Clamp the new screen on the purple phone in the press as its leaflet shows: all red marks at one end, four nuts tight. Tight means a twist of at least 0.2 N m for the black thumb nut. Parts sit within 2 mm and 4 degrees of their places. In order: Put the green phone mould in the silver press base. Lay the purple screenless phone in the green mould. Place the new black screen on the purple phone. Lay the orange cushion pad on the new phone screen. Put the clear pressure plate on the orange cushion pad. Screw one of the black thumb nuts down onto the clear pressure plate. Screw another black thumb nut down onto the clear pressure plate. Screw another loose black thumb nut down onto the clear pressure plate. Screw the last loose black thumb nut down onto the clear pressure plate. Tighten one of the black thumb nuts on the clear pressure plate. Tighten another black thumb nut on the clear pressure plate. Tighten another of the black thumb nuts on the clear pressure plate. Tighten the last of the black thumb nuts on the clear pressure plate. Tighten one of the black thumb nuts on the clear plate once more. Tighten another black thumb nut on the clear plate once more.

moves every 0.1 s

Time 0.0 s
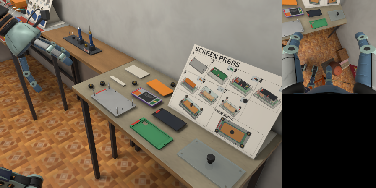C535 R437586404566575498492504400142t500418647i571541647m429541647e312516412

hold
B502499502
B506496506
B512491511
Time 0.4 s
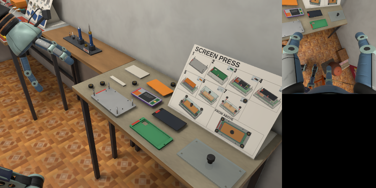C535 R438585405566575498493504400142t500418647i571541647m429541647e313516411

B518487516
B524483522
B530479528
B535476532
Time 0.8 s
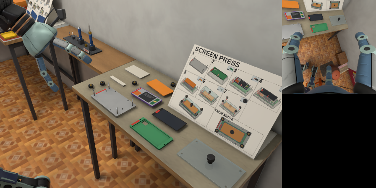C535 R451585406566575503500504400142t500418647i571541647m429541647e324516404

B539473536
B543471539
B546469542
B549467545
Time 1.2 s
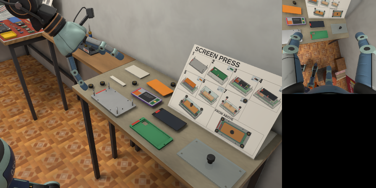C535 R471585410565575511513504401142t500418647i571541647m429541647e345516393

B551466547
B552465547
B553465548
B553465548
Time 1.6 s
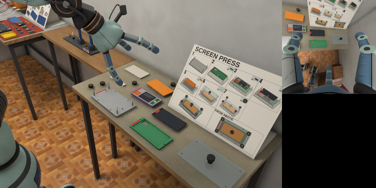C535 R495586418562575521527504404142t500418647i571541647m429541647e372516382

B551466547
B549467546
B547468543
B544470540
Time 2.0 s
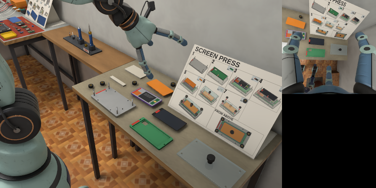C535 R516586428559575529540504408142t500418647i571541647m429541647e399516376

B539473536
B535476533
B530480528
B524483523
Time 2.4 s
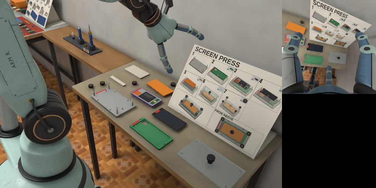C535 R529586437556575535548504413142t500418647i571541647m429541647e419516374

B519486518
B513490512
B507495506
hold
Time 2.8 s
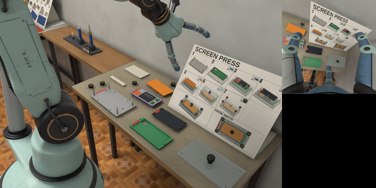C535 R533586440555575536551504414142t500418647i571541647m429541647e427516374

hold
hold
hold
hold
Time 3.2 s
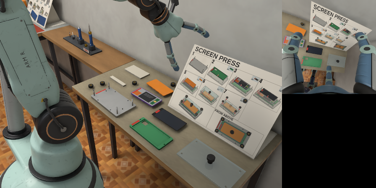C535 R533586440555575536551504414142t500418647i571541647m429541647e427516374

hold
hold
R500501500
R500506500e500506500
R500514500e500513500
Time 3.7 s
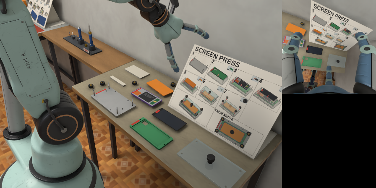C535 R533587440555575536551504414142t500418647i571541647m429541647e427516374

R500520500e500518501
R500524500e501519501
R500525500e501519501
R500522500e501519501
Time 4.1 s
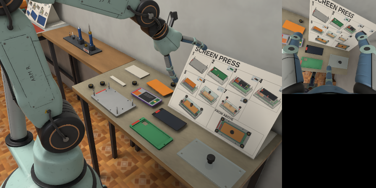C535 R533598440555575536551504414142t500418647i571541647m429541647e427525375

R500520500e500519501
R500520500e500520501
R501520500e500521501
R501520500e500522502
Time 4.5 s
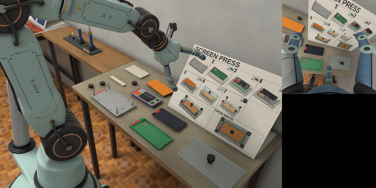C535 R533606440555575536551504414142t500418647i571541647m429541647e427533375

R500520501e499522501
R500520500e499522501
R500518500e498522501
R499514500e496523500
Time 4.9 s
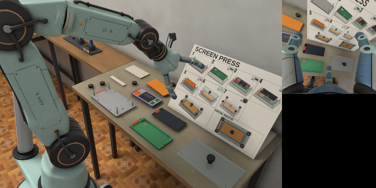C535 R533615441555575536551504414142t500418647i571541647m429541647e427543376

R499508500e496518500
R499502499
hold
hold
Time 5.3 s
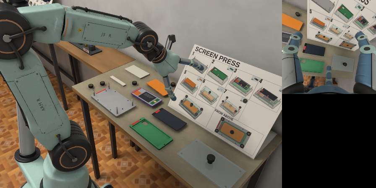C535 R533616440555575536551504414142t500418647i571541647m429541647e425548375

hold
hold
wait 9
R498508499499500501500t500512500i490494500m510494500
R494519498497499504500
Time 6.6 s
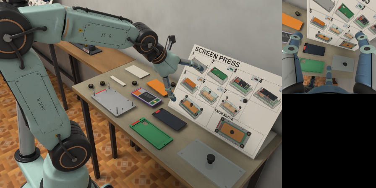C535 R532618440554576536551504414142t500420647i569540647m431540647e426547376

R488531495490495508500t500511500i491495500m509495500
R484541493482489513500t500507499i491495499m509495499
R483546492474480520500t500506500i491495500m509495500
R483546493469472527500t500505500i491495500m509495500
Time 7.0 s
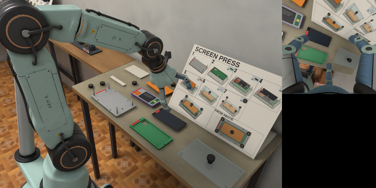C535 R525635437533592522565494424114t500434647i556532647m444532647e436546381

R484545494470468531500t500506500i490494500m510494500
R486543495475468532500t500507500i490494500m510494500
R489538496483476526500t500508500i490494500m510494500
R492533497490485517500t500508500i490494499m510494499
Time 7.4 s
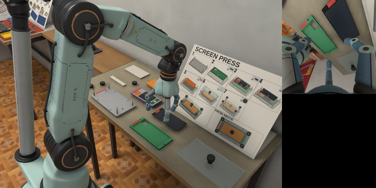C535 R518654434489599489592506461091t500442647i544525647m456525647e462550398

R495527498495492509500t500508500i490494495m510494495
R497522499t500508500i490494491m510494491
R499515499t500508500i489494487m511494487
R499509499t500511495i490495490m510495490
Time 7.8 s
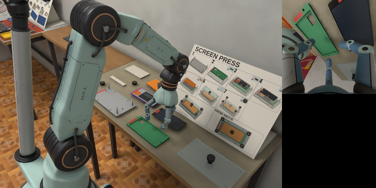C535 R516664433482597484594512467064t500452647i531518638m469518638e469553403

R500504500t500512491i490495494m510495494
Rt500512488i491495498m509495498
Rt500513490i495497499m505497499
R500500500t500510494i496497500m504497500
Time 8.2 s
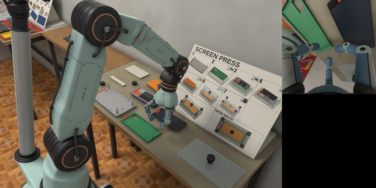C535 R516665433482597484594512467038t500467635i521512633m479512633e469553403

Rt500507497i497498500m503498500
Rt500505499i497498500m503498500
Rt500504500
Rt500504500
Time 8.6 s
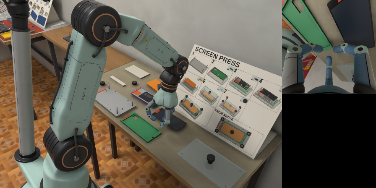C535 R516665433482597484594512467028t500475632i518510632m482510632e469553403

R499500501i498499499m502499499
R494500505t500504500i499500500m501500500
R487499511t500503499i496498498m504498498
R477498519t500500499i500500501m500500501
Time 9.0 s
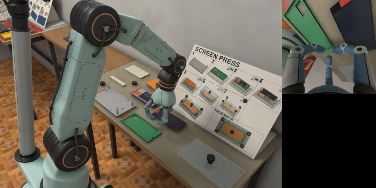C535 R514665434482597484594512467024t500479633i517510632m483510632e468553403

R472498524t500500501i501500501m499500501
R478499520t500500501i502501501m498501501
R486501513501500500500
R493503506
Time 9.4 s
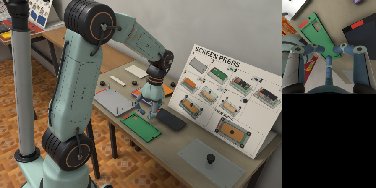C535 R504664443482597484594511467024t500480633i517510633m483510633e466552403

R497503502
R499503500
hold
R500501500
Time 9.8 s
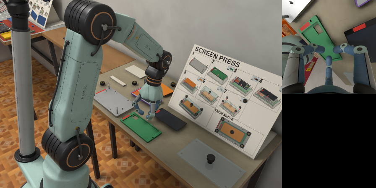C535 R503665444482597484594512467024t500480633i517510633m483510633e466552403

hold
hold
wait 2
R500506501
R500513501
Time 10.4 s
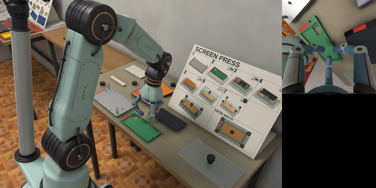C535 R503666444482597485594512467024t500480633i517510633m483510633e466553404

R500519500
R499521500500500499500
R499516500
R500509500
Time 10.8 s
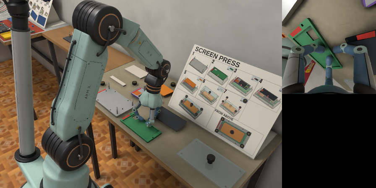C535 R503675444483597484594511467024t500480633i517510632m483510633e469555407

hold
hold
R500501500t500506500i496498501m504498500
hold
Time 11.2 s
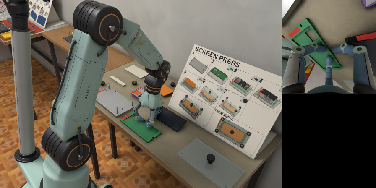C535 R503675444483597485594511467020t500482633i515509632m484509633e470555408

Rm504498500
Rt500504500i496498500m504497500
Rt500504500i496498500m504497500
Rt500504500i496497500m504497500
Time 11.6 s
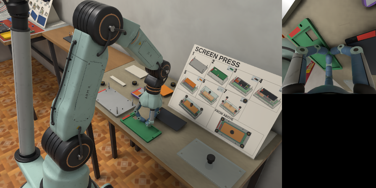C535 R503675444483597485594511467009t500488633i511506633m489506633e470555408

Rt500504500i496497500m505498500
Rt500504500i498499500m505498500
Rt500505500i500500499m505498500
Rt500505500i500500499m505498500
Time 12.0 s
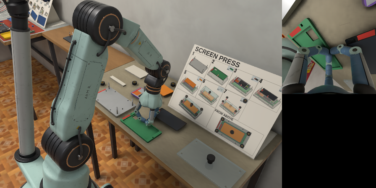C535 R503675444483597484594511467003t500491633i511506633m493504633e470555407

Rt500505500
Rt500505496i491495494m507496494
Rt500506495i489494493m509495492
Rt500504495i490494494m508495493
Rt500507495i489494493m510495493
Ri488493493m510495492
Rt500508495i488493492m511494492
Rt500509494i487493491m512494491
R500500500
R500498501t500510493i486492490m513493489
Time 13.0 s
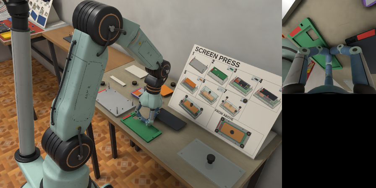C535 R503675444483597485594511467002t500492633i510506633m493503633e469555407

R500493500i485492489m514493489
R500487500t500511492i484491488m514492488
R500482500m514493488
R500479500t500511491i483490486m515493487
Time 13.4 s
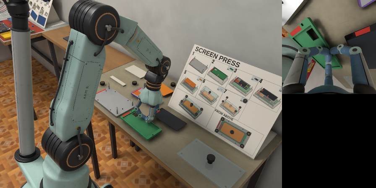C535 R503670444483597485594511467001t500492633i510506633m494502633e467553405

R500482500t500512491i482490486
R500488500t500512490i482490485m516493486
R500494501t500513490i481489484m516492485
R500498500t500513489m517492484
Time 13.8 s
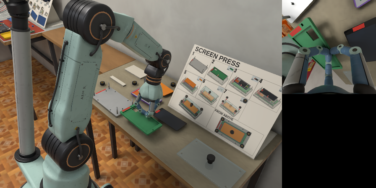C535 R503664444483597485594511467001t500493633i510506633m494502633e465552403

Ri480488483
Rt500514488i479488482m518491483
hold
Rt500515488i478487481m519491482
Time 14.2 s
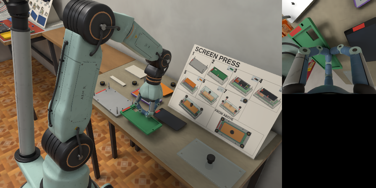C535 R503664444483597485594511467001t500493633i510506633m494502633e465552403

hold
hold
R498494503
R495488507
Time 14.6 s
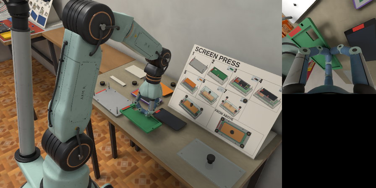C535 R502662445483597485594511467001t500493633i510506634m494502633e465552402

R489485517
R482485527499500500500
R474490538
R470496544
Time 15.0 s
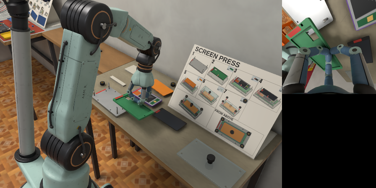C535 R493657458484597483594510467001t500493633i510506634m494502633e463552404

R467498547500500501500
R467499547
R469500545
R472501540
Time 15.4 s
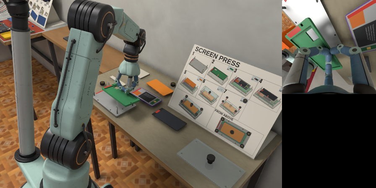C535 R479657478483597483594511467001t500493633i510506634m494502633e464556414

R480502529
R488502518
R494503509
R497503504
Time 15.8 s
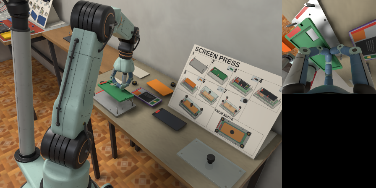C535 R474658485483597483594511467001t500493633i510506634m495502633e464558420

R499503502
hold
R500501500500499500500
R500500500
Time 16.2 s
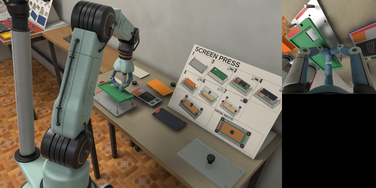C535 R473659485483597483594511468001t500493633i510506634m495502633e464559421

hold
hold
hold
R498500501501500499500
R496500502502500498500
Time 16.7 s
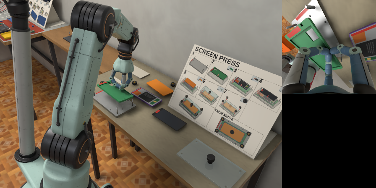C535 R473659486484597484594511468001t500493633i510506634m495502633e464558421

R494499502503500496500
R492500503504500494500
R492500503504499495500i478487479m519490481
R495499502503499497500
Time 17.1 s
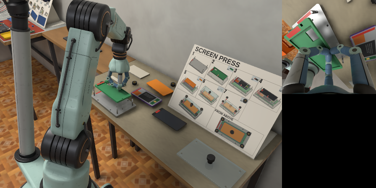C535 R470659487491599490595506469001t500493633i510506634m495502633e462557418

hold
hold
R500500500
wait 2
R500502500500500499500
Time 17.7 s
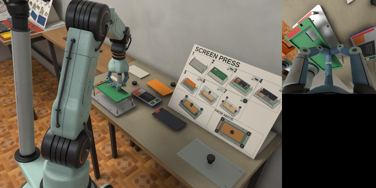C535 R470659487491599490595505469001t500493633i510506634m495502633e462556417

R500505500500500498500
R499510500500501498500
R499515500
R500518500501500499500
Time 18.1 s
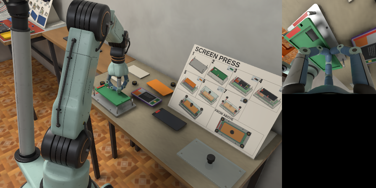C535 R470664487494599491595503469000t500493633i510506634m495502633e462557419

R500518500
R500513499500500500500
R500507500
R500503500
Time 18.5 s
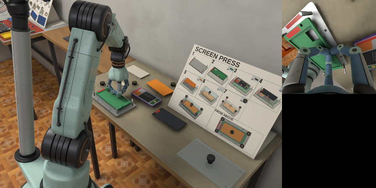C535 R470669487494599491595503469000t500493633i510506634m495502633e462558421

R500501500
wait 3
R500500500
R500501500
R500502500500499500500
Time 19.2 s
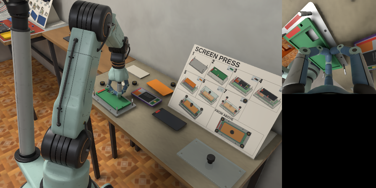C535 R470670487494599491595503469000t500493633i510506634m495502633e462559422

R500503500
R500504499
R500504499
R500503500
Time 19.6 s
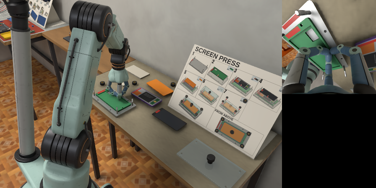C535 R470671487494599491595503470000t500493633i510506634m495502633e462559422

R500502500
R500502500
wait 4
Rt500507495i487493491m510495492
Rt500499500i499500500m501500500
Rt500498500i502501500m498501500
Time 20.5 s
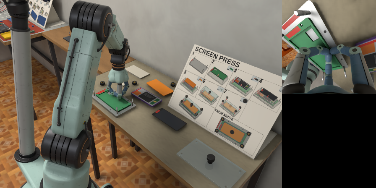C535 R470672487494599491595503470001t500493633i510506634m495502633e462559423

Rt500496500i504502500m496502500
Rt500491499i510505499m490506499
Rt500490500i510505499m491506500
Rt500491500i504502499
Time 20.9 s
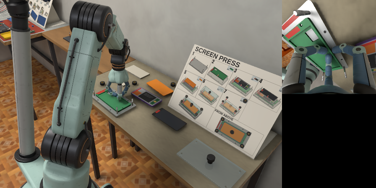C535 R470672487494599491595503470017t500484632i517510633m487506632e463559423

Rt500494500i499500500
Rt500496500
Rt500499500m499501500
R500496500t500501501
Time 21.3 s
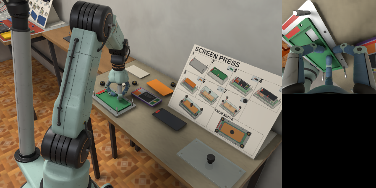C535 R470672487494599491595503470024t500479632i517510633m484509633e463559423

R500489500
R500480500t500502500
R500471500
R500470501
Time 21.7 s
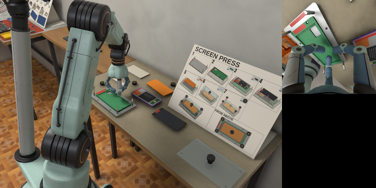C535 R470664487494599491595503470023t500481633i517510633m483509633e462557419

R500476500
R500485500
hold
R500499500
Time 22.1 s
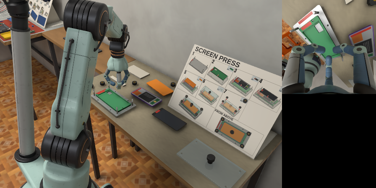C535 R470656487494599491595503470022t500481633i517510633m483509633e461555416

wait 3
Rt500498502i502501502m498501502
Rt500485511i514508511m487508511
Rt500465516i533519516m467519516
Rt500448512i547527512m453527512
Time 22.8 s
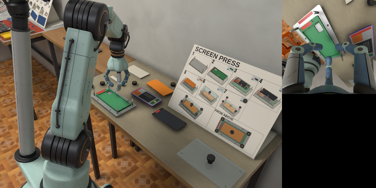C535 R470656487494599491595503470051t500467643i529517643m471516643e461555416

Rt500456504i542524503m458525503
Rt500472498
Rt500486497
hold
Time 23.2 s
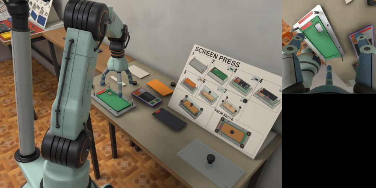C535 R470656487494599491595503470142t500421647i570540647m430541647e461555416

hold
Rt500499500m499500500
hold
R504499501500502499500t500503500i498499500m502499500
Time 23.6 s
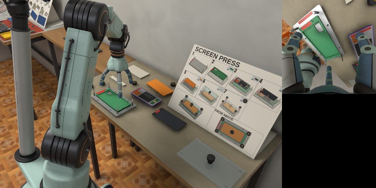C535 R470656487494599491595503470142t500418646i571541646m429541647e461555416

R511497502500505498500
R524497504501512498500t500512500i490494500m510494500
R539497506503519497500t500505501i497498501m502498501
R548498507504523496500t500505502i493496502m507496502
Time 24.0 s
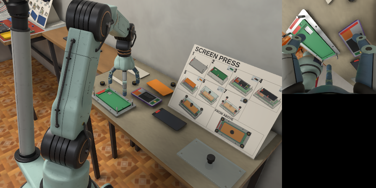C535 R480655489496600494588501453131t500427647i563537647m436537647e463556416

R551500507504525495500t500505500i494497500m506496500
R545504506503522496500t500508499i492495499m508495499
R531509504502514497500t500508499i493496499m506496499
R517512503501507498500t500507499i492495499m507496499
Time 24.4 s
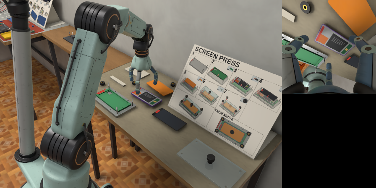C535 R499657492499600499570500429115t500434647i556532647m443532647e468559419

R508514501501503499500t500506500i491495500m509495500
R504513501t500506500i496498500m509495500
R502509500t500507500i496498500m504498500
R501505500t500500501i499499500
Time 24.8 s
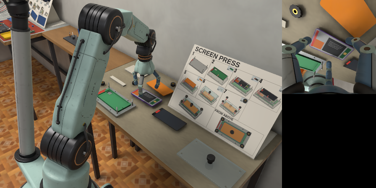C535 R501662492500600500568500427098t500442647i549529647m452528647e469561422

Rt500500501i492496500m505497500
Rt500501500i498499500m501500500
Rt500504499
Rt500505499i497498499m504498499
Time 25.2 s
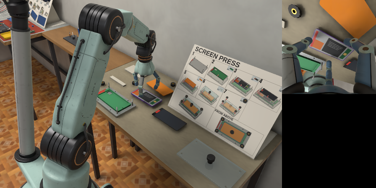C535 R501663492500600500568500427092t500444647i545526647m454527647e469561422

Rt500502500i502501500m499500500
Rt500501500
hold
Rm499501500
R498502501
R495504502
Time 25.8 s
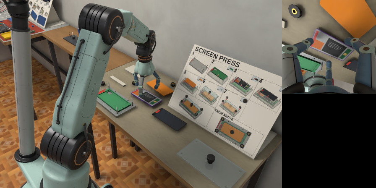C535 R501663492500600500568500427092t500446647i547527647m453527647e469561422

R493508503
R491512504
R492514504
R496513502
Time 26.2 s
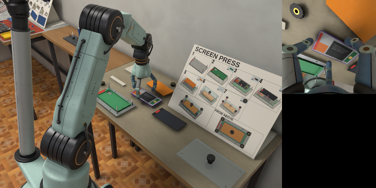C535 R498668494500600500568500427092t500446647i547527647m453527647e469562424

R499510501501500501500
R500506500
R500503499
hold
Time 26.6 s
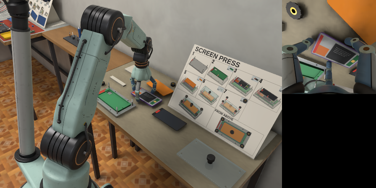C535 R497671494499600500568501427092t500446647i547527647m453527647e470563425

R500500500
Rt500505500i496498500m504498500
hold
Ri496498500
Rt500505500i496497500m504498500
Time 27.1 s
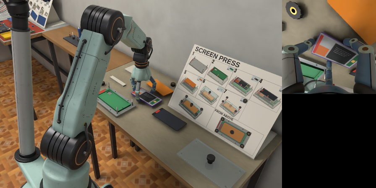C535 R497671494499600500568501427083t500451647i543525647m458525647e470563425

Ri496497500m504497500
Rt500501500i499499500m500499500
Rt500504499i494497499m505497499
Rt500509499i488494498m511494498
Rt500512498i485492497m515492497
hold
Rm513493498
Rt500508499i488493498m512494498
Rt500507499i489494499m511495499
R500498500t500506499i490495499m510496499
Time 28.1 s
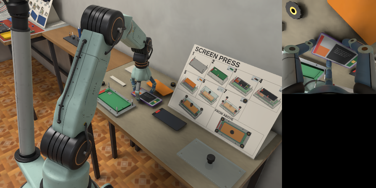C535 R497671494499600500568501427078t500454646i542524646m459523646e470563425

R500496500m509496499
R500492500i490495499
R500488500
R500483500
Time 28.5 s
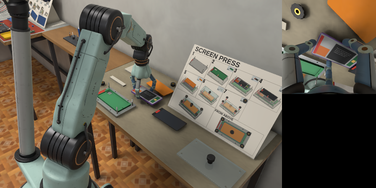C535 R497667494499600501568501427079t500454646i542524647m459524647e469562424

R500481500
R500484500
R500490500
R500495500
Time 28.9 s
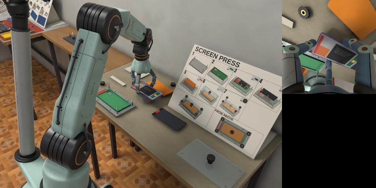C535 R497661494499600501568501427079t500454646i542524647m459524647e468560421

hold
hold
hold
R500499500
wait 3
R496495500
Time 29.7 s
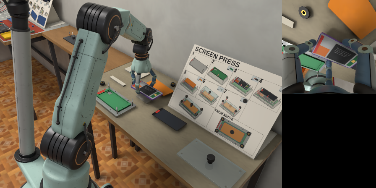C535 R497660494499600500568501427079t500454646i542524647m459524647e468560421

R491489499
R478486496
R465486494501501501500i489495499m510496499
R453491493502501502500
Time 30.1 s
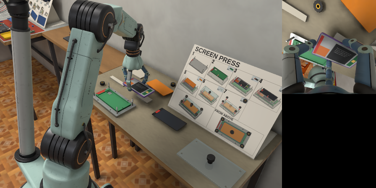C535 R485655492499600502568502426078t500454646i542524647m459524647e464557416

R446496492502501502500
R445498492502501502500
R451499492502501502500
R464501494501501502500
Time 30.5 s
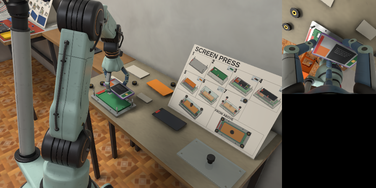C535 R463655488497600505567506426078t500454646i542524647m459524647e459552409

R477502497
R488503499t500505500i490496499m510497499
R494504499
R498503500500500501500
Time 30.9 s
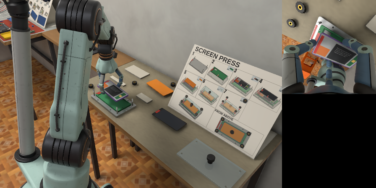C535 R458656488495600505566507425078t500454646i542524647m459524647e458552408

hold
R500500500
hold
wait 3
R500500500
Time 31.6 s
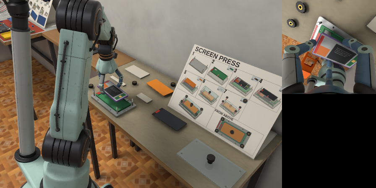C535 R458656488495600505566507425078t500454647i542524647m459524647e458552408

R500502500
R499506499
R499509499501501500500
R500513500
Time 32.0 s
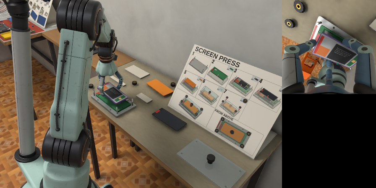C535 R458660488495600506565508425078t500454647i542524647m459524647e458552409

R500515500t500504500i490497499m509496499
R500512500
R500507500
hold
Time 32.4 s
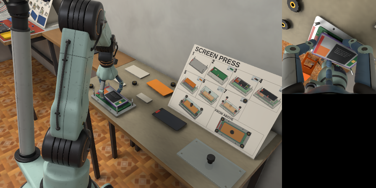C535 R458664488495600506565508425079t500454647i542525647m459524647e458553412

hold
R500500499
Rt500503499m509497499
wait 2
R500500500500499500500t500505499i489496498m510497498
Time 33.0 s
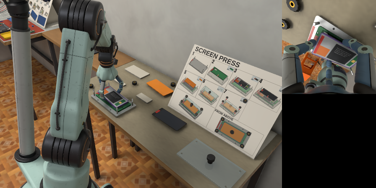C535 R458664488495600506565508425079t500454646i542525647m459524647e458553412

R499502500i488496498m511496498
R499504500m512496498
R500504500
R501503500
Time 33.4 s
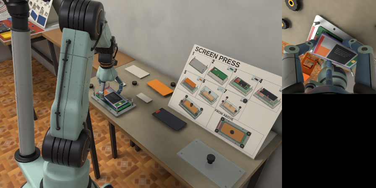C535 R458666488495600506566508425078t500454646i541525647m459524646e459554412

R500502500500499500500i489496499m511497499
hold
hold
R500500500
hold
Rm512496499
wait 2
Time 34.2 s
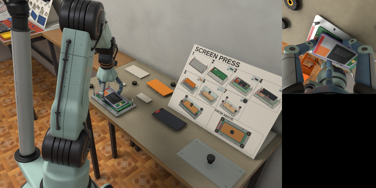C535 R458666488495600506567508426078t500455646i541525647m459524647e459554413

Ri490496499
R501500500499501500500t500504500
hold
R500500501m511497499
hold
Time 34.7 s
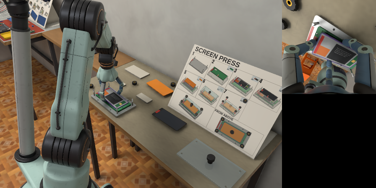C535 R458666488495600506566508425078t500454646i542525647m459524647e459554413

R500501500m511497498
hold
Rt500503500m510498499
Ri490497499
hold
Rm511497499
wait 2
R500501500t500502500i495499500m505499500
Rt500501500i499500500m500501500
Rt500498500i502501500m498501500
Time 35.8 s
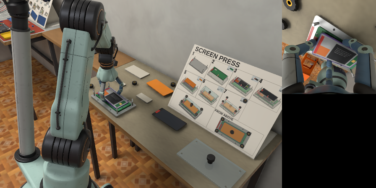C535 R458666488495600506566507425079t500454647i542525647m458525647e459554413

Rt500496500i504502500m497502500
Rt500495500i504502500m497502500
Rt500495500i502501500m498501500
hold
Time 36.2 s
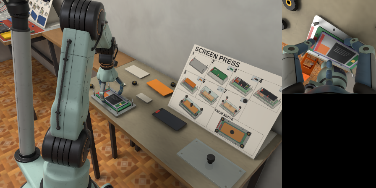C535 R458667488495600505566507425088t500449647i545527647m455527647e459554414

hold
R500497500
R500492500
R500485500
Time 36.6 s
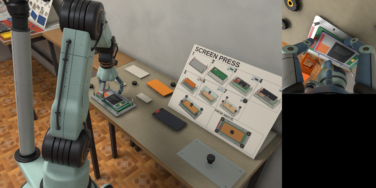C535 R458665488495600506566508425089t500448647i545527647m455527647e459554413

R500479500
R500478500
R500483500
R500490500
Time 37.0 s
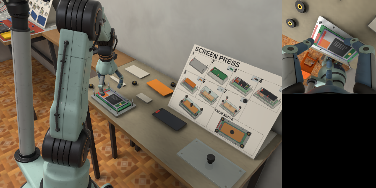C535 R458657488495600506566508425089t500448647i545527647m455527647e458552408

R500496501
hold
R500500500
hold
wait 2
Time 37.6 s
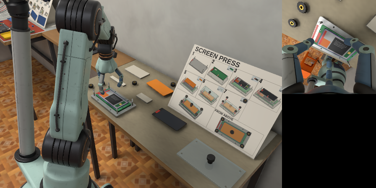C535 R458656488495600505566508425089t500448647i545527647m455527647e458552408

R508499496503500498500
R518496490506500495500
R531493481510501492500
R542492474514501489500
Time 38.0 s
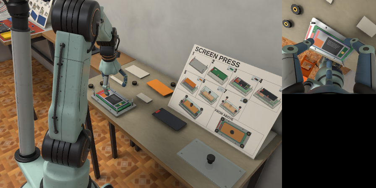C535 R466654484501599514566510426089t500448647i545527647m455527647e458550399

R549491470516500487500
R552491469514500488500
R553494470508500492500
R554498471500500496500
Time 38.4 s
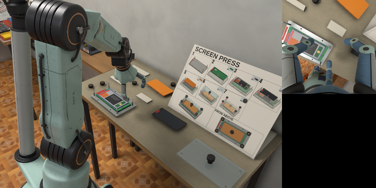C535 R486651473515593533568514428089t500448647i545527647m455527647e451547382

R555503472491500502500
R556507472484500507500
R555510473481500510500
R550511475482500510500
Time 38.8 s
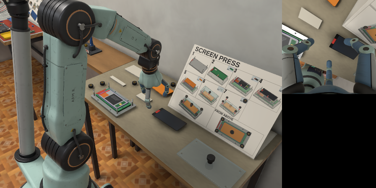C535 R512653459507599515568506427089t500448647i545527647m455527647e456548394

R538514481486501507500
R525517488490500504500
R513518494
R506517497498500500500
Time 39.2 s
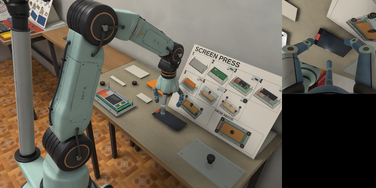C535 R524660453500600501567501426089t500448647i545527647m455527647e467553403

R502513498
R501509499
hold
hold
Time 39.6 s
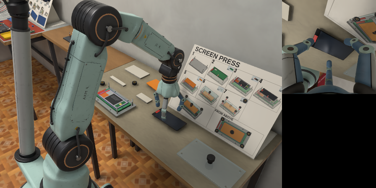C535 R525664452500600500567500426089t500448647i545527647m455527647e469554405

R500500500
hold
hold
R496505503
R493510505
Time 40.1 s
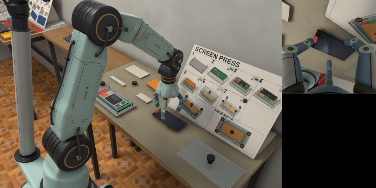C535 R524665453500600500567500426089t500448647i545527647m455527647e469554405

R493515506500500499500
R494517505500500499500
R496514502
R498508500
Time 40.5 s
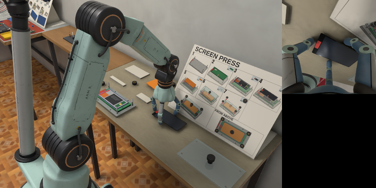C535 R521672454501600500567499426089t500448647i545527647m455527647e471555408

R500503500
hold
Rt500505500i496497500m504497500
hold
Rt500505500
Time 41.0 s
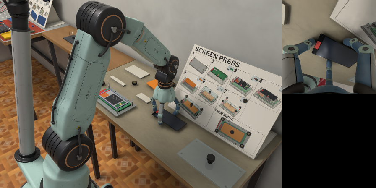C535 R521672454501600500567499426083t500451647i543525647m457525647e471556408

Rt500505500i496498500m504497500
Ri496498500m504497500
Ri496498500m504497500
Rt500503499i496498499m504498499
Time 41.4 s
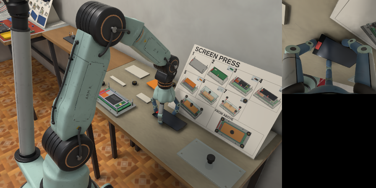C535 R522672454501600500567499426076t500455647i540523647m459523647e471556408

Ri496498499m504498499
Rt500504499i495497499m505498499
hold
Rt500503500
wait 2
R500499500
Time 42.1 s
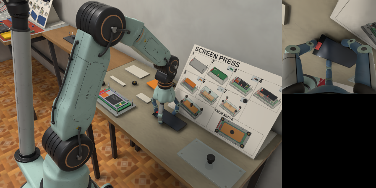C535 R522672454501600500567500426074t500456646i540523646m460523646e471556408

R500497500
R500492500
R500487500
R500484500
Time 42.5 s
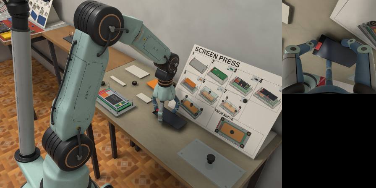C535 R522669454501600500567500426074t500456646i540523646m460523646e470555406

R500482500
R500485500
R500490500
hold
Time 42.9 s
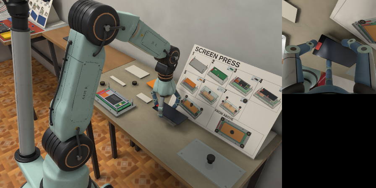C535 R521662454501600500567500426074t500456646i540522646m460523646e467553404

hold
R500500500i495499500m505498500
hold
hold
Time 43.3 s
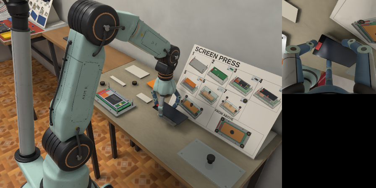C535 R521662454501600500567500426074t500457646i540523647m460523647e467553404

R496494502
R491489505
R478487512
R466488518501500501500
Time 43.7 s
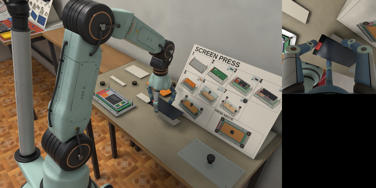C535 R514658458501600500567500426074t500457646i540523647m460523647e465552402

R455491524
R448496527501500502500
R445499529502500502500
R444500530502501502500
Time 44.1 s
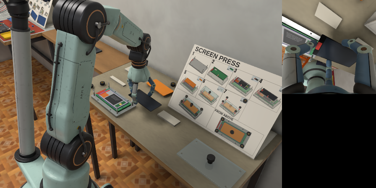C535 R492656470500600502567502426074t500457646i540523647m460523647e460550400

R444500530
R444500530502500503500
R446500529m506499499
R451500526502500502500i494498499
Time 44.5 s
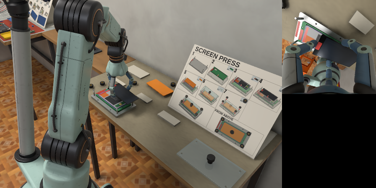C535 R468656482498600504567505426074t500457646i540523647m460523647e459551404

R462501521
R475503514t500501500i495498500
R487504507
R494504503
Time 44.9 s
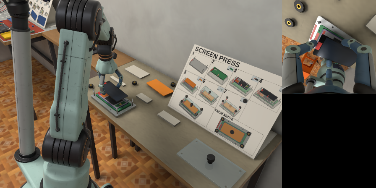C535 R458657487497600505567506426074t500457646i540523647m461523646e458552408

R498503501i494498499
R499502501
R499501501500500501500m505499500
hold
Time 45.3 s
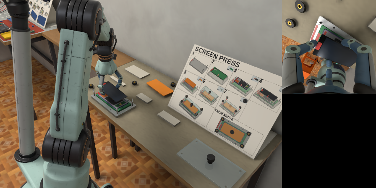C535 R457658488496600505567507426074t500457646i540523647m460523647e458552409

hold
hold
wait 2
R500502500500501499500i495499499m505498499
R500505500
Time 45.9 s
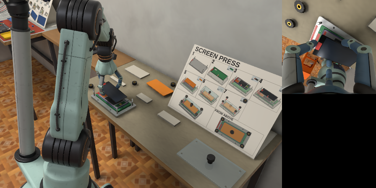C535 R458658488496600505566506425074t500457646i540523646m460523647e458552409

R500508500500500499500
R500512500500500499500
R500515499
R500514500
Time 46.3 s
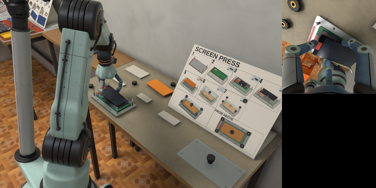C535 R458664488497600505566505425074t500457646i540523646m460523646e458553412

R500509500
R500505500
R500502500
R500501500
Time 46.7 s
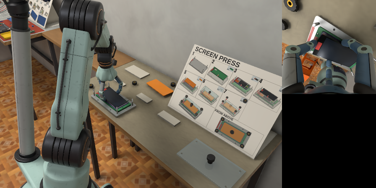C535 R458666488497600505566506425074t500457646i540523646m460523646e458554413

hold
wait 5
R500500499499499500500
hold
R500501500
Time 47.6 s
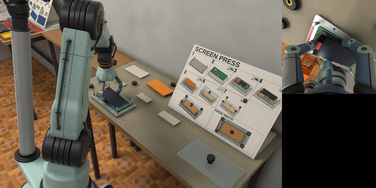C535 R458666488497600504567505426074t500457647i540523646m460523646e458554414

hold
R500501500
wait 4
Rt500501500i497499500m503500500
Rt500501500i499500500m500500501
Rt500498500i502501500m498501500
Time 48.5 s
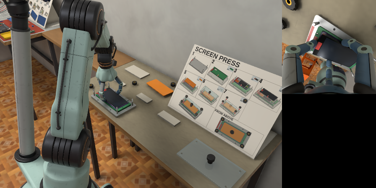C535 R458666488497600504567505426075t500457647i540523646m459524647e458554414

Rt500495500i504502500m496502500
Ri504502500
Rt500495500i502501500m498501500
hold
hold
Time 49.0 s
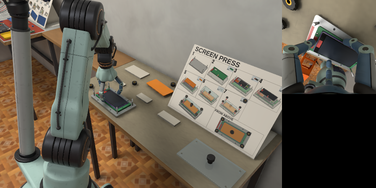C535 R458666488497600504567505426083t500451647i543525646m456525647e458554414

R500497500
R500492500
R500485500
R500479500
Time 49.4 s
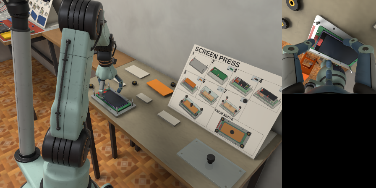C535 R458663488497600504567505426084t500450647i543525646m456525647e458553412

R500478500
R500483500
R500490501
R500496501
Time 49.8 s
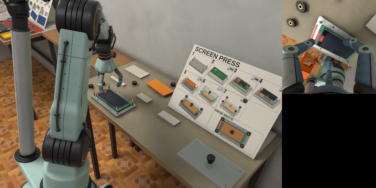C535 R458655488497600504567505426084t500450647i543525646m456525647e458552408

hold
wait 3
R502501497499500500500t500502500i498499500m502499500
R504503494t500504500i495497500m505497500
R507506492498500499500t500511500i491495500m509495500
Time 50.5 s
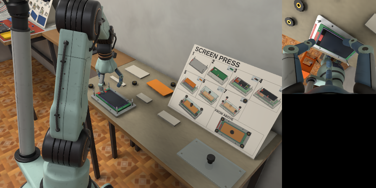C535 R458656486497600503567504426081t500452647i542524646m458524647e458552408

R509508490498500498500t500512500i490494500m510494500
R510509489498500498500t500512500i490494500m511494500
R509509489498500499500t500512500i490494500m511494500
R506512493t500512500i490494500m511494500
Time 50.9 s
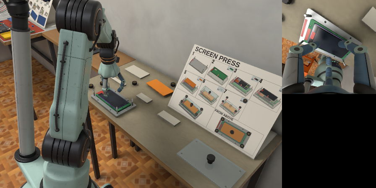C535 R462660482499600500567501425054t500466647i531518647m470518647e458552408

R503516496t500501500i498499500m502499500
R501514498t500504499i495497499m505497498
R500510500t500501500i499500500m502499500
R500507500t500506499i495497499m506497499
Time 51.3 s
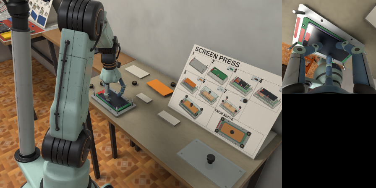C535 R463665481499600500567500425040t500472646i525514646m476514646e459553410

R500504500
R501502500t500501500i499499500m501499500
R501502501t500502499i497498499m503498499
R501502501
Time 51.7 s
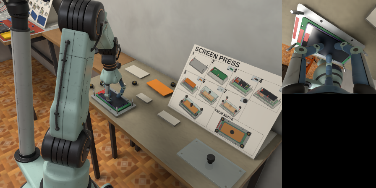C535 R464666481499600500567500425034t500475646i522513646m479512646e459553411

R501501501t500502500
R501501501
hold
Rt500501500i499499500m501499500
R500500500t500495502i503502502m496502502
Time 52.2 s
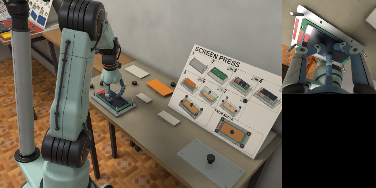C535 R464666481499600500567501425028t500478645i520511645m481511645e459553411

R500496500499501499500t500494502
R500491500t500488502i507504501m492505501
R500483500500500500500t500487500i510506500m489506500
R500476500t500496500i504503500m495503500
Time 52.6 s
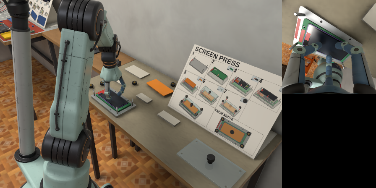C535 R464662481500600500566500425046t500467647i526515646m474515647e459552409

R500477500t500490499i511507500m489507500
R500483500i509505500
R500491501
Rt500497500m496502500
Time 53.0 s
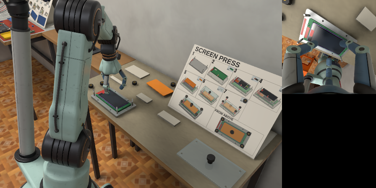C535 R464655481500600500566500425067t500458646i536521647m464521647e458551405

R500500500
hold
hold
hold
R508499504503500499500t500499500i501501500m499501500
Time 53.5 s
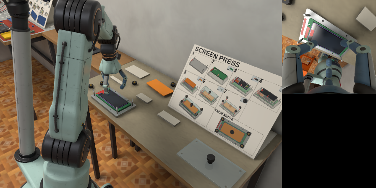C535 R464655481500600500566500425070t500457647i537521646m463521647e458551405

R517498509507501497500t500496500i504502500m496502500
R530496516511502495500
R541494522515503494500t500495500i505503500m495503500
R547493525517503493500t500495500m496502500
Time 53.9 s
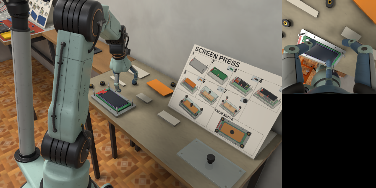C535 R479652490507598518564510424079t500452647i542524646m459524647e459551403

R549494526515503494500i504502500m496502500
R548498526507503497500t500497500
R547501527499503500500
R545504527492503504500
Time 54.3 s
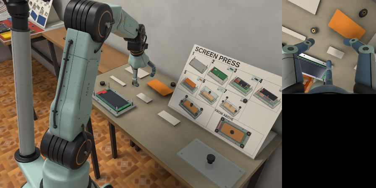C535 R500652502510597523561513422086t500449647i544525646m456525647e463554411

R544506526487503506500
R542508524486502506500
R537510522487502505500
R527512516491502504500
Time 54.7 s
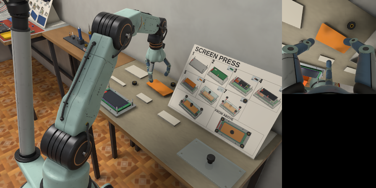C535 R515655510502600505558503418086t500449647i545525646m456525647e475570432

R517514510495501502500
R509515505498500500500
R504515503
R502512501
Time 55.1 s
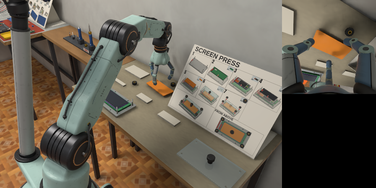C535 R520662513500600500557500418086t500449647i545525646m456525647e480578439

R501508500500500500500
hold
R500501501
hold
hold
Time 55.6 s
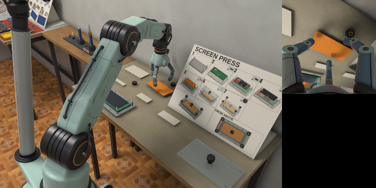C535 R520663514500600500557500418086t500449647i545525646m456525647e480579440

hold
R497503501
R493506503
R491509504
R490512505
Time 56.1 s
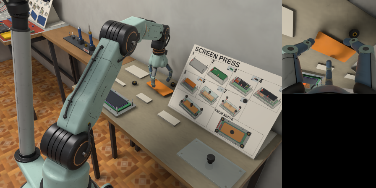C535 R518666515500600500557500418086t500449647i545525646m456525647e479579440

R493514503
R497513501
R499509500
R500505500
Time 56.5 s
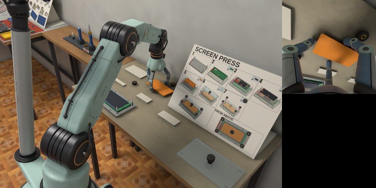C535 R516671515500600500557500418086t500449647i545525646m456525647e479580442

hold
hold
Rt500505500i495498500m504498500
hold
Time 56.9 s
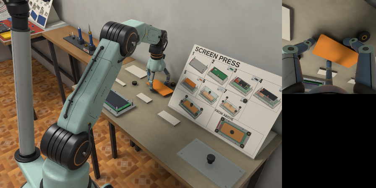C535 R516671515500600500557500418085t500449647i544525646m456525647e479581442

Rt500505500m504498500
Rt500505500i496497500m504498500
Rt500502500i497498500
Rt500505499i493496499m507496499
Rt500505499i493496499m508496499
Rt500506499i492495499m508495499
hold
Ri492496499
hold
R500499500
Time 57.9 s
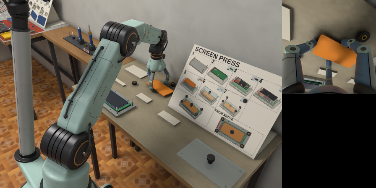C535 R516671515500600500557500418073t500456646i539522646m461522647e479580442

R500497500
R500492500
R500487500
R500483500
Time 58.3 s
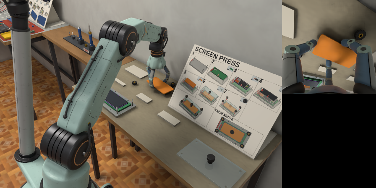C535 R516667515500600500557500418073t500456646i539522646m461522647e479579441

R500482500
R500486500
R500491500
R500495501
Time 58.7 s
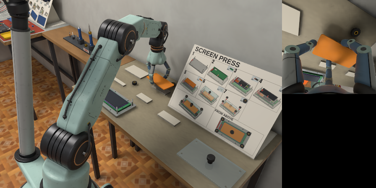C535 R516662515500600500557500418073t500456646i539522646m461522647e478578440

hold
hold
Rm508497499
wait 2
R496495498
R491490495
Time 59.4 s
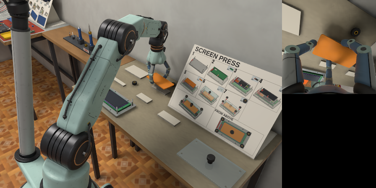C535 R515661515500600500557500418073t500456646i539522646m461522647e478577440

R480487490501499500500
R468488485501498500500
R457492480501497501500
R450497476500497501500
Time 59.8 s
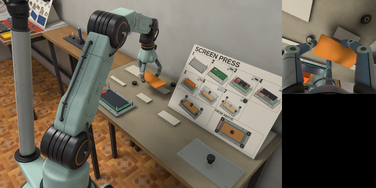C535 R502656509500600502560502420073t500456646i539522646m461522647e471567431

R449499475500497501500
R447499475500497501500
R447499475500497502500
R449500476501497502500
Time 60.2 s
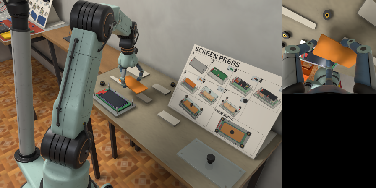C535 R479656498499600502563503422073t500456646i539522646m461522647e463557419

R451501477501497502500
R456501479500497501500i491497499
R469501485
R481503491
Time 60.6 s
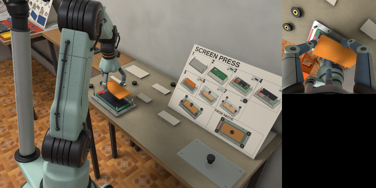C535 R461656489498600504566504425073t500456646i539522646m461522647e458553410

R490504496
R496504499500500501500
R498503499
hold
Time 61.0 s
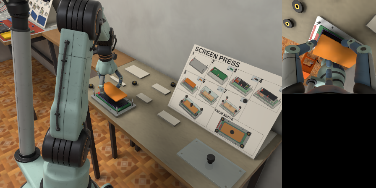C535 R458658488497600503566504425073t500456646i539522646m461522647e458553410

hold
hold
R500501500
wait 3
R500501501
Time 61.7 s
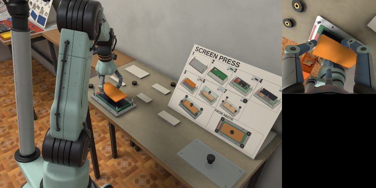C535 R458658487497600503566504425073t500456646i539522646m461522647e458553410

R500502501
R500505501500499500500
R500508500
R500512500
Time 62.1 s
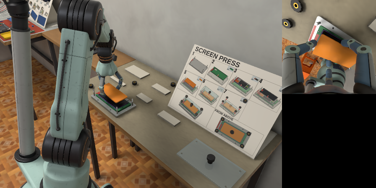C535 R458660488497600503566504425073t500456646i539522646m461522647e458553411

R500514500
R500513500
R500509500
R500505500
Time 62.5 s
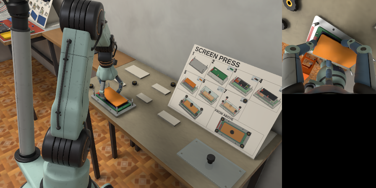C535 R458666488497600503566504425073t500456646i539522646m461522647e458554414

R500502500
R500501500
hold
hold
Rm509497499
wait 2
Rt500502500i496498500m504498500
Rt500499500i499500500m500499500
Rt500498500i502501500m498501500
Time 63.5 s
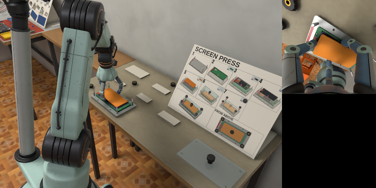C535 R458666488497600503566504425075t500455646i539523647m460522647e458554414

Rt500496500i503502500m496502500
Ri503502500
Rt500497500
Rm500501500
hold
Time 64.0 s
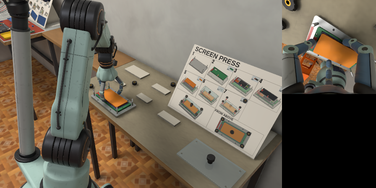C535 R458666488497600503566504425082t500451646i542525647m457525647e458554414

R500497500t500499500
R500492500
R500485500
R500479499
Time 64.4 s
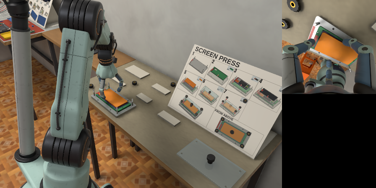C535 R458661488497600504566505425083t500451646i542525647m457525647e458554412

R500479500
R500484500
R500490500500500501500
R500495500
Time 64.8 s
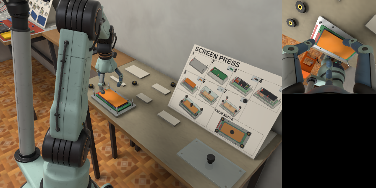C535 R458655488496600504566505425083t500451646i542525647m457525647e458552409

hold
hold
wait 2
R506499494501498498500t500501500i499499500m501499500
R514498486503496495500t500504500i497498500m503498500
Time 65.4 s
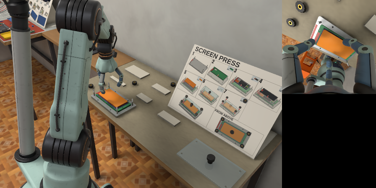C535 R459655487497600504567505426082t500451646i542525647m457525647e458552407

R525496473505493492500t500506500i493495499m507496499
R534494464507490489500t500504500i496498500m504498500
R540493459508488486500m502499500
R542493458507488485500t500508499i491495499m509495499
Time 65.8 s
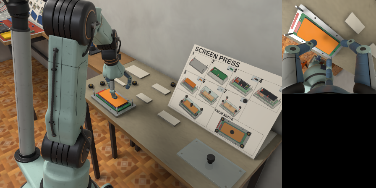C535 R473653473511598515577501436072t500456646i538522646m462522647e456548389

R544493459507488484500t500504500i496498500m504497500
R546493461506488484500t500504500i496497500m504497500
R549494465505488483500
R553494470504489483500t500505499i493496498m507496498
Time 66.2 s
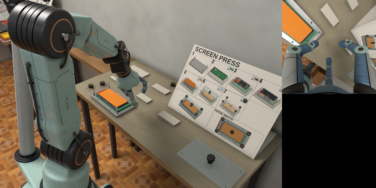C535 R494650457530591529586487451061t500461646i533519646m467519646e445547372

R552496475502491487500t500504500i496498500m504498500
R550497479501492490500
R551497482500493491500t500503501m501500501
R551499482497494495500t500504500i495497499m506497499
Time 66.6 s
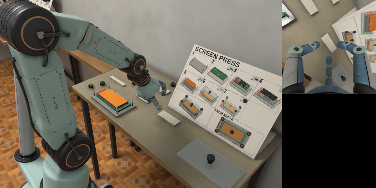C535 R516648448539585536589475462052t500465646i529517646m471517646e438546377

R552501481494494499500t500502500i500500501m501500500
R552502481494494501500t500505499i492496498m508496498
R545503473492493502500t500500501i502501501m498501501
R530505453489491504500
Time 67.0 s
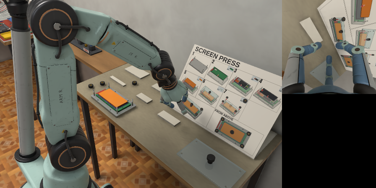C535 R538649439535588531593473474042t500469646i524514646m476514645e448547390

R518506439487490507500t500498501
R514506438486489508500t500499500
R517507443486488509500
R521507449486488510500
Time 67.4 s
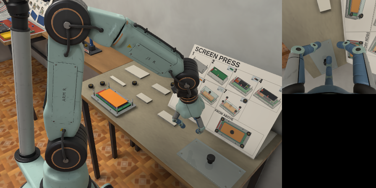C535 R545651412520596519598480496049t500467647i528516647m472516647e457549394

R526507453487488510500
R529507457488488510500
R528508463490490509500
R522508474492493507500
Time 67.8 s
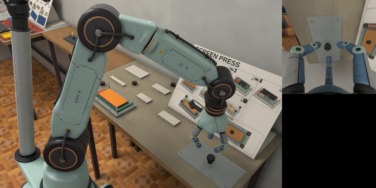C535 R556654393504600505599495515049t500467647i528516647m472516647e476554394

R514507484495496504500
R507506492
R502505497
R501504499
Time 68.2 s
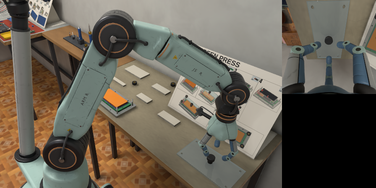C535 R560657389500600501598500519049t500467647i528516647m472516647e482557393

hold
hold
R500500500
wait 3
R498504502500499500500
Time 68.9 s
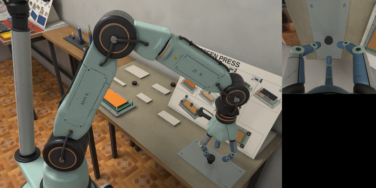C535 R560658389500600500598500519049t500467647i528516647m472516647e482557393

R497508504t500502500i498499500m502499500
R495513505499499500500t500501500i499500500m501500500
R495516505t500501500
R496516504t500505498i493496498m507496498
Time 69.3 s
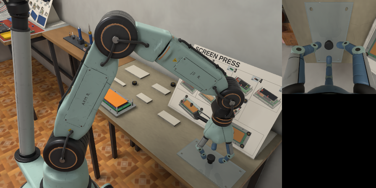C535 R559663391500600500598500520047t500468647i527516647m473516647e483557394

R499513502t500501500i499499500m501499500
R500509500t500506498i493495497m507495497
R500505500t500499501i501500501m499500501
R500502500t500500501i501501501m498501501
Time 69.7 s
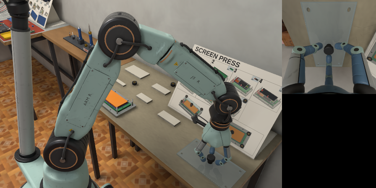C535 R558667391500600500598500520036t500473646i522513645m478512645e485558394

hold
Rt500505500i496498500m504498500
Rt500513500i490494500m510494500
Rt500513500i490494500m511494500
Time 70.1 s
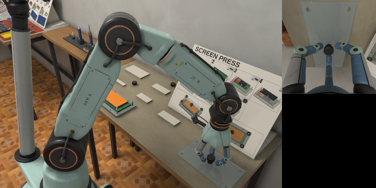C535 R558667391500600500598500520033t500476647i521512647m479512647e485558394

Rt500503499i496498499m504498499
R500500500t500507495i490494494m510494494
Rt500515491i481489487m519488487
Rt500520489i476486484m524486484
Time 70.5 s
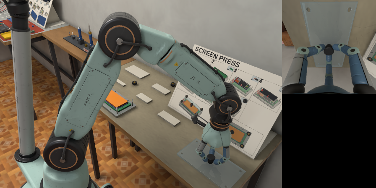C535 R558668391500600500598500520023t500480646i517510646m483509646e485558394

R500498500t500519490
R500495500i478487486
R500489500t500516492i481488488m520489488
R500484500t500512495i485491492m515491492
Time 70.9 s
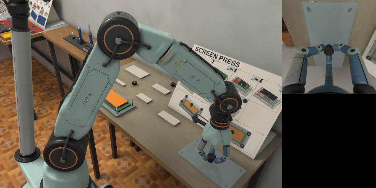C535 R558666391500600500598500520022t500481645i516510645m484509645e484558394

R500480500t500513494i484490491m516490490
R500479500t500515493i481489489m519489489
R500483500t500518491i479487487m521487486
R500489500t500519490i478487485m523487485
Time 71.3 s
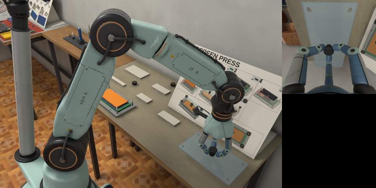C535 R558657391501600500598500520022t500480645i516509645m484509645e480556394

hold
R500498500i478487486
hold
hold
R500499500
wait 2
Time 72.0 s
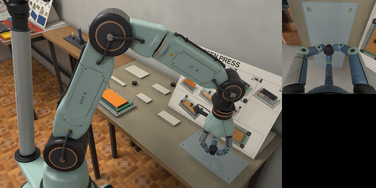C535 R558656391500600500598500520022t500481645i516509645m484509645e480556394

R497494503
R492489508
R481486518
R471487528
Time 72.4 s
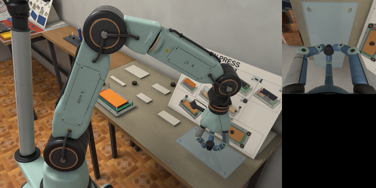C535 R554653395501600500598499520022t500481645i516509645m484509645e475554395

R462491537t500518491i479486486m522486485
R457496542
R454499544500499501500
R454499544
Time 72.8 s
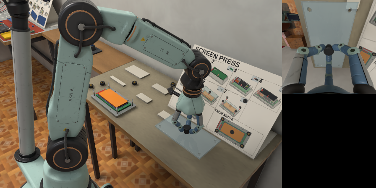C535 R536650412501600499598499521022t500481645i516509645m484509645e460549395

R454499545
R453499545
R453500545
R454500545
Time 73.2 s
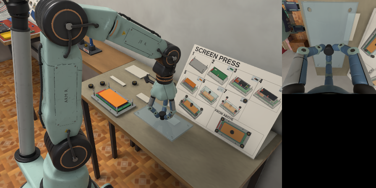C535 R515650432501600499598500521022t500481645i516509645m484509645e451547390

R454499545
R455499545
R454500546501499501500
R454500546
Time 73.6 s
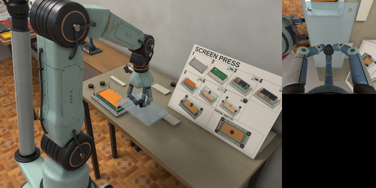C535 R495650451501600499598500521022t500481645i516509645m484509645e453547388

R454499546
R453500546501500502500
R454500544
R459501541
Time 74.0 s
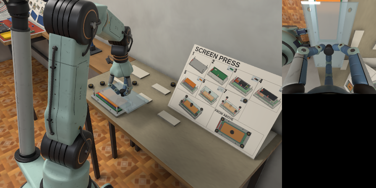C535 R475650470500600499598500522022t500481645i516509645m484508645e457549395

R468502533
R477504523
R488506512
R495506505
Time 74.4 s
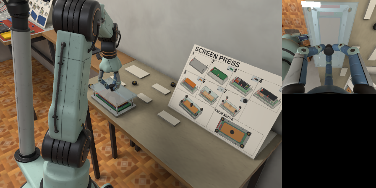C535 R464652481499600499598501522022t500481645i516509645m484508645e458551404

R498504502
R499503501i479485486m522487486
hold
hold
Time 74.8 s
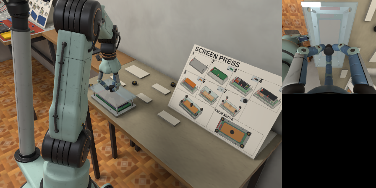C535 R464654481499600500598501522022t500480645i516509645m484508645e458551405

hold
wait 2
R500501500
hold
R501502500500500501500
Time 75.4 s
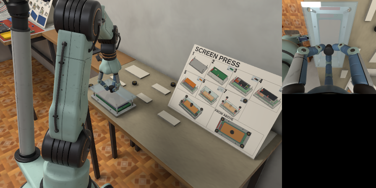C535 R464654481499600500598501522022t500480645i516509645m484508645e458551405

R501503500
R500504500
R500504500
R500504500
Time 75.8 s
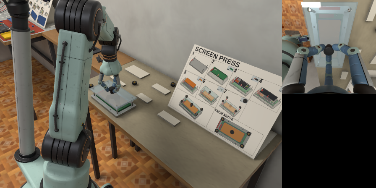C535 R464656481498600500598502522022t500480646i516509645m484508645e458551406

R500502500
hold
R500500500
hold
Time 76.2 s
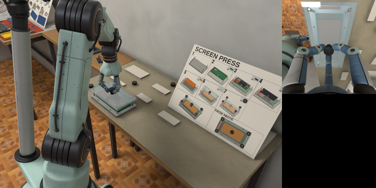C535 R464657481498600500598502522022t500480646i516509645m484508645e458552406

hold
hold
R500501500500501500500
R500504500
R500506500501500501500
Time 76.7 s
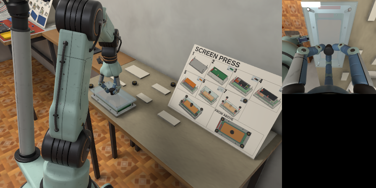C535 R464658481498600500598502521022t500480645i516509645m484508645e459552407

R500507500501500501500
R500505500
R500503500t500514493i484488490m517490490
Rt500505498i494496497m506497497
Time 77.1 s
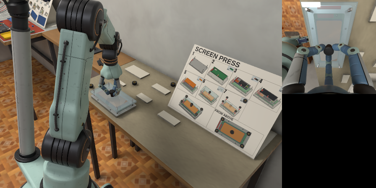C535 R464661482497600500598503521022t500480646i516509645m484508645e459552408

Rt500499500i501500500m499500500
Rt500497500i502502500m497502500
Rt500495500i504502500m496502500
Rt500494500i506504500m494504500
Ri505504501m495504501
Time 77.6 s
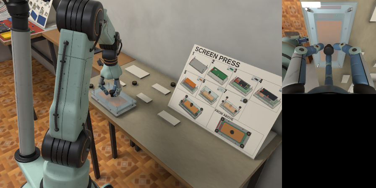C535 R464660481497600500598503521030t500476646i520510645m480510645e459552408

hold
Rt500499501
hold
hold
R500494501500499500500
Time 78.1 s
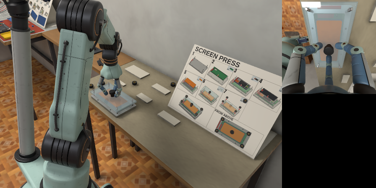C535 R464660481497600500598503521039t500472647i524514646m476513646e459552408

R501485503500497500500
R504475506501493499500
R507469510502488499500t500499500i501501501m499501501
R513472519505477497500
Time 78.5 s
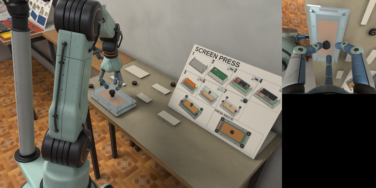C535 R465651484498600502595502531040t500472647i524514646m476514646e458551405

R519480529507466495500i502501500m498501500
R524489536507457493500t500499500
R527495541506451492500
R528500543500449494500
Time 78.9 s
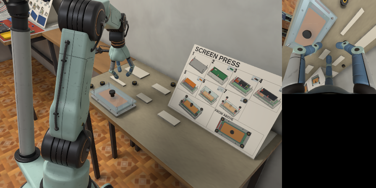C535 R475644499503599512559489580043t500471647i526515647m474514646e460553411

R528504543494450496500
R526509540492454498500
R522514532492463500500
R514522521495476500500
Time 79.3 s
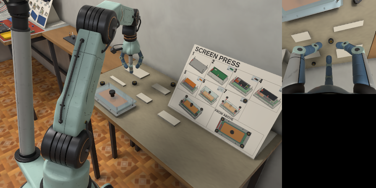C535 R485647515501600504501496600043t500470647i526515647m474515646e465566432

R507530512498488500500
R503532505499496500500
R502530502500499500500
R501523501
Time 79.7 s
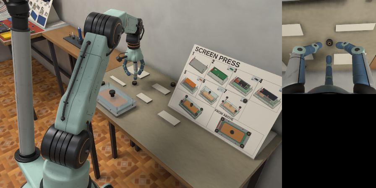C535 R489661519500600500484500599043t500470647i526515647m474515646e468572440

R500515501
R500507501
hold
hold
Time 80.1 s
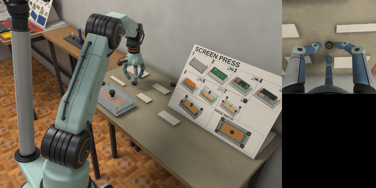C535 R489665520500600500484500599043t500470647i526515647m474515646e468573441

hold
hold
R499505500t500501500i499499500m501500500
R499510500i500499500m500501500
R499513500t500505499i495497499m504498499
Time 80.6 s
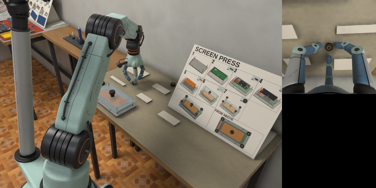C535 R488668520500600500484500599042t500471647i525514646m475515646e468574441

R499514500t500502500i498499500m502499500
R499510499t500505499i495497499m505497499
R500505500t500499500i500500501m500500501
R500502500t500499500
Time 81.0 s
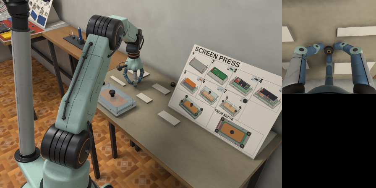C535 R488672520500600500484500599035t500474646i522513646m478513646e468575442

hold
Rt500504500i496498500m504497500
hold
Rt500505500i495497500
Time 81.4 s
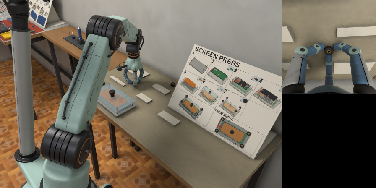C535 R488672520500600500484500599030t500477646i520511647m480511647e468575442

Rt500505500i496498500m504498500
Rt500501499i498499499m502499499
Rt500505498i493496497m507496497
Rt500508496i488493494m512493494
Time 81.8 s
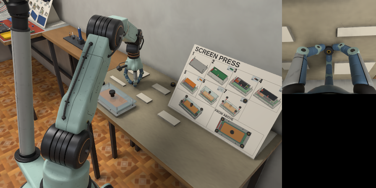C535 R488672520500600500484500599022t500480646i516509646m483510646e468575442

Rt500507498i491495496m510494496
hold
Rt500507498
Ri491496496
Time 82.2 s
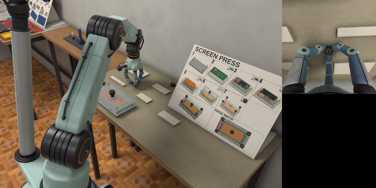C535 R488672520500600500484500599021t500481646i515508645m484509646e468575442

Rt500507497
Ri491495496
R500499500t500508497m510494495
R500493499500498500500i490494496
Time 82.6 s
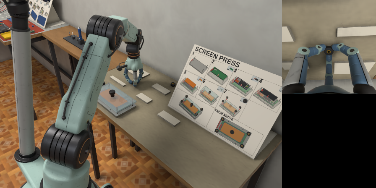C535 R488672520500600500484500599021t500481646i515509646m484509646e468575442

R500485498500497500500i490494495
R500473496500495500500
R500465494500491500500
R500465488500483500500i490495495
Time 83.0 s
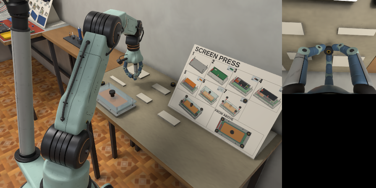C535 R488659517500600500472500596020t500481646i515509646m484509646e467571438

R499472482499474500500
R499484474499462500500
R499493469500453500500
R499498465500449501500
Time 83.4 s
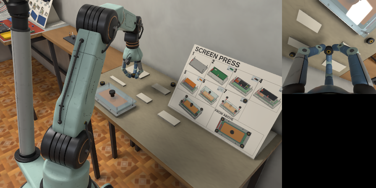C535 R488653505500600501422500563020t500481646i515509646m484509646e466563427

R499499464499446501500
R499500463499445500500
R499500463500445500500
R499500463500445500500
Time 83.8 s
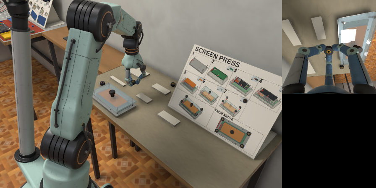C535 R488653489500600501401500486020t500481646i515509646m484509646e464556415

R499500464499446500500i491495496
R499500466499449500500
R499502469499454500500
R499505476499466500500
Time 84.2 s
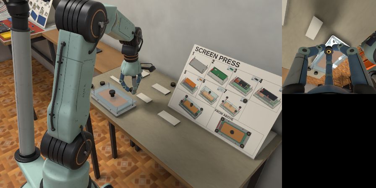C535 R487654475500600500436501424020t500481646i515509646m484509646e460551403

R499508485500479500500
R500510492500491501500t500507497m509495496
R500510496
R500508498499500500500i492495496
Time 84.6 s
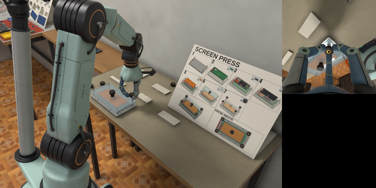C535 R487658471499600500446500416021t500481646i515509646m484509646e460551402

R500505499
R500502500
R500501500
hold
hold
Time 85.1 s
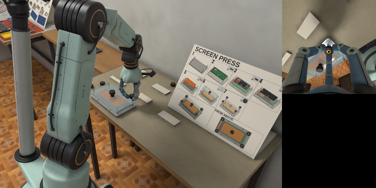C535 R487659471500600500446500416021t500481646i516509646m484509646e460551402

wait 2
R500501501
R500502501
R501503501
R501503500
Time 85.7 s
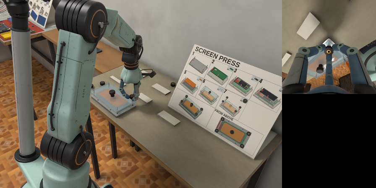C535 R487660472500600500446500416021t500481646i516509646m484509646e461551403

R500503500
R500503500
R500502500
R500501500
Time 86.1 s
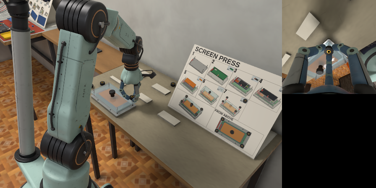C535 R487661472500600500446500416021t500481646i516509646m484510646e461551404

hold
hold
Ri491496496m508494496
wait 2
R500502500
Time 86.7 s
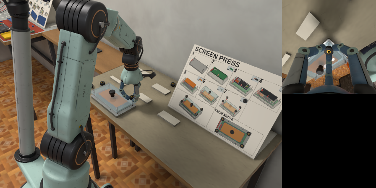C535 R487661472500600500446500416021t500481646i515509646m484509646e461551404

R500503500500500499500
R500503500
R500503500500504500500
R500502501500525500500
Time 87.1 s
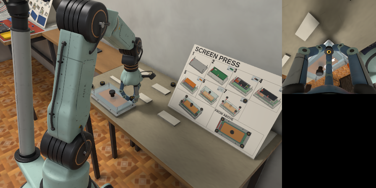C535 R487662472500600500444500417021t500482646i515509646m484509646e461551404

R500501501500547500500
R500501500500557499500
R500501500500559499500
R500501501500560500500
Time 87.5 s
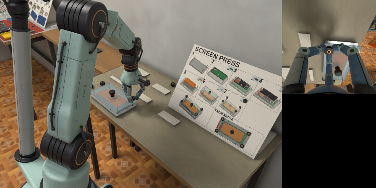C535 R487662472501600500402501481021t500482646i516509646m484510646e461551404

R500501501500560500500
R500501500500560500500
R500501500500560499500
R500501500500560499500
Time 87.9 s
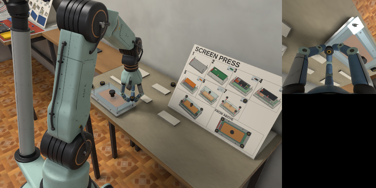C535 R487662472500600500424501566020t500482646i516509646m485510646e461551404

R500501501500559500500
R500501500500559500500
R500501500500560500500
R500501500500559500500i489496495
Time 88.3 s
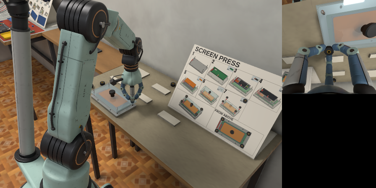C535 R487662472500600500505500600020t500482646i516509646m484510646e461552404

R500501500500559500500
R500501500500559500500
R500501500500559500500
R500501500500559499500t500508496m509493495
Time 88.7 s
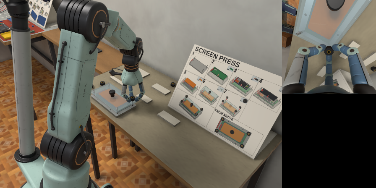C535 R487662472499600500581501559020t500482646i515509646m484509646e461552404

R500501500500559499500
R500501500500559500500i490495495m510493495
R500501500500560500500t500508496i489494494m511493494
R500501500500560500500t500509496i488493494m512492494
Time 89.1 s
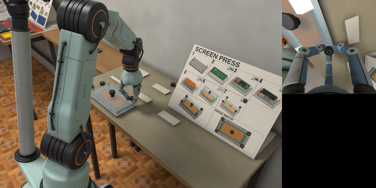C535 R487662472499600500596501474020t500482645i515509646m484509646e461552404

R500501500500560499500t500510495m513492493
R500501500500559499500i486493493m514491492
R500501500500559500500t500508497i489495495m511493495
R500501500500559500500t500503499i496498498m503497498
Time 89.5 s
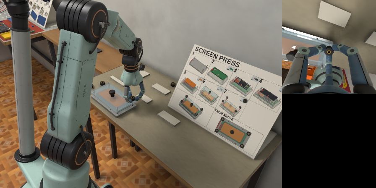C535 R487662472500600501539501408020t500482645i515509646m484510646e461551404

R500500500500551500500t500499500i501500500m499500500
R500500500500510500500t500497500i503502500m497501500
R500500500500465500500t500499500i500501500m499500500
R500499501500444500500t500498500i501501500m498501500
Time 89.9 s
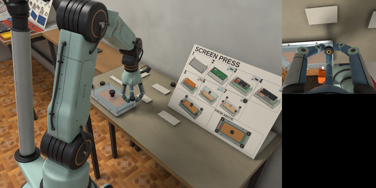C535 R487662472500600501523501403025t500480646i517511646m482510646e461551404

R500499501500441500500t500502501i499499501m502499501
R500499500500440500500t500504499i494496498m506496498
R500499500500440501500t500510496i487492493m514492493
R500499500500441501500t500514493i482489489m519489489
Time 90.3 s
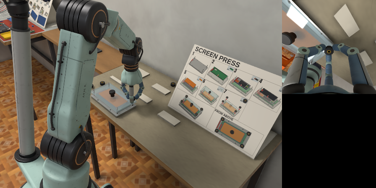C535 R487662472500600500591501458021t500482646i515510646m483509646e461551404

R500499500500449500500t500511495i485490491m517492491
R500499500500490500500i486490492
R500499500500535500500
R500499500500555500500
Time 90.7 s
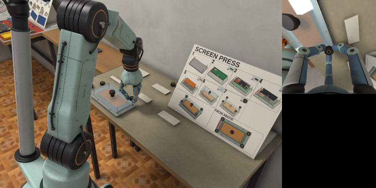C535 R487662472499600500599501483020t500482645i515509645m484509646e461551404

R500499500500559499500t500511495
R500499500500559499500
R500499501500560499500t500508496i489494494m511494494
R500499501500559500500t500503499i496498498m504498498
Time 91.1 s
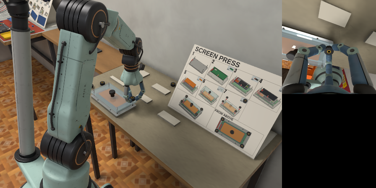C535 R487662472500600500540500408020t500482645i516509645m484509646e461551404

R500499500500556500500t500499500i501500500m499500500
R500499500500535500500t500496500i502501500m497501500
Rt500495500i504502500m496502500
R500500500t500490500i508506500m491504500
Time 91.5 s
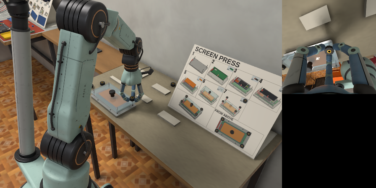C535 R487662472500600501487501401026t500479645i518510646m482511646e461551404

Rt500492501i508505501
Rm494503501
R500500500500496500500t500498501
R500500500500476500500i501501500
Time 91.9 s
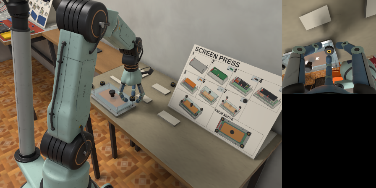C535 R487662472500600501490501401043t500471646i526515647m474515646e461551404

R500500500499453500500
R500500500499443500500
R500500500500441500500
R500500500501441500500
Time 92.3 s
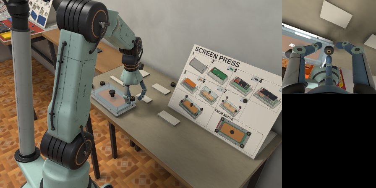C535 R487662472500600500564500423044t500470647i526515647m474515647e461551404

R500500500500442500500
R500500500500441501500
R500500500500440501500m501500500
R501500500500441500500t500505498i494497498m506497498
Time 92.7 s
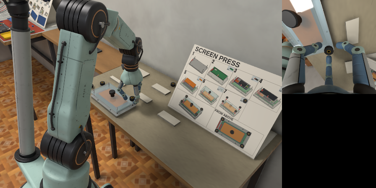C535 R487662472500600501600500502044t500470647i526515647m474515647e461551404

R500500500500442500500t500503500i497498500m503499500
R500500500500441501500t500506498i493496497m507496497
R500500500500440501500t500498501i501500501m499500501
R500500500500440500500t500499501
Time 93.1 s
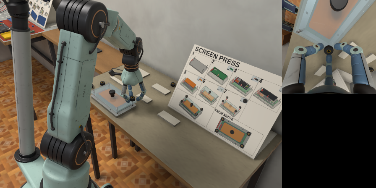C535 R487662472500600501561500579033t500475645i521512645m479512645e461551404

R500500500500441500500
R500500500500441500500i501501501
R500500500500441500500
R500500500500441500500
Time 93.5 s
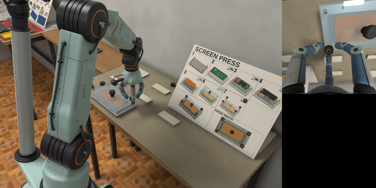C535 R487662472500600501477499597038t500473647i524514647m477513647e461551404

R500500500499440500500
R500500500499440500500
R500500500500441501500t500506500i495497500m505498500
R500500500500441501500
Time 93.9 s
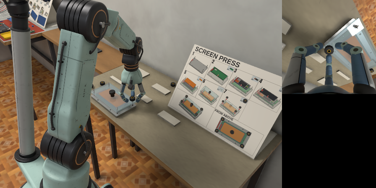C535 R487662472499600500409500542037t500474647i523514647m477513647e461551404

R500500500500441500500t500506500i495497500m505497500
R500500500500441500500t500504500i495497500m505497500
R500500500500449500500t500505498i494496497m506496497
R500500500500490500500t500501499i499499499m501499499
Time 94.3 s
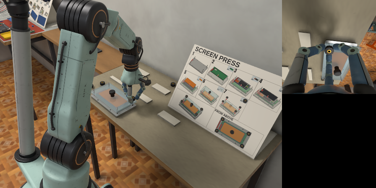C535 R487662472500600499408500460024t500481647i517510647m482510647e461552404

R500500500500535500500t500504498i495497497m505498497
R500500500500556500500t500507497i491495496m509496496
R500500500500559500500t500511495i485493493m514492493
R500500500500559499500t500513494i482492491m516490492
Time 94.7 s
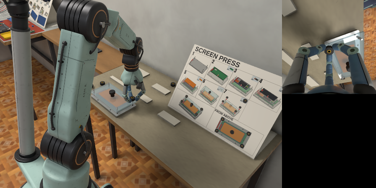C535 R487662472499600499404500527021t500482646i517508646m485510645e461552404

R500500500500559499500i483493492m514490493
R500500500500560500500t500512495i484493492m513490493
R500500500500560500500t500511495i485494493m512491493
R500500500500559499500t500510496
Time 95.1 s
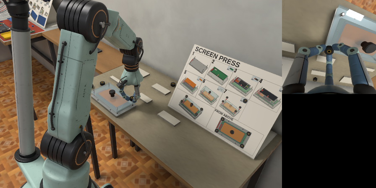C535 R487662472499600500461500592020t500482646i516508646m485509646e461551404

R500500500500559499500i486495494m511492494
R500500501500560500500t500509496i487496494m510492494
R500500501500560500500i488496495m509492495
R500500500500559500500t500508496i489497495m509493495
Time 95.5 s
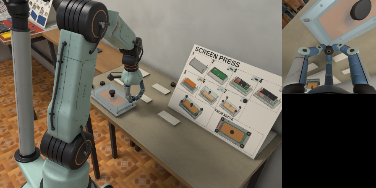C535 R487662472500600500548500588020t500482646i516508646m484509646e461551404

R500500500500559499500t500508497m508494496
R501500500500559499500i490497496
R500500500500559500500
R500500500500559500500
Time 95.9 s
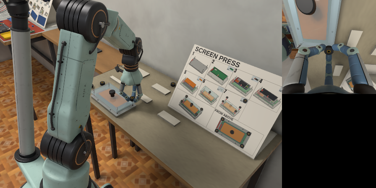C535 R487662472500600500598500518021t500482646i516509646m484509646e461551404

R500500500500559499500i491497496
R500500500500560499500t500507497m508495496
R500500500500560499500i492498497m507495496
R501500500500559500500t500506497
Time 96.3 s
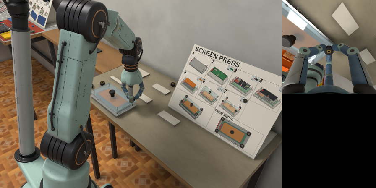C535 R487662472500600500575500434021t500482646i516509646m484509646e461551404

R500500500500559500500t500504498i494499498m505496498
R500500500500559499500t500501499i498499499m502499499
R500500500500555499500t500499500i501500500m499500500
R500500500500534499500t500497500i503501500m498501500
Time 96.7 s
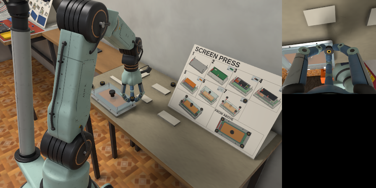C535 R487662472500600500498500400023t500481646i517509646m483510646e461551404

R500500500500512500500t500495500i504503500m496502500
Rt500489500i509506500m491505500
Rt500491500
Rm495503500
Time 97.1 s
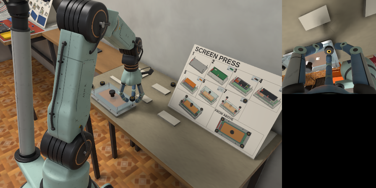C535 R487662472500600500487500401040t500472646i524514646m476514646e461551404

R500500500500496500500i502501500
R500500500500475500500
R500500500500453500500
R500500500500443501500
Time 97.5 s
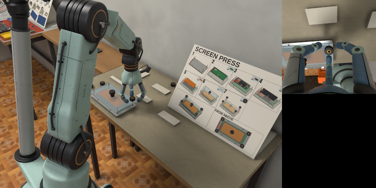C535 R487662472501600500523500403044t500470646i526515646m474515646e461551404

R500500500500441501500
R500500500500440500500
R500500500500440500500
R500500500500441501500
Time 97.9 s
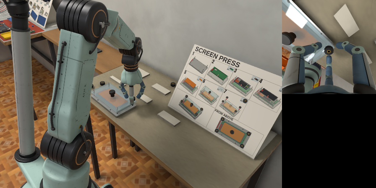C535 R487662472501600500591499459044t500470646i526515646m474515646e461551404

R500500500500442501500t500503500i498499500m502499500
R500500500500442501500i495497499m505497499
R500500500500440501500i498499500m502499500
R500500500500441500500t500504499i494496498m507496498
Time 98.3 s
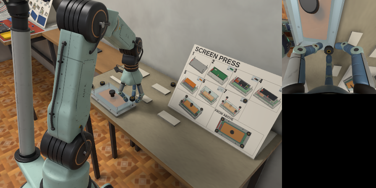C535 R487662472500600500589500545037t500473646i523513646m477513646e461551404

R500500500500441500500t500499500i501500500m499500500
R500500500500440501500t500504499i494497498m506497498
R501500500500441501500t500499501i502502501m497502501
R500500500500441500500
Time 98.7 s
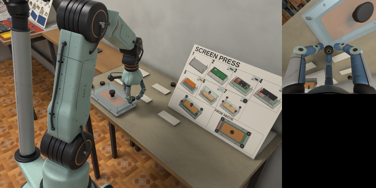C535 R487662472499600500520500598031t500475646i520512645m480511645e461551404

R500500500500441500500
R500500500500440500500i502501501m498501501
R500500500500441500500
R500500500500441501500
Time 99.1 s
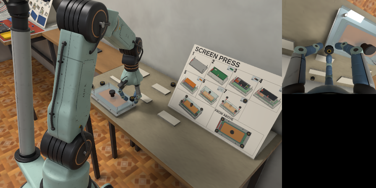C535 R487662472500600500436500577038t500473647i523514646m477513647e461551404

R500500500500441501500t500505500i496498500m504498500
R500500500500441500500
R500500500500440500500t500505500i496497500m504497500
R500500500500441500500t500505500i496497500m504497500
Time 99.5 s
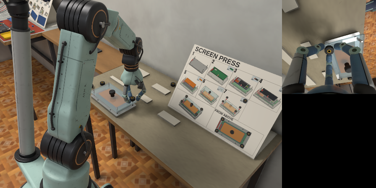C535 R487662472500600500400500509031t500478647i520512646m480512647e461551404

R500500501500450500500t500501500i498499500m502499500
R500500500500491500500t500505499i494497498m506497498
R500500500500535500500t500510496i488493494m513493494
R500500500500555500500t500513495i484491492m516491492
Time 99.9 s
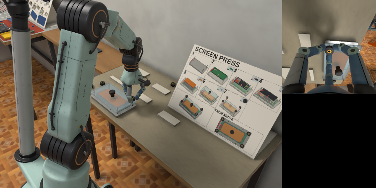C535 R487662472500600500404500471023t500481646i517510646m483510646e461552404

R500500500500560499500t500511495i486492493m514491493
R500500500500560499500t500509496i487494494m511493494
R500500500500559500500t500508496i489495495m509493495
R500500500500559500500t500507497i490496496m508494496
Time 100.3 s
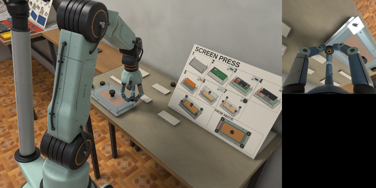C535 R487662472500600500424500565020t500482646i517509646m485509646e461552404

R500500501500560500500t500506497i491497496m507495496
R500500501500560500500
R500500500500560499500
R500500500500559499500
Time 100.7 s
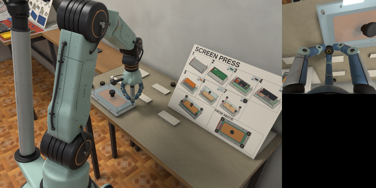C535 R487662472500600500505500600021t500482646i517509646m484509646e461551404

R500500501500558500500t500509496i489496495m509495495
R500500501500559500500m510494495
R500500501500559499500
R500500500500559499500
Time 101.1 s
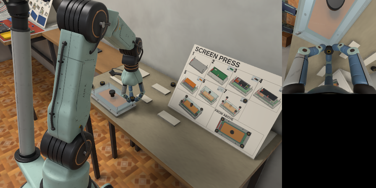C535 R487662472500600500581500559021t500482646i516509645m484508646e461552404

R500500500500559500500i490495495
R500500501501559500500
R501500501500560499500
R500500500500560499500
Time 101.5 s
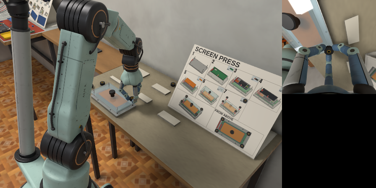C535 R487662472500600500599500485021t500482646i515509645m484509646e461552404

R500500500500559499500
R500500500500559500500
R500500501500560500500t500507497i492496497m509495496
R500500500500559499500t500502499i497499499m503498499
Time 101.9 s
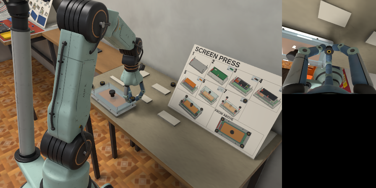C535 R487662472500600500539500408021t500482646i516509645m484509646e461552404

R500500500500554499500t500499500i501500500m499500500
R500500500500534500500t500496500i503501500m497501500
R501500500500513500500t500495500i504502500m495502500
Rt500489500i509506500m491505500
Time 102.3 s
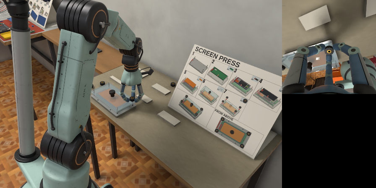C535 R487662472500600500487500401027t500479646i519510646m481511646e461551404

R500500500t500491500i507505500
Rm495503500
R500500500500495500500
R500500500500475500500
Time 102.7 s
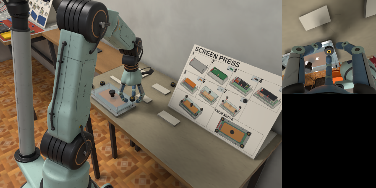C535 R487662472500600500490500401044t500470646i525515646m474515646e461551404

R499500500500453501500t500500501i501500501
R499500500500443501500
R500500500500442500500
R500499500500440500500
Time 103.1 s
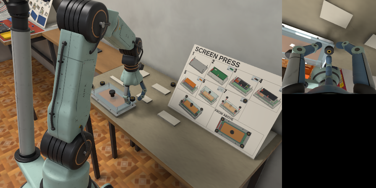C535 R487662472500600500563500423044t500470647i526515647m474515646e461551404

R500499500500441500500
R500500500500441500500
R500500500500440501500t500501499i499500499
R500500500500441501500t500506499i493496498m506497499
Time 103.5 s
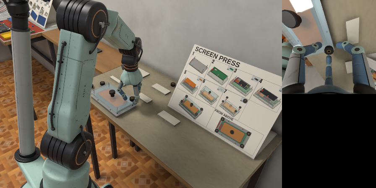C535 R487662472500600500600500502044t500470647i526515647m474515646e461551404

R500500500500441500500t500503500i497499500m503499500
R500500500500441500500t500506499i493496498m507496498
R500500500500441501500t500499500i501501500m499500500
R500500500500441501500i501501501m499501501
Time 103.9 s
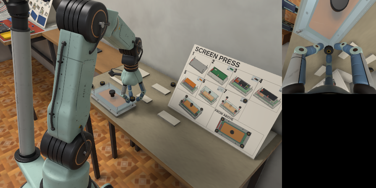C535 R487662472500600500561500579032t500475646i521512645m479512645e461551404

R500500500500441500500
R500500500500441500500
R500500500500441500500
R500500500500441500500
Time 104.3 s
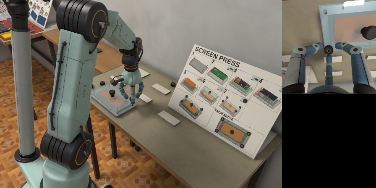C535 R487662472500600501476499597038t500473646i523514647m477514647e461551404

R500500500500441500500
R500500500500441500500
R500500500500441500500t500504501i495497500m505497500
R500500500500441500500
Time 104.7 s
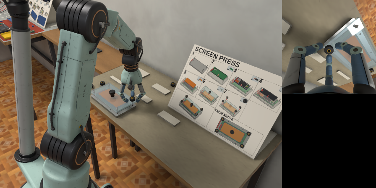C535 R487662472500600500409500542037t500473646i523514647m477513647e461551404

R500500500500441500500t500504500i495497500
R500500500500441500500t500506500i496497500m504497500
R500500500500449500500t500505498i495496498m505497498
R500500500500490500500t500504500i498498500m502498500
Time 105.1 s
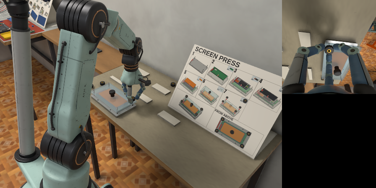C535 R487662472500600500408500460024t500480647i517511647m483510647e461551404

R500500500500535500500t500503498i494496497m505497497
R500500500500556500500t500506497i490494495m509495496
R500500500500559500500t500509496i486494493m511493494
R500500500500559500500
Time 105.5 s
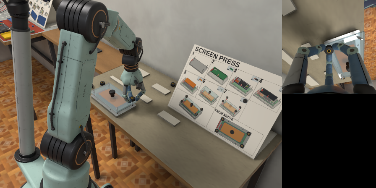C535 R487662472500600500404500527021t500481646i517508646m485509646e461551404

R500500500500559500500t500510496i484494493m512492494
R500500500499559500500
R500500500499559500500i485495493
R500500500500560499500t500509496i486495493m511492494
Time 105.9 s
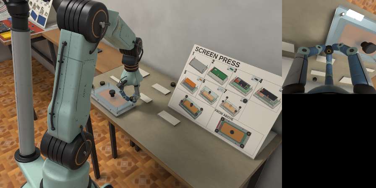C535 R487662472500600500460500592020t500481646i516508646m485509646e461552404

R500500500500560499500
R500500500500559500500t500508497i487496494m510493495
R500500500500560500500t500507497m510493495
R499500500500559500500i488497495
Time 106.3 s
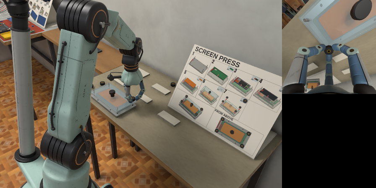C535 R487662472500600500548500588021t500481646i516509646m484509646e461551404

R499500500500559499500m509493495
R500500500500559499500i489496495
R500500500500560500500
R500500500500559500500t500506497i490496495m510494495
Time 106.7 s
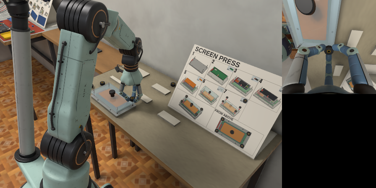C535 R487662472500600500599500517021t500481646i515509646m484509646e461552404

R500500500500559499500
R499500500500559499500
R499500500500559500500t500507497i489496495m511493494
R500500500500560500500t500508497i487495494m512492494
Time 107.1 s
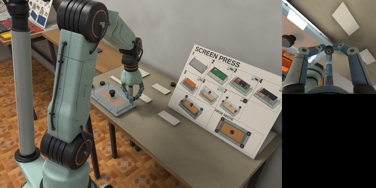C535 R487662472500600499575500434021t500482645i516509646m484509646e461552404

R500500500500559499500t500506497i489496495m509493495
R500500500500559499500t500502499i496499498m503498498
R500500500500555499500t500499500i501501500m499501500
R500500500500534500500t500497500i503502500m497502500
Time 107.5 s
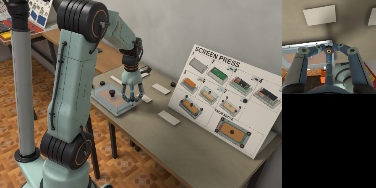C535 R487662472500600500498500400022t500481646i517509646m483510646e461552404

R500500500500513500500t500495500i504503500m496502500
R500500500t500489500i509506500m491505500
Rt500492501i508504501
hold
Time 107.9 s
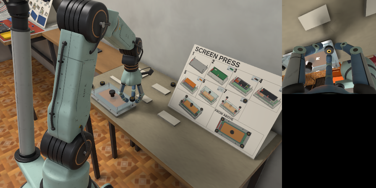C535 R487662472500600500487500401040t500472646i524514647m477514646e461552404

R500499500500499500500i502501500
R499494502500497500500
R497487504501493500500
R492481509502484499500
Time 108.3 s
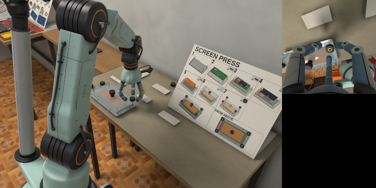C535 R487659472500600500492500400044t500471646i526515647m474515646e461551403

R487478514504473498500
R483483519507462496500
R480490523509454495500
R478494525510451492500
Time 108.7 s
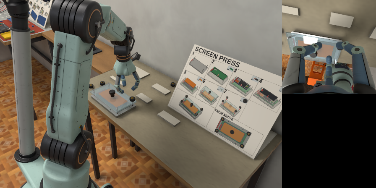C535 R479652481503599510545508411044t500471646i526515647m474515646e458550399

R477495526510449490500t500499500
R477495526509449487500
R477496527508449486500
R477498527503449486500
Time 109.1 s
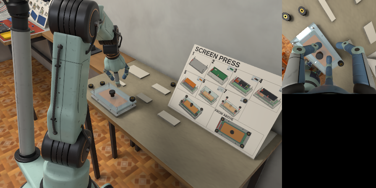C535 R471650491507596526591504460044t500470646i526515647m474515646e457549399

R477500528497450487500
R477503529491450489500
R477505529487449490500
R478505529486448493500
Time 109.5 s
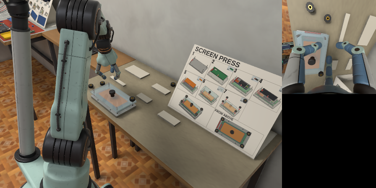C535 R459651505505598521589486544044t500470646i526515647m474515646e457553413

R478505529486448495500
R479507526488452498500
R481509524490457500500
R486514518493469500500
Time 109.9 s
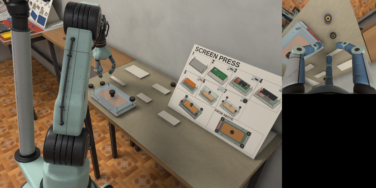C535 R449654516501600504535496594044t500470646i526515647m474515646e454562431

R491518511496482500500
R495520506498492501500
R497521503
R499517502
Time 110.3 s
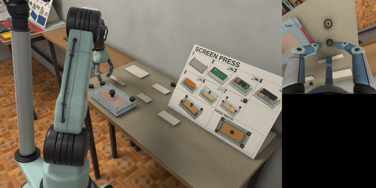C535 R447662519500600500519500598044t500470646i526515647m474515646e453568439

R500511501
R500505500
hold
hold
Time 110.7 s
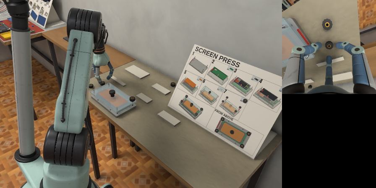C535 R446665519500600500519500598044t500470646i526515647m474515646e453568440

R500500500
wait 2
R500504500t500502500i498498500m502499500
R499509500t500505499i493496498m506496499
R499513500t500501500i498499500m501499500
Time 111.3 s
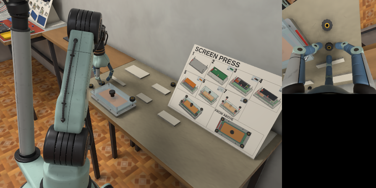C535 R446668519500600500519500598038t500473646i522513646m477514646e453569440

R499514500t500505499i494496498m506496499
R499511500t500501500i499499500m501499500
R500506501t500505499i494496498m506496498
Rt500499501i503502501m498502501
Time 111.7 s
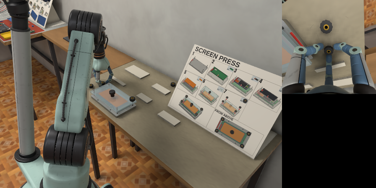C535 R446672520500600500519500598030t500476646i519511645m480511645e453570442

Rt500498501m497502501
Rt500503501i499500502m501500502
Ri497499501
Rt500505500
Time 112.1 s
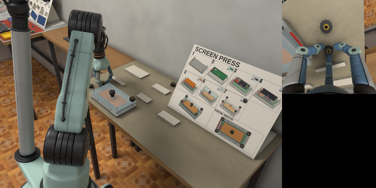C535 R446672520500600500519500598030t500477647i520512647m480512647e453570442

hold
Rt500504499i495497498m505497498
Rt500508497i490494496m510494496
Rt500502500i498499500m502499500
Rt500503499i497498499m504498499
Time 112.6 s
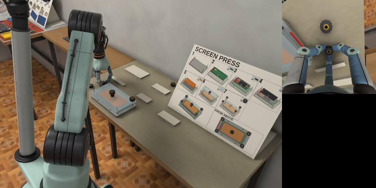C535 R446672520500600500519500598022t500481646i516509646m484510646e453570442

Rt500507497i492495496m509495496
Rt500509496i488493494m512493494
Rt500508497i490494495m510494495
Rt500507497i491495495m509494495
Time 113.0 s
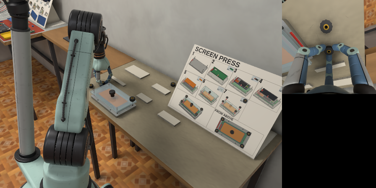C535 R446672520500600500519500598020t500482646i516509646m484509646e453570442

hold
Rt500506497i492496496m508495496
hold
R500499500500499499500t500507497i491496496
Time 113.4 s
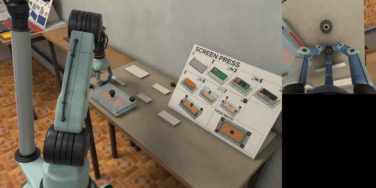C535 R446672520500600500519500598021t500481646i516509646m484509646e453570442

R500494499500497499500t500508497i490495496m509494495
R499485498500494500500t500508496i489495495m510493494
R499473496500488501500
R499465495500483500500m510494495
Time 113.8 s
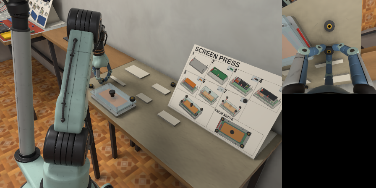C535 R446665519500600500509500600020t500482646i516509646m484509646e453568439

R498465493500476500500i489494494
R498471491500468500500t500509496i489493494m511493494
R498483489499459500500m512493494
R497493487499453500500
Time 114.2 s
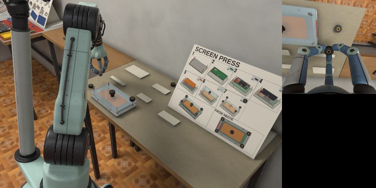C535 R445653515500600501462500592020t500482646i515509645m484509646e453563432

R497498486499449500500
R497500485499447500500
R496500486499446501500
R496500486499446501500
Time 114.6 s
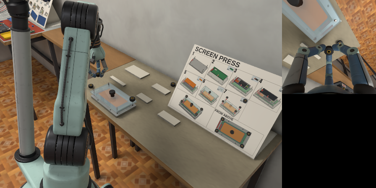C535 R444653508500600500407500537020t500482646i516509645m484509646e453560427

R497499485500446501500
R497500485500446500500
R497500485500447500500
R497500486499447500500
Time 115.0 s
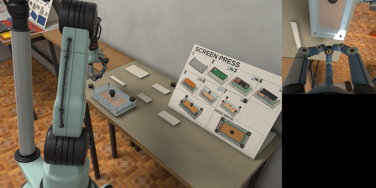C535 R442653503500600500405500468020t500482646i516509645m484509646e453557422

R497499486500446501500
R497500485500446501500
R497501485500450500500
R497502487499456500500
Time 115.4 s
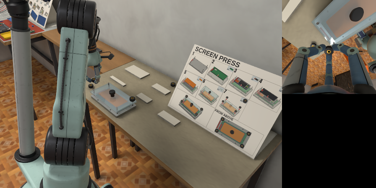C535 R441653495500600500466500406020t500482646i516509645m484509646e454555417

R498505491499467500500
R498508493500480500500
R499510495500491500500
R499510497i488494494
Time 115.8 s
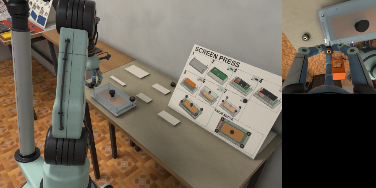C535 R440656492500600500500500400020t500482646i516509645m484509646e454554416

R500508498
R500505499
hold
hold
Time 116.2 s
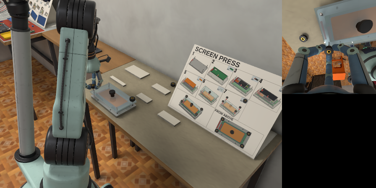C535 R440658492500600500499500400020t500482646i515509645m484509646e454554417

R500500500
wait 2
R499501500
R499502499
R499503499501500501500
R500504499
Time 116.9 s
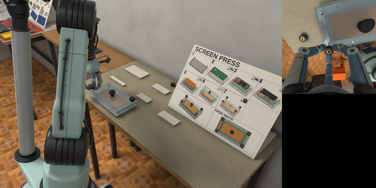C535 R440659491500600500499500400020t500482646i515509645m484509646e454554417

R500504499
R500504500
R500503500
R500502500
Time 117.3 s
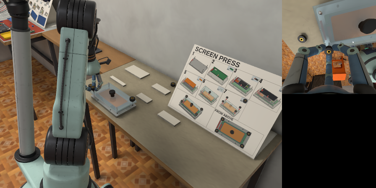C535 R440661491499600500499500400020t500482646i515509645m484509646e454555417

hold
hold
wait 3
R500502500500500499500t500510496i487493493m513492493
R500503500i486493493
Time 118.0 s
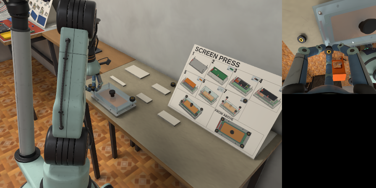C535 R440662491500600500499500400020t500482646i515509645m484509646e454555417

R500503500
R500502500500504500500
R499501500500525500500
R500501500500547500500t500509496i487494493m512492493
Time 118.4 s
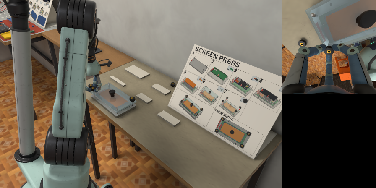C535 R440662491500600500474500404020t500482646i516509646m485509646e454555418

R500501500500557500500
R500501500500559500500
R500501500499560500500
R500501500499559500500
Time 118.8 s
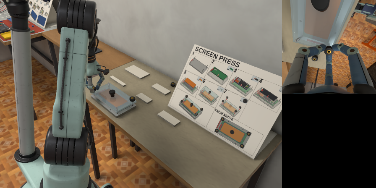C535 R440662491500600500409499460020t500482646i515509645m485509645e454555418

R500501500500560499500
R500500500500559499500
R500501500500559500500
R500501500500559500500
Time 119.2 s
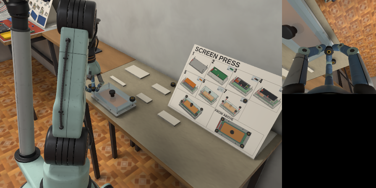C535 R440662491500600500411500546020t500482646i515509645m484509645e454555418

R500500500500559500500
R500501500500560500500
R500501500500560500500
R500501500500559500500
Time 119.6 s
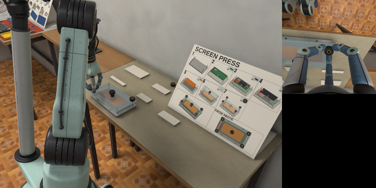C535 R440662491500600500481500598020t500482646i515509645m484509645e454555418

R500501500500559499500
R500500500500560499500
R500501500500560500500
R500501500501560500500
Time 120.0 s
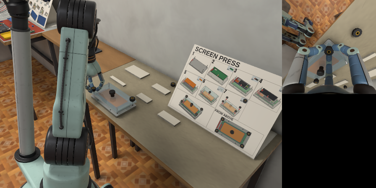C535 R440662491500600500566500575020t500482646i515509645m484509645e454555418

R500501500501559499500
R500501500500558500500
R500501500500558500500
R500501500500559499500
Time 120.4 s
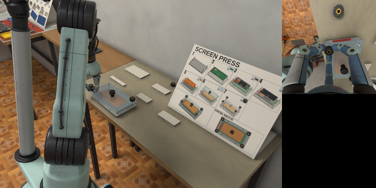C535 R440662491500600500600500497020t500482646i515509645m484509645e454555418

R499501500500559499500
R499501500501560500500t500507497i490495495m510493495
R500501500501560500500t500502499i496498498m503498498
R500500500500551500500t500499500i501500500m499500500
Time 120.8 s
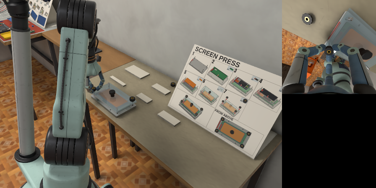C535 R440662491500600500561500421021t500481646i516509645m484510646e454555418

R499500500500509500500t500497500i502502500m497501500
R500500500500465500500t500499500i500501500m499500500
R500499500500445500500t500498500i501501500m498501500
R500499500500441500500t500502501i502500501m502499501
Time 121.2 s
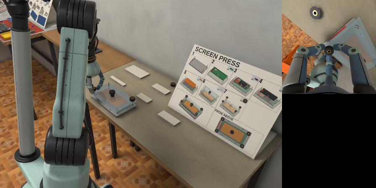C535 R440662491500600500591500458026t500479646i518511646m482510646e454555418

R500499500500440500500t500504499i495496498m506497498
R500499500500441500500t500510496i487492494m513492494
R500499500500441500500t500515493i480488489m519489489
R500499500499449500500t500513494i483489491m518491490
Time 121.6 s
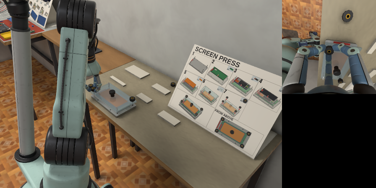C535 R440662491500600501590499544020t500482645i515510645m484508645e454555417

R499499500499491500500
R499499500500535500500i485490492m517493491
R500499500501556500500t500510495i486491492m515492492
R500499500501560500500m514492492
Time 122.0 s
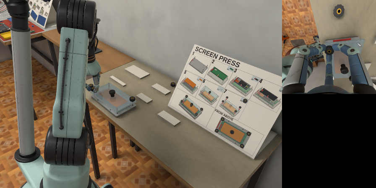C535 R440662491500600500600500508020t500483645i516509646m485509645e454555418

R500500500500560500500t500509495i486492492
R500500500500560500500t500507497i489494495m510494495
R500499500500559500500t500503499i496498498m503498498
R500499500500555499500t500499500i501501500m499501500
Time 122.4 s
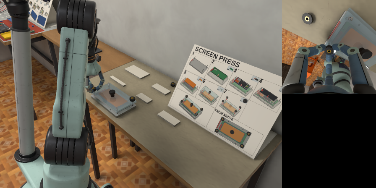C535 R440662491500600500560500420021t500481646i517509646m484509646e454555418

R500500500500534499500t500497500i503502500m497502500
R500500500500513500500t500496500i504503500m496503500
Rt500490500i508506500m491505500
Ri507505501m492504501
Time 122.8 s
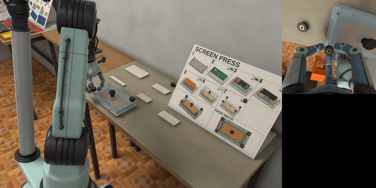C535 R440662491500600500542500409035t500474646i522513646m478513646e454555418

Rt500494501
R500500500500495500500
R500500500500475500500
R500500500500453500500
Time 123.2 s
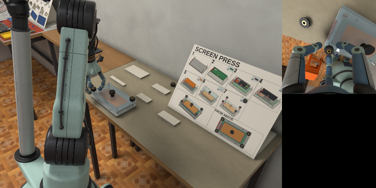C535 R440662491500600500565500424043t500470647i526515647m475514646e454555418

R500500500500443500500
R500499500500441500500
R500499501500441501500
R500500501499441501500
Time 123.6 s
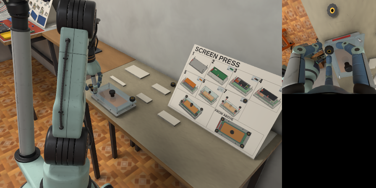C535 R440662491500600500600500502043t500471647i526515647m475514646e454555417

R500500500500441500500
R500500500500441500500t500501500i499500500
R500500500500440500500t500505498i494496498m505497498
R500500500499441501500t500502500i498498500m502499500
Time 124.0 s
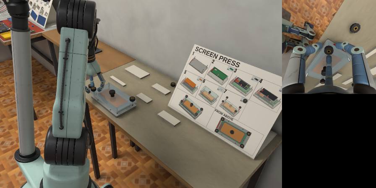C535 R440662491500600500561500580038t500473646i523514646m476513646e454555418

R500500500499441501500t500505498i493496498m507496498
R500500500500441500500t500499501i501501501m499501501
R500500500500441500500m499501501
R500500500500441500500t500498501
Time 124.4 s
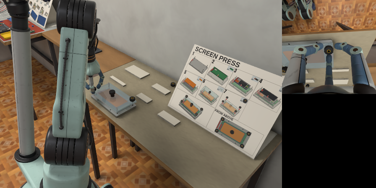C535 R440662491500600500475500597037t500473646i523513646m477513646e454555418

R500500500500441500500
R500500500499441500500
R500500500499441500500
R500500500500440501500
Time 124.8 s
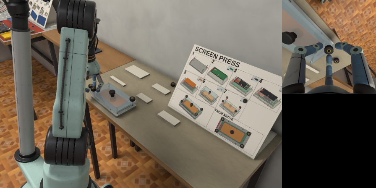C535 R440662491500600500409500541038t500473647i523514647m477514647e454555418

R500500500500440501500
R500500500500441500500t500505500i496497500m504497500
R499500500500441500500
R500500500500442500500t500505500i495497500m504497500
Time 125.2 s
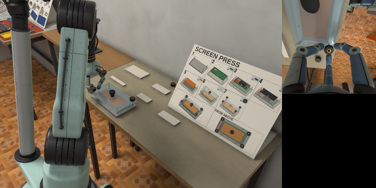C535 R440662491500600500411500455030t500477647i520512647m480511647e454555418

R500500500500441500500t500505500i495497500m505498500
R500500500500448500500t500503499i496498498m504498498
R500500500500490500500t500508497i490494495m510494495
R500500500500535500500t500511495i485491492m514492492
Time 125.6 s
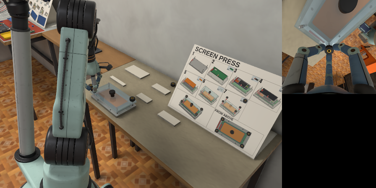C535 R440662491500600500435500424022t500481646i517510646m485509645e454555418

R500500500500556500500t500513494i483490491m515491492
R500500500500559500500t500514494i482490490m516490491
R500500500500560500500
R500500500500560499500t500513494m515491492
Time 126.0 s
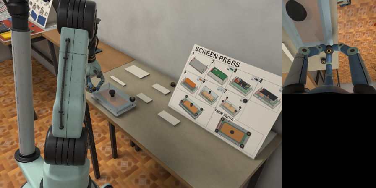C535 R440662491500600500400500503020t500482646i516509646m485508645e454555418

R500500500500560499500i483491491
R500500500500560500500t500512494i484492491m514492492
R500500500500559500500i485492492m514492493
R499500500500559500500t500511495m513493493
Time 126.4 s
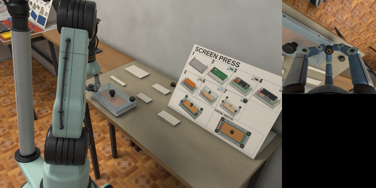C535 R440662491500600500440500580020t500482646i516509645m485508645e454555418

R499500500500560500500i486492493
R499500500500559500500
R499500500500559500500i487492493
R499500500501560499500
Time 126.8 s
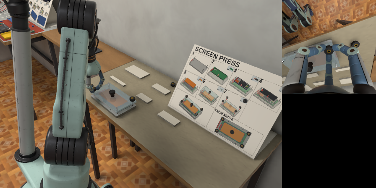C535 R440662491500600500526500597020t500482646i515509645m484508645e454555418

R499500500501560499500
R499500500500559500500
R499500500500560500500
R499500500500560500500
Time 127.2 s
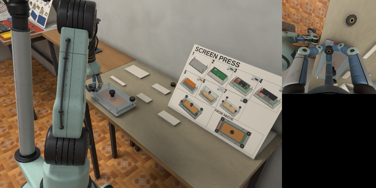C535 R440662491500600500592500540020t500482646i515510646m484509645e454555418

R499500500501559500500
R499500501501559499500
R499500501500559499500t500509495i488492493m513492493
R500500501500559500500t500507496i491494495m510494495
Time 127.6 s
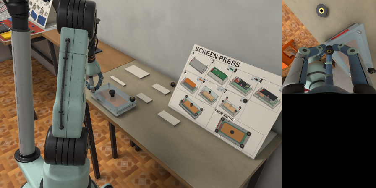C535 R440662491500600500588500453020t500482645i516510646m485509645e454555418

R500500500501560500500t500502499i497498499m503498499
R500500500501555499500t500499500i501500500m499500500
R500500501500534500500t500497500i502502500m497502500
R500500501500512500500t500495500i504503500m495502500
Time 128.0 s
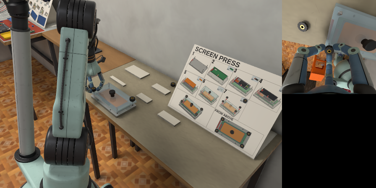C535 R440662491500600500544500410024t500480646i518510646m483510646e454555418

Rt500489501i508505500m490505501
Rt500491501
Rm494503501
R500500500500495500500m498501500
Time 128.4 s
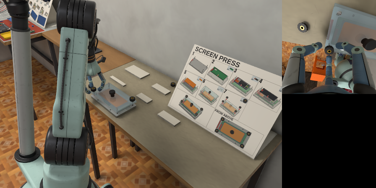C535 R440662491500600500543500410043t500470646i525515646m474515646e454555418

R500500500500475500500
R500500500499453501500
R500500500499443501500
R500500500500442500500
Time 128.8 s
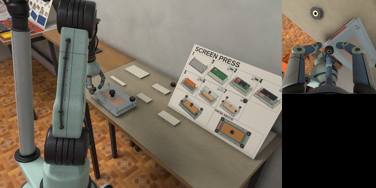C535 R440662491500600500591500458044t500470646i526515646m474515646e454555418

R500500499500441500500
R500500499500440501500
R500500500500441501500
R500500500500441500500t500503500i498498500m502499500
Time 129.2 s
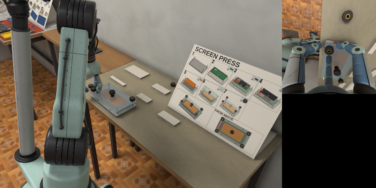C535 R440662491500600500589500545044t500470646i526515646m474515646e454555418

R500500500500440500500t500504499i495497499m505497499
R500500500499440500500t500503500i498498500m502499500
R500500501499441500500t500505499i494497498m506496498
R500500501500441501500t500499501i501500501m499500501
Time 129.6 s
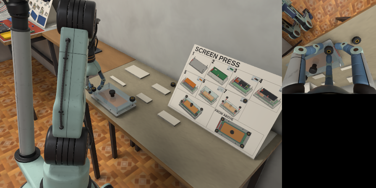C535 R440662491500600500520500598034t500475646i521512645m479512645e454555418

R500500500500441501500t500499501
R500500499500441500500
R500500500500441500500
R500500500500441500500
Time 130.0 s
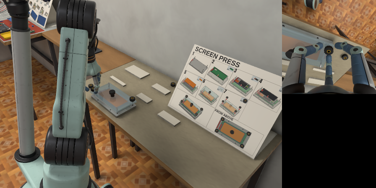C535 R440662491500600500436500577038t500473647i523513647m477513647e454555418

R500500500500440500500
R500500500500440500500
R500500500499441500500
R500500500499441500500t500506500i495498500m505498500
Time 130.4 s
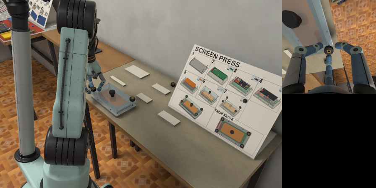C535 R440662491500600500400500498038t500473647i523513647m477513647e454555418

R500500500500440500500
R500500500500441500500t500506500i495498500m505498500
R500500500500441500500t500504500i495497500m505497500
R500500500500448501500t500505498i494496498m506496498
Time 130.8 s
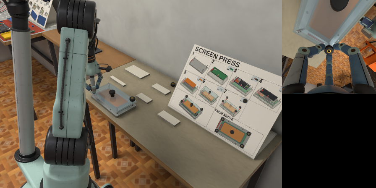C535 R440662491500600500439500421025t500480647i518511647m483510647e454555418

R500500500500490500500t500511495i488493494m512493494
R500500500500536500500t500509496i491494495m509495495
R500499500500555500500t500507497i493495496m507496496
R500499500500560500500t500508497i492495496m507495496
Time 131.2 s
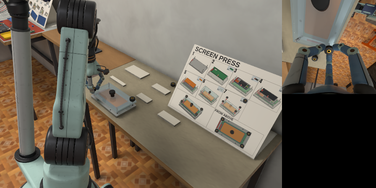C535 R440662491500600500409500459022t500481646i516510646m484510646e454555418

R500499500500560499500i491495496m508494496
R500499500500560499500t500509496i490494495
R499500500500559500500
R500500500500560500500
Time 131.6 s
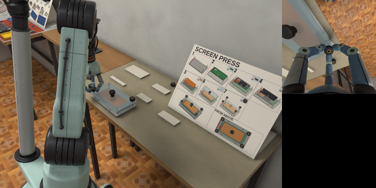C535 R440662491500600500412500547021t500481646i516509646m484509646e454555418

R500499500500559500500t500508497i492495496m508495496
R499499500500559499500
R500499500500559499500
R500500500501560500500
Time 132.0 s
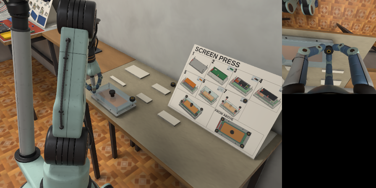C535 R440662491500600500481500598021t500481647i516509646m484509646e454555418

R499500499501559500500i493495496m507495496
R499499499500559500500t500507497
R500499500500559500500
R500500500500559500500i494495497
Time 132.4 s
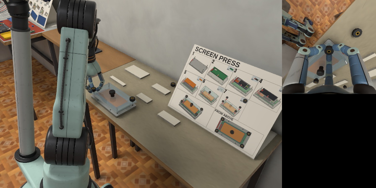C535 R440662491500600500565500576022t500481646i516510646m484510646e454555418

R499500500500559499500
R499499500500560499500
R500499500501559500500i493495496
R500500500501559500500
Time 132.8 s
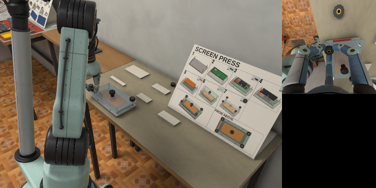C535 R440662491500600500600500496022t500482646i516510646m484510646e454555418

R500500500500559499500
R500499500500559499500t500505498i494496497m506495497
R499499500500559500500t500502499i498499499m502498499
R500500500500555500500t500499500i501501500m499501500
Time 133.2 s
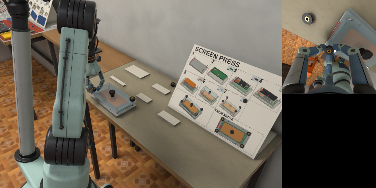C535 R440662491500600500560500420023t500481646i517510646m484510646e454555418

R500500500500534500500t500497500i502501500m497502500
R500500500500511500500t500495500i504502500m495502500
Rt500489500i509505500m491504500
R500500500t500491500i507504500
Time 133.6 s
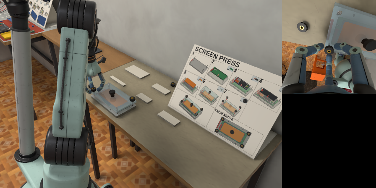C535 R440662491499600500543500410037t500473647i523513646m478513646e454555418

hold
R500500500500496500500
R500500500500475499500
R500500500500453499500
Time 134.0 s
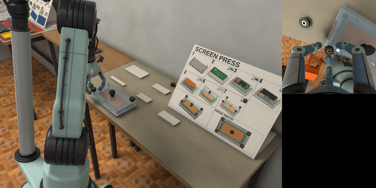C535 R440662491500600500565500424044t500470646i526515646m474515646e454555418

R500499500500443500500
R500499500500441501500
R500500500500440501500
R500500500500441501500
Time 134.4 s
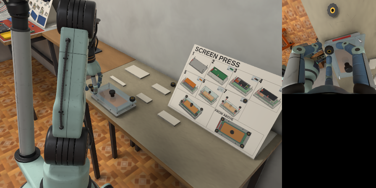C535 R440662491500600500600500503044t500470646i526515646m474515646e454555418

R500500500500441500500
R500500500500441500500t500503500i498498500m503498500
R500500500500441500500t500504499i496497499m504497499
R500499500500441501500t500503500i498499500m502499500
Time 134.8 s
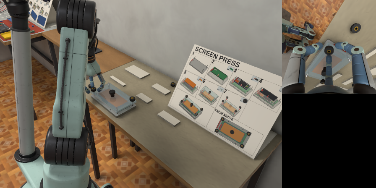C535 R440662491500600501561499579038t500473646i524513646m476513646e454555418

R500499500499440501500t500505498i494497498m506497498
R500500501499440500500t500499501i501501501m499501501
R500501501500442500500t500504498i494497498m506497498
R500500500500441500500t500498501i502501501m498501501
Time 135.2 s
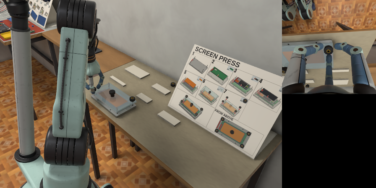C535 R440662491500600500476500597032t500475645i520512645m479512645e454555418

R500500499500441500500i502501501m498501501
R500500500500441500500
R500500500499441500500
R500500500499441500500
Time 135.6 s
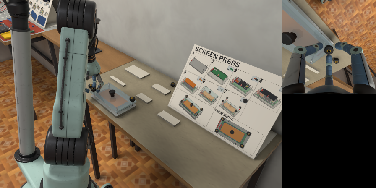C535 R440662491500600500409500541038t500473646i523514647m477514646e454555418

R500500500500441501500
R500500500500441501500t500504500i496497500m504498500
R500500500500440500500
R500500500500440500500t500504500m504498500
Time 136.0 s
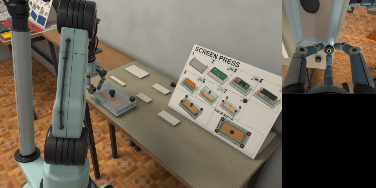C535 R440662491500600500411500455031t500476646i520511647m480512646e454555418

R500500500500441500500t500504500i495498500m504497500
R500500500500449500500t500504500i496498500m504497500
R500500500500490500500t500501500i498499499m502499499
R500500500500534500500t500506498i492495496m508495496
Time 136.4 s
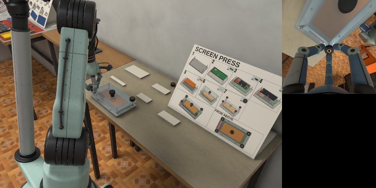C535 R440662491500600500435500424024t500479646i518510647m483510646e454555418

R500500500500555500500t500511495i485491492m514492492
R500500500500560500500t500514493i481490489m517490490
R500500500500559499500
R500500500500559499500t500512494i482492490
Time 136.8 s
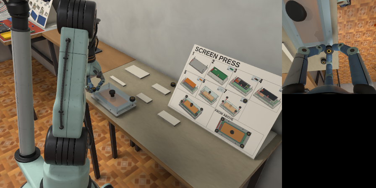C535 R440662491500600500400500503020t500482645i516508645m485509645e454555418

R500500500500559500500
R500500500500559500500t500513494i482491490m516490491
R499500500500559500500
R499500500500560500500
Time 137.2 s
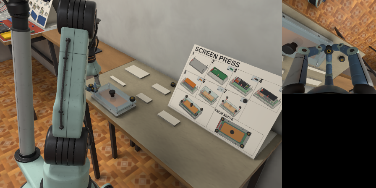C535 R440662491500600500440500580020t500482645i515508645m485509645e454555418

R500500500500559500500
R500500500500559499500
R499500500500559499500
R499500500501559500500t500512494i483492491
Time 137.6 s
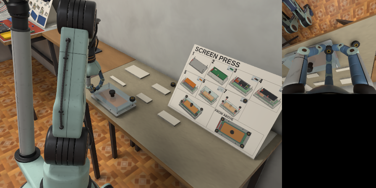C535 R440662491500600500525500597020t500482645i515508645m484509645e454555418

R499500500501559500500
R499500500500560500500
R499500500500559500500
R499500500500559500500
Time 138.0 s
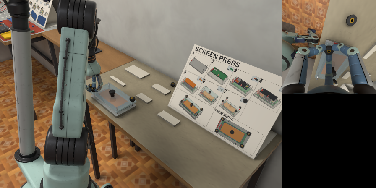C535 R440662491500600500592500540020t500482645i515509645m484509645e454555418

R499500500500559499500
R499500500500560499500
R499500500501559500500
R499500500501559500500t500508496i487493493m513492493
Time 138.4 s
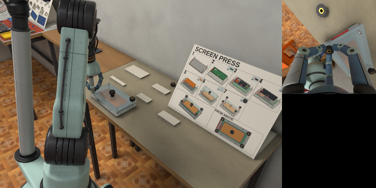C535 R440662491500600500588500453020t500482645i516509646m485509645e454555418

R499500500500560500500t500503499i495497498m504497498
R499500501500555499500t500499500i500501500m499500500
R500500501500534499500t500497500i502502500m497501500
R500500500500512500500t500495500i503503500m495502500
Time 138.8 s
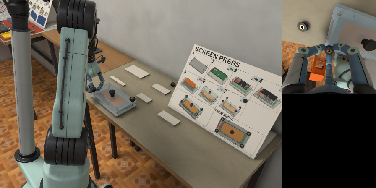C535 R440662491501600500543500410025t500480645i518510646m483511646e454555418

Rt500490501i508505500m491504501
Ri508505500m491504501
Rm494503501
R500500500500495500500
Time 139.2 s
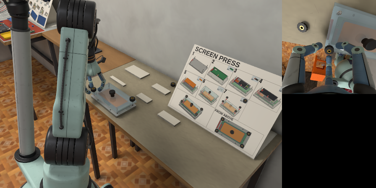C535 R440662491500600500543500410043t500471646i526515646m475514646e454555418

R500500500500475500500
R500500500500453501500t500499500
R500500500500443501500
R500500500500440501500
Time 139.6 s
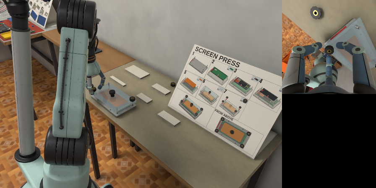C535 R440662491500600500591500459044t500470646i526515646m474515647e454555418

R500500500500441500500
R501500500500442500500t500503500i497498500m502499500
R500500500500441501500t500504499i496497499m505497498
R500500500500440501500t500503500i497498500m502499500
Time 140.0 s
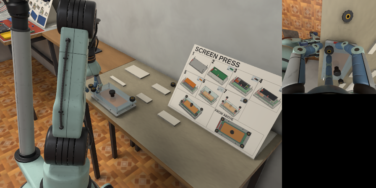C535 R440662491500600500589500545038t500473646i524514646m477513646e454555418

R500500501500440500500t500504499i495497499m507496498
R500500501500441500500t500499501i501501501m499501501
R500500500499441500500t500504499i494497498m506497498
R500500500499440500500t500498501i502501501m497502501
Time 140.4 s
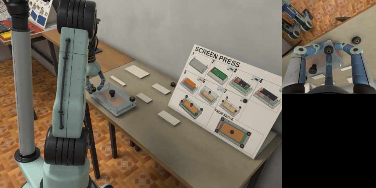C535 R440662491500600500520500598032t500475646i521512645m480512645e454555418

R500500500500441501500
R500500500500441501500
R500500500500441500500
R500500500500441500500t500505500i496498500m503498500
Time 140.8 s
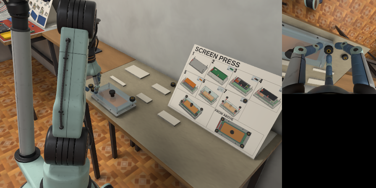C535 R440662491500600500436500577038t500473647i523513646m477513646e454555418

R500500500500440500500
R500500500500441500500t500505500i496498500
R500500500500441500500t500505500i496498500m504498500
R500500500499448500500i496498500
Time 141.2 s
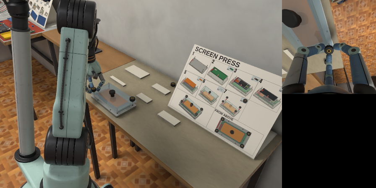C535 R440662491500600500400500499026t500480647i518511646m481511646e454555418

R500500500500490500500m503498500
R500500500500535500500t500504498i496497498m504498498
R500500500500555499500t500508496i490494495m509495496
R500500500500559499500t500510495i487494493m511493494
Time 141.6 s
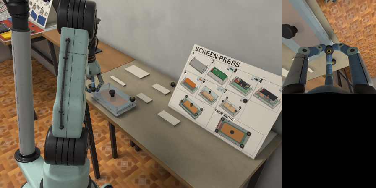C535 R440662491501600500411501546021t500481646i517509646m484510645e454555418

R499500500500560500500
R500500500500560500500t500510496i487494494
R500500500500559500500t500511495i487494494m511493494
R500500500501559500500m512493494
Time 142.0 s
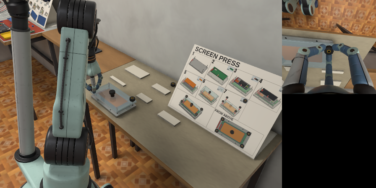C535 R440662491500600500481500598020t500482646i516509646m484509645e454555418

R500500500501560499500
R500500500500559499500
R500500500500559500500m511493494
R500500500500560500500
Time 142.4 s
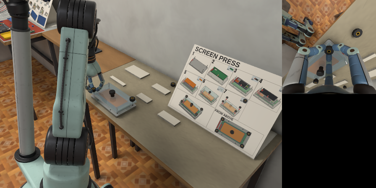C535 R440663491500600500565500576020t500482646i516509646m484509645e454555418

R500500500500560500500
R500500500501559500500
R500500500501560499500
R500500500500560499500
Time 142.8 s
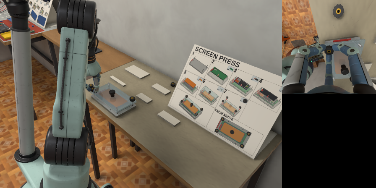C535 R440663491500600500600500496020t500482646i516509646m484509645e454555418

R500500500500558500500
R500500500500559500500t500507497i491495496m508495496
R500500500500560500500t500502499i497498499m503498499
R500500500500556499500t500499500i501501500m499501500
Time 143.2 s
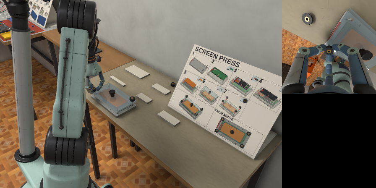C535 R440663491500600500568500427021t500482646i516509646m484510645e454555418

R500500500500535499500t500497500i502502500m497501500
Rt500495500i504503500m495502500
Rt500490500i508506500m490504500
R500500500500500500500i508505500m492504500
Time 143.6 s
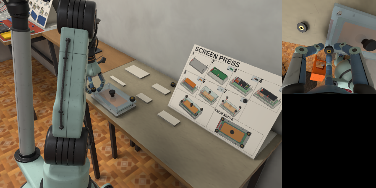C535 R440663491500600500543500410036t500474646i522513646m477513646e454555418

Rm495503501
hold
hold
hold
R499493502500494500500
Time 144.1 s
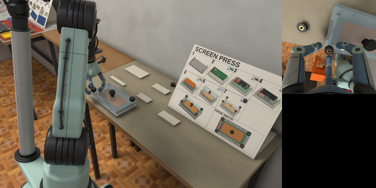C535 R440663491500600500543500410044t500470646i526515646m474515647e454555418

R498486504500486500500
R497481507500474500500
R497481511500462501500
R496487514500452501500
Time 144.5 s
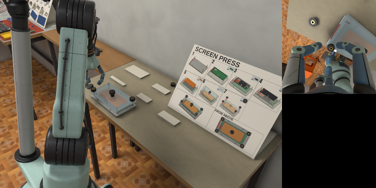C535 R439655494500600500573500432044t500470646i526515646m474515647e453555417

R495494515500447500500
R495499515500445500500
R495500515500444500500
R495500516500444501500
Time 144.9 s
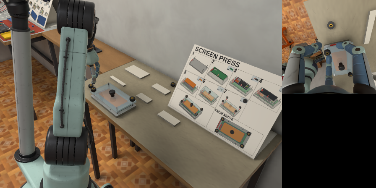C535 R437654501500600500600500508044t500470646i526515646m474515647e452557422

R495500515500444501500
R496501515500444500500
R495500515500445500500
R495502515500447500500
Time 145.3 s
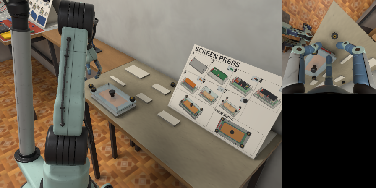C535 R434654508500600500560500580044t500470646i526515646m474515647e450560428

R496504514500451500500
R497509511500464500500
R498515507500477500500
R499520504500489500500
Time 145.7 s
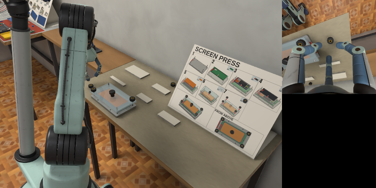C535 R433658512500600500508500600044t500470646i526515646m474515647e449563433

R499521503
R499517502
R500511501
R500505500
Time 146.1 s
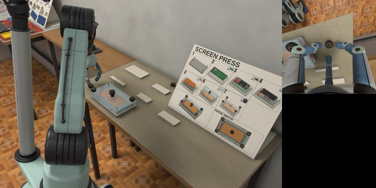C535 R432665513500600500505500600044t500470646i526515646m474515647e448565437

hold
hold
R500500500
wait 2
R499505500t500501500i498499500m503498499
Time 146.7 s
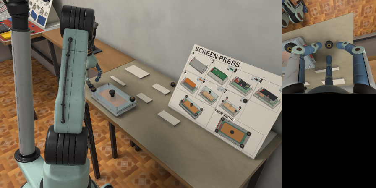C535 R432665513500600500506500600044t500470646i526515646m474515647e448565437

R498510499t500505499i494496498m507496498
R498513499t500501500i499499500m502499500
R499514500t500504499i495497498m506497498
R500511500t500500501i500500501m500500501
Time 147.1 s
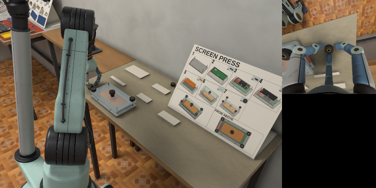C535 R432671513500600500506500600035t500473646i522513645m479512645e448567439

R500506500t500504499i494497499m506497498
Rt500500501i500500501m500500501
Rt500499501i502501501m497502501
Rt500502501i499499502m501499502
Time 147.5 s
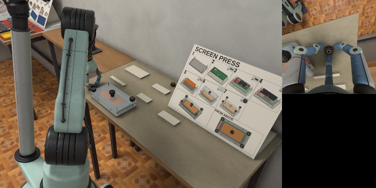C535 R432672513500600500506500600034t500474647i522513646m479512646e448567439

Rt500504500
Rt500505500i496498500
R500501500t500505500i495497500m503498500
Rt500502500i496498499m503498499
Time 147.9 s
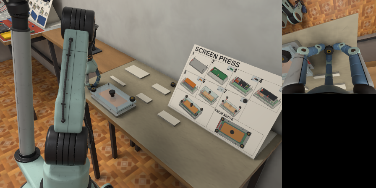C535 R432672513500600500506500600025t500480647i518510647m483510647e448567439

Rt500505498i492495497m508496497
Rt500509496i488493494m513493494
Rt500510495i487493493m514493493
Rt500509496i488493494m512493494
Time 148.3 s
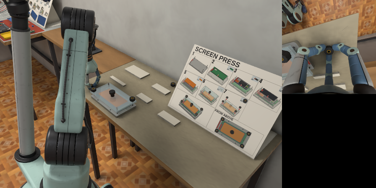C535 R432672513500600500506500600020t500481646i516509646m485509646e448567439

hold
Rm512493493
Rm513493493
hold
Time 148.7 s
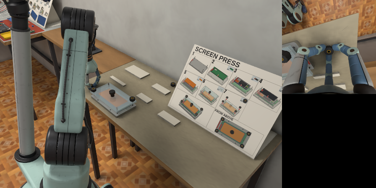C535 R432672513500600500506500600020t500481646i516509646m485508646e448567439

R500499500
R501493500500497501500
R502485499500493501500
R503473499500488500500
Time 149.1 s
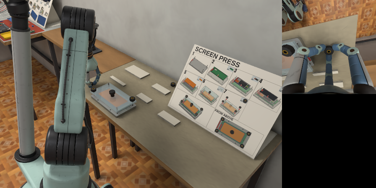C535 R432668513499600500498500600020t500481646i516509646m485508646e449566438

R504464499500482500500
R507464498500474500500
R510472497500467500500
R512484497500459500500
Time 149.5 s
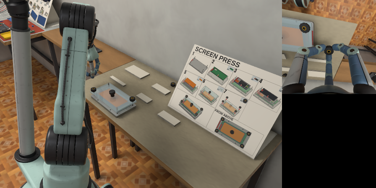C535 R436654512500600500456499590020t500481646i516509646m485508646e450562432

R513493496499451500500
R514499495499446500500
R515500496500445500500
R515500496500445500500
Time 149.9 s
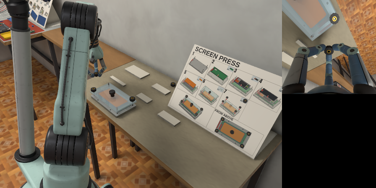C535 R442653510500600500405500531020t500481646i516509646m485508646e452561429

R514500495499446500500
R514500495499445500500
R514500496500445500500
R515500496500445500500
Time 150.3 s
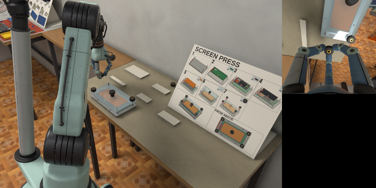C535 R448653508500600500413500451020t500481646i516509646m485508646e454560428

R515500495500445500500
R514501495500448500500
R512502496500453500500
R509504497500466500500
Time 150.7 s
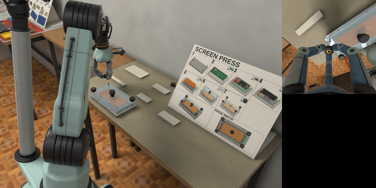C535 R454654506500600500468500405020t500481646i516509646m485508646e456559426

R507507498500479500500i488492494
R505510499500490500500
R503510499
R502508499
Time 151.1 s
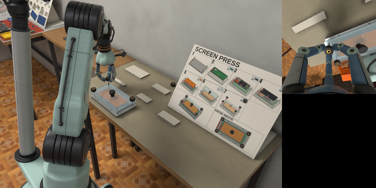C535 R456658506500600500481500402020t500481646i516509646m485508646e457560426

R501505499
R500503500
hold
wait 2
Ri489493494m512492494
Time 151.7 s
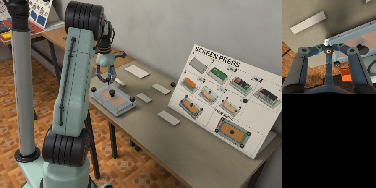C535 R456659506501600500481500402020t500481646i516509646m485508646e457560427

hold
hold
hold
R500501500
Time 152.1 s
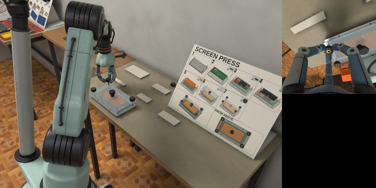C535 R456659506501600500481500402020t500481646i516509646m485508646e457560427

R500503500
R500504500500500501500
R500503500
R500503500
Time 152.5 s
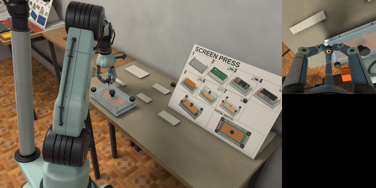C535 R456660506500600500481500402020t500481646i516509646m485508646e457560427

R500503500
R500502500
hold
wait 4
R500502500
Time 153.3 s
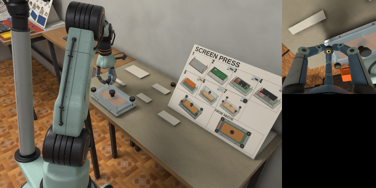C535 R456661506500600500481500402020t500481646i516509646m485508646e457561427

R500504500500499499500
R500504500
R500502500500504500500
R500501500500525500500
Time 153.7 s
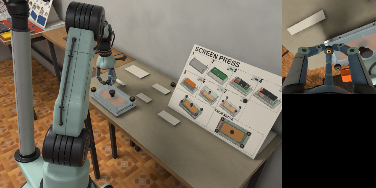C535 R456662506500600500480500402020t500481646i516508646m485508646e457561428

R500501500500547500500
R500501500500557500500
R500501500500559500500
R500501500500559499500
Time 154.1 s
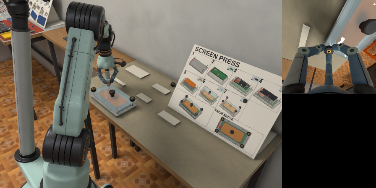C535 R456662506500600500416500446020t500481646i516508646m485508646e457561428

R500501500500559499500
R500501499500560500500
R501501499500560500500
R500501499499560500500
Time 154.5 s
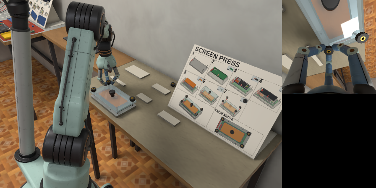C535 R456662506500600500405500532020t500481646i516508646m485508646e457561428

R500501499500559500500
R500501499500559500500
R500501499500559500500
R500501499500560500500
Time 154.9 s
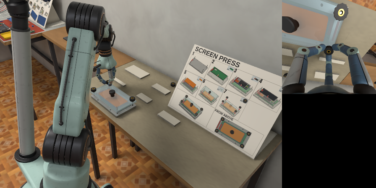C535 R456662506500600500466500594020t500481646i516508646m485508646e457561428

R499501499500560500500
R499501499500560500500
R499501499500559500500
R499501499500559500500
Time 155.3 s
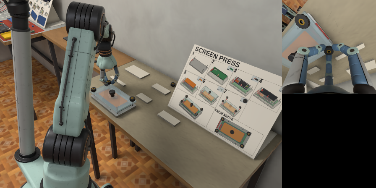C535 R456662506500600500552500585020t500481646i516508646m485508646e457561428

R499501499500559500500
R499501499500559500500
R499501499500559500500
R499501500500560500500
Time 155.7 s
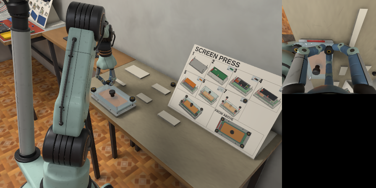C535 R456662506500600500599500512020t500481646i516508646m485508646e457561428

R499501500500559500500
R499501500500559500500
R499501500500559499500t500506497i492495496m509493495
R499501500500560499500t500502499i497498499m503498498
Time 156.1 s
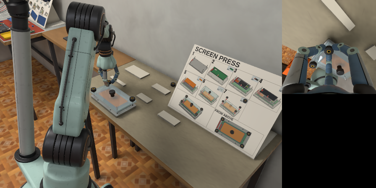C535 R456662506500600500571500430020t500481646i517508646m485508646e457561428

R499501500501551500500t500499500i501501500m499501500
R500501501501509500500t500497500i502502500m497502500
R500500501500465500500t500499500i500501500m499500500
R500499501499444500500t500498500i502501500m498501500
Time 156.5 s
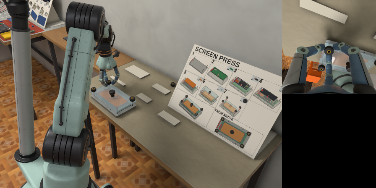C535 R456662506500600500559500419025t500479646i518510646m483510646e457561428

R500499500500441500500t500503501i498499501m501499501
R500499500500441501500t500502499i495498498m505498498
R500499500500441501500t500508497i488494495m512493494
R500499500500441500500t500511495i483490491m517491491
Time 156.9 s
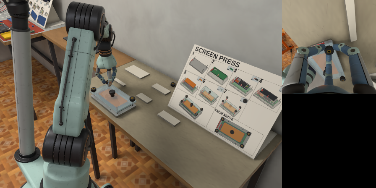C535 R456662506500600500599500484023t500480646i517510646m483509647e457561428

R500499500500449500500t500511495i484489491m519491490
R500499500500490500500t500512495i484488490m520492490
R500499500500535500500
R499499500500555500500m518492490
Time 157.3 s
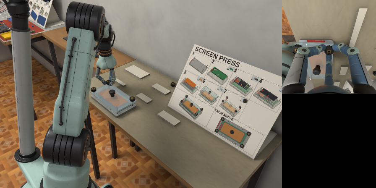C535 R456662506500600500599500512020t500482645i516509646m485508646e457561428

R499499501500559500500t500511495i483491491m517491490
R499499501500560500500t500510495i484491491m516491491
R500500501500560499500t500507497i488493494m512493494
R500500501500560499500t500502499i496497498m504498498
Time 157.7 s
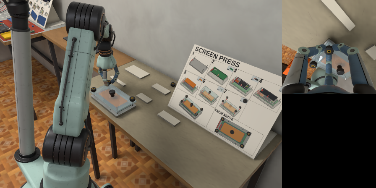C535 R456662506500600500571500430020t500482645i516509646m485508646e457561428

R500499500501555499500t500499500i501500500m500501500
R500500500501534500500t500497500i503501500m498502500
R500500500500512500500t500495500i504502500m496502500
Rt500489501i508505500m490506500
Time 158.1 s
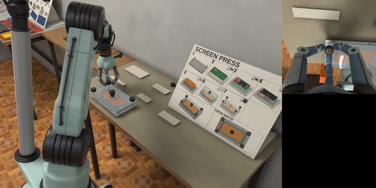C535 R456662506500600501526501404025t500479645i519510646m483510646e457561428

Rt500491501
Rm494504500
R500500500500496500500t500499500i502502500
R500500500500475500500
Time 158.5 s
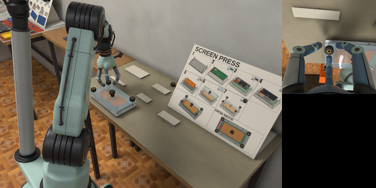C535 R456662506500600500528500404044t500470646i526514646m474515646e457561428

R500500500500453500500
R500500500499443500500
R501499500499441500500
R501499501500440501500
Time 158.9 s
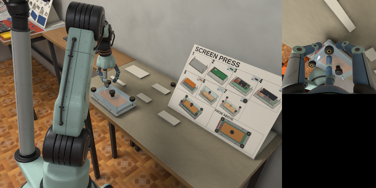C535 R456662506501600500588499452044t500470646i526515646m474515646e457561428

R500500500500440501500
R500500500500440501500
R500500500500441500500
R500500500500441500500t500504499i495497498m505497498
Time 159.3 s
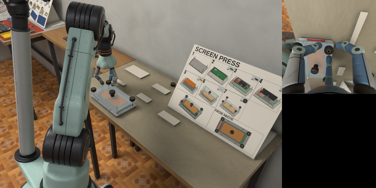C535 R456662506500600500592500540044t500470646i526515646m474515646e457561428

R500500500500441500500t500503500i498499500m502498500
R500500500499441501500t500505499i493496498m507496498
R500500500499441501500t500500501i500500501m500500501
R500500500500441500500t500504499i494497498m506497498
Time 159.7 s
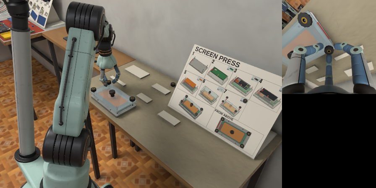C535 R456662506500600500527500596033t500475646i521512645m479512645e457561428

R500500500500441500500t500498501i502501501m498501501
R500500500500441500500i502501501m498501501
R500500500500441501500
R500500500500442501500
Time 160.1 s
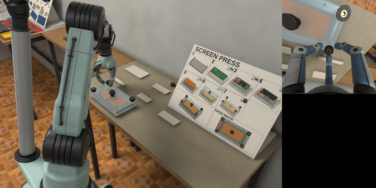C535 R456662506500600500441499581036t500473647i522513646m478513646e457561428

R500500500500441500500
R500500500500441500500
R500500500500440500500t500505500i496498500m504498500
R500500500500442500500
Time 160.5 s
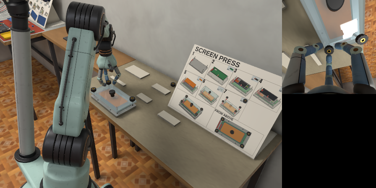C535 R456662506500600500400500504036t500474647i523513646m478513646e457561428

R500500500500441500500t500505500m504498500
R500500500500440500500t500505500i496498500m504497500
R500500500500449500500t500501500i500499500m500499500
R500500500500491500500t500505498i494496498m506496498
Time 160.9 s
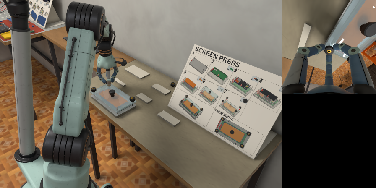C535 R456662506500600500431500428026t500480647i518511646m482510647e457561428

R500500500500535500500t500510496i487492494m513493494
R500500500500555500500t500516493i481489490m520489489
R500500500500559499500i481491489
R500500500500559499500t500513494i482492491m516489491
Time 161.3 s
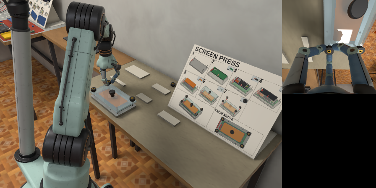C535 R456662506500600500401500488020t500483646i517508646m485510646e457561428

R500500500500559500500t500511495i484494492m513489492
R500500500500560500500t500510496i485495493m512490493
R500500500500559500500i486495493m511490493
R500500500500559500500t500509496i486496494m511491494
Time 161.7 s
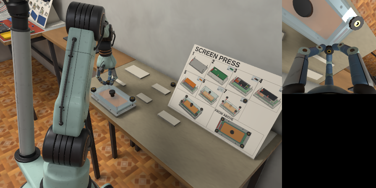C535 R456662506500600500429500570020t500482646i517508645m485509646e457561428

R500500500500559500500t500509496i487496494m510492494
R500500500500560499500t500508496i488496495m509492495
R500500500500559499500i488497495
R500500500500560500500i489497495m509492495
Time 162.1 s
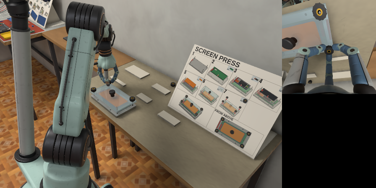C535 R456662506500600500510500599020t500482646i516508646m484509646e457561428

R500500500501559500500
R500500500500559499500i488496495
R500500500500559499500m510492494
R500500500500559500500
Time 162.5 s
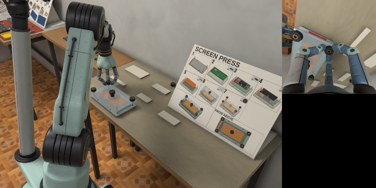C535 R456662506500600500584500554020t500482646i516509645m484509646e457561428

R500500500501559500500
R500500500500559499500
R500500500500560499500
R500500500500560500500
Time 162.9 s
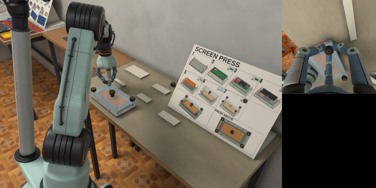C535 R456662506500600500595500468020t500482646i516509646m484509646e457561428

R500500500501559500500t500506497i491496496m508494496
R500500500500558499500t500502499i497499499m503498499
R500500500500555499500t500499500i501501500m499500500
R500500500500535500500t500497500i503502500m497501500
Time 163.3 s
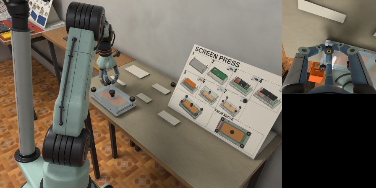C535 R456662506500600500537500407022t500481646i517509646m483510646e457561428

R500500500500513500500t500495500i504503500m496502500
Rt500489500i508506500m491505500
Rt500491500i507505500
Rt500494501i505503501
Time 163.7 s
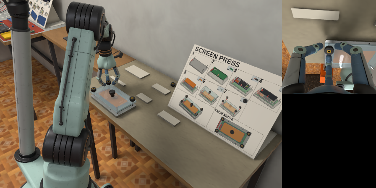C535 R456662506500600500526500403039t500472646i523514646m476513646e457561428

R500500500500496500500
R500500500500475500500m500501500
R500500500500452501500
R500500500500443501500
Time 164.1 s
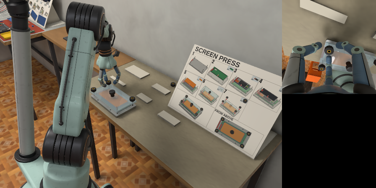C535 R456662506500600500559500419044t500470647i526515647m474515646e457561428

R500500500500441501500
R499500500500441500500
R500500500500441500500
R500500500500441501500
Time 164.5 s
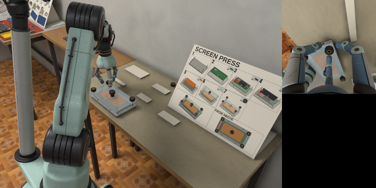C535 R456662506500600500600500496044t500470647i526515647m474515646e457561428

R500500500500441501500t500501500i499499500
R500500500500440501500t500505499i493496498m505497499
R500500500500440500500t500503500i498499500m502498500
R500500500500440500500t500506498i492496497m507495498
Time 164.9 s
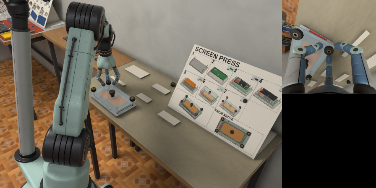C535 R456662506500600500566500575037t500473646i522512646m477514646e457561428

R500500500499441500500t500500501i502501501m500500501
R500500500499441500500
R500500500500441501500t500498501
R500500500500441501500
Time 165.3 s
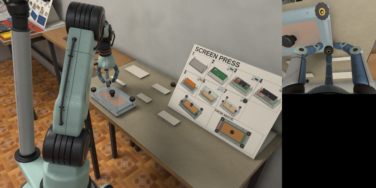C535 R456662506500600500482500598037t500473647i523513647m477513647e457561428

R500500500500441500500
R500500500500441500500
R500500500500441500500
R500500500500441500500
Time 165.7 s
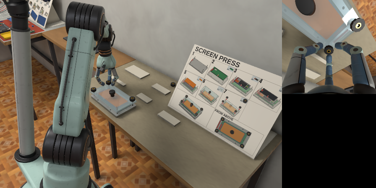C535 R456662506500600500412500547038t500473647i524513647m477513647e457561428

R500500500499441500500t500505500i495497500m505497500
R500500500499441500500
R500500500500441501500t500505500i495497500
R500500500500440501500t500501499i498499499m502499499
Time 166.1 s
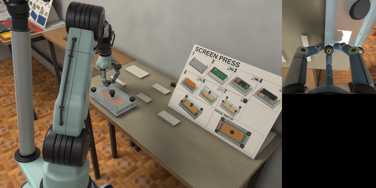C535 R456662506500600500404500472029t500477647i520511647m481511647e457561428

R500500500500448500500t500506498i493496497m507496497
R500500500500490500500t500503500i497499500m502498500
R500500500500535500500t500505498i493496497m507496497
R500500500500556499500t500510496i486492493m513492494
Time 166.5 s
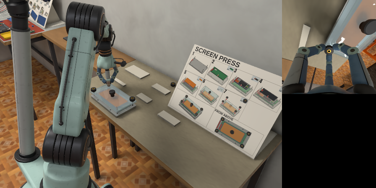C535 R456662506500600500416500446023t500481646i517509646m484510646e457561428

R500500500500559499500t500513493i482490489m517490489
R500500500501559500500t500512494i483492491m515491491
R500500500501559500500t500511495i484493492m513491492
R500499500500560500500
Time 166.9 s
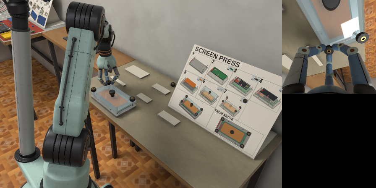C535 R456662506500600501405500531020t500482645i516508645m485509645e457561428

R500500500499560500500t500511495m514491492
R500500500500560500500
R500499500500560499500
R500500499500559499500
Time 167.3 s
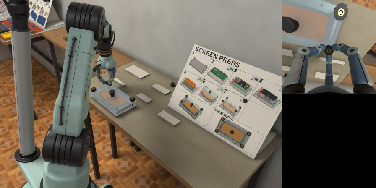C535 R456662506500600500466500594020t500482645i516508646m485509645e457561428

R499500500500559500500
R499499500500559500500
R500500500500559500500
R499500500501559499500
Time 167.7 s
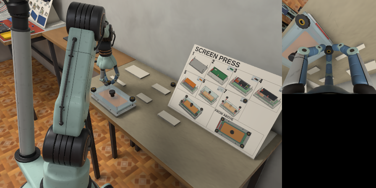C535 R456662506500600499553501585020t500482645i515508645m485509645e457561428

R499500500501559499500
R499500500500559500500i486494493m514491492
R500500500500559500500
R500500500500559500500
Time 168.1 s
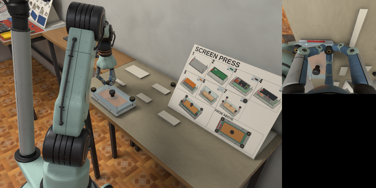C535 R456662506500600500599500512020t500482645i515509645m485509646e457561428

R499500500500559500500
R499500500500560499500
R499500500500560499500t500507497i489495495m511493495
R500500500501558499500t500502499i496498498m504498498
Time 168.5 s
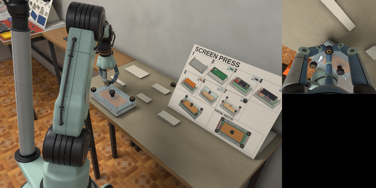C535 R456662506500600500571500429020t500482645i516509646m485509646e457561428

R500500500501555500500t500499500i501500500m499500500
R500500500500534500500t500497500i503501500m497501500
R500500500500512500500t500495500i503503500m495502500
R500500500500502500500t500489500i508506500m490505500
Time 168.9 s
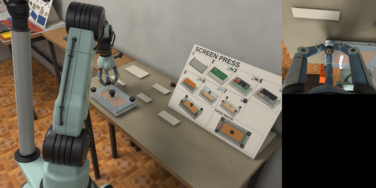C535 R456662506500600500526500403026t500479646i518510646m482510646e457561428

R500500500t500491501
Rm494503501
R500500500500496500500
R500500500499475500500
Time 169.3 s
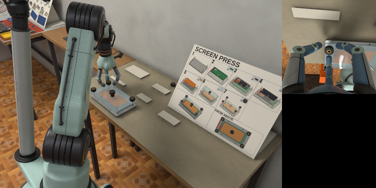C535 R456662506500600500528500404044t500470646i525515646m474515647e457561428

R500500500499453500500
R500500500500443500500i501500501
R500499500500441500500
R500499500500441500500
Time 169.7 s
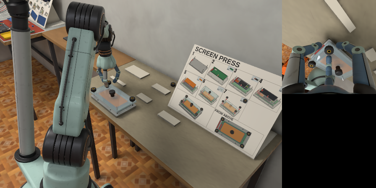C535 R456662506500600500588500453045t500470647i526515647m474515647e457561428

R500500500500441501500
R500500500500441501500
R500500500500441500500t500501500i499499500m501500500
R500500500500440500500t500505499i493496498m507497498
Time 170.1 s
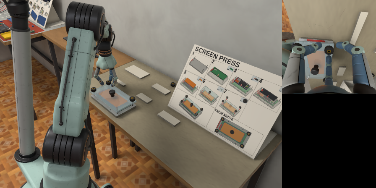C535 R456662506500600501592499539044t500470647i526515647m474515647e457561428

R500500500499441500500t500503500i497498500m503499500
R501500500499440500500t500506498i492495497m508495497
R500500500500441501500t500499500i501500500m499500500
R500500500500441501500t500499501m498501501
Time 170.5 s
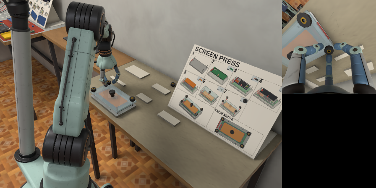C535 R456662506500600500527500596032t500475645i520511645m480511645e457561428

R500500500500440500500
R500500500500440500500m498501501
R500500500500440500500i501501501
R500500500499441500500
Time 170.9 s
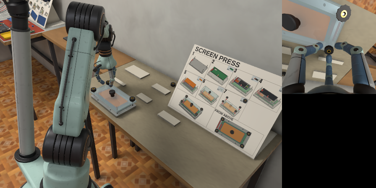C535 R456662506500600501441499581038t500473647i523513646m477513647e457561428

R500500500499441500500
R500500500500441501500
R500500500500441501500t500506500i495497500m505498500
R500500500500442500500
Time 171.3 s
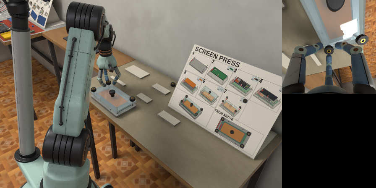C535 R456662506499600500401499515038t500473647i524514647m477513647e457561428

R500500500500441500500t500506500i495497500m504498500
R500500500500441500500t500505500i495497500m504497500
R500500500500449500500t500505498i494497498m505497498
R499500500500490500500t500502500i497499500m503498500
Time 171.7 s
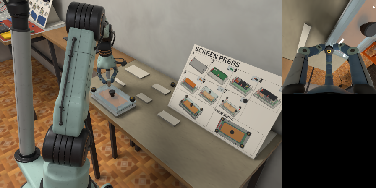C535 R456662506500600500431500428024t500481647i517510647m482510647e457561428

R500500500500535500500
R500500500500555500500t500501500i499499500
R500500500500559500500t500505498i494497497m504497498
R500500500500559499500t500506497i492497496m506495496
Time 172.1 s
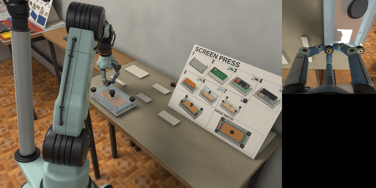C535 R456662506499600500401499488023t500481647i517509647m483510647e457561428

R500500500500559499500t500504498i494498497m504496497
R500500500500560500500i495499498m502497498
R500500500500560500500m503497498
R500500500500559500500t500506497i493497497m506496497
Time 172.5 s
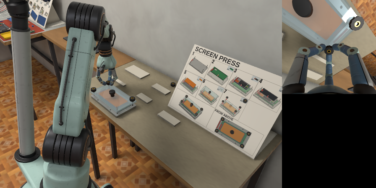C535 R456662506500600500429500570022t500481647i516509646m483510646e457561428

R500500500500559499500i492496496m507495496
R500500500500560499500t500507497i491496496m508495496
R500500501500559500500t500507497i490495495m509494496
R500499500501559500500t500509496i489494495m510493495
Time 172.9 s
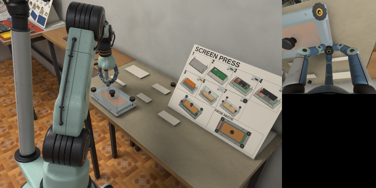C535 R456662506500600500510500600021t500482646i516509646m484509646e457561428

R500499500501560499500
R500500500500560499500
R500500500500559500500m510494495
R500500500500559500500
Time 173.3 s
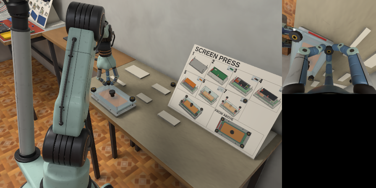C535 R456662506500600500584500554021t500482646i516509646m484509646e457561428

R500500500500559500500
R500500500500559499500
R500499500500559499500
R500500500501559500500
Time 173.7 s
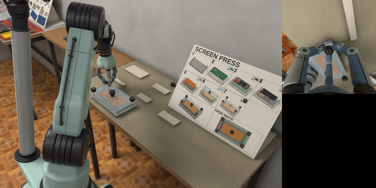C535 R456662506500600500598499478021t500482646i516509646m484509646e457561428

R500500500501559500500t500506498i492496497m507495497
R500499500500559499500t500502499i497499499m502498499
R500500500499555499500t500499500i501500500m499501500
R500500500500534500500t500497500i503501500m497502500
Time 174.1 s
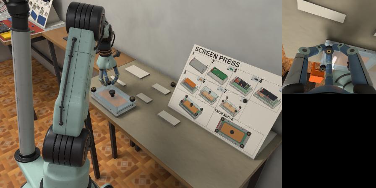C535 R456662506500600499536499407023t500481646i517509647m483510646e457561428

R500500500500512500500t500495500i504502500m496502500
R500500500500502500500t500489500i509506500m490505500
Rt500491500m493504500
Ri505504500
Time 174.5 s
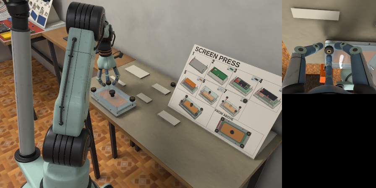C535 R456662506500600500526500403040t500471646i524513647m476514646e457561428

R500500500500496500500
R500500500500475500500
R499500500500453501500
R499500500500443501500
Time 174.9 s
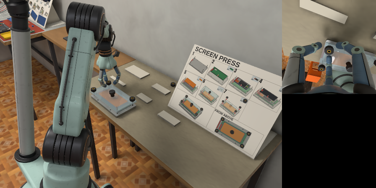C535 R456662506500600500559500419044t500470646i525515647m474515646e457561428

R500500500500441500500
R500500500500440500500
R500500500500440501500t500503500i498498500m502498500
R501500500500441501500t500504499i495497498m504497499
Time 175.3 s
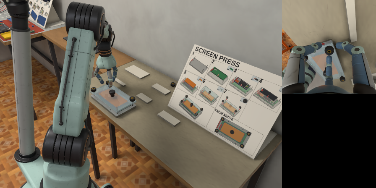C535 R456662506500600500600500496043t500470646i525515647m475515646e457561428

R501500500500442501500t500503500i498499500m502498500
R500500500500441501500t500504499i493496498m506497498
R499500500500441500500t500499501i501501501m499501501
R500500500500441500500t500504499i494496498m506497498
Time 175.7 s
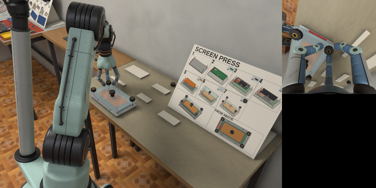C535 R456662506500600500566500575033t500474646i520512645m479512645e457561428

R500500500500440500500t500499501i503502501m498501501
R500500500499441500500m498501501
R500500500499441500500
R500500500500441501500
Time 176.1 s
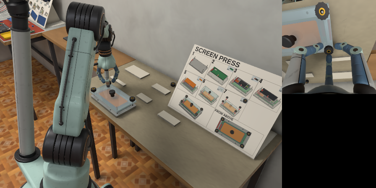C535 R456662506500600500481500598036t500474647i522513646m477513646e457561428

R500500500500441501500t500505500i497498500m504498500
R500500500500441500500
R500500500500441500500t500505500
R500500500500441500500t500504500i496498500m504497500
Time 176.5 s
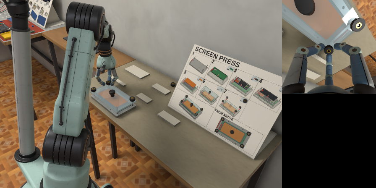C535 R456662506500600500412500548029t500478647i520512646m481512646e457561428

R500500500500448500500t500503500i496498500m503498500
R500500500500490500500t500501500i500499500m500499500
R500500500500535500500t500505498i496497498m505497498
R500500500500556500500t500509496i491495495m509495495
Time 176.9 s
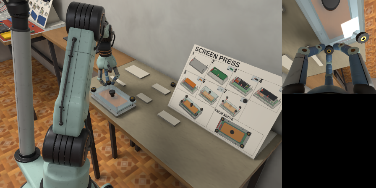C535 R456662506500600500402500521025t500480647i518510646m483510646e457561428

R500501500500560500500t500511495i487493494m513493494
R499500500500559500500t500511495i487494494m511493494
R499500500500560499500t500511495i487494494m511492494
R499500500500559499500
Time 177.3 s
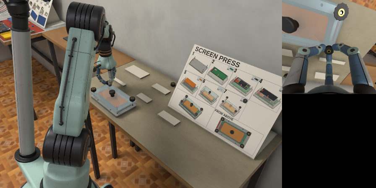C535 R456663506500600500466500594020t500482646i516508645m485509645e457561428

R500500500500559500500
R500500500500559500500i489495494
R499500500500559500500
R499500500501560500500
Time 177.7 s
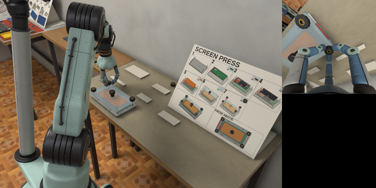C535 R456663506500600499553501585020t500482646i516509645m484509645e457561429

R500500500501559500500
R500500500500560500500
R500500501500560500500
R500500501500559499500
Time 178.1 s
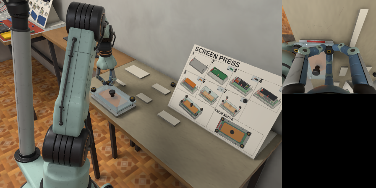C535 R456663506499600500597501523020t500482646i516509645m484509645e457561428

R499500500500559499500i489494494m512492493
R500500500500560500500
R500500500500559500500t500508497i491495496m509493495
R500500500500559499500t500503499i497498499m503497499
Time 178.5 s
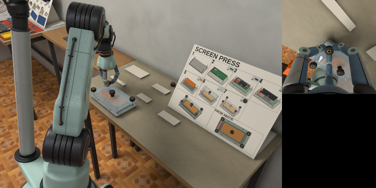C535 R456663506499600500571500430020t500482646i516509645m485509645e457561428

R500500500500555499500t500499500i500501500m499500500
R500500500500534500500t500497500i502502500m497501500
R500500500500512500500t500495500i503503500m495502500
Rt500489500i509506500m490505500
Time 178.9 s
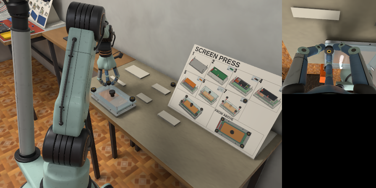C535 R456663506500600500526500403026t500479646i518511645m482511646e457561428

Rt500491500i507505501m492504501
Ri505503501
Ri502501501
hold
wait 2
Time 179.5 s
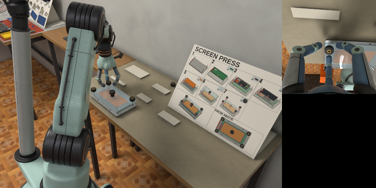C535 R456663506500600500526500403043t500470646i526515647m475515646e457561428

hold
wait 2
R502494500500498500500
R506486501501496499500
R516480502504489497500
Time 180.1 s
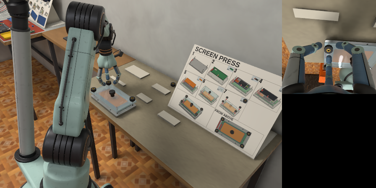C535 R457660506500600501529501404043t500470646i526515647m475515646e457560427

R528477502508480495500
R541480502514471491500
R551485503518464486500
R556489504518461480500
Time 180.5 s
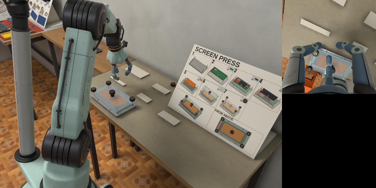C535 R474651508509597522565511425043t500470646i526515647m475515646e460555415

R557491504516461477500
R556494504509462478500
R556497505501464480500
R555503507491466486500
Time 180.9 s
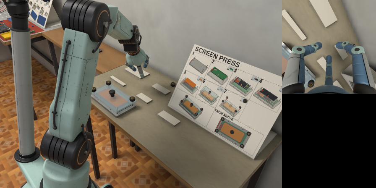C535 R499648511519588544596493474043t500470646i526515647m475515646e463554410

R554506507482467491500
R553508508477466494500
R552508508476466497500
R550510507478467500500
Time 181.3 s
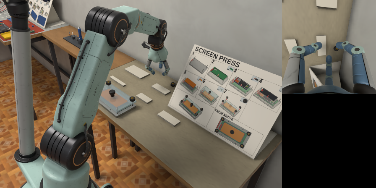C535 R522651514510597522594484529043t500470646i526515647m475515646e475566427

R544512506481470502500
R532516504487478502500
R521519503492487501500
R512521502496494500500
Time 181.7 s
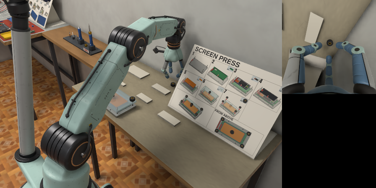C535 R537658515502600503579496561043t500470646i526515647m475515646e487586442

R505522501499498500500
R502517500
R501510500
R500505501
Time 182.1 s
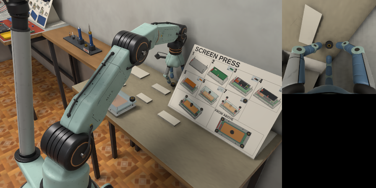C535 R539665515502600502578497562043t500470646i526515647m475515646e488589443

hold
hold
hold
hold
R500505500t500501500i497498499m503499499
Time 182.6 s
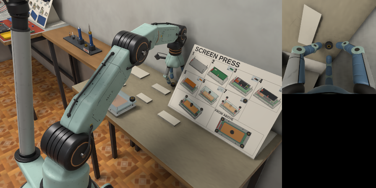C535 R539665515502600502578497562043t500470646i526515647m475515646e488589443

R500510500t500505499i493496498m507496498
R500513500t500501500i498499500m502499500
R500513501t500504499i494497498m505497498
R500510501t500500501i500500501m500500501
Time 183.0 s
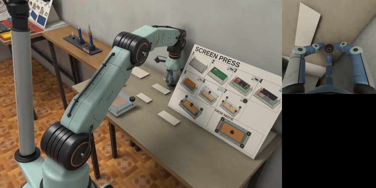C535 R538670516502600502578497562035t500473646i522513646m479512646e489590444

R500506500t500504499i495497498m505497498
Rt500499501i503502502m497502502
Ri503502501
Rt500503501i499499502m501499502
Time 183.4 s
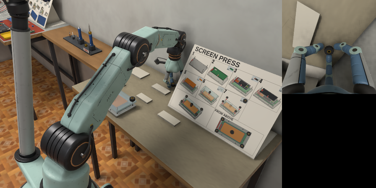C535 R539672516502600502578497562034t500475646i521512646m479512646e489591444

hold
Rt500504500m505497500
Rt500505500i496498500m504498500
Rt500503499i496498498m504498498
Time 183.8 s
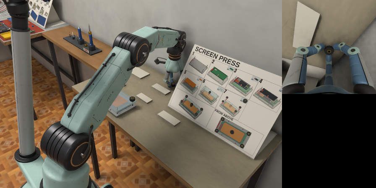C535 R538672515502600502578497562026t500479646i518510647m482510647e489591444

Rt500506498i491495496m508495496
Rt500509496i487492493m513493493
Rt500510496i487493494
Ri488493494
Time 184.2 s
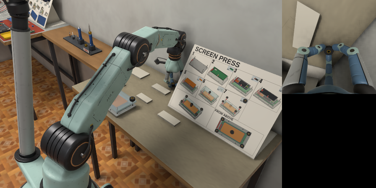C535 R538672516502600502578497562021t500481646i516509646m484508646e489591444

Rm512494494
hold
hold
R499493500500499500500
R498485499500497499500
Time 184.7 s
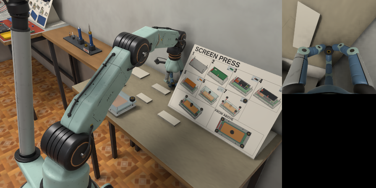C535 R538671516502600502578497563021t500481646i516509646m484508646e489590444

R497473497500495499500
R495464496499493500500
R490464492499485500500
R484473486499475500500
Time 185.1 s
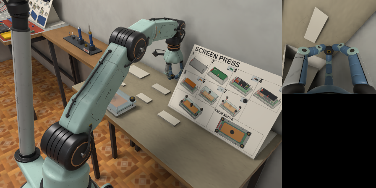C535 R536657513503600502568496573021t500481646i516509646m484508646e486584440

R476484479499463500500
R469493474498453500500
R466497471498448500500
R465499470498446500500
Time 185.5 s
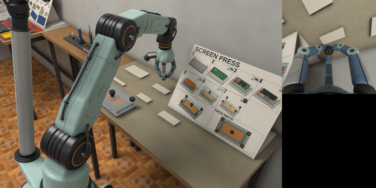C535 R523653503503600502509497600021t500481646i516509646m484508646e478569429

R465499470498445500500
R465500470498445501500
R465500471498446501500t500509496i489492494
R465499470498446500500
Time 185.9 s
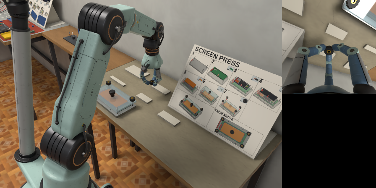C535 R508653489502600502433500574021t500481646i516509646m484508646e469558417

R465499469498445500500
R465500470498445501500
R466500471498446501500
R465499471499446501500
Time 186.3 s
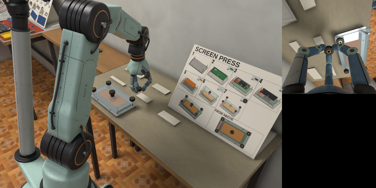C535 R493653476501600501400501500021t500481646i516509646m484509646e461551404

R465499470499446501500
R466500470499447501500
R467501472499449501500
R470502476499454501500
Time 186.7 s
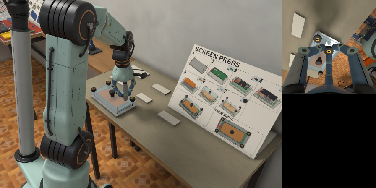C535 R478653463501600501430501428021t500481646i516509646m484509646e455548390

R478505481499466501500
R486508488499480501500
R493511494499491501500
R497512497
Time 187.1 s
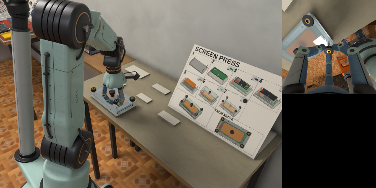C535 R471656457500600500460500408021t500481646i516509646m484509646e454547385

R498509499
R499505499
hold
R500501500
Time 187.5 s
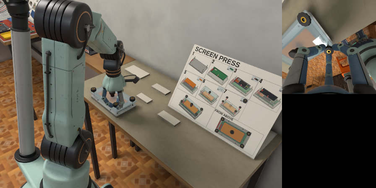C535 R470659456500600500460500409021t500481646i516509646m484509646e455547387

hold
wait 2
R500500501
R500501501
R501502501
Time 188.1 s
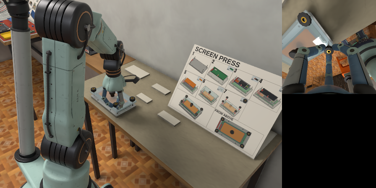C535 R470660457500600500459500409021t500481646i516509646m484509646e455547387

R501503501501500499500
R500504501
R500503500
R500503500
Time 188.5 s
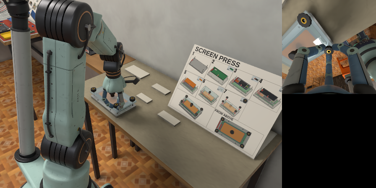C535 R470661457501600501459501409020t500481646i516508646m485509646e455547388

hold
R500501500
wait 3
Rt500510495m511494495
hold
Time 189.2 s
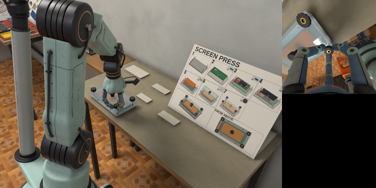C535 R470662457501600501459501409020t500481646i516508646m485509646e455547388

hold
R500502500t500511495i487492493m513493494
R500503500499500501500i486492493m514493493
R500503500
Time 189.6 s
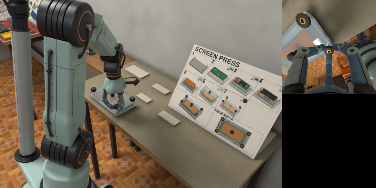C535 R471662457500600500460500409020t500482645i516509646m485509646e455548389

R499502500500504500500
R499502500500525500500
R499502500500547500500
R500502500500558500500m512492494
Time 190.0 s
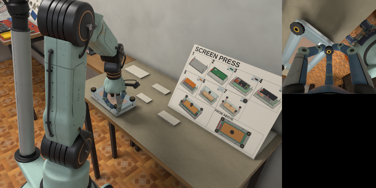C535 R470662457500600500430500429020t500482645i516508646m485509646e455548389

R499502500500560500500
R499502500500560500500
R499502500500560500500
R499502500500560500500
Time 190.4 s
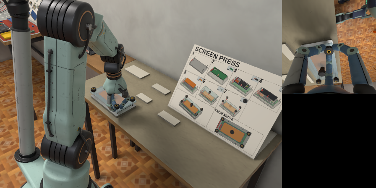C535 R470662457500600501400500510020t500481645i516508646m485508646e455548389

R499502500499561500500
R499502500499560500500
R499502500500560500500
R499502500500560499500
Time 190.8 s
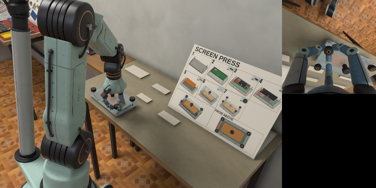C535 R471662457500600501446500584020t500481646i515508646m484508646e455548389

R499502499500560500500i488494494
R499502500500560500500
R499502500500561500500
R499502500500560500500
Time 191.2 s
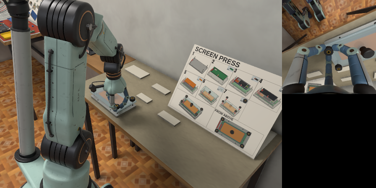C535 R471662457500600500533499594020t500481645i515509646m484508646e455548389

R499502499500559500500
R499502500500560500500
R499502500500560500500
R499502500500560500500t500510495i489492494
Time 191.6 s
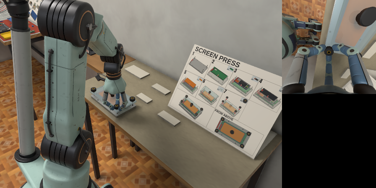C535 R471662457500600500594500533020t500482645i515510646m484509646e455548389

R499502500500560500500
R499502500500560500500
R499502500500560500500
R499502500500560500500i487491493m514491493
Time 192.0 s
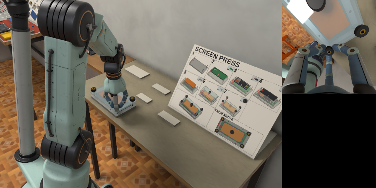C535 R471663457500600500585500448020t500483645i516509646m485510646e455548389

R499502500500561500500t500507497i490493495m510493495
R499502500500560499500t500503499i496498499m503498499
R499502500500551499500t500499500i500501500m499500500
R500501500500510500500t500497500i502502500m497502500
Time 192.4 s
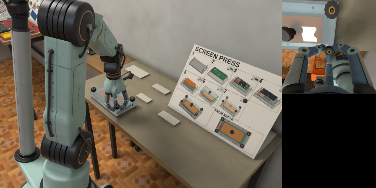C535 R470663457500600500517500401022t500482645i518509646m485510646e455548389

R500501500500466501500t500500499i499500500m499500500
R500500500500445501500t500498500i501501500m498501500
R501498500500442500500t500501501m501498500
R501498501500441500500t500502500i494495497m506496497
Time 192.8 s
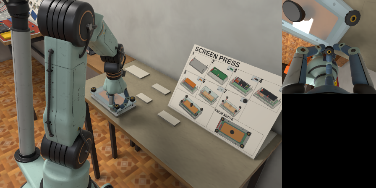C535 R471662457500600500574500433026t500480645i518511646m483511646e455548389

R500498501500440500500t500509497i486491493m514491493
R500499501500440501500t500513494i480488489m520489489
R500499500500449501500i482490490m520490489
R500499500500491500500t500512494m520491489
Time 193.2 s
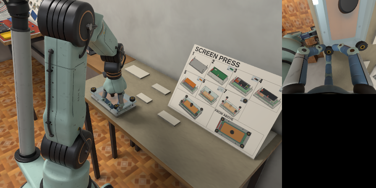C535 R471662457500600500599500512020t500482645i515509645m483508646e455548389

R500499500500535500500i484491491
R500499501500556500500
R500499501500559499500m518490489
R500499501500560499500
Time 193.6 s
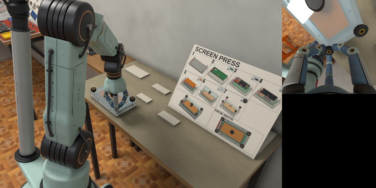C535 R471662457500600499585500447020t500482645i516508645m485509646e455548389

R500499501500560499500t500509496i486494493m513492492
R500499501500559500500t500503499i495498498m505497498
R500499501500556500500t500499500i501500500m499500500
R500499501500534499500t500497500i502501500m497501500
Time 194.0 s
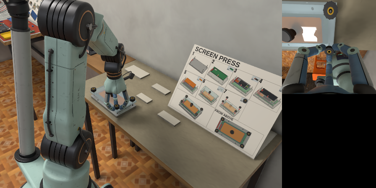C535 R471662457499600500513500401022t500482645i517508646m484510646e455548389

R500500500500512499500t500495500i504502500m496502500
Rt500490501i508506500m491504500
hold
hold
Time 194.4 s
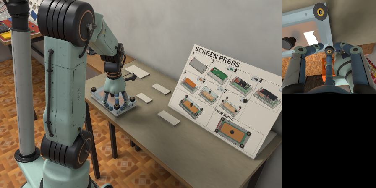C535 R471662457500600500502500400038t500473646i524513646m477514646e455548389

R500500500500475501500
R500500500500450501500
R500499500501441501500t500499500
R500499500500440501500
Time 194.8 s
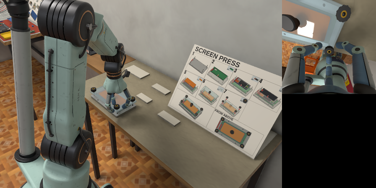C535 R471662457500600500558500418043t500471646i526514646m474515646e455548389

R501500499500441500500
R500500500500441500500
R500499500500440501500
R500500500500440501500t500503500i497499500m502498500
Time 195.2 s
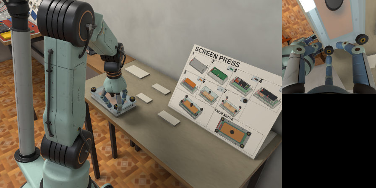C535 R471662457500600500600500495044t500470646i526514646m474515646e455548389

R500500500500441501500t500503499i495498499m505497499
R500500500500441500500t500502500i497499500m502499500
R500500500500441500500t500504499i494497498m506497498
R500500500500441500500t500500501i501500501m499500501
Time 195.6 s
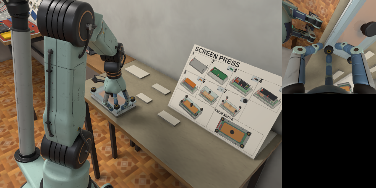C535 R471662457500600500567500575036t500473646i522513646m477513646e455548389

R500500500500441501500t500504499i495497498m506497498
R500500500500441501500t500499501i502501501m498501501
R500500500500440500500i502501501
R500500500500441500500
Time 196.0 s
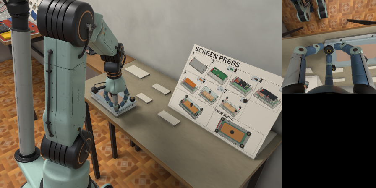C535 R471662457500600500483500599034t500474646i521512646m479512646e455548389

R500500500500440500500m498501501
R500500500500441500500t500499500
R500500500500441500500
R500500500500441500500t500505500i496498500m504498500
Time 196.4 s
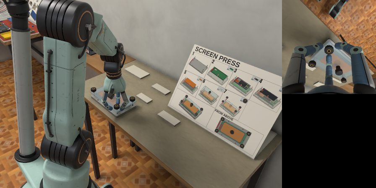C535 R471662457500600501418500558037t500473646i523513646m477513647e455548388

R500500500500441500500t500505500
R500500500500441500500i496498500m504498500
R500500500500440500500t500505500i496498500m504497500
R500500500500449500500t500501499i498499499m502499499
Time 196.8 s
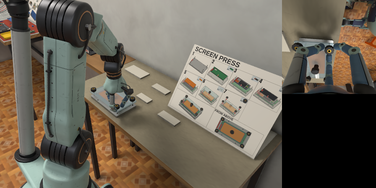C535 R471662457500600501408500461028t500479646i519511646m481511647e455548388

R500500500500490500500t500507497i492495496m508495496
R500500500500535500500t500502499i497498499m504498499
R500500500500556500500t500508498i490494496m510494496
R500500500500559500500t500513495i483491491m516490491
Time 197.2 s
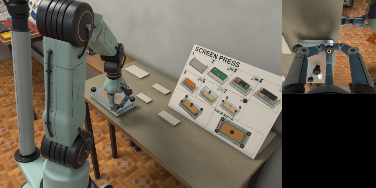C535 R471662457500600501401500489022t500481646i517509646m484510646e455548388

R500500500500559500500t500515493i480490489m518489489
R500500500499560500500t500513493i482491490m516490490
R500500500499559500500t500512494i483493491m514490491
R500500500500559499500t500511495i485493492m513491492
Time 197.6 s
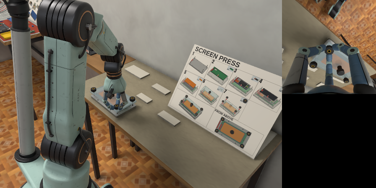C535 R471662457500600500429500570020t500482645i516508645m485509645e455548389

R500500500500560499500m513491493
R500500500500559500500
R500500500500559500500
R500500500500559499500t500511495i486493493m513492493
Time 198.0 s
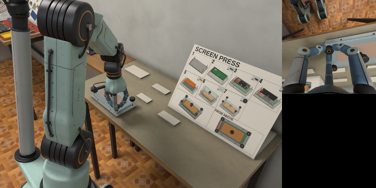C535 R471662457500600499511500599020t500482646i516509645m485509645e455548389

R500500501500560499500t500510495
R500500501500560500500i486494493
R500500500501559500500
R500500500500559499500
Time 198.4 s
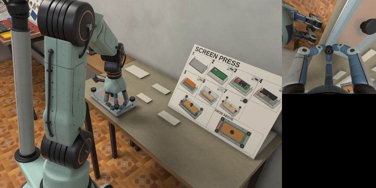C535 R471662457500600500585500553020t500482645i516509645m484509645e455548389

R500500500500559499500
R500500501500558500500
R500500500500560500500
R501500500500560499500t500511495i486493493m515492492
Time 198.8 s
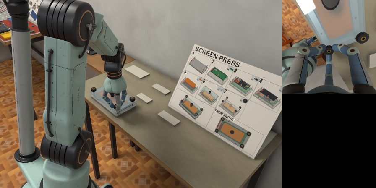C535 R471662457499600499594501467020t500482645i516509645m484509645e455548389

R500500500500559499500
R500500500500559499500t500509496i489495495m511494494
R501500500500560499500t500503499i496498498m504498498
R500501500500555500500t500499500i501501500m499500500
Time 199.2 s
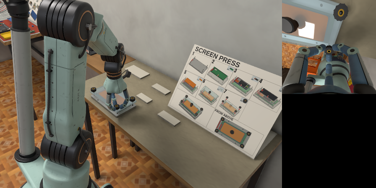C535 R471662457500600500533500406021t500482646i516509646m484509646e455548389

R500501500500535500500t500497500i503502500m497501500
Rt500495500i504503500m496502500
Rt500489500i509505500m491505500
R500500500500500500500t500491501i507504501
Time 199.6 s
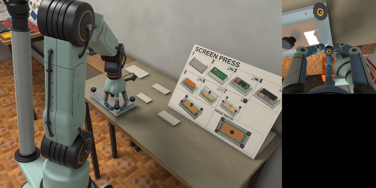C535 R471662457499600500503500400031t500476646i520512646m480511646e455548389

Rm494503501
R500500500500496500500
R500500500500475500500i501501500
R500500500501453499500
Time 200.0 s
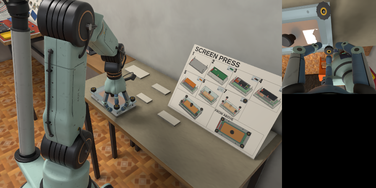C535 R471662457499600500518500402043t500470647i525514646m474515647e455548389

R500499500501442500500
R500499500500441500500
R500500500500441500500
R500500500500441500500
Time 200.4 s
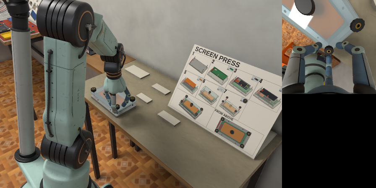C535 R471662457500600501588500452044t500470647i526515646m474515647e455548389

R500500500500441501500
R500500500499441501500m501500500
R500500500500441500500t500505499i495497499m506497498
R500500500500441500500t500503500i498498500m503499500
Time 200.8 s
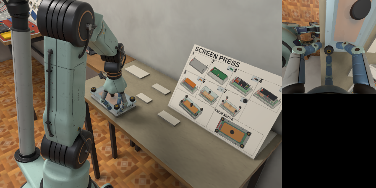C535 R471662457500600500592500539042t500471646i525515646m475514646e455548389

R500500500500441501500t500506498i493496497m508496497
R500500500500440501500t500499500i501500500m499501500
R500500500500440500500t500499501i501501501m499501501
R500500500500441500500t500498501
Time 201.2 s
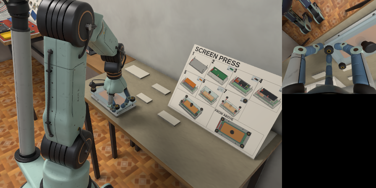C535 R471662457500600500527500596036t500474646i522513645m478513645e455548389

R500500500500442500500
R500500500500440500500
R500500500500440500500
R500500500499441501500
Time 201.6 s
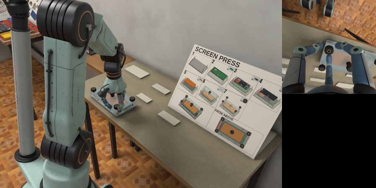C535 R471662457500600500451500587038t500473646i524514647m477514647e455548389

R500500500499441500500
R500500500500440500500t500505500i496497500m504497500
R500500500500441501500
R500500500500441501500i496497500m505497500
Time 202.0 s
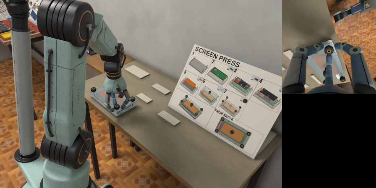C535 R471662457500600499400500505032t500476646i521512647m479512647e455548389

R500500500500441500500t500505500i495498500m505497500
R500500500500449500500t500501500i498499499m502499499
R500500500500491500500t500507498i491495496m508495496
R500500500500535500500t500502499i497498498m504498498
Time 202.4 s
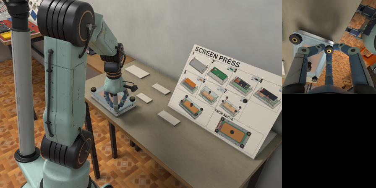C535 R471662457500600499414500450024t500480646i517510646m483510646e455548389

R500500500500555499500t500507497i491495496m510494496
R500500500500559499500t500512495i484492493m516490492
R500500500500560500500t500515493i481490490m519488489
R500500500500560500500m518489490
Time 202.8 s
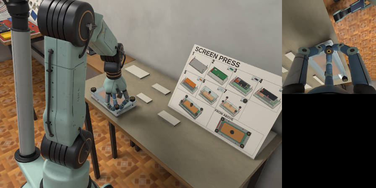C535 R471662457500600499405500533020t500482646i516508646m485509646e455548389

R500500500500560499500t500512494i484492491m516490491
R500500500500559499500t500511495i485493492m515491492
R500500500500559500500t500510495i486493493m514492492
R500500500500560500500t500510496i487494494m513492493
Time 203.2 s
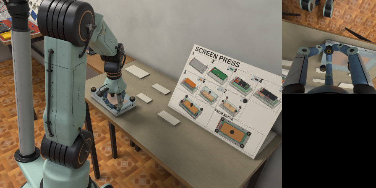C535 R471662457500600500467500594020t500482646i516509645m485509646e455548389

R500500500500560500500t500509496i488494494
R500500500500559499500
R500500500500559499500m512493494
R500500500500559500500i489495495
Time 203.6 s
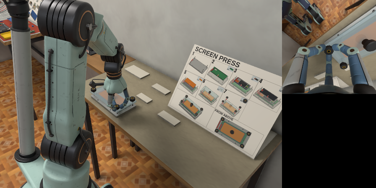C535 R471662457500600500553500585020t500481646i516509646m485509646e455548389

R500500500500560500500t500509496
R500500500500560499500
R500500500500560499500
R500500500501559499500
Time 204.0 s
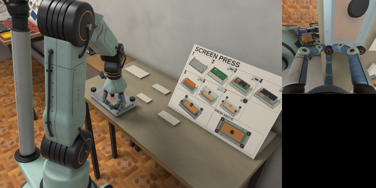C535 R471662457500600500599500511020t500481646i516509646m484509646e455548389

R500500500501559500500t500508496m511493494
R500500500500559500500i490495495
R500500500500559500500t500508497
R500500501500559499500t500506498i492496497m509495496
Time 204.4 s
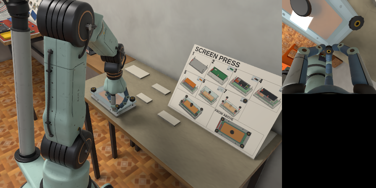C535 R471662457500600501570501429021t500481646i516509646m484509646e455548389

R500500501500559499500t500502499i497499499m503498499
R500500501500556500500t500499500i501500500m499500500
R500500500500535500500t500496500i503501500m497501500
Rt500495500i504502500m496502500
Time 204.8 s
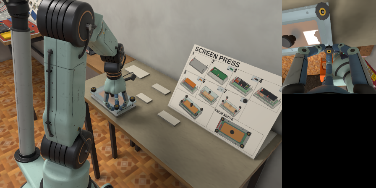C535 R471662457500600500504500400024t500480646i517509646m483510647e455548389

R500500500500502500500t500489500i509506500m491505500
Rt500492500
hold
R500500500500495500500m498501500
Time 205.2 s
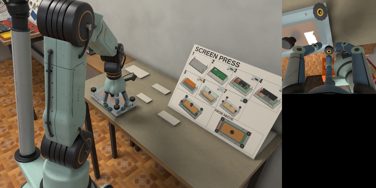C535 R471662457500600500502500400043t500470646i525515646m475515647e455548389

R500501500500475500500
R500501500499453500500
R500500500499442500500
R500500500500441501500
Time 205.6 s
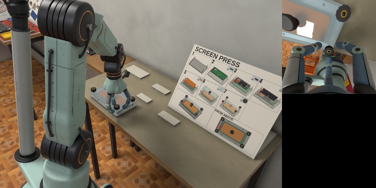C535 R471662457501600500558499419044t500470646i526515646m474515647e455548389

R500500500500441501500
R500500500500441500500
R500500500500441500500
R500500500500441501500t500503501i497498501m503499500
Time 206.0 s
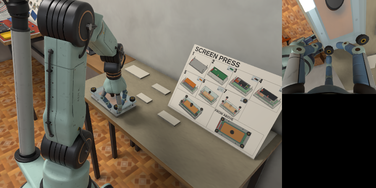C535 R471662457501600500600499495044t500470646i526515646m474515647e455548389

R500500500500441501500t500503499i496497499m506497498
R500500500500441501500t500502500i497498500m502499500
R500500500500441500500t500505499i493496498m507496498
R500500500500441500500t500499501i501501501m499500501
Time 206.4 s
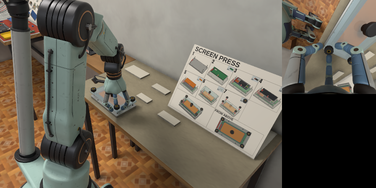C535 R471662457500600500566500575036t500473646i522513646m478513646e455548389

R500500500500441500500t500504499i494497498m506497498
R500500500500441501500t500498501i503502501m497502501
R500500500499440501500
R500500500500441500500
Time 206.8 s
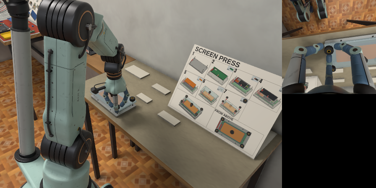C535 R471662457500600500482500598035t500474646i522513646m479513646e455548389

R500500500500441500500
R500500500500441500500
R500500500500440500500
R500500500500441500500t500505500i496498500m504497500
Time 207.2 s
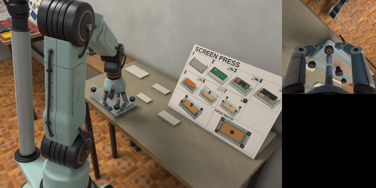C535 R471662457500600500412500548038t500473647i524514646m477514646e455548389

R500500500500441501500
R500500500500441501500t500506500i496497500
R500500500500440500500t500505500i496497500m504498500
R500500500500448500500i496497500m503498500
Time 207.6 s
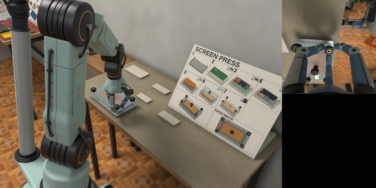C535 R471662457500600500408500461027t500479647i519511647m481511646e455548389

R500500500500491500500t500504498i495497498m505497498
R500500500500535500500t500509496i490494495m510494495
R500500500500556499500t500510495i488494494m512493494
R500500500500560499500
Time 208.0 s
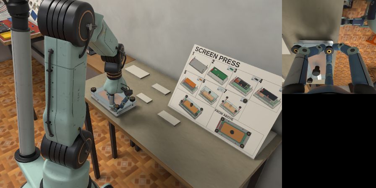C535 R471662457500600500401500488021t500482646i517508646m484510646e455548389

R500500500500560500500t500510496i487495494m511492494
R500499500500559500500
R500499500500559500500
R500500500500560499500t500509496
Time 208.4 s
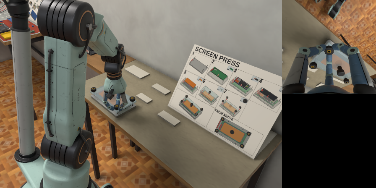C535 R471663457500600500429500571021t500482646i517508646m485510646e455548389

R500500500500559499500i488496495m510492495
R500500501500559500500
R500499501500559500500t500508496i489497495m508492495
R500500500500560500500m508493495
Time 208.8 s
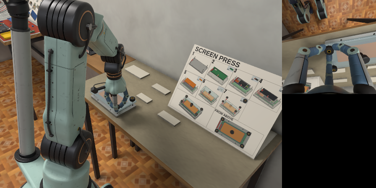C535 R471663457500600500500500600021t500482646i517508646m485510646e455548389

R500500500500559499500
R500499500500560499500
R500500500500560500500t500509496i488496495m510492495
R500500500501560500500t500510496i487496494m511492494
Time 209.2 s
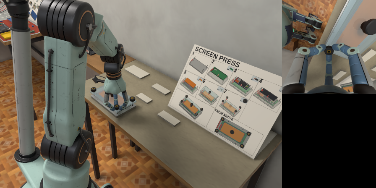C535 R471663457500600500585500553021t500482646i516509646m484509646e455548389

R500499500500559499500
R500500500500559499500
R500500500500559500500
R500499500500560500500t500509496i489496495
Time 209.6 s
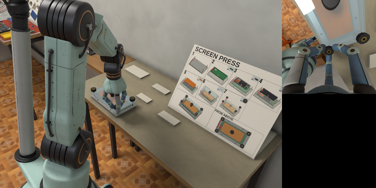C535 R471663457500600500594500467021t500482646i516509645m484509646e455548389

R500500500500560499500
R500500500500560499500t500506497i492497496m508494496
R500500500500558500500t500502499i497499499m503498499
R500500500500555500500t500499500i501500500m499500500
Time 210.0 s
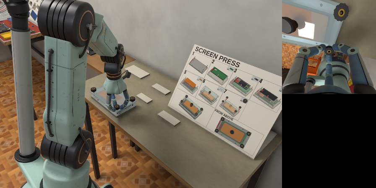C535 R471663457500600500533500406022t500482646i517509646m484510646e455548390

R500500500500535499500t500497500i502502500m497501500
R500500500t500495500i504503500m495502500
R500500500500502500500t500489500i509506500m490505500
Rt500491500i507504500m493504500
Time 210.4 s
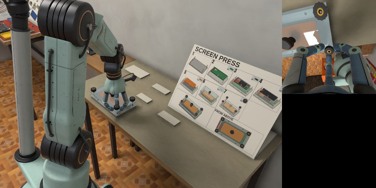C535 R471663457500600500503500400032t500476646i521512646m479512646e455548389

hold
Ri502501500
R500500500500496500500i501501501m499501501
R500500500500475500500
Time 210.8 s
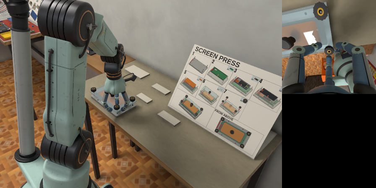C535 R471663457500600500503500400043t500470646i525515646m475514646e455548389

R500499500500452501500
R500499500500443501500
R501500500500441500500
R500500500500441500500
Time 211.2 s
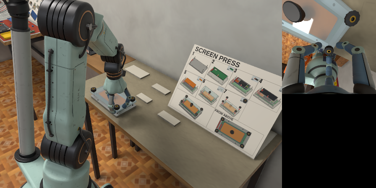C535 R471662457500600500575500434045t500470646i526515647m474515647e455548389

R500499500500441501500
R500499500500441501500
R500500500500441500500t500503501i497498500m503498500
R500500500500441500500t500503499i495497498m506497498
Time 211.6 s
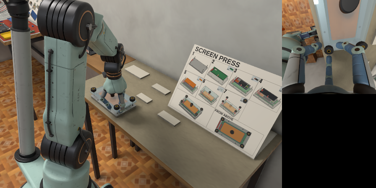C535 R471662457500600500600500506044t500470646i526515647m474515647e455548389

R500500500500441501500t500503500i498498500m502498500
R500500500500441501500t500504499i494496498m506496498
R500500500500441500500t500499501i501501501m499500501
R500500500500441500500t500499501i501501501
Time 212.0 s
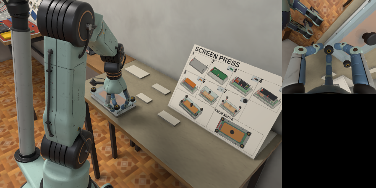C535 R471662457500600500548500588033t500474646i521512646m479512646e455548389

R500500500500441500500
R500500500499441500500
R500500500499441500500
R500500500500440501500
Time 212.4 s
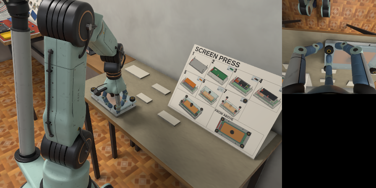C535 R471662457500600500461500592038t500473647i523514647m477513647e455548389

R500500500500441501500
R500500500500441500500
R500500500500440500500
R500500500500441500500
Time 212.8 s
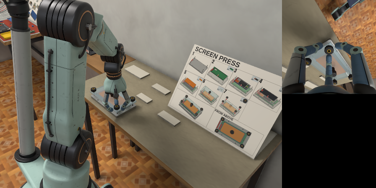C535 R471662457500600500404500527038t500473647i523514647m477513647e455548389

R500500500500442500500t500507500i494497500m506497500
R500500500500441501500t500504499i498499499m503499499
R500500500500441501500t500507498i492495497m509495497
R500500500500441500500t500506500i495497500m505497500
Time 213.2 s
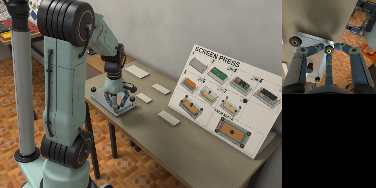C535 R471662457499600500419500442029t500478646i519511646m481511646e455548389

R500500500500449500500t500504501i497498501m503498501
R500500500500491500500t500503501i503501501m498502501
R500501500500535500500t500503498i496497497m505498497
R500501500500555499500t500508495i489493493m512493493
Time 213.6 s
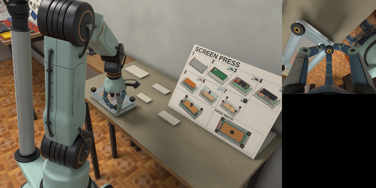C535 R471662457500600500430500429024t500481647i518510646m483510647e455548389

R500500499500560499500t500513493i482490491m517490490
R500500499500560500500t500512494i484491492
R500500500500560500500m515491492
R500499500500559500500i485492492
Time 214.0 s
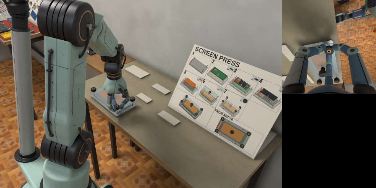C535 R471663457500600500401500512020t500482646i516509645m484509645e455548389

R500499500500559499500
R500500500500560499500
R500500500500559500500
R500499500500559500500
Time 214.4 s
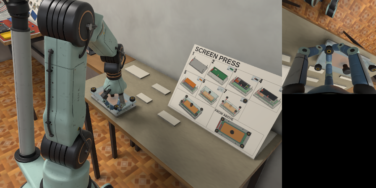C535 R471663457500600500447500585020t500482646i516509645m484509645e455548389

R500499500500559500500
R500500500500559500500
R500500500500560500500
R500499500500560499500
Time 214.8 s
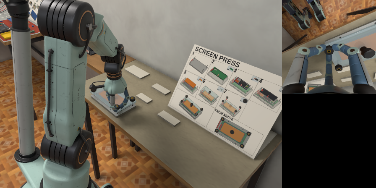C535 R471663457500600500533500595020t500482646i516509645m484509645e455548389

R500499500500560499500
R500500500500559500500
R500500500500559500500
R500499500500559499500
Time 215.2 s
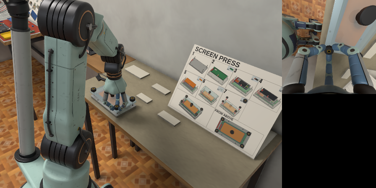C535 R471663457500600500595500533020t500482646i516508645m485509645e455548389

R500500500500559499500
R500500501500559500500
R500499501500555500500
R501500500500534499500m514489491
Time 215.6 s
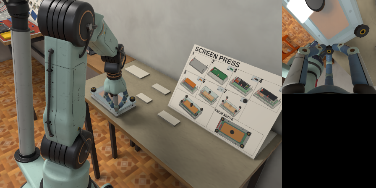C535 R471663457500600500586500449020t500482646i517508645m485509646e455548390

R501500500500513499500
hold
hold
R500500501500524500500
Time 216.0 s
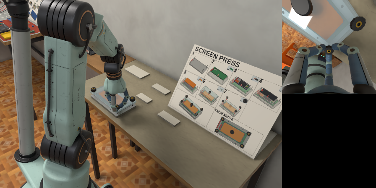C535 R471663457500600500580500439020t500482646i517507645m485509645e455548390

R500500501500549500500
R501500500500559499500
R501500500500556499500t500509496i488497495m510491494
R500500500500535500500t500503499i496500499m503495499
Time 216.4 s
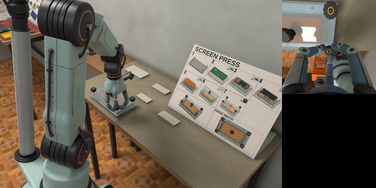C535 R471663457500600500524500403020t500482646i518505645m486511645e455548390

R500500500500513500500t500499500i501502500m498499500
Rt500497500i502504500m495499500
Rt500495500i504505500m494500500
Rt500492500i506507501m491502500
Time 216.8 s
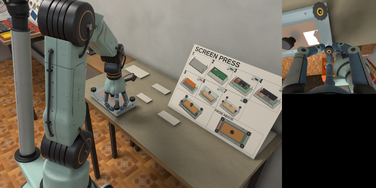C535 R471663457500600500503500400026t500479646i520507645m483512646e455548390

Ri504506501m493502501
hold
hold
hold
R500499500t500498500i502502500m498501500
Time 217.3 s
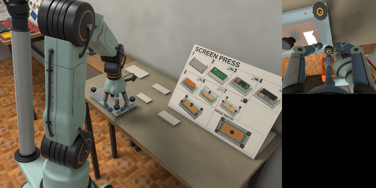C535 R471663457500600500503500400039t500472646i524513646m476514646e455548390

R501499500501499500500
R501496501501492500500
R502493502500483500500
R503489503500468500500
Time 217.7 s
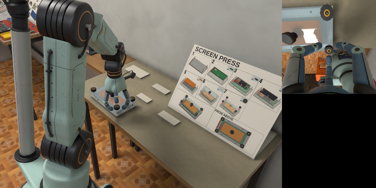C535 R471660458500600500522500402043t500470646i526515646m475515646e455548389

R505487504500456500500
R505489504500449500500
R505493505500445500500
R505497505500444500500
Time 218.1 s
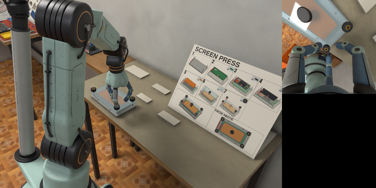C535 R473656459500600501578500438043t500470646i526515646m474515646e455547388

R506499505499444501500
R506500505499444501500
R505500504500444500500
R505499504501444500500
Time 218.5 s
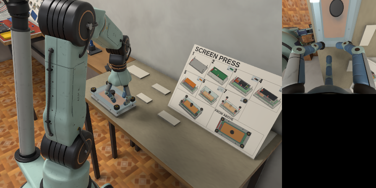C535 R476656461500600500596500528043t500470646i526515646m474515646e456548390

R506499505500444501500t500499500m501500500
R506500505500445500500t500503500i496498499m505497499
R505500505500444500500t500499500i501500500m500499500
R505499505500444500500t500503500i496498499m504498499
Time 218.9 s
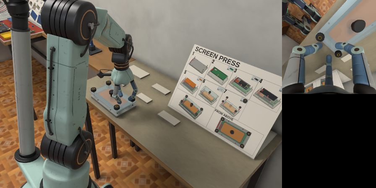C535 R478656464500600500543500590040t500471646i524514646m477513646e456548392

R506500505500444501500t500499501i502501501m497501501
R505500504500444501500
R505500504500444500500
R505499505500445500500m499501500
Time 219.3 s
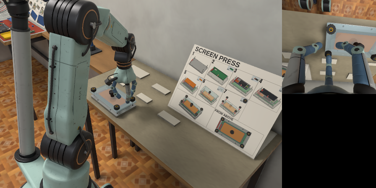C535 R480656465500600500470500596042t500471647i525515647m475514647e457549395

R505499505500444500500
R505500504500444500500
R505500504500444500500
R506500505500444500500
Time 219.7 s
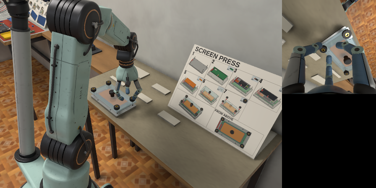C535 R483655467500600500409500542043t500471647i526515647m475515647e458549397

R506500505500444500500
R505499505500444500500
R505499504500445501500
R505500504500448501500
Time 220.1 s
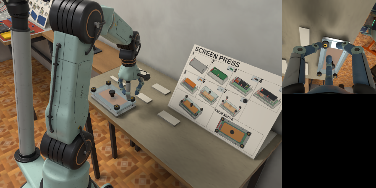C535 R485655470500600500413500450043t500471647i526515647m475515647e459550399

R505501504501453500500
R504501504501465500500
R503502503500478500500
R502503502500489500500
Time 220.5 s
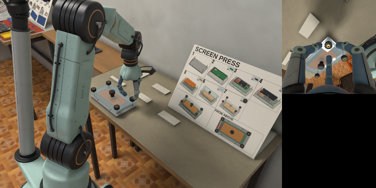C535 R487656471500600500445500417043t500471647i526515647m475515647e460550401

R502504501
R501503501
hold
R500501500
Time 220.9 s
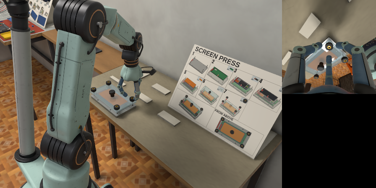C535 R487657472500600500446500416043t500471647i526515647m475515647e460551402

hold
hold
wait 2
R500506500t500503499i497498499m503498499
R500512500t500507497i492496497m508495497
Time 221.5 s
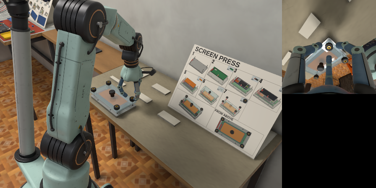C535 R487658472500600500446500416042t500471647i525515647m475514647e460551402

R500512500t500503499i497498499m503498499
R500509500t500506499i493496498m507496498
Rt500507502i495497502m505497502
Rt500509502i493496502m507496502
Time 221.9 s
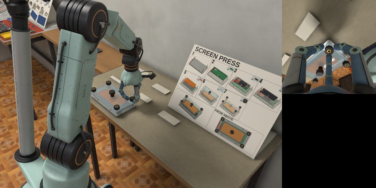C535 R487662472500600500446500416026t500478646i518511645m482510645e461551404

Rt500501500i498499500m503499500
Rt500504496i492496495m508495495
Rt500508493i487493491m514492490
R500501500500504500500i488493493m513493492
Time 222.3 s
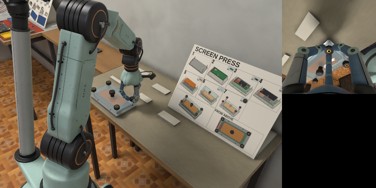C535 R487662472500600500446500416021t500482645i516509645m484509645e461551404

R500500500500525499500t500511496i486492493m515492492
R500499500499547499500
R500499500500558500500
R500500500500559500500i485493492m514491492
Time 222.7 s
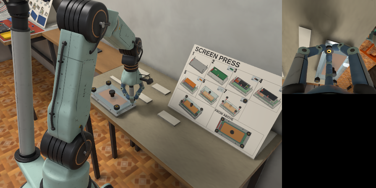C535 R487662472500600500413500451020t500482645i516508645m485509645e461551404

R500500500500559500500
R500500500500560500500
R500500500500559500500
R500500500500559500500
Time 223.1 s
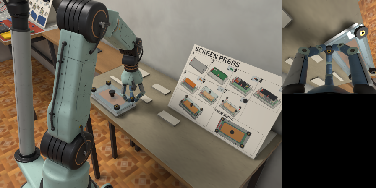C535 R487662472500600500412500548020t500482645i516508645m485509645e461551404

R500500500500558500500
R500500500499559499500
R500500500499559500500
R500500500500559500500i484493492m514490492
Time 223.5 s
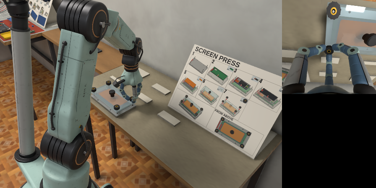C535 R487662472500600499482500598020t500482645i516508645m485509645e461552404

R500500500500560499500
R500500500500560499500
R500500500501559500500
R500500500501558500500
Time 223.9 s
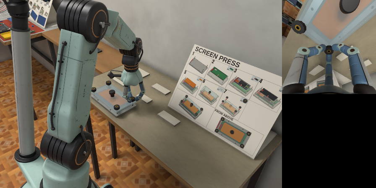C535 R487662472500600500566500575020t500482645i516508645m484509645e461551404

R500500500500559500500
R500500500499559499500
R500500500500560499500
R500500500500559500500
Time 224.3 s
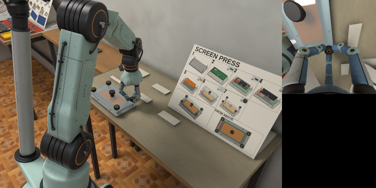C535 R487662472500600500600500496020t500482645i516508645m484509645e461551404

R500500499500560500500
R500500500500559499500
R500500500500559499500
R500500500500559500500t500511495i484494492m513489492
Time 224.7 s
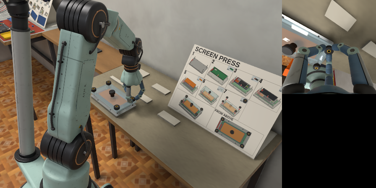C535 R487662472500600500559500419020t500482645i516508645m485509645e461551404

R500500500500559500500t500507497i489498496m508492496
R500500500500555499500t500505498i491499497m506493497
R500500500500535499500t500502499i497499499m502498499
R500500500500513500500t500499500i500501500m499500500
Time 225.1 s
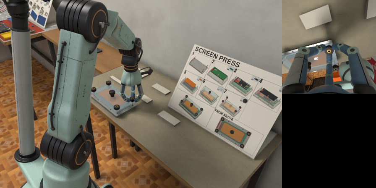C535 R487662472501600500489500401021t500481646i517507645m485511645e461551404

Rt500497500i502502500m497500500
Rt500495500i503504500m495501500
Rt500492500i506506500m492502500
Rt500494501i505505501
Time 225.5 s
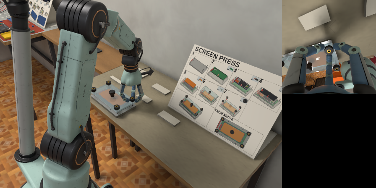C535 R487662472500600500487500401030t500476646i520510646m481512646e461551404

Rm495502501
Rm498501501
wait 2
Rt500497500i502502500m498501500
R500500500499499500500
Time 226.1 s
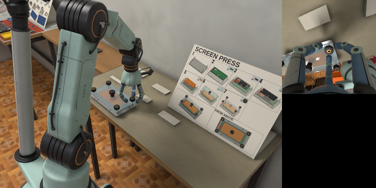C535 R487662472500600500487500401041t500471647i524514646m475514647e461551404

R499494501499495500500t500498500
R498487503500488500500
R494482506500476500500
R491481510500464500500
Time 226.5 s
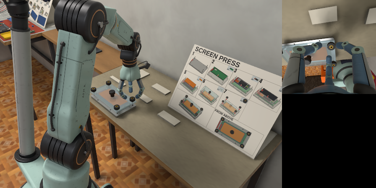C535 R485657473501600500514499401044t500470647i526515646m474515647e460551403

R489487513500455501500
R488494515500448501500
R487498515500445501500
R487499515500445500500
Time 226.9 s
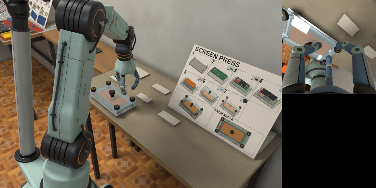C535 R480654480501600500580499441044t500470647i526515646m474515647e460551405

R487501515500445500500
R487500515500445501500
R487500515500444501500
R487500515500445501500
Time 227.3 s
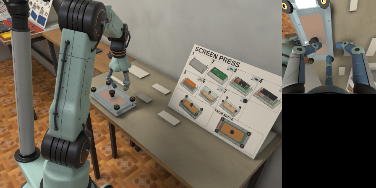C535 R474654486501600500598499520044t500470647i526515646m474515647e460553409

R487500515500445501500
R487501515500444501500
R487500515500445501500
R487500515500445501500
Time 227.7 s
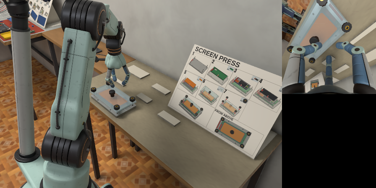C535 R468654493500600500550500587044t500470647i526515646m474515647e460554414

R487500515500445500500
R487500515501445500500t500501500i499499500m501499500
R486501515500444501500i500499500m501500500
R487500515500445501500
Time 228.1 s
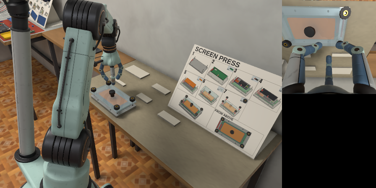C535 R462654499500600500468500595042t500471647i525514646m475514647e459556419

R488501514500448501500
R488501513500452500500
R491503510500465500500
R494505507500478500500
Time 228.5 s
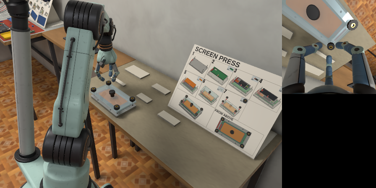C535 R457655504500600500419500559042t500471647i525514646m475515647e457559424

R496506505500490500500
R497507503
R499505501
R500503500
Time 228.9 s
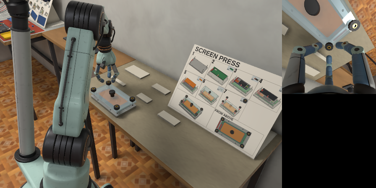C535 R456657506500600500416500554042t500471647i525514646m475515647e457560426

R500502500
hold
hold
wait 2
R499506501t500502499i497499499m503498499
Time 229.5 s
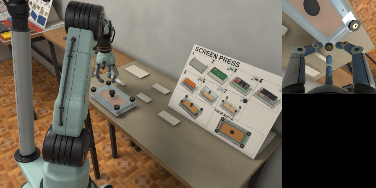C535 R456658506500600500416500555042t500471647i525514646m475515647e457560426

R499512501501499500500t500506498i492496497m508495497
R500512501t500502499i497499499m503498499
R500508500t500505499i494496498m506496498
R500504500t500507502i495497502m505497502
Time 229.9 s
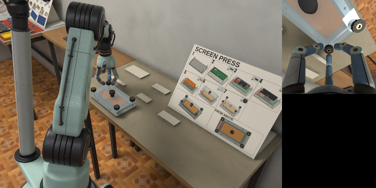C535 R456662506500600501416500554032t500475645i521512645m480512645e457561428

Rt500509502i493496502m507496502
R500500500t500500501i501501501m499500501
Rt500504497i493496496m507496496
Rt500510494i487492492m513493492
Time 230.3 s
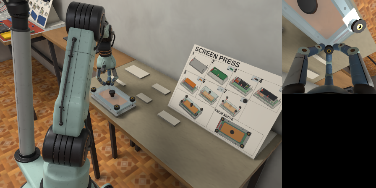C535 R456662506500600501416500554024t500479647i517510646m483509646e457561428

R500500500500504500500t500513493i485491491m516491491
R500500500500520500500t500511495i486492493
R500500500500538500500m514492492
R500499500500546500500
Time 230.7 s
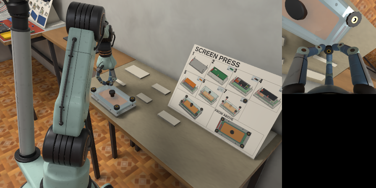C535 R456663506500600500436500577020t500481645i516508645m486509645e457561428

R500499500500548500500i486494493m512491493
R499500499500549500500
R499500499500549500500i485496493m511490493
R499499500500548500500
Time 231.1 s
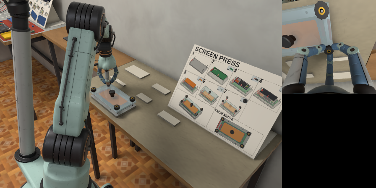C535 R456663506500600500503500600020t500481645i517506645m487511645e457561428

R499500500500548499500i484498493m509487493
R499500500500545499500
R499499500501542500500i483499493m508485493
R500499500501541500500i484502494m509482492
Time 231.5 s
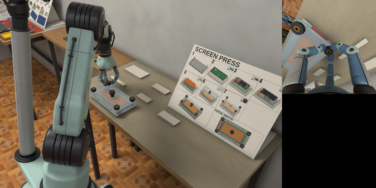C535 R456663506501600500564499577020t500482645i516503644m488514645e457561428

R500499499500541500500i484504494m507480492
R500500499500540500500
R500500499500539500500i483506494m506478491
R500499499500540500500
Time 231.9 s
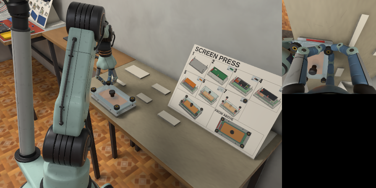C535 R456663507500600500596500526019t500481645i514506644m489515645e457561428

R499500498500540500500t501511495i486503495m505477492
R499500499500540499500
R498500499500540499500i489498495
R498500499500541500500
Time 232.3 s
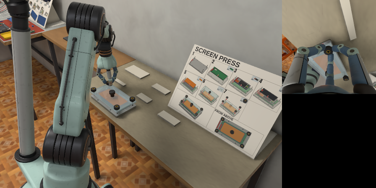C535 R457663506501600500595499467020t500481645i513510644m488513645e457561428

R498500500500537500500t500508496i491498496m507486494
R498500500500524500500t500503499i496500499m502495499
Rt500499500i498501500m501503500
Rt500496501i500503500m498502500
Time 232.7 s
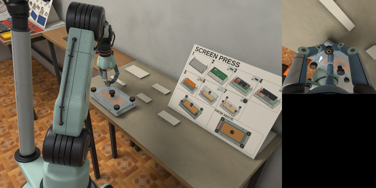C535 R456662506500600500577499436022t500481645i517509645m487514645e457561428

Rt500494500i501504499m496502499
Rt500493500i505505500m491501500
Rt500495501i507505501m491500501
Rt500497501m493499502
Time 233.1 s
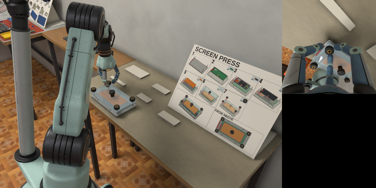C535 R456663506500600500577499436033t500475646i519513645m481516645e457561429

Ri504501501
Rt500499500
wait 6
Rm501499500
Rt500504499i496497499m505496498
Rt500504500i497498500m504497500
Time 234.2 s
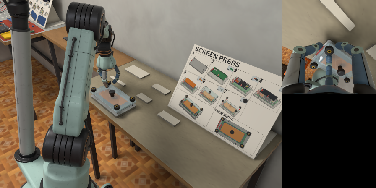C535 R456663506500600500577499436038t500473646i524514646m477514646e457561429

Rt500511500i490494500m509494500
Rt500504500i497498500m502499500
Rt500508497i490494495m510494495
Rt500514493i481489489m520489488
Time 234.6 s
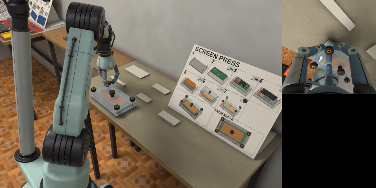C535 R456663506500600500577499436024t500480646i518510646m483510646e457561429

Rt500515493i480489489m520488488
R500499500t500512494i482490490m519490490
Rt500512494
Ri482489490m520490489
Rt500513494
Ri481489489m521490488
Rt500514493i480489488m521489488
Rm522489487
R500498500t500516491i477487485m524488485
Rt500517491
Rt500518490i476486484m526487483
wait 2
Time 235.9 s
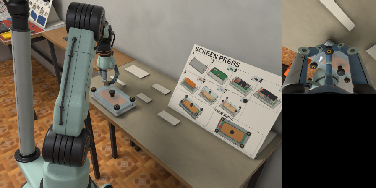C535 R456663506500600500577499436020t500483645i516509645m484508645e457561428

R500498500500509500500
R500498500500517500500
R500498500500514500500
R500498501501508500500
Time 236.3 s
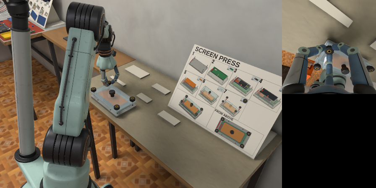C535 R456663506500600499565499424019t500483645i517507645m486510645e457561429

Ri474489484m523485484
R500498501500501500500
hold
Rt500517491i473490484m522483484
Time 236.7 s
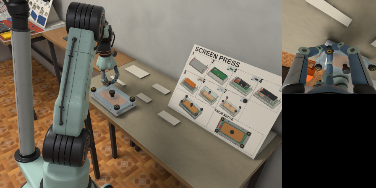C535 R456663506500600500563500422019t500483645i517508645m486510645e457561428

hold
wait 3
R500498500500509500500i473491483m522482483
R500498500500517500500
R500498501500514500500
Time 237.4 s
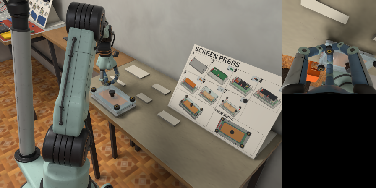C535 R456663506500600499551500414019t500483644i517506645m487512645e457561428

R500498500500508500500i472493483m520480483
R500498500501504500500
hold
R500498500500501500500i471494483m519478483
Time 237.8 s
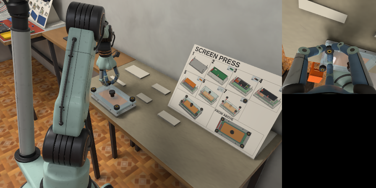C535 R456663506500600500547500412019t500483644i517506645m487512645e457561428

hold
Ri470495483m519477483
hold
hold
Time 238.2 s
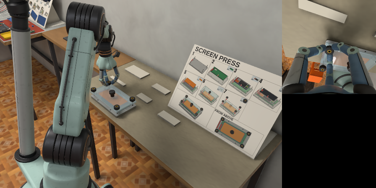C535 R456663506500600500547500412019t500483644i517507645m487511645e457561428

hold
R500498500500510500500t501517491i470496483m519477483
R500498500500518500500
R500498500500515500500
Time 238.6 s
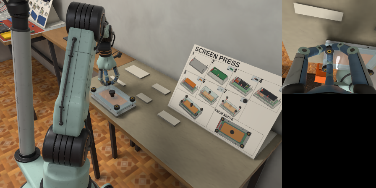C535 R456663506500600500533500405019t500483645i517507645m487511645e457561428

R500499500500508500500t501517491i469497483m518475483
R500499500500504500500
hold
hold
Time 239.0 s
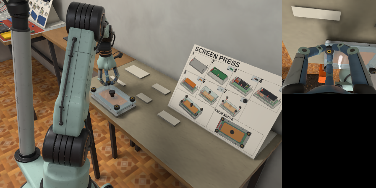C535 R456663506500600500529500404019t500483645i516508645m486511645e457561428

R500498500500494500500
R500498500500488500500t501513494i477494488m517483487
R500498500500491500500t500504498i492498497m506494497
Rt500499500i502499500m500502500
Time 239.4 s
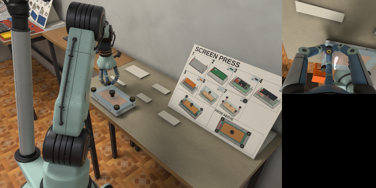C535 R456662506500600500540500408020t500482645i516509645m484510646e457561428

Rt500497500i504500500m499503500
Rt500495500i505502500m497503500
Rt500490500i508505500m491504499
Rt500491501i507505501m491503500
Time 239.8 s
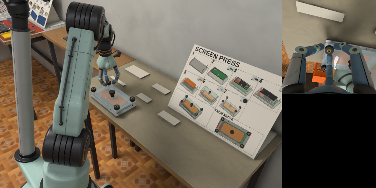C535 R456662506500600500540500408030t500477645i521511645m481513646e457561428

hold
R500500500500499500500m497501501
R499494499500494500500
R498485498500487500500
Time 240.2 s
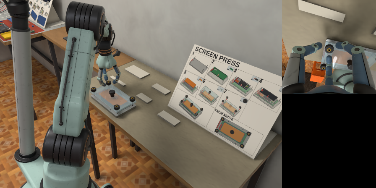C535 R456660506500600500546500411043t500471646i525514646m474515646e457561428

R496475497500476500500
R495471495500465500500
R494476494500456500500
R493485494499450500500
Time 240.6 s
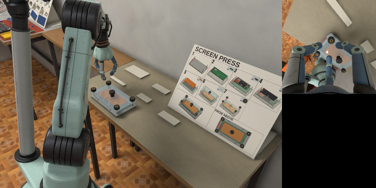C535 R454649503500600500586500450043t500471646i525514646m474515647e456557422

R492494494499447500500
R492499494500444501500i499500500m501499500
R492500493500443501500i500501500m500499500
R492500493499443500500
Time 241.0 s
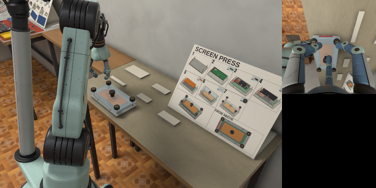C535 R450649500500600500595500531042t500471646i525515646m475515646e456556419

R493500493499444500500
R493500493500443501500
R492500493500444501500
R492500493499444500500i500499500m501500500
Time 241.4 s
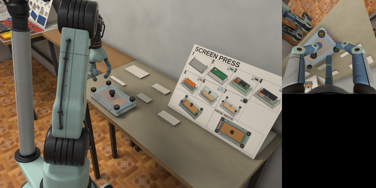C535 R447649498500600501548499588043t500471646i525515646m475514646e455555417

R492500493499444500500m500501500
R492500493500444501500
R492500493500443501500
R492500493499443500500
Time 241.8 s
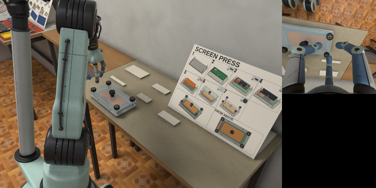C535 R443649494500600500455500589043t500471646i525514646m475515647e455554415

R493501494500446500500
R493502495500451500500m500499500
R494506495500463500500
R496511496499477500500
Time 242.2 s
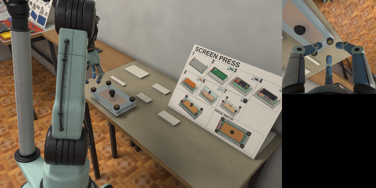C535 R441651492500600500410500544043t500471646i525514646m475514647e454553413

R497515497499490500500
R498516498500497500500
R499512499
R500507500
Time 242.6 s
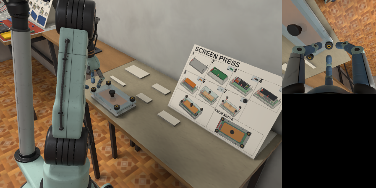C535 R440656491500600500408500539042t500471646i525514646m475514646e454554415

R500504500
hold
hold
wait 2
R500506500t500501500i498499499m503499499
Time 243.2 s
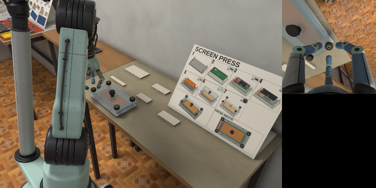C535 R440657491500600500408500539042t500471646i525514646m475514646e454554416

R500512500500499501500t500505499i493496498m508496498
R500513500t500501500i498499500m502499500
R500510499t500505499i494497498m506496498
Rt500508501i495497501m506497501
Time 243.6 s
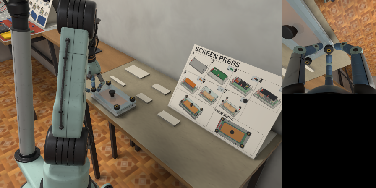C535 R440662491499600500408500538034t500473646i522512645m479512646e454555418

Rt500510501i492496501m507496501
Rt500504501i498499502m499501501
Rt500501498i497498498m504498497
Rt500504496i492496495m510494494
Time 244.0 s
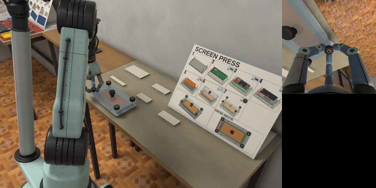C535 R440662491499600500408500538024t500480647i517510646m482510646e454555418

R500501500500503500500t500505496
R500500500500520500500t500508497i491495495m511493495
R500499500500538500500i491495496
R500500500500547500500
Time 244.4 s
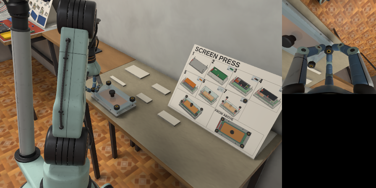C535 R440662491499600500423499564021t500481645i516508645m485510645e454555418

R500500500500548499500i490497496
R499500499500549499500m508492496
R499500499500549500500i489498495m508490495
R500500500501548500500
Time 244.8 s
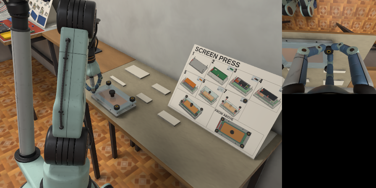C535 R440662491500600500476500597021t500482645i517506645m486513645e454555418

R501500500500548500500t500508497i487500495m509485493
R500500500500545500500t500509496i484501494m510483492
R500500500500542500500t500510495i482500493m511481491
R500500500500541500500t500511495i482501493m510481491
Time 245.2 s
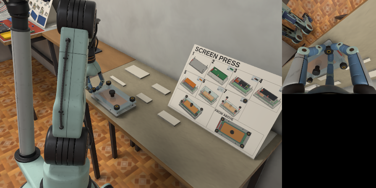C535 R440662491500600500543500590020t500482645i516504644m487513645e454555418

R500500499500540499500i483503493m509479491
R500500499500540499500i483505494m508478491
R501500499500540500500
R501500498500540500500i483506494m507476491
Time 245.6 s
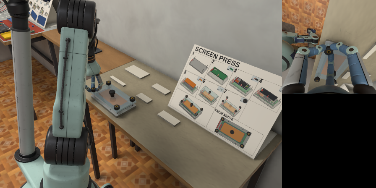C535 R440663492500600500590500543019t500482645i516503644m488514645e454555418

R500500498500540500500i483507494
R500500498500540500500
R500500498500541500500
R499500499500540499500i481503493
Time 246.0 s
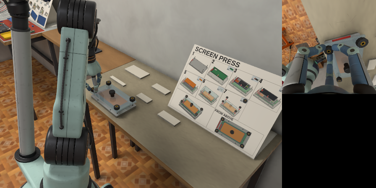C535 R440662491500600500600500493020t500482645i515508645m486512645e454555418

R499500500500538499500t500508496i489497495m510488493
R499500500500524500500t500503499i496497498m505499498
Rt500498500i502497500m501508501
Rt500496500i503498499m498508501
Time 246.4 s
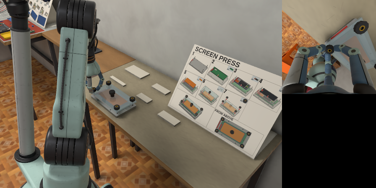C535 R439662491500600500587499451021t500482645i516514646m484506645e454555418

Rt500494500i504499499m497509501
Rt500492501i507500500m493508501
Rt500494501i508501501m493504501
Ri505501502m495501501
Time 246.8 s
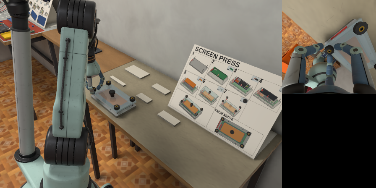C535 R440662491500600500587500451036t500474646i522513645m479515646e454555418

hold
Rm499499500
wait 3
R500500500500501500500
hold
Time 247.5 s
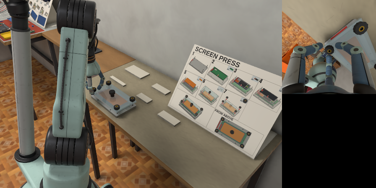C535 R440662491500600500587500451039t500473646i524514647m476514647e454555418

R501501500
hold
R500500500
hold
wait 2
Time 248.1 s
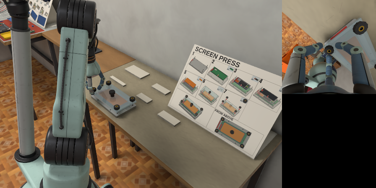C535 R440663491500600500587500451039t500473646i524514647m476514647e454555418

R500500501501499500500i498499499m501499499
Ri499500500m500499500
R500499500
Rt500505500i495497500m504498500
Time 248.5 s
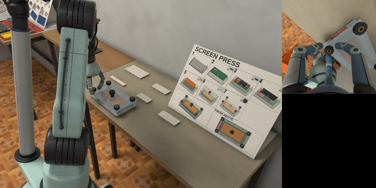C535 R440662491500600500587500451038t500473646i523514647m476513646e454555418

Rt500511500i490494500m510495500
Rt500511500m510495500
Rt500504498i493496497m507496497
Rt500510494i484491490m515492491
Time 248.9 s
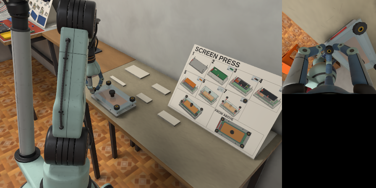C535 R440662491500600500587500451023t500481646i517510647m483510646e454555418

Rt500513493i481489488m518490489
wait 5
R499498500
hold
Ri481488488m519491489
Rt500515492i479486486m521489487
R500498500500501500500t500518491i475484483m525487484
R500498500500509500500
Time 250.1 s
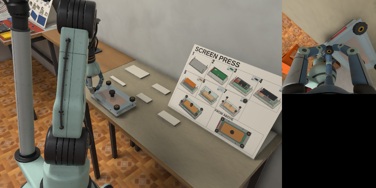C535 R440663491500600500587500451020t500482645i516509646m484509645e454555418

R500498500500516500500
R499498500500513500500t500517490m524487484
R500498500500507500500t500515492i477488485m520487487
Rt500512494i480490488m516488490
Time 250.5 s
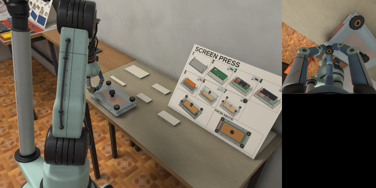C535 R440663491500600500577500436019t500483645i517507646m486510645e454555418

R500498501500501500500t500511495i481492489m514489491
Rt500513493i478490487m517487489
Rt500516492i475489485m519485487
Rt500518490i473488482m522484484
hold
Rm521483484
R500499500500502500500
R500499500500509500500
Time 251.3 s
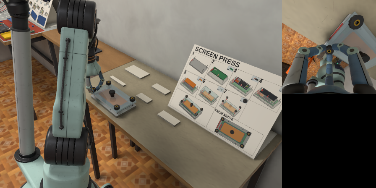C535 R440663491500600500576500435019t500483645i516507646m486510645e454555418

R500498500500516500500
R500498500500514500500i472490483
R500498500500508500500
Ri471492483m519480485
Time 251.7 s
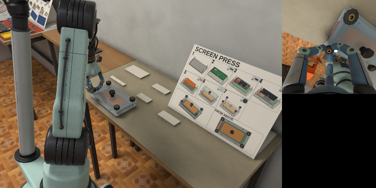C535 R440663491500600500563500422019t500483645i517506646m487512645e454555418

R500499500500502500500
Ri470493482m518479484
hold
Ri470494482m517478484
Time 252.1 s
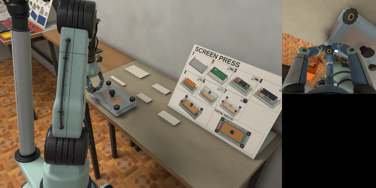C535 R440663491500600500562500422019t500483645i517506646m487512645e454555418

hold
hold
R500498500500493500500
R500498500500487500500t501513493i478492487m516485488
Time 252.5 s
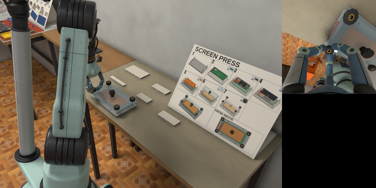C535 R440663491500600500563500423019t500483645i517506646m487511645e454555418

R500498500500491500500t500505498i492498497m505494497
Rt500499500i502499500m500501500
Rt500497500i503501500m498502500
Rt500495500i504502500m497503500
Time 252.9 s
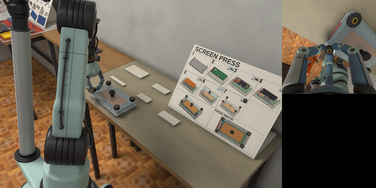C535 R440662491500600500572500430024t500481645i519508646m484512646e454555418

Rt500489501i508506500m491504500
Rt500491501i507506500m491503500
Rm493502501
hold
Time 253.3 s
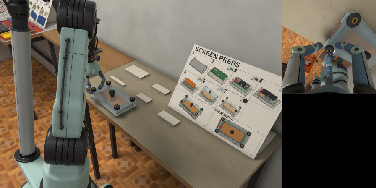C535 R440662491500600500571500430042t500471646i526513646m476515646e454555418

Ri500502501m498500501
R500499500
R501494498500499500500
R504487496500496500500
R510482489500490500500
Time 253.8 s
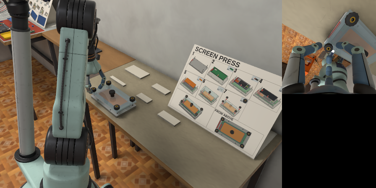C535 R440659490500600500573500432044t500471646i526515647m474515647e454554416

R517482480500482500500i498499499m501499499
R526487470500470500500i500499500m500499500
R533493463500463500500
R537498459499465500500
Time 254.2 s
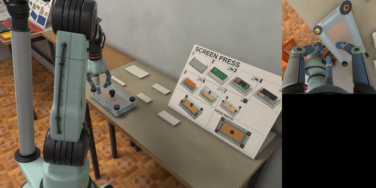C535 R449654481500600501592500460043t500471646i525514647m475514646e457550401

R537500459499471500500
R535501461499482500500
R530501465499492500500
R522503475
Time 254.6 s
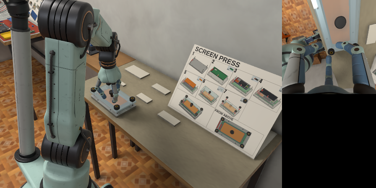C535 R467654462499600501600501496043t500471646i526514647m474514647e455547387

R513505485
R507507493
R504507497
R502505499
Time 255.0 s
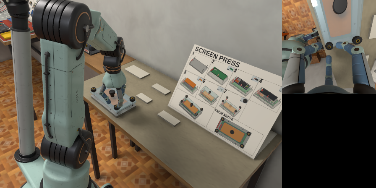C535 R471656457499600500600501496043t500471646i526514647m474514647e454547386

R501503499
hold
R500501500
hold
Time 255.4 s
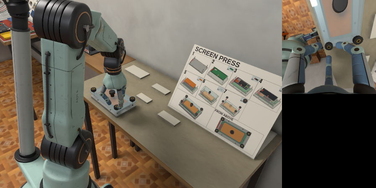C535 R471657457500600500600500496043t500471646i526514647m474514647e454547386

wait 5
R500501500
hold
R500500500
hold
R500501500i499500500m501500500
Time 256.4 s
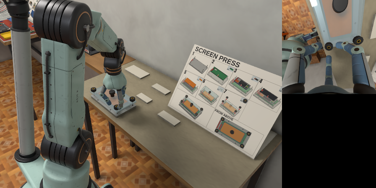C535 R471657457500600500600500496043t500471646i526514647m474514647e454547386

R500506500t500503499i494497498m506497498
R500512500t500503501i497499500m503499500
R500512499t500503499i495497498m505497498
R500509499t500502501i497499501m502499501
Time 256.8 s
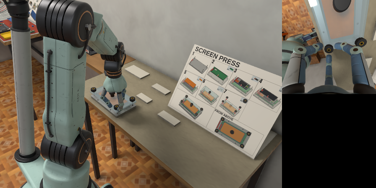C535 R471661457500600500600500496036t500473646i522513646m478513646e455548389

R500505500t500511500i491495500m509495500
Rt500503499i496498499m503498499
Rt500503500i497498500m503499500
Rt500501499i498499499m502499499
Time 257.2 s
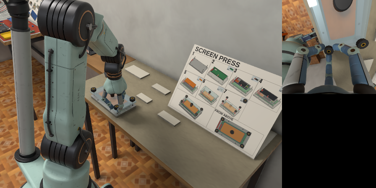C535 R471663457500600500600500496024t500479646i517510646m483510646e455548389

Rt500508498i491495497m509495497
Rt500513495i485491492m515491492
Rt500514494i483490490m517490491
R500499500500502499500
R500499500500516499500
R500499500500531500500i484491491
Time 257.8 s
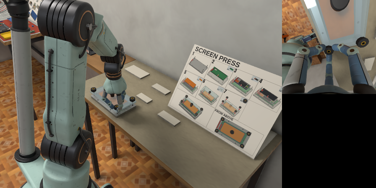C535 R471663457500600500599500486020t500482646i516508646m485510646e455548389

R500499500500538500500
R500499500500539499500
R500499500500540499500i481496491m512487492
R501499501500537500500t500509496i486496494m509491494
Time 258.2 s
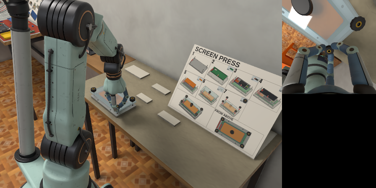C535 R471663457500600500575499434020t500482646i518504645m489513645e455548389

R501499501500523500500t500503499i494500499m502495499
R500499500500509500500t500499500i501503500m498499500
Rt500497500i503505500m496499500
Rt500495500i505505500m494500500
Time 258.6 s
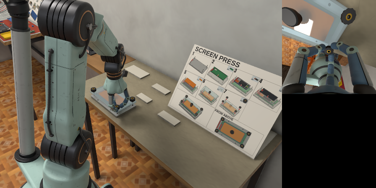C535 R471662457500600500559500419024t500480646i519505645m487515646e455548389

Rt500491500i507508500m490501500
Rt500493501i505507501m490500501
Rm493499501
hold
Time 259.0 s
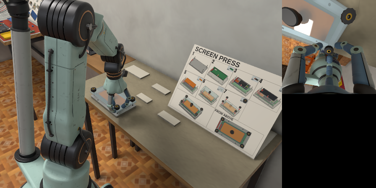C535 R471662457500600500559500420039t500472646i524512646m477515646e455548389

hold
Ri500501500
hold
R500501499
Rt500503499i497499499m503498499
R500500500501499500500t500506498i493497498m507496498
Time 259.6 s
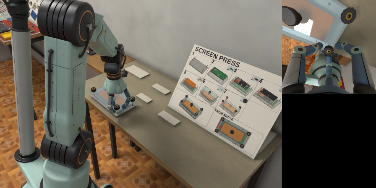C535 R471663457500600500560500420037t500473646i523513646m477513646e455548389

R500500500t500503499i497499499m503498499
Rt500508497i490494496m510494496
Rt500507501i495497501m506497501
Rt500502500i497498500m504498499
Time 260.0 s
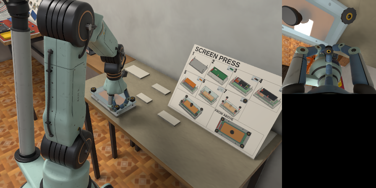C535 R471663457500600501560501420023t500480645i516510645m484510645e455548389

Rt500508497i489494495m512493494
Rt500516491i479488486m522487485
Rt500516491i479488486m522487485
Rt500510495i486492492m515492491
Rt500508496i488493493m514493492
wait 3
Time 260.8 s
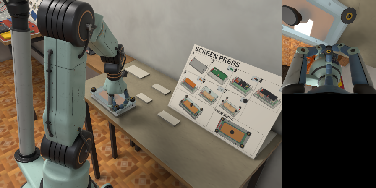C535 R471663457500600501560500420020t500481644i515509644m485509644e455548389

R500500500500509499500
R500500500500517499500
R500500501500514500500
R500500501500507500500t500509496m512491493
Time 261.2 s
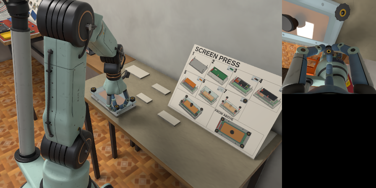C535 R471663457501600500546500411020t500481644i516507644m486510644e455548389

R501499501500503500500t500511495i483494491m514489491
Rt500513494i480493489m516487489
R501500500500501500500t500515492i478491487m518485487
hold
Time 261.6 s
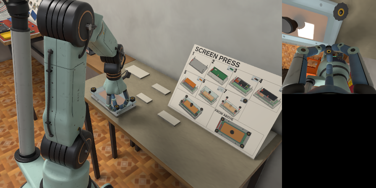C535 R471663457500600500543500410020t500482644i516507644m486510644e455548389

Ri478492487
hold
R500499501500501500500
R500499501500509500500
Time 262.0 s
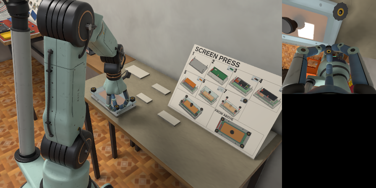C535 R471663457500600500543500410019t500482644i516507644m486510644e455548389

R501500500500516500500
R501500500500514500500i477493486m517484487
R501499500500508500500
R501499500500504500500
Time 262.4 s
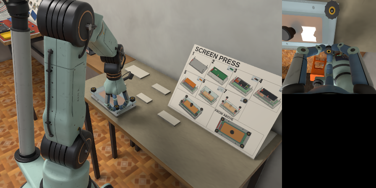C535 R471663457500600500526500403019t500482644i516507644m486510644e455548389

hold
hold
R500499501500494500500i477494487m517483487
R500499501499488500500t500511495i483494491m514488491
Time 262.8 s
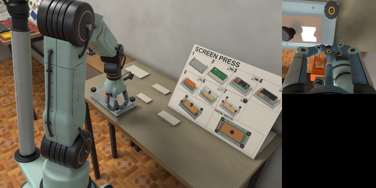C535 R471663457500600500526500403019t500482644i516507643m486510644e455548389

R501499501499490500500t500504498i494498497m505496497
R500499501500496500500t500499500i501499500m500501500
R500499501t500497500i504500500m499502500
Rt500495500i505501500m497503500
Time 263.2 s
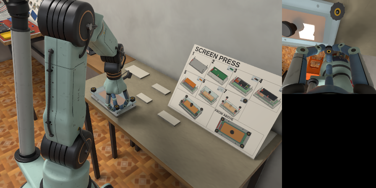C535 R471663457500600500537500407023t500480644i517509644m483511645e455548389

Rt500492501i508504501m493504500
Rt500493502i507505502m491504501
Rt500495502m493503502
R500499500i503503502
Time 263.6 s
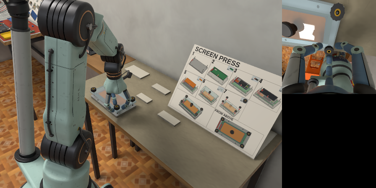C535 R471662457500600500537500407040t500472646i524513645m476515646e455548389

R501493500500499500500t500498501m499500501
R502485502500496500500
R505476505500491500500
R509471508500484500500
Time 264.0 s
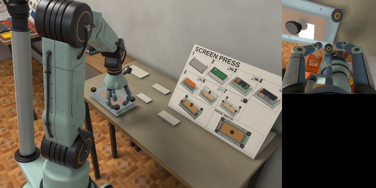C535 R472656458500600500543500410043t500470647i526515647m475515647e455547387

R516476513500471500500
R522486519500460500500
R525495523499454501500
R525501522499454500500
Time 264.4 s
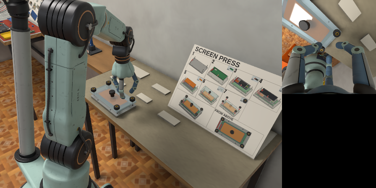C535 R481649466500600500584500446043t500470647i526515647m475515647e456548392

R519507517500465500500
R512512511501478500500
R507515506501489500500
R503515502
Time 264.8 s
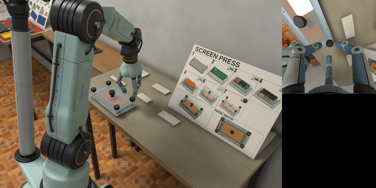C535 R487653471500600500598500481043t500470647i526515647m475515647e459550400

R501512501
R501508500
hold
R500501500
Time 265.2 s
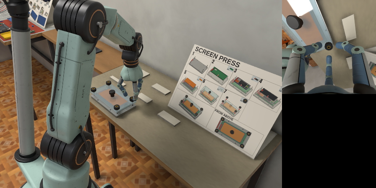C535 R487657472500600500598500481043t500470647i526515647m475515647e460551402

hold
hold
hold
R500507500t500502499i497499499m502498499
R500513499t500506498i492496497m507495497
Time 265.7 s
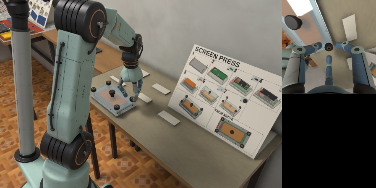C535 R487659472500600500598500481041t500471646i525514646m475514646e460551402

R500513500t500503499i497498499m503498499
R499509500t500506499i493496498m507496498
Rt500507501i495497502m505497502
R500501500t500509502i493496502m507496502
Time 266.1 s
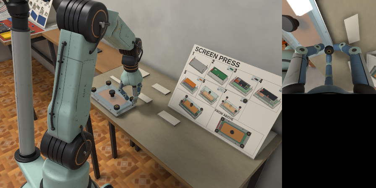C535 R487662472500600500598500481026t500479646i518510646m482510646e461551404

Rt500499501i500500501m500500501
Rt500503497i494496496m506497496
Rt500508494i488493492m513493492
R500501500499502500500t500511494i485492491m515492491
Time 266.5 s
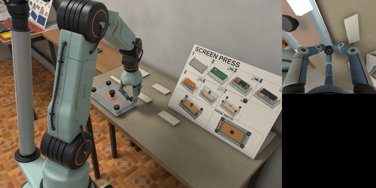C535 R487663472500600500598500480021t500481645i516509645m484509645e461551404

R500500500499516500500t500511496i485492492m515492492
R500499500500531500500
R500499500500538499500
R500500500500540499500m512490493
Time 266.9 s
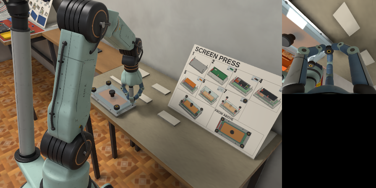C535 R487663471500600499579499439020t500482645i517505645m487512644e461552405

R500500500500540500500t500508497i485498494m508490495
R500499500500537500500t500506497i489497495m507492496
R500499500500523499500t500502499i495500499m501496499
Rt500499500i501502500m498499500
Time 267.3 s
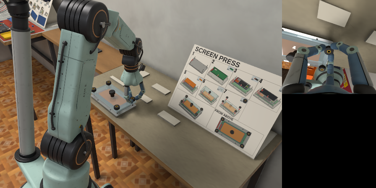C535 R487663472500600500547500412021t500481645i518503645m488514645e461552405

R500500500500502500500t500497500i503504500m496500500
R500500500t500495500i504505500m495501500
Rt500493500i505507501m492500501
Rt500494501i504507502m492500502
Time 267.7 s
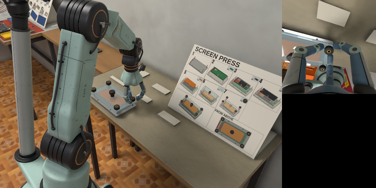C535 R487663472500600500546500411033t500475645i522509645m481514645e461552405

hold
hold
Ri501502500m498500500
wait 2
R500500500500499500500
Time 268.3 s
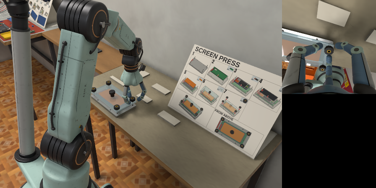C535 R487663472500600500546500411039t500473646i524514646m476514646e461552405

hold
R500499500t500503499i495497499m505497499
Rt500504500i497498500m504498500
R500500500501499500500t500511500i491495500m510494500
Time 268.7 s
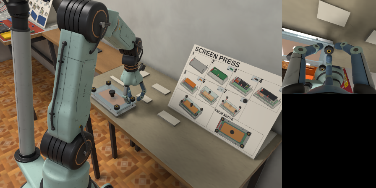C535 R487662472500600500547500412034t500475646i522512646m479513646e461552404

Rt500508501m506496501
R500500499500500500500t500506497i491495496m509494496
Rt500512493i482490490m518489489
Rt500517490i478487486m523487485
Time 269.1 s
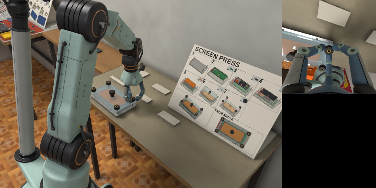C535 R487663471500600500547500412021t500481645i516509645m484509646e461551404

Ri480488488m521488487
Rt500514494i484490491m518491490
Rt500515493i482490490m520490488
Rt500517491i480488487m522488486
Rt500519490i477486485m525487484
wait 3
R500498500
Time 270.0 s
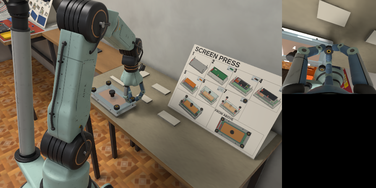C535 R487663471500600500547500412019t500482645i515508645m485508645e461551404

hold
hold
R500498500500509500500
R500498500500516500500
R500498500500514500500t500517491i480488487m521487486
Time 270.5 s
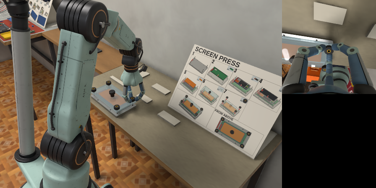C535 R487663471500600500534500406019t500482645i516507645m486510645e461551404

R500498500500508500500t500514493i482491490m516488489
Rt500516492i479491488m518485488
R501498500500501500500t500518490i476490485m520484485
Rt500519490i474490484m521483484
hold
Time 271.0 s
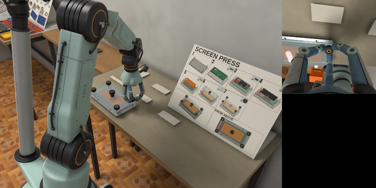C535 R487663471500600500529500404019t500482645i517506645m487510645e461551404

Rm521482484
hold
R501499500500502500500
R501499500500509500500
R501498500500516500500
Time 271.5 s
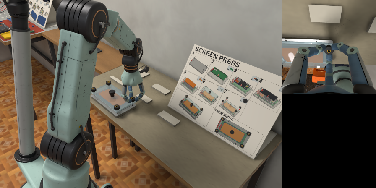C535 R487663471500600500521500402019t500482645i517506645m487510645e461551404

R501498500500514500500i474491484m520481484
R501499500500508499500
R501499500500504499500i473493484m519479484
R501498500500502500500
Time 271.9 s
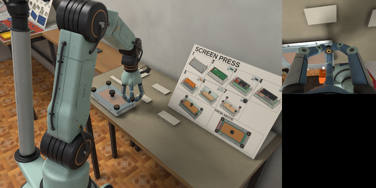C535 R487663471500600500511500401019t500482645i517506645m487510645e461551404

hold
R501499500500501500500
Ri473493485m519479484
hold
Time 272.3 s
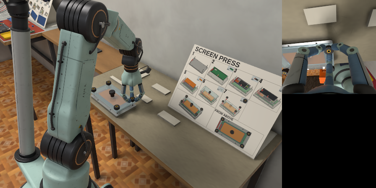C535 R487663471500600500510500401019t500482645i516506645m486510645e461551404

R500498500500499500500
R500498500500493500500i473494484m519478483
R500499500500488500500t500515493i479495489m517487489
R500499500500491500500t500505498i493498497m506494497
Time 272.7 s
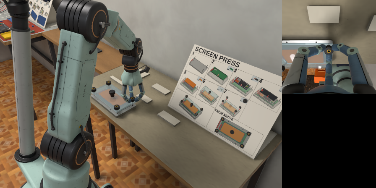C535 R487663471500600500522500402019t500482645i515508645m485509646e461551404

Rt500499500i502499500m500501500
R500499500t500497500i504500500m498502500
R500499500500500500500t500495500i505501500m497503500
Rt500490500i509506500m491506499
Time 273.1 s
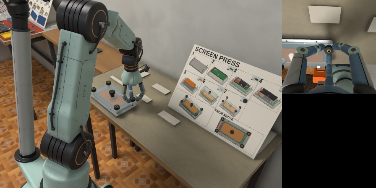C535 R487662471500600500523500403027t500477646i520508645m482511646e461551404

Rt500492501i507506501m491505500
Rm493503500
Rt500497501i503503501m496501501
R500496500
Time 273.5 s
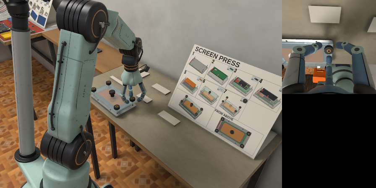C535 R487662471500600500523500403044t500470647i526514646m474515646e461551404

R500490500t500495500i504503500m496502500
R499482498502498499500
R498475496505495497500t500495500i504503500m495503500
R496470493510490494500t500492500i507505500m492504500
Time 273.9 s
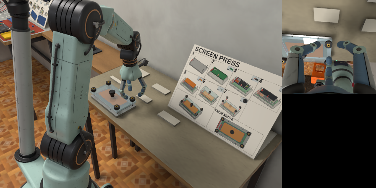C535 R487653470503600506528505404053t500465647i530517646m470517646e458549398

R494468490515486490500t500495500i505503500m495503500
R494467487518484487500t500488500i511507500m489506500
R493467486519482485500t500495500i505503500m495503500
R493469486518482484500t500486500i513507500m487507500
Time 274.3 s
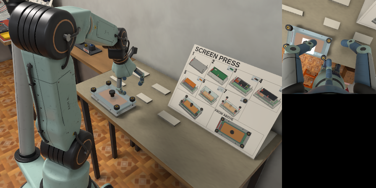C535 R484638466518592535554521419074t500455647i539522647m461522646e448547372

R493471487516484484500t500496500i505502500m496503500
R495479491512489487500t500488500i511506500m490506500
R497487495507494491500t500493500
R499494498503497496500
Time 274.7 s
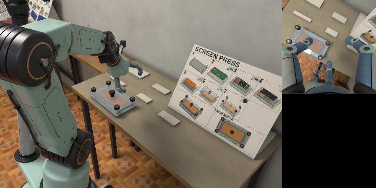C535 R483630463527581552569522431097t500443647i549528647m452528647e442550352

hold
hold
hold
hold
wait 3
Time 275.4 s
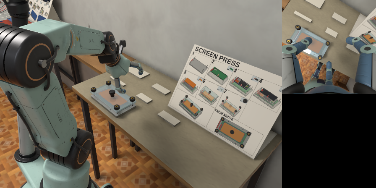C535 R483630462526581552569522431099t500442647i550529647m450529647e441551351

R497508499495500502500t500504500i497498500m503498500
R493517498489500505500t500511500i488494500m512493500
R488529497482499509500t500511500i491495500m509495500
R483540495475499513500t500509500i490494500m510494500
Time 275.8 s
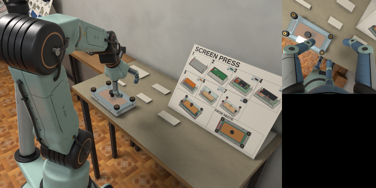C535 R478640461518592535568514428080t500452647i542524647m459524647e445548359

R482543494473499514500t500510500i490494500m510494500
R484541494474499513500t500511500i490494500m510494500
R488530496481500510500t500512500i489494500m510494500
R492518498490500506500t500507500i495497500m504497500
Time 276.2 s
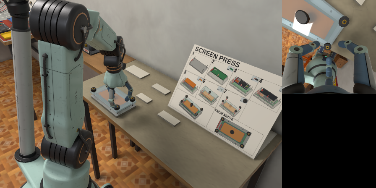C535 R472655458501600502567501426054t500465647i531518647m470517647e453547383

R496510497496500503500t500508498i489494497m510494497
R498505499t500505500i496498500m504498500
R499503500500500500500t500507498i492495498m508496498
Rt500514495i484491493m516491493
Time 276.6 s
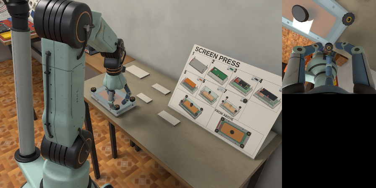C535 R471658457500600500567500426038t500472646i523513645m477513645e455547386

Rt500504499i495497499m504497499
R500500500t500496502i505503502m495503502
hold
hold
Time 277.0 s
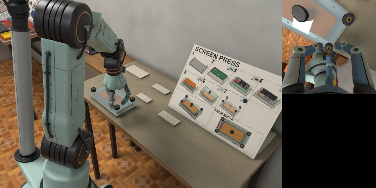C535 R471658457500600500567500426039t500472646i524514646m476514646e455547386

hold
hold
R500506499
R500512499t500504499i495497499m505497499
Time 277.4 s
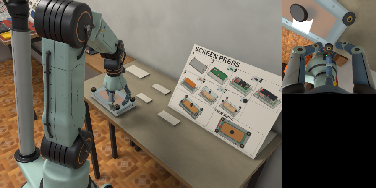C535 R471660457500600500567500426042t500471647i525514646m475515646e455547387

R499512499t500502500i498499500m502499500
R499509499t500507498i492496498m507496498
Rt500499500i501500500m499500500
Rt500506499i493496498m507496498
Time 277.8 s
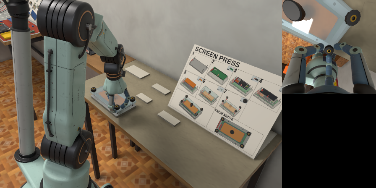C535 R471663457500600500567500426033t500475646i521512645m479512645e455548389

Rt500498501i503502501m498501501
Rt500509501i493496501m507496501
Rt500503499i496498499m503498499
Rt500503500i498499501m502499501
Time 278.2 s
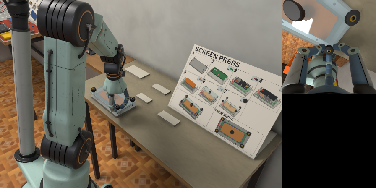C535 R471663457500600500567500426024t500480646i517510646m483509645e455548389

Rm503499501
R500500500t500503499i496498498m503498499
Rt500512495i485491492m514492492
Rt500515493i480489489m517490489
Ri482490490
hold
R500500500499505500500t500516492i479488487m519488488
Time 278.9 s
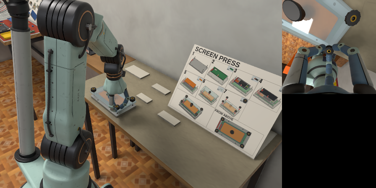C535 R471663457500600500567500426020t500482645i516509645m485509645e455548389

R500500500499514500500t500518491i476487485m521487486
R500499500500516500500t500520490i475487484m522486485
R501499500500511500500
R501500500500505500500t500520489m520484485
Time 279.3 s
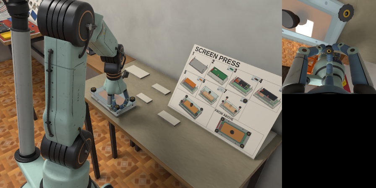C535 R471663457500600500553500415020t500482646i517508645m487510645e455548389

R501500500500502499500i474488484
hold
R501499501500501500500
hold
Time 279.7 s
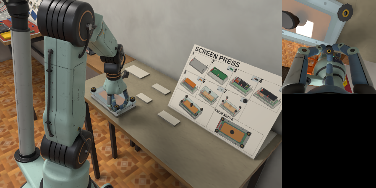C535 R471663457500600500551500414020t500482645i517508645m487510645e455548389

Rm519483485
hold
R501499500500505500500
R501499500500513500500
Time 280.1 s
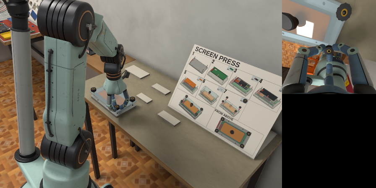C535 R471663457500600500547500412020t500482645i516509645m487510645e455548389

R501500500500516500500i474489484m518483486
R501500500500511500500
R501499500500506500500
Ri474491484m518481485
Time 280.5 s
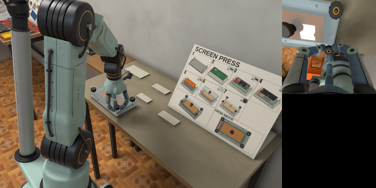C535 R471663457500600500534500406019t500482645i516507645m486510645e455548389

hold
hold
R500499500500509500500
R500499500500517499500
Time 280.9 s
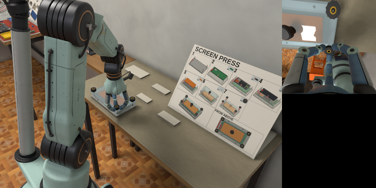C535 R471663457500600500529500404019t500482645i516507645m486509645e455548389

R500499500500515499500i473493484m518481485
R500499500500509500500
hold
hold
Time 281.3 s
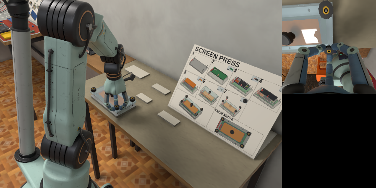C535 R471663457500600500515500401019t500482645i517506645m486510645e455548389

R500499500500501500500i472495484m517479485
hold
hold
Ri471496484m517479485
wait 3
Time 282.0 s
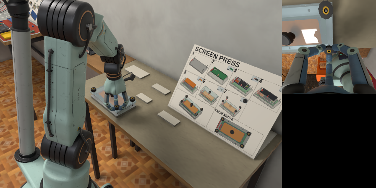C535 R471663457500600500514500401019t500482645i515509645m486509645e455548389

hold
R500499499500493500500t500518491i475495487m514481488
R500499499500487500500t500513493i482496491m513489492
R500499500500490500500t500505498i494498498m504495498
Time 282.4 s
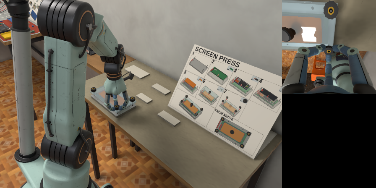C535 R471663457500600500526500404020t500482645i514510645m484508645e455548389

Rt500499500i502499500m500502500
Rt500497500i504500500m499502500
Rt500495500i505502500m497503500
Rt500490500i509505500m491506500
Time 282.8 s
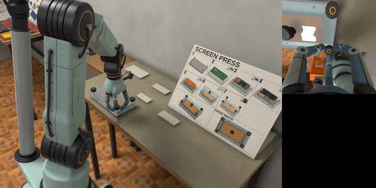C535 R471663457500600500527500404027t500478646i518511645m482511646e455548389

Ri508504501
Rt500495501m494504501
R500500500500496500500
R500500500500475500500t500500501
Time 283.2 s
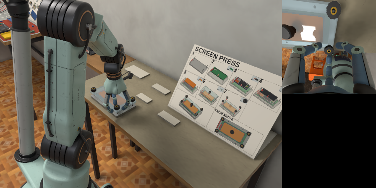C535 R471663457500600500534500406043t500471647i525514646m475515647e455548389

R500500500500453500500
R500500500500443500500t500504499i495497499m505496499
R500500500500441500500t500502500i498499500m502498500
R500500500500440501500t500506498i494497498m506496498
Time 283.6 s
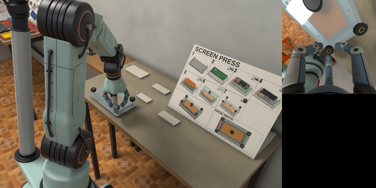C535 R471663457500600500593500464037t500473646i523513646m477513646e455548389

R500500500499441501500t500504500i497499500m503498500
R500500500500440500500t500511501i491495501m509495501
R500500500500440500500t500501500i499499500m502499500
R500499499500441500500t500507497i491494496m510494496
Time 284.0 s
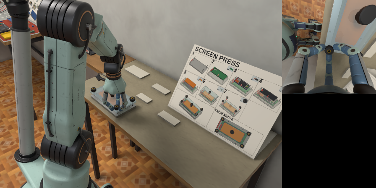C535 R471662457501600500586499551025t500480646i518511646m482510647e455548389

R500500500500449501500t500502499i499499499m502499499
R500500500500483501500t500508498i492495497m508495497
R500500500500519500500t500511497i487491494m515494494
R500500500500536499500t500514494i483488491m519492490
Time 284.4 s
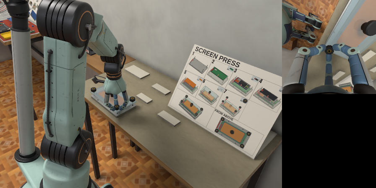C535 R471662457500600500580500559020t500483646i517509646m485509646e455548389

R500500500500539500500
R500500501500540500500i481492491m515489491
R500500501500540500500i479495491m512486492
R500500501500541499500i477498491m510484492
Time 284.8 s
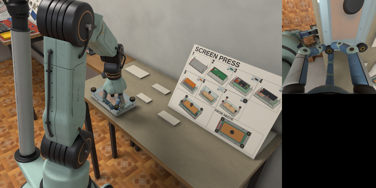C535 R471662457500600500600500504020t500483646i519502645m488513645e455548389

R500500500500541499500i478502491m510482491
R500500500500539500500
R501500500500539500500i477505491m509479491
R500500499500540500500t500513494i478507492m507477491
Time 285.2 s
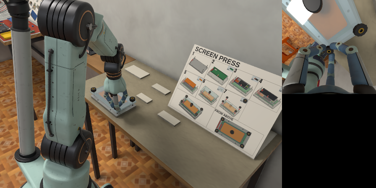C535 R471662457500600500585500447019t500483646i517501644m490516645e455548389

R500500498500538500500t500510495i484503494m507483493
R500500497500524500500t500503499i496501499m502495499
Rt500499500i503498500m497499501
R498500498t500498500i504501501m494500501
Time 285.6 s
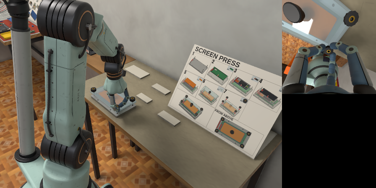C535 R471662457500600500566500425022t500481647i518501645m491517645e455548389

Rt500496499i505503500m492501500
Rt500491500i507508501m488502501
Ri508510501m489499501
Rt500495500i503510501m492497501
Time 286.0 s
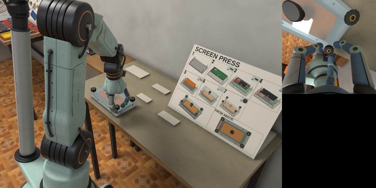C535 R471662457500600500566500425039t500472646i526509646m479517646e455548389

Rt500499500i500506501m496497501
Rm498498500
hold
Rm499499500
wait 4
R500501500
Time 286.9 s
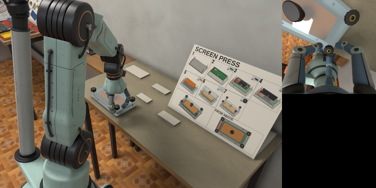C535 R471663457500600500566500425040t500472646i525514647m476514646e455548389

hold
R500500500
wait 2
Rt500502500i497499499m503498499
R500500501499500500500t500506498i492496497m508495497
Rt500510500i491495500m509495500
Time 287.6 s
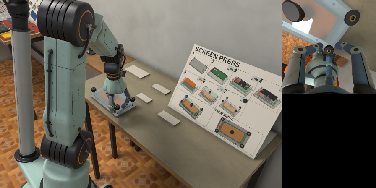C535 R471663457500600500566500425035t500474646i522513646m478512646e455548389

Rt500510501i491495501m508495501
Rt500504499i494497498m506497498
Rt500511493i484491490m516491490
Rt500518488i476486482m524486482
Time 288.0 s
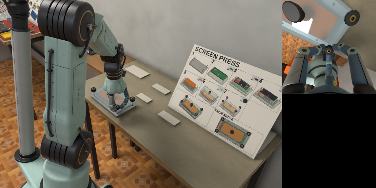C535 R471663457500600499566499425021t500481645i516509645m484509645e455548390

Rt500518490i477487484m523487484
hold
Rm522488485
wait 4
R500498500
hold
hold
R500498500500509500500
R500498500500517500500
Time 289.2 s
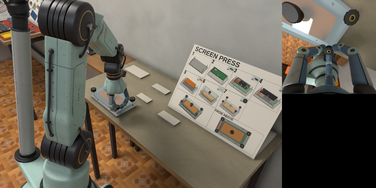C535 R471663457500600499562499422019t500482644i516508645m485509645e455548390

R500498500500514500500
R500498500500508500500
Ri476490485m520485486
hold
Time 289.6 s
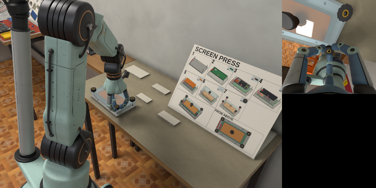C535 R471663457500600499551499414019t500482644i517506645m487510644e455548390

hold
R500498501500510499500i475491485m519484486
R500498501500518499500
R500498500500514500500i474492485m518482486
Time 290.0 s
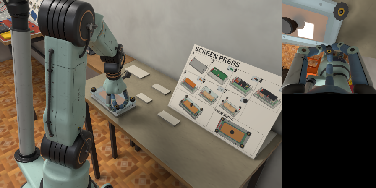C535 R470663457500600499539499408019t500482644i518505645m488511644e456548390

R501498500500508500500
Ri472495485m516480486
R501498500500502500500
hold
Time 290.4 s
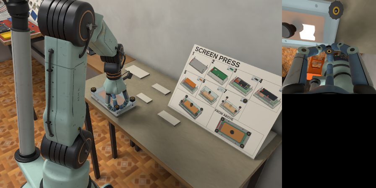C535 R470663457500600499533499406019t500482644i517505645m488511644e455548390

Ri472496484m516479485
R500498500
Rm516478485
R500498500500500500500
R500498500500493500500t501517491i471497484m515477485
R500498500500487500500t500513494i478494488m515485489
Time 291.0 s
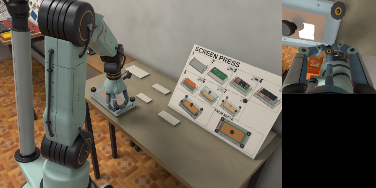C535 R471663457500600499540499409019t500482644i517507645m486509645e455548390

R500498500500491500500t500504498i492498497m505495497
Rt500499500i502499500m501502500
Rt500497500i504500500m499503500
Rt500495500i505501500m497503500
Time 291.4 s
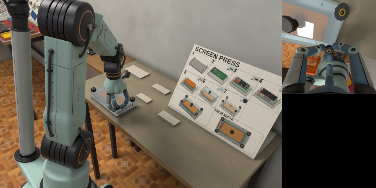C535 R471662457500600499545499411025t500480645i520507645m485512645e455548389

Rt500490500i507505500m491504500
Rt500492501i506507501m490503501
Ri504506501
R500499500t500497501i503504501m495501501
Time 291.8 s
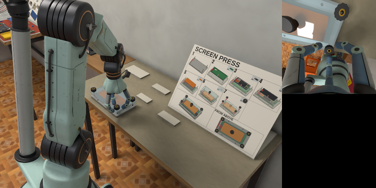C535 R471662457500600499545499411041t500471646i525513646m476515646e455548389

R500495500t500498501
R500489501501499500500t500493501i505504501m494503501
R501479503504497498500
R502469505509494496500t500494500i505503500m494503500
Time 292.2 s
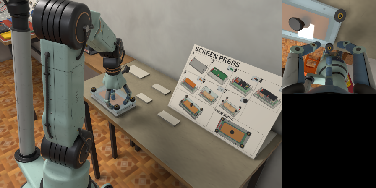C535 R471655458502600504548502412053t500465647i530517647m471517647e454547385

R504462509517488492500t500489500i510506500m490506500
R506459514523483487500t500495500i505503500m495502500
R507459516525481484500t500486500i513508500m487507500
R506462516524482483500t500496500i505503500m495502500
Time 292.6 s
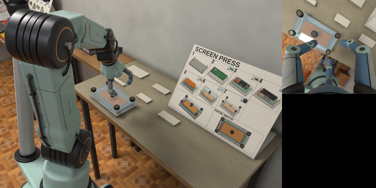C535 R474637465516591539570517431075t500454647i539523647m461522647e449548364

R505471513519487486500t500485500i513508500m487508500
R503481509512492490500
R501491505506496495500m492505500
hold
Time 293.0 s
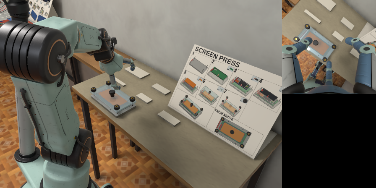C535 R475630469521581555579518442098t500442647i549529647m451529647e448550354

hold
hold
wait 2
R501502499
hold
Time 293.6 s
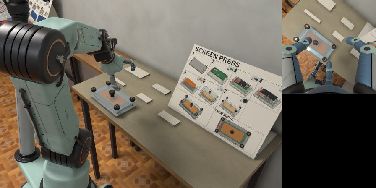C535 R475630468521581555579519442099t500442647i550529647m450529647e447550354

hold
hold
hold
hold
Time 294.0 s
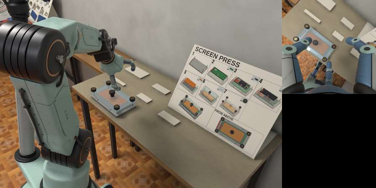C535 R475630468521581555579519442099t500442647i550529647m450529647e447550354

hold
hold
hold
hold
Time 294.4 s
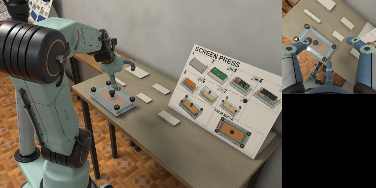C535 R475630468521581555579519442099t500442647i550529647m450529647e447550354

done
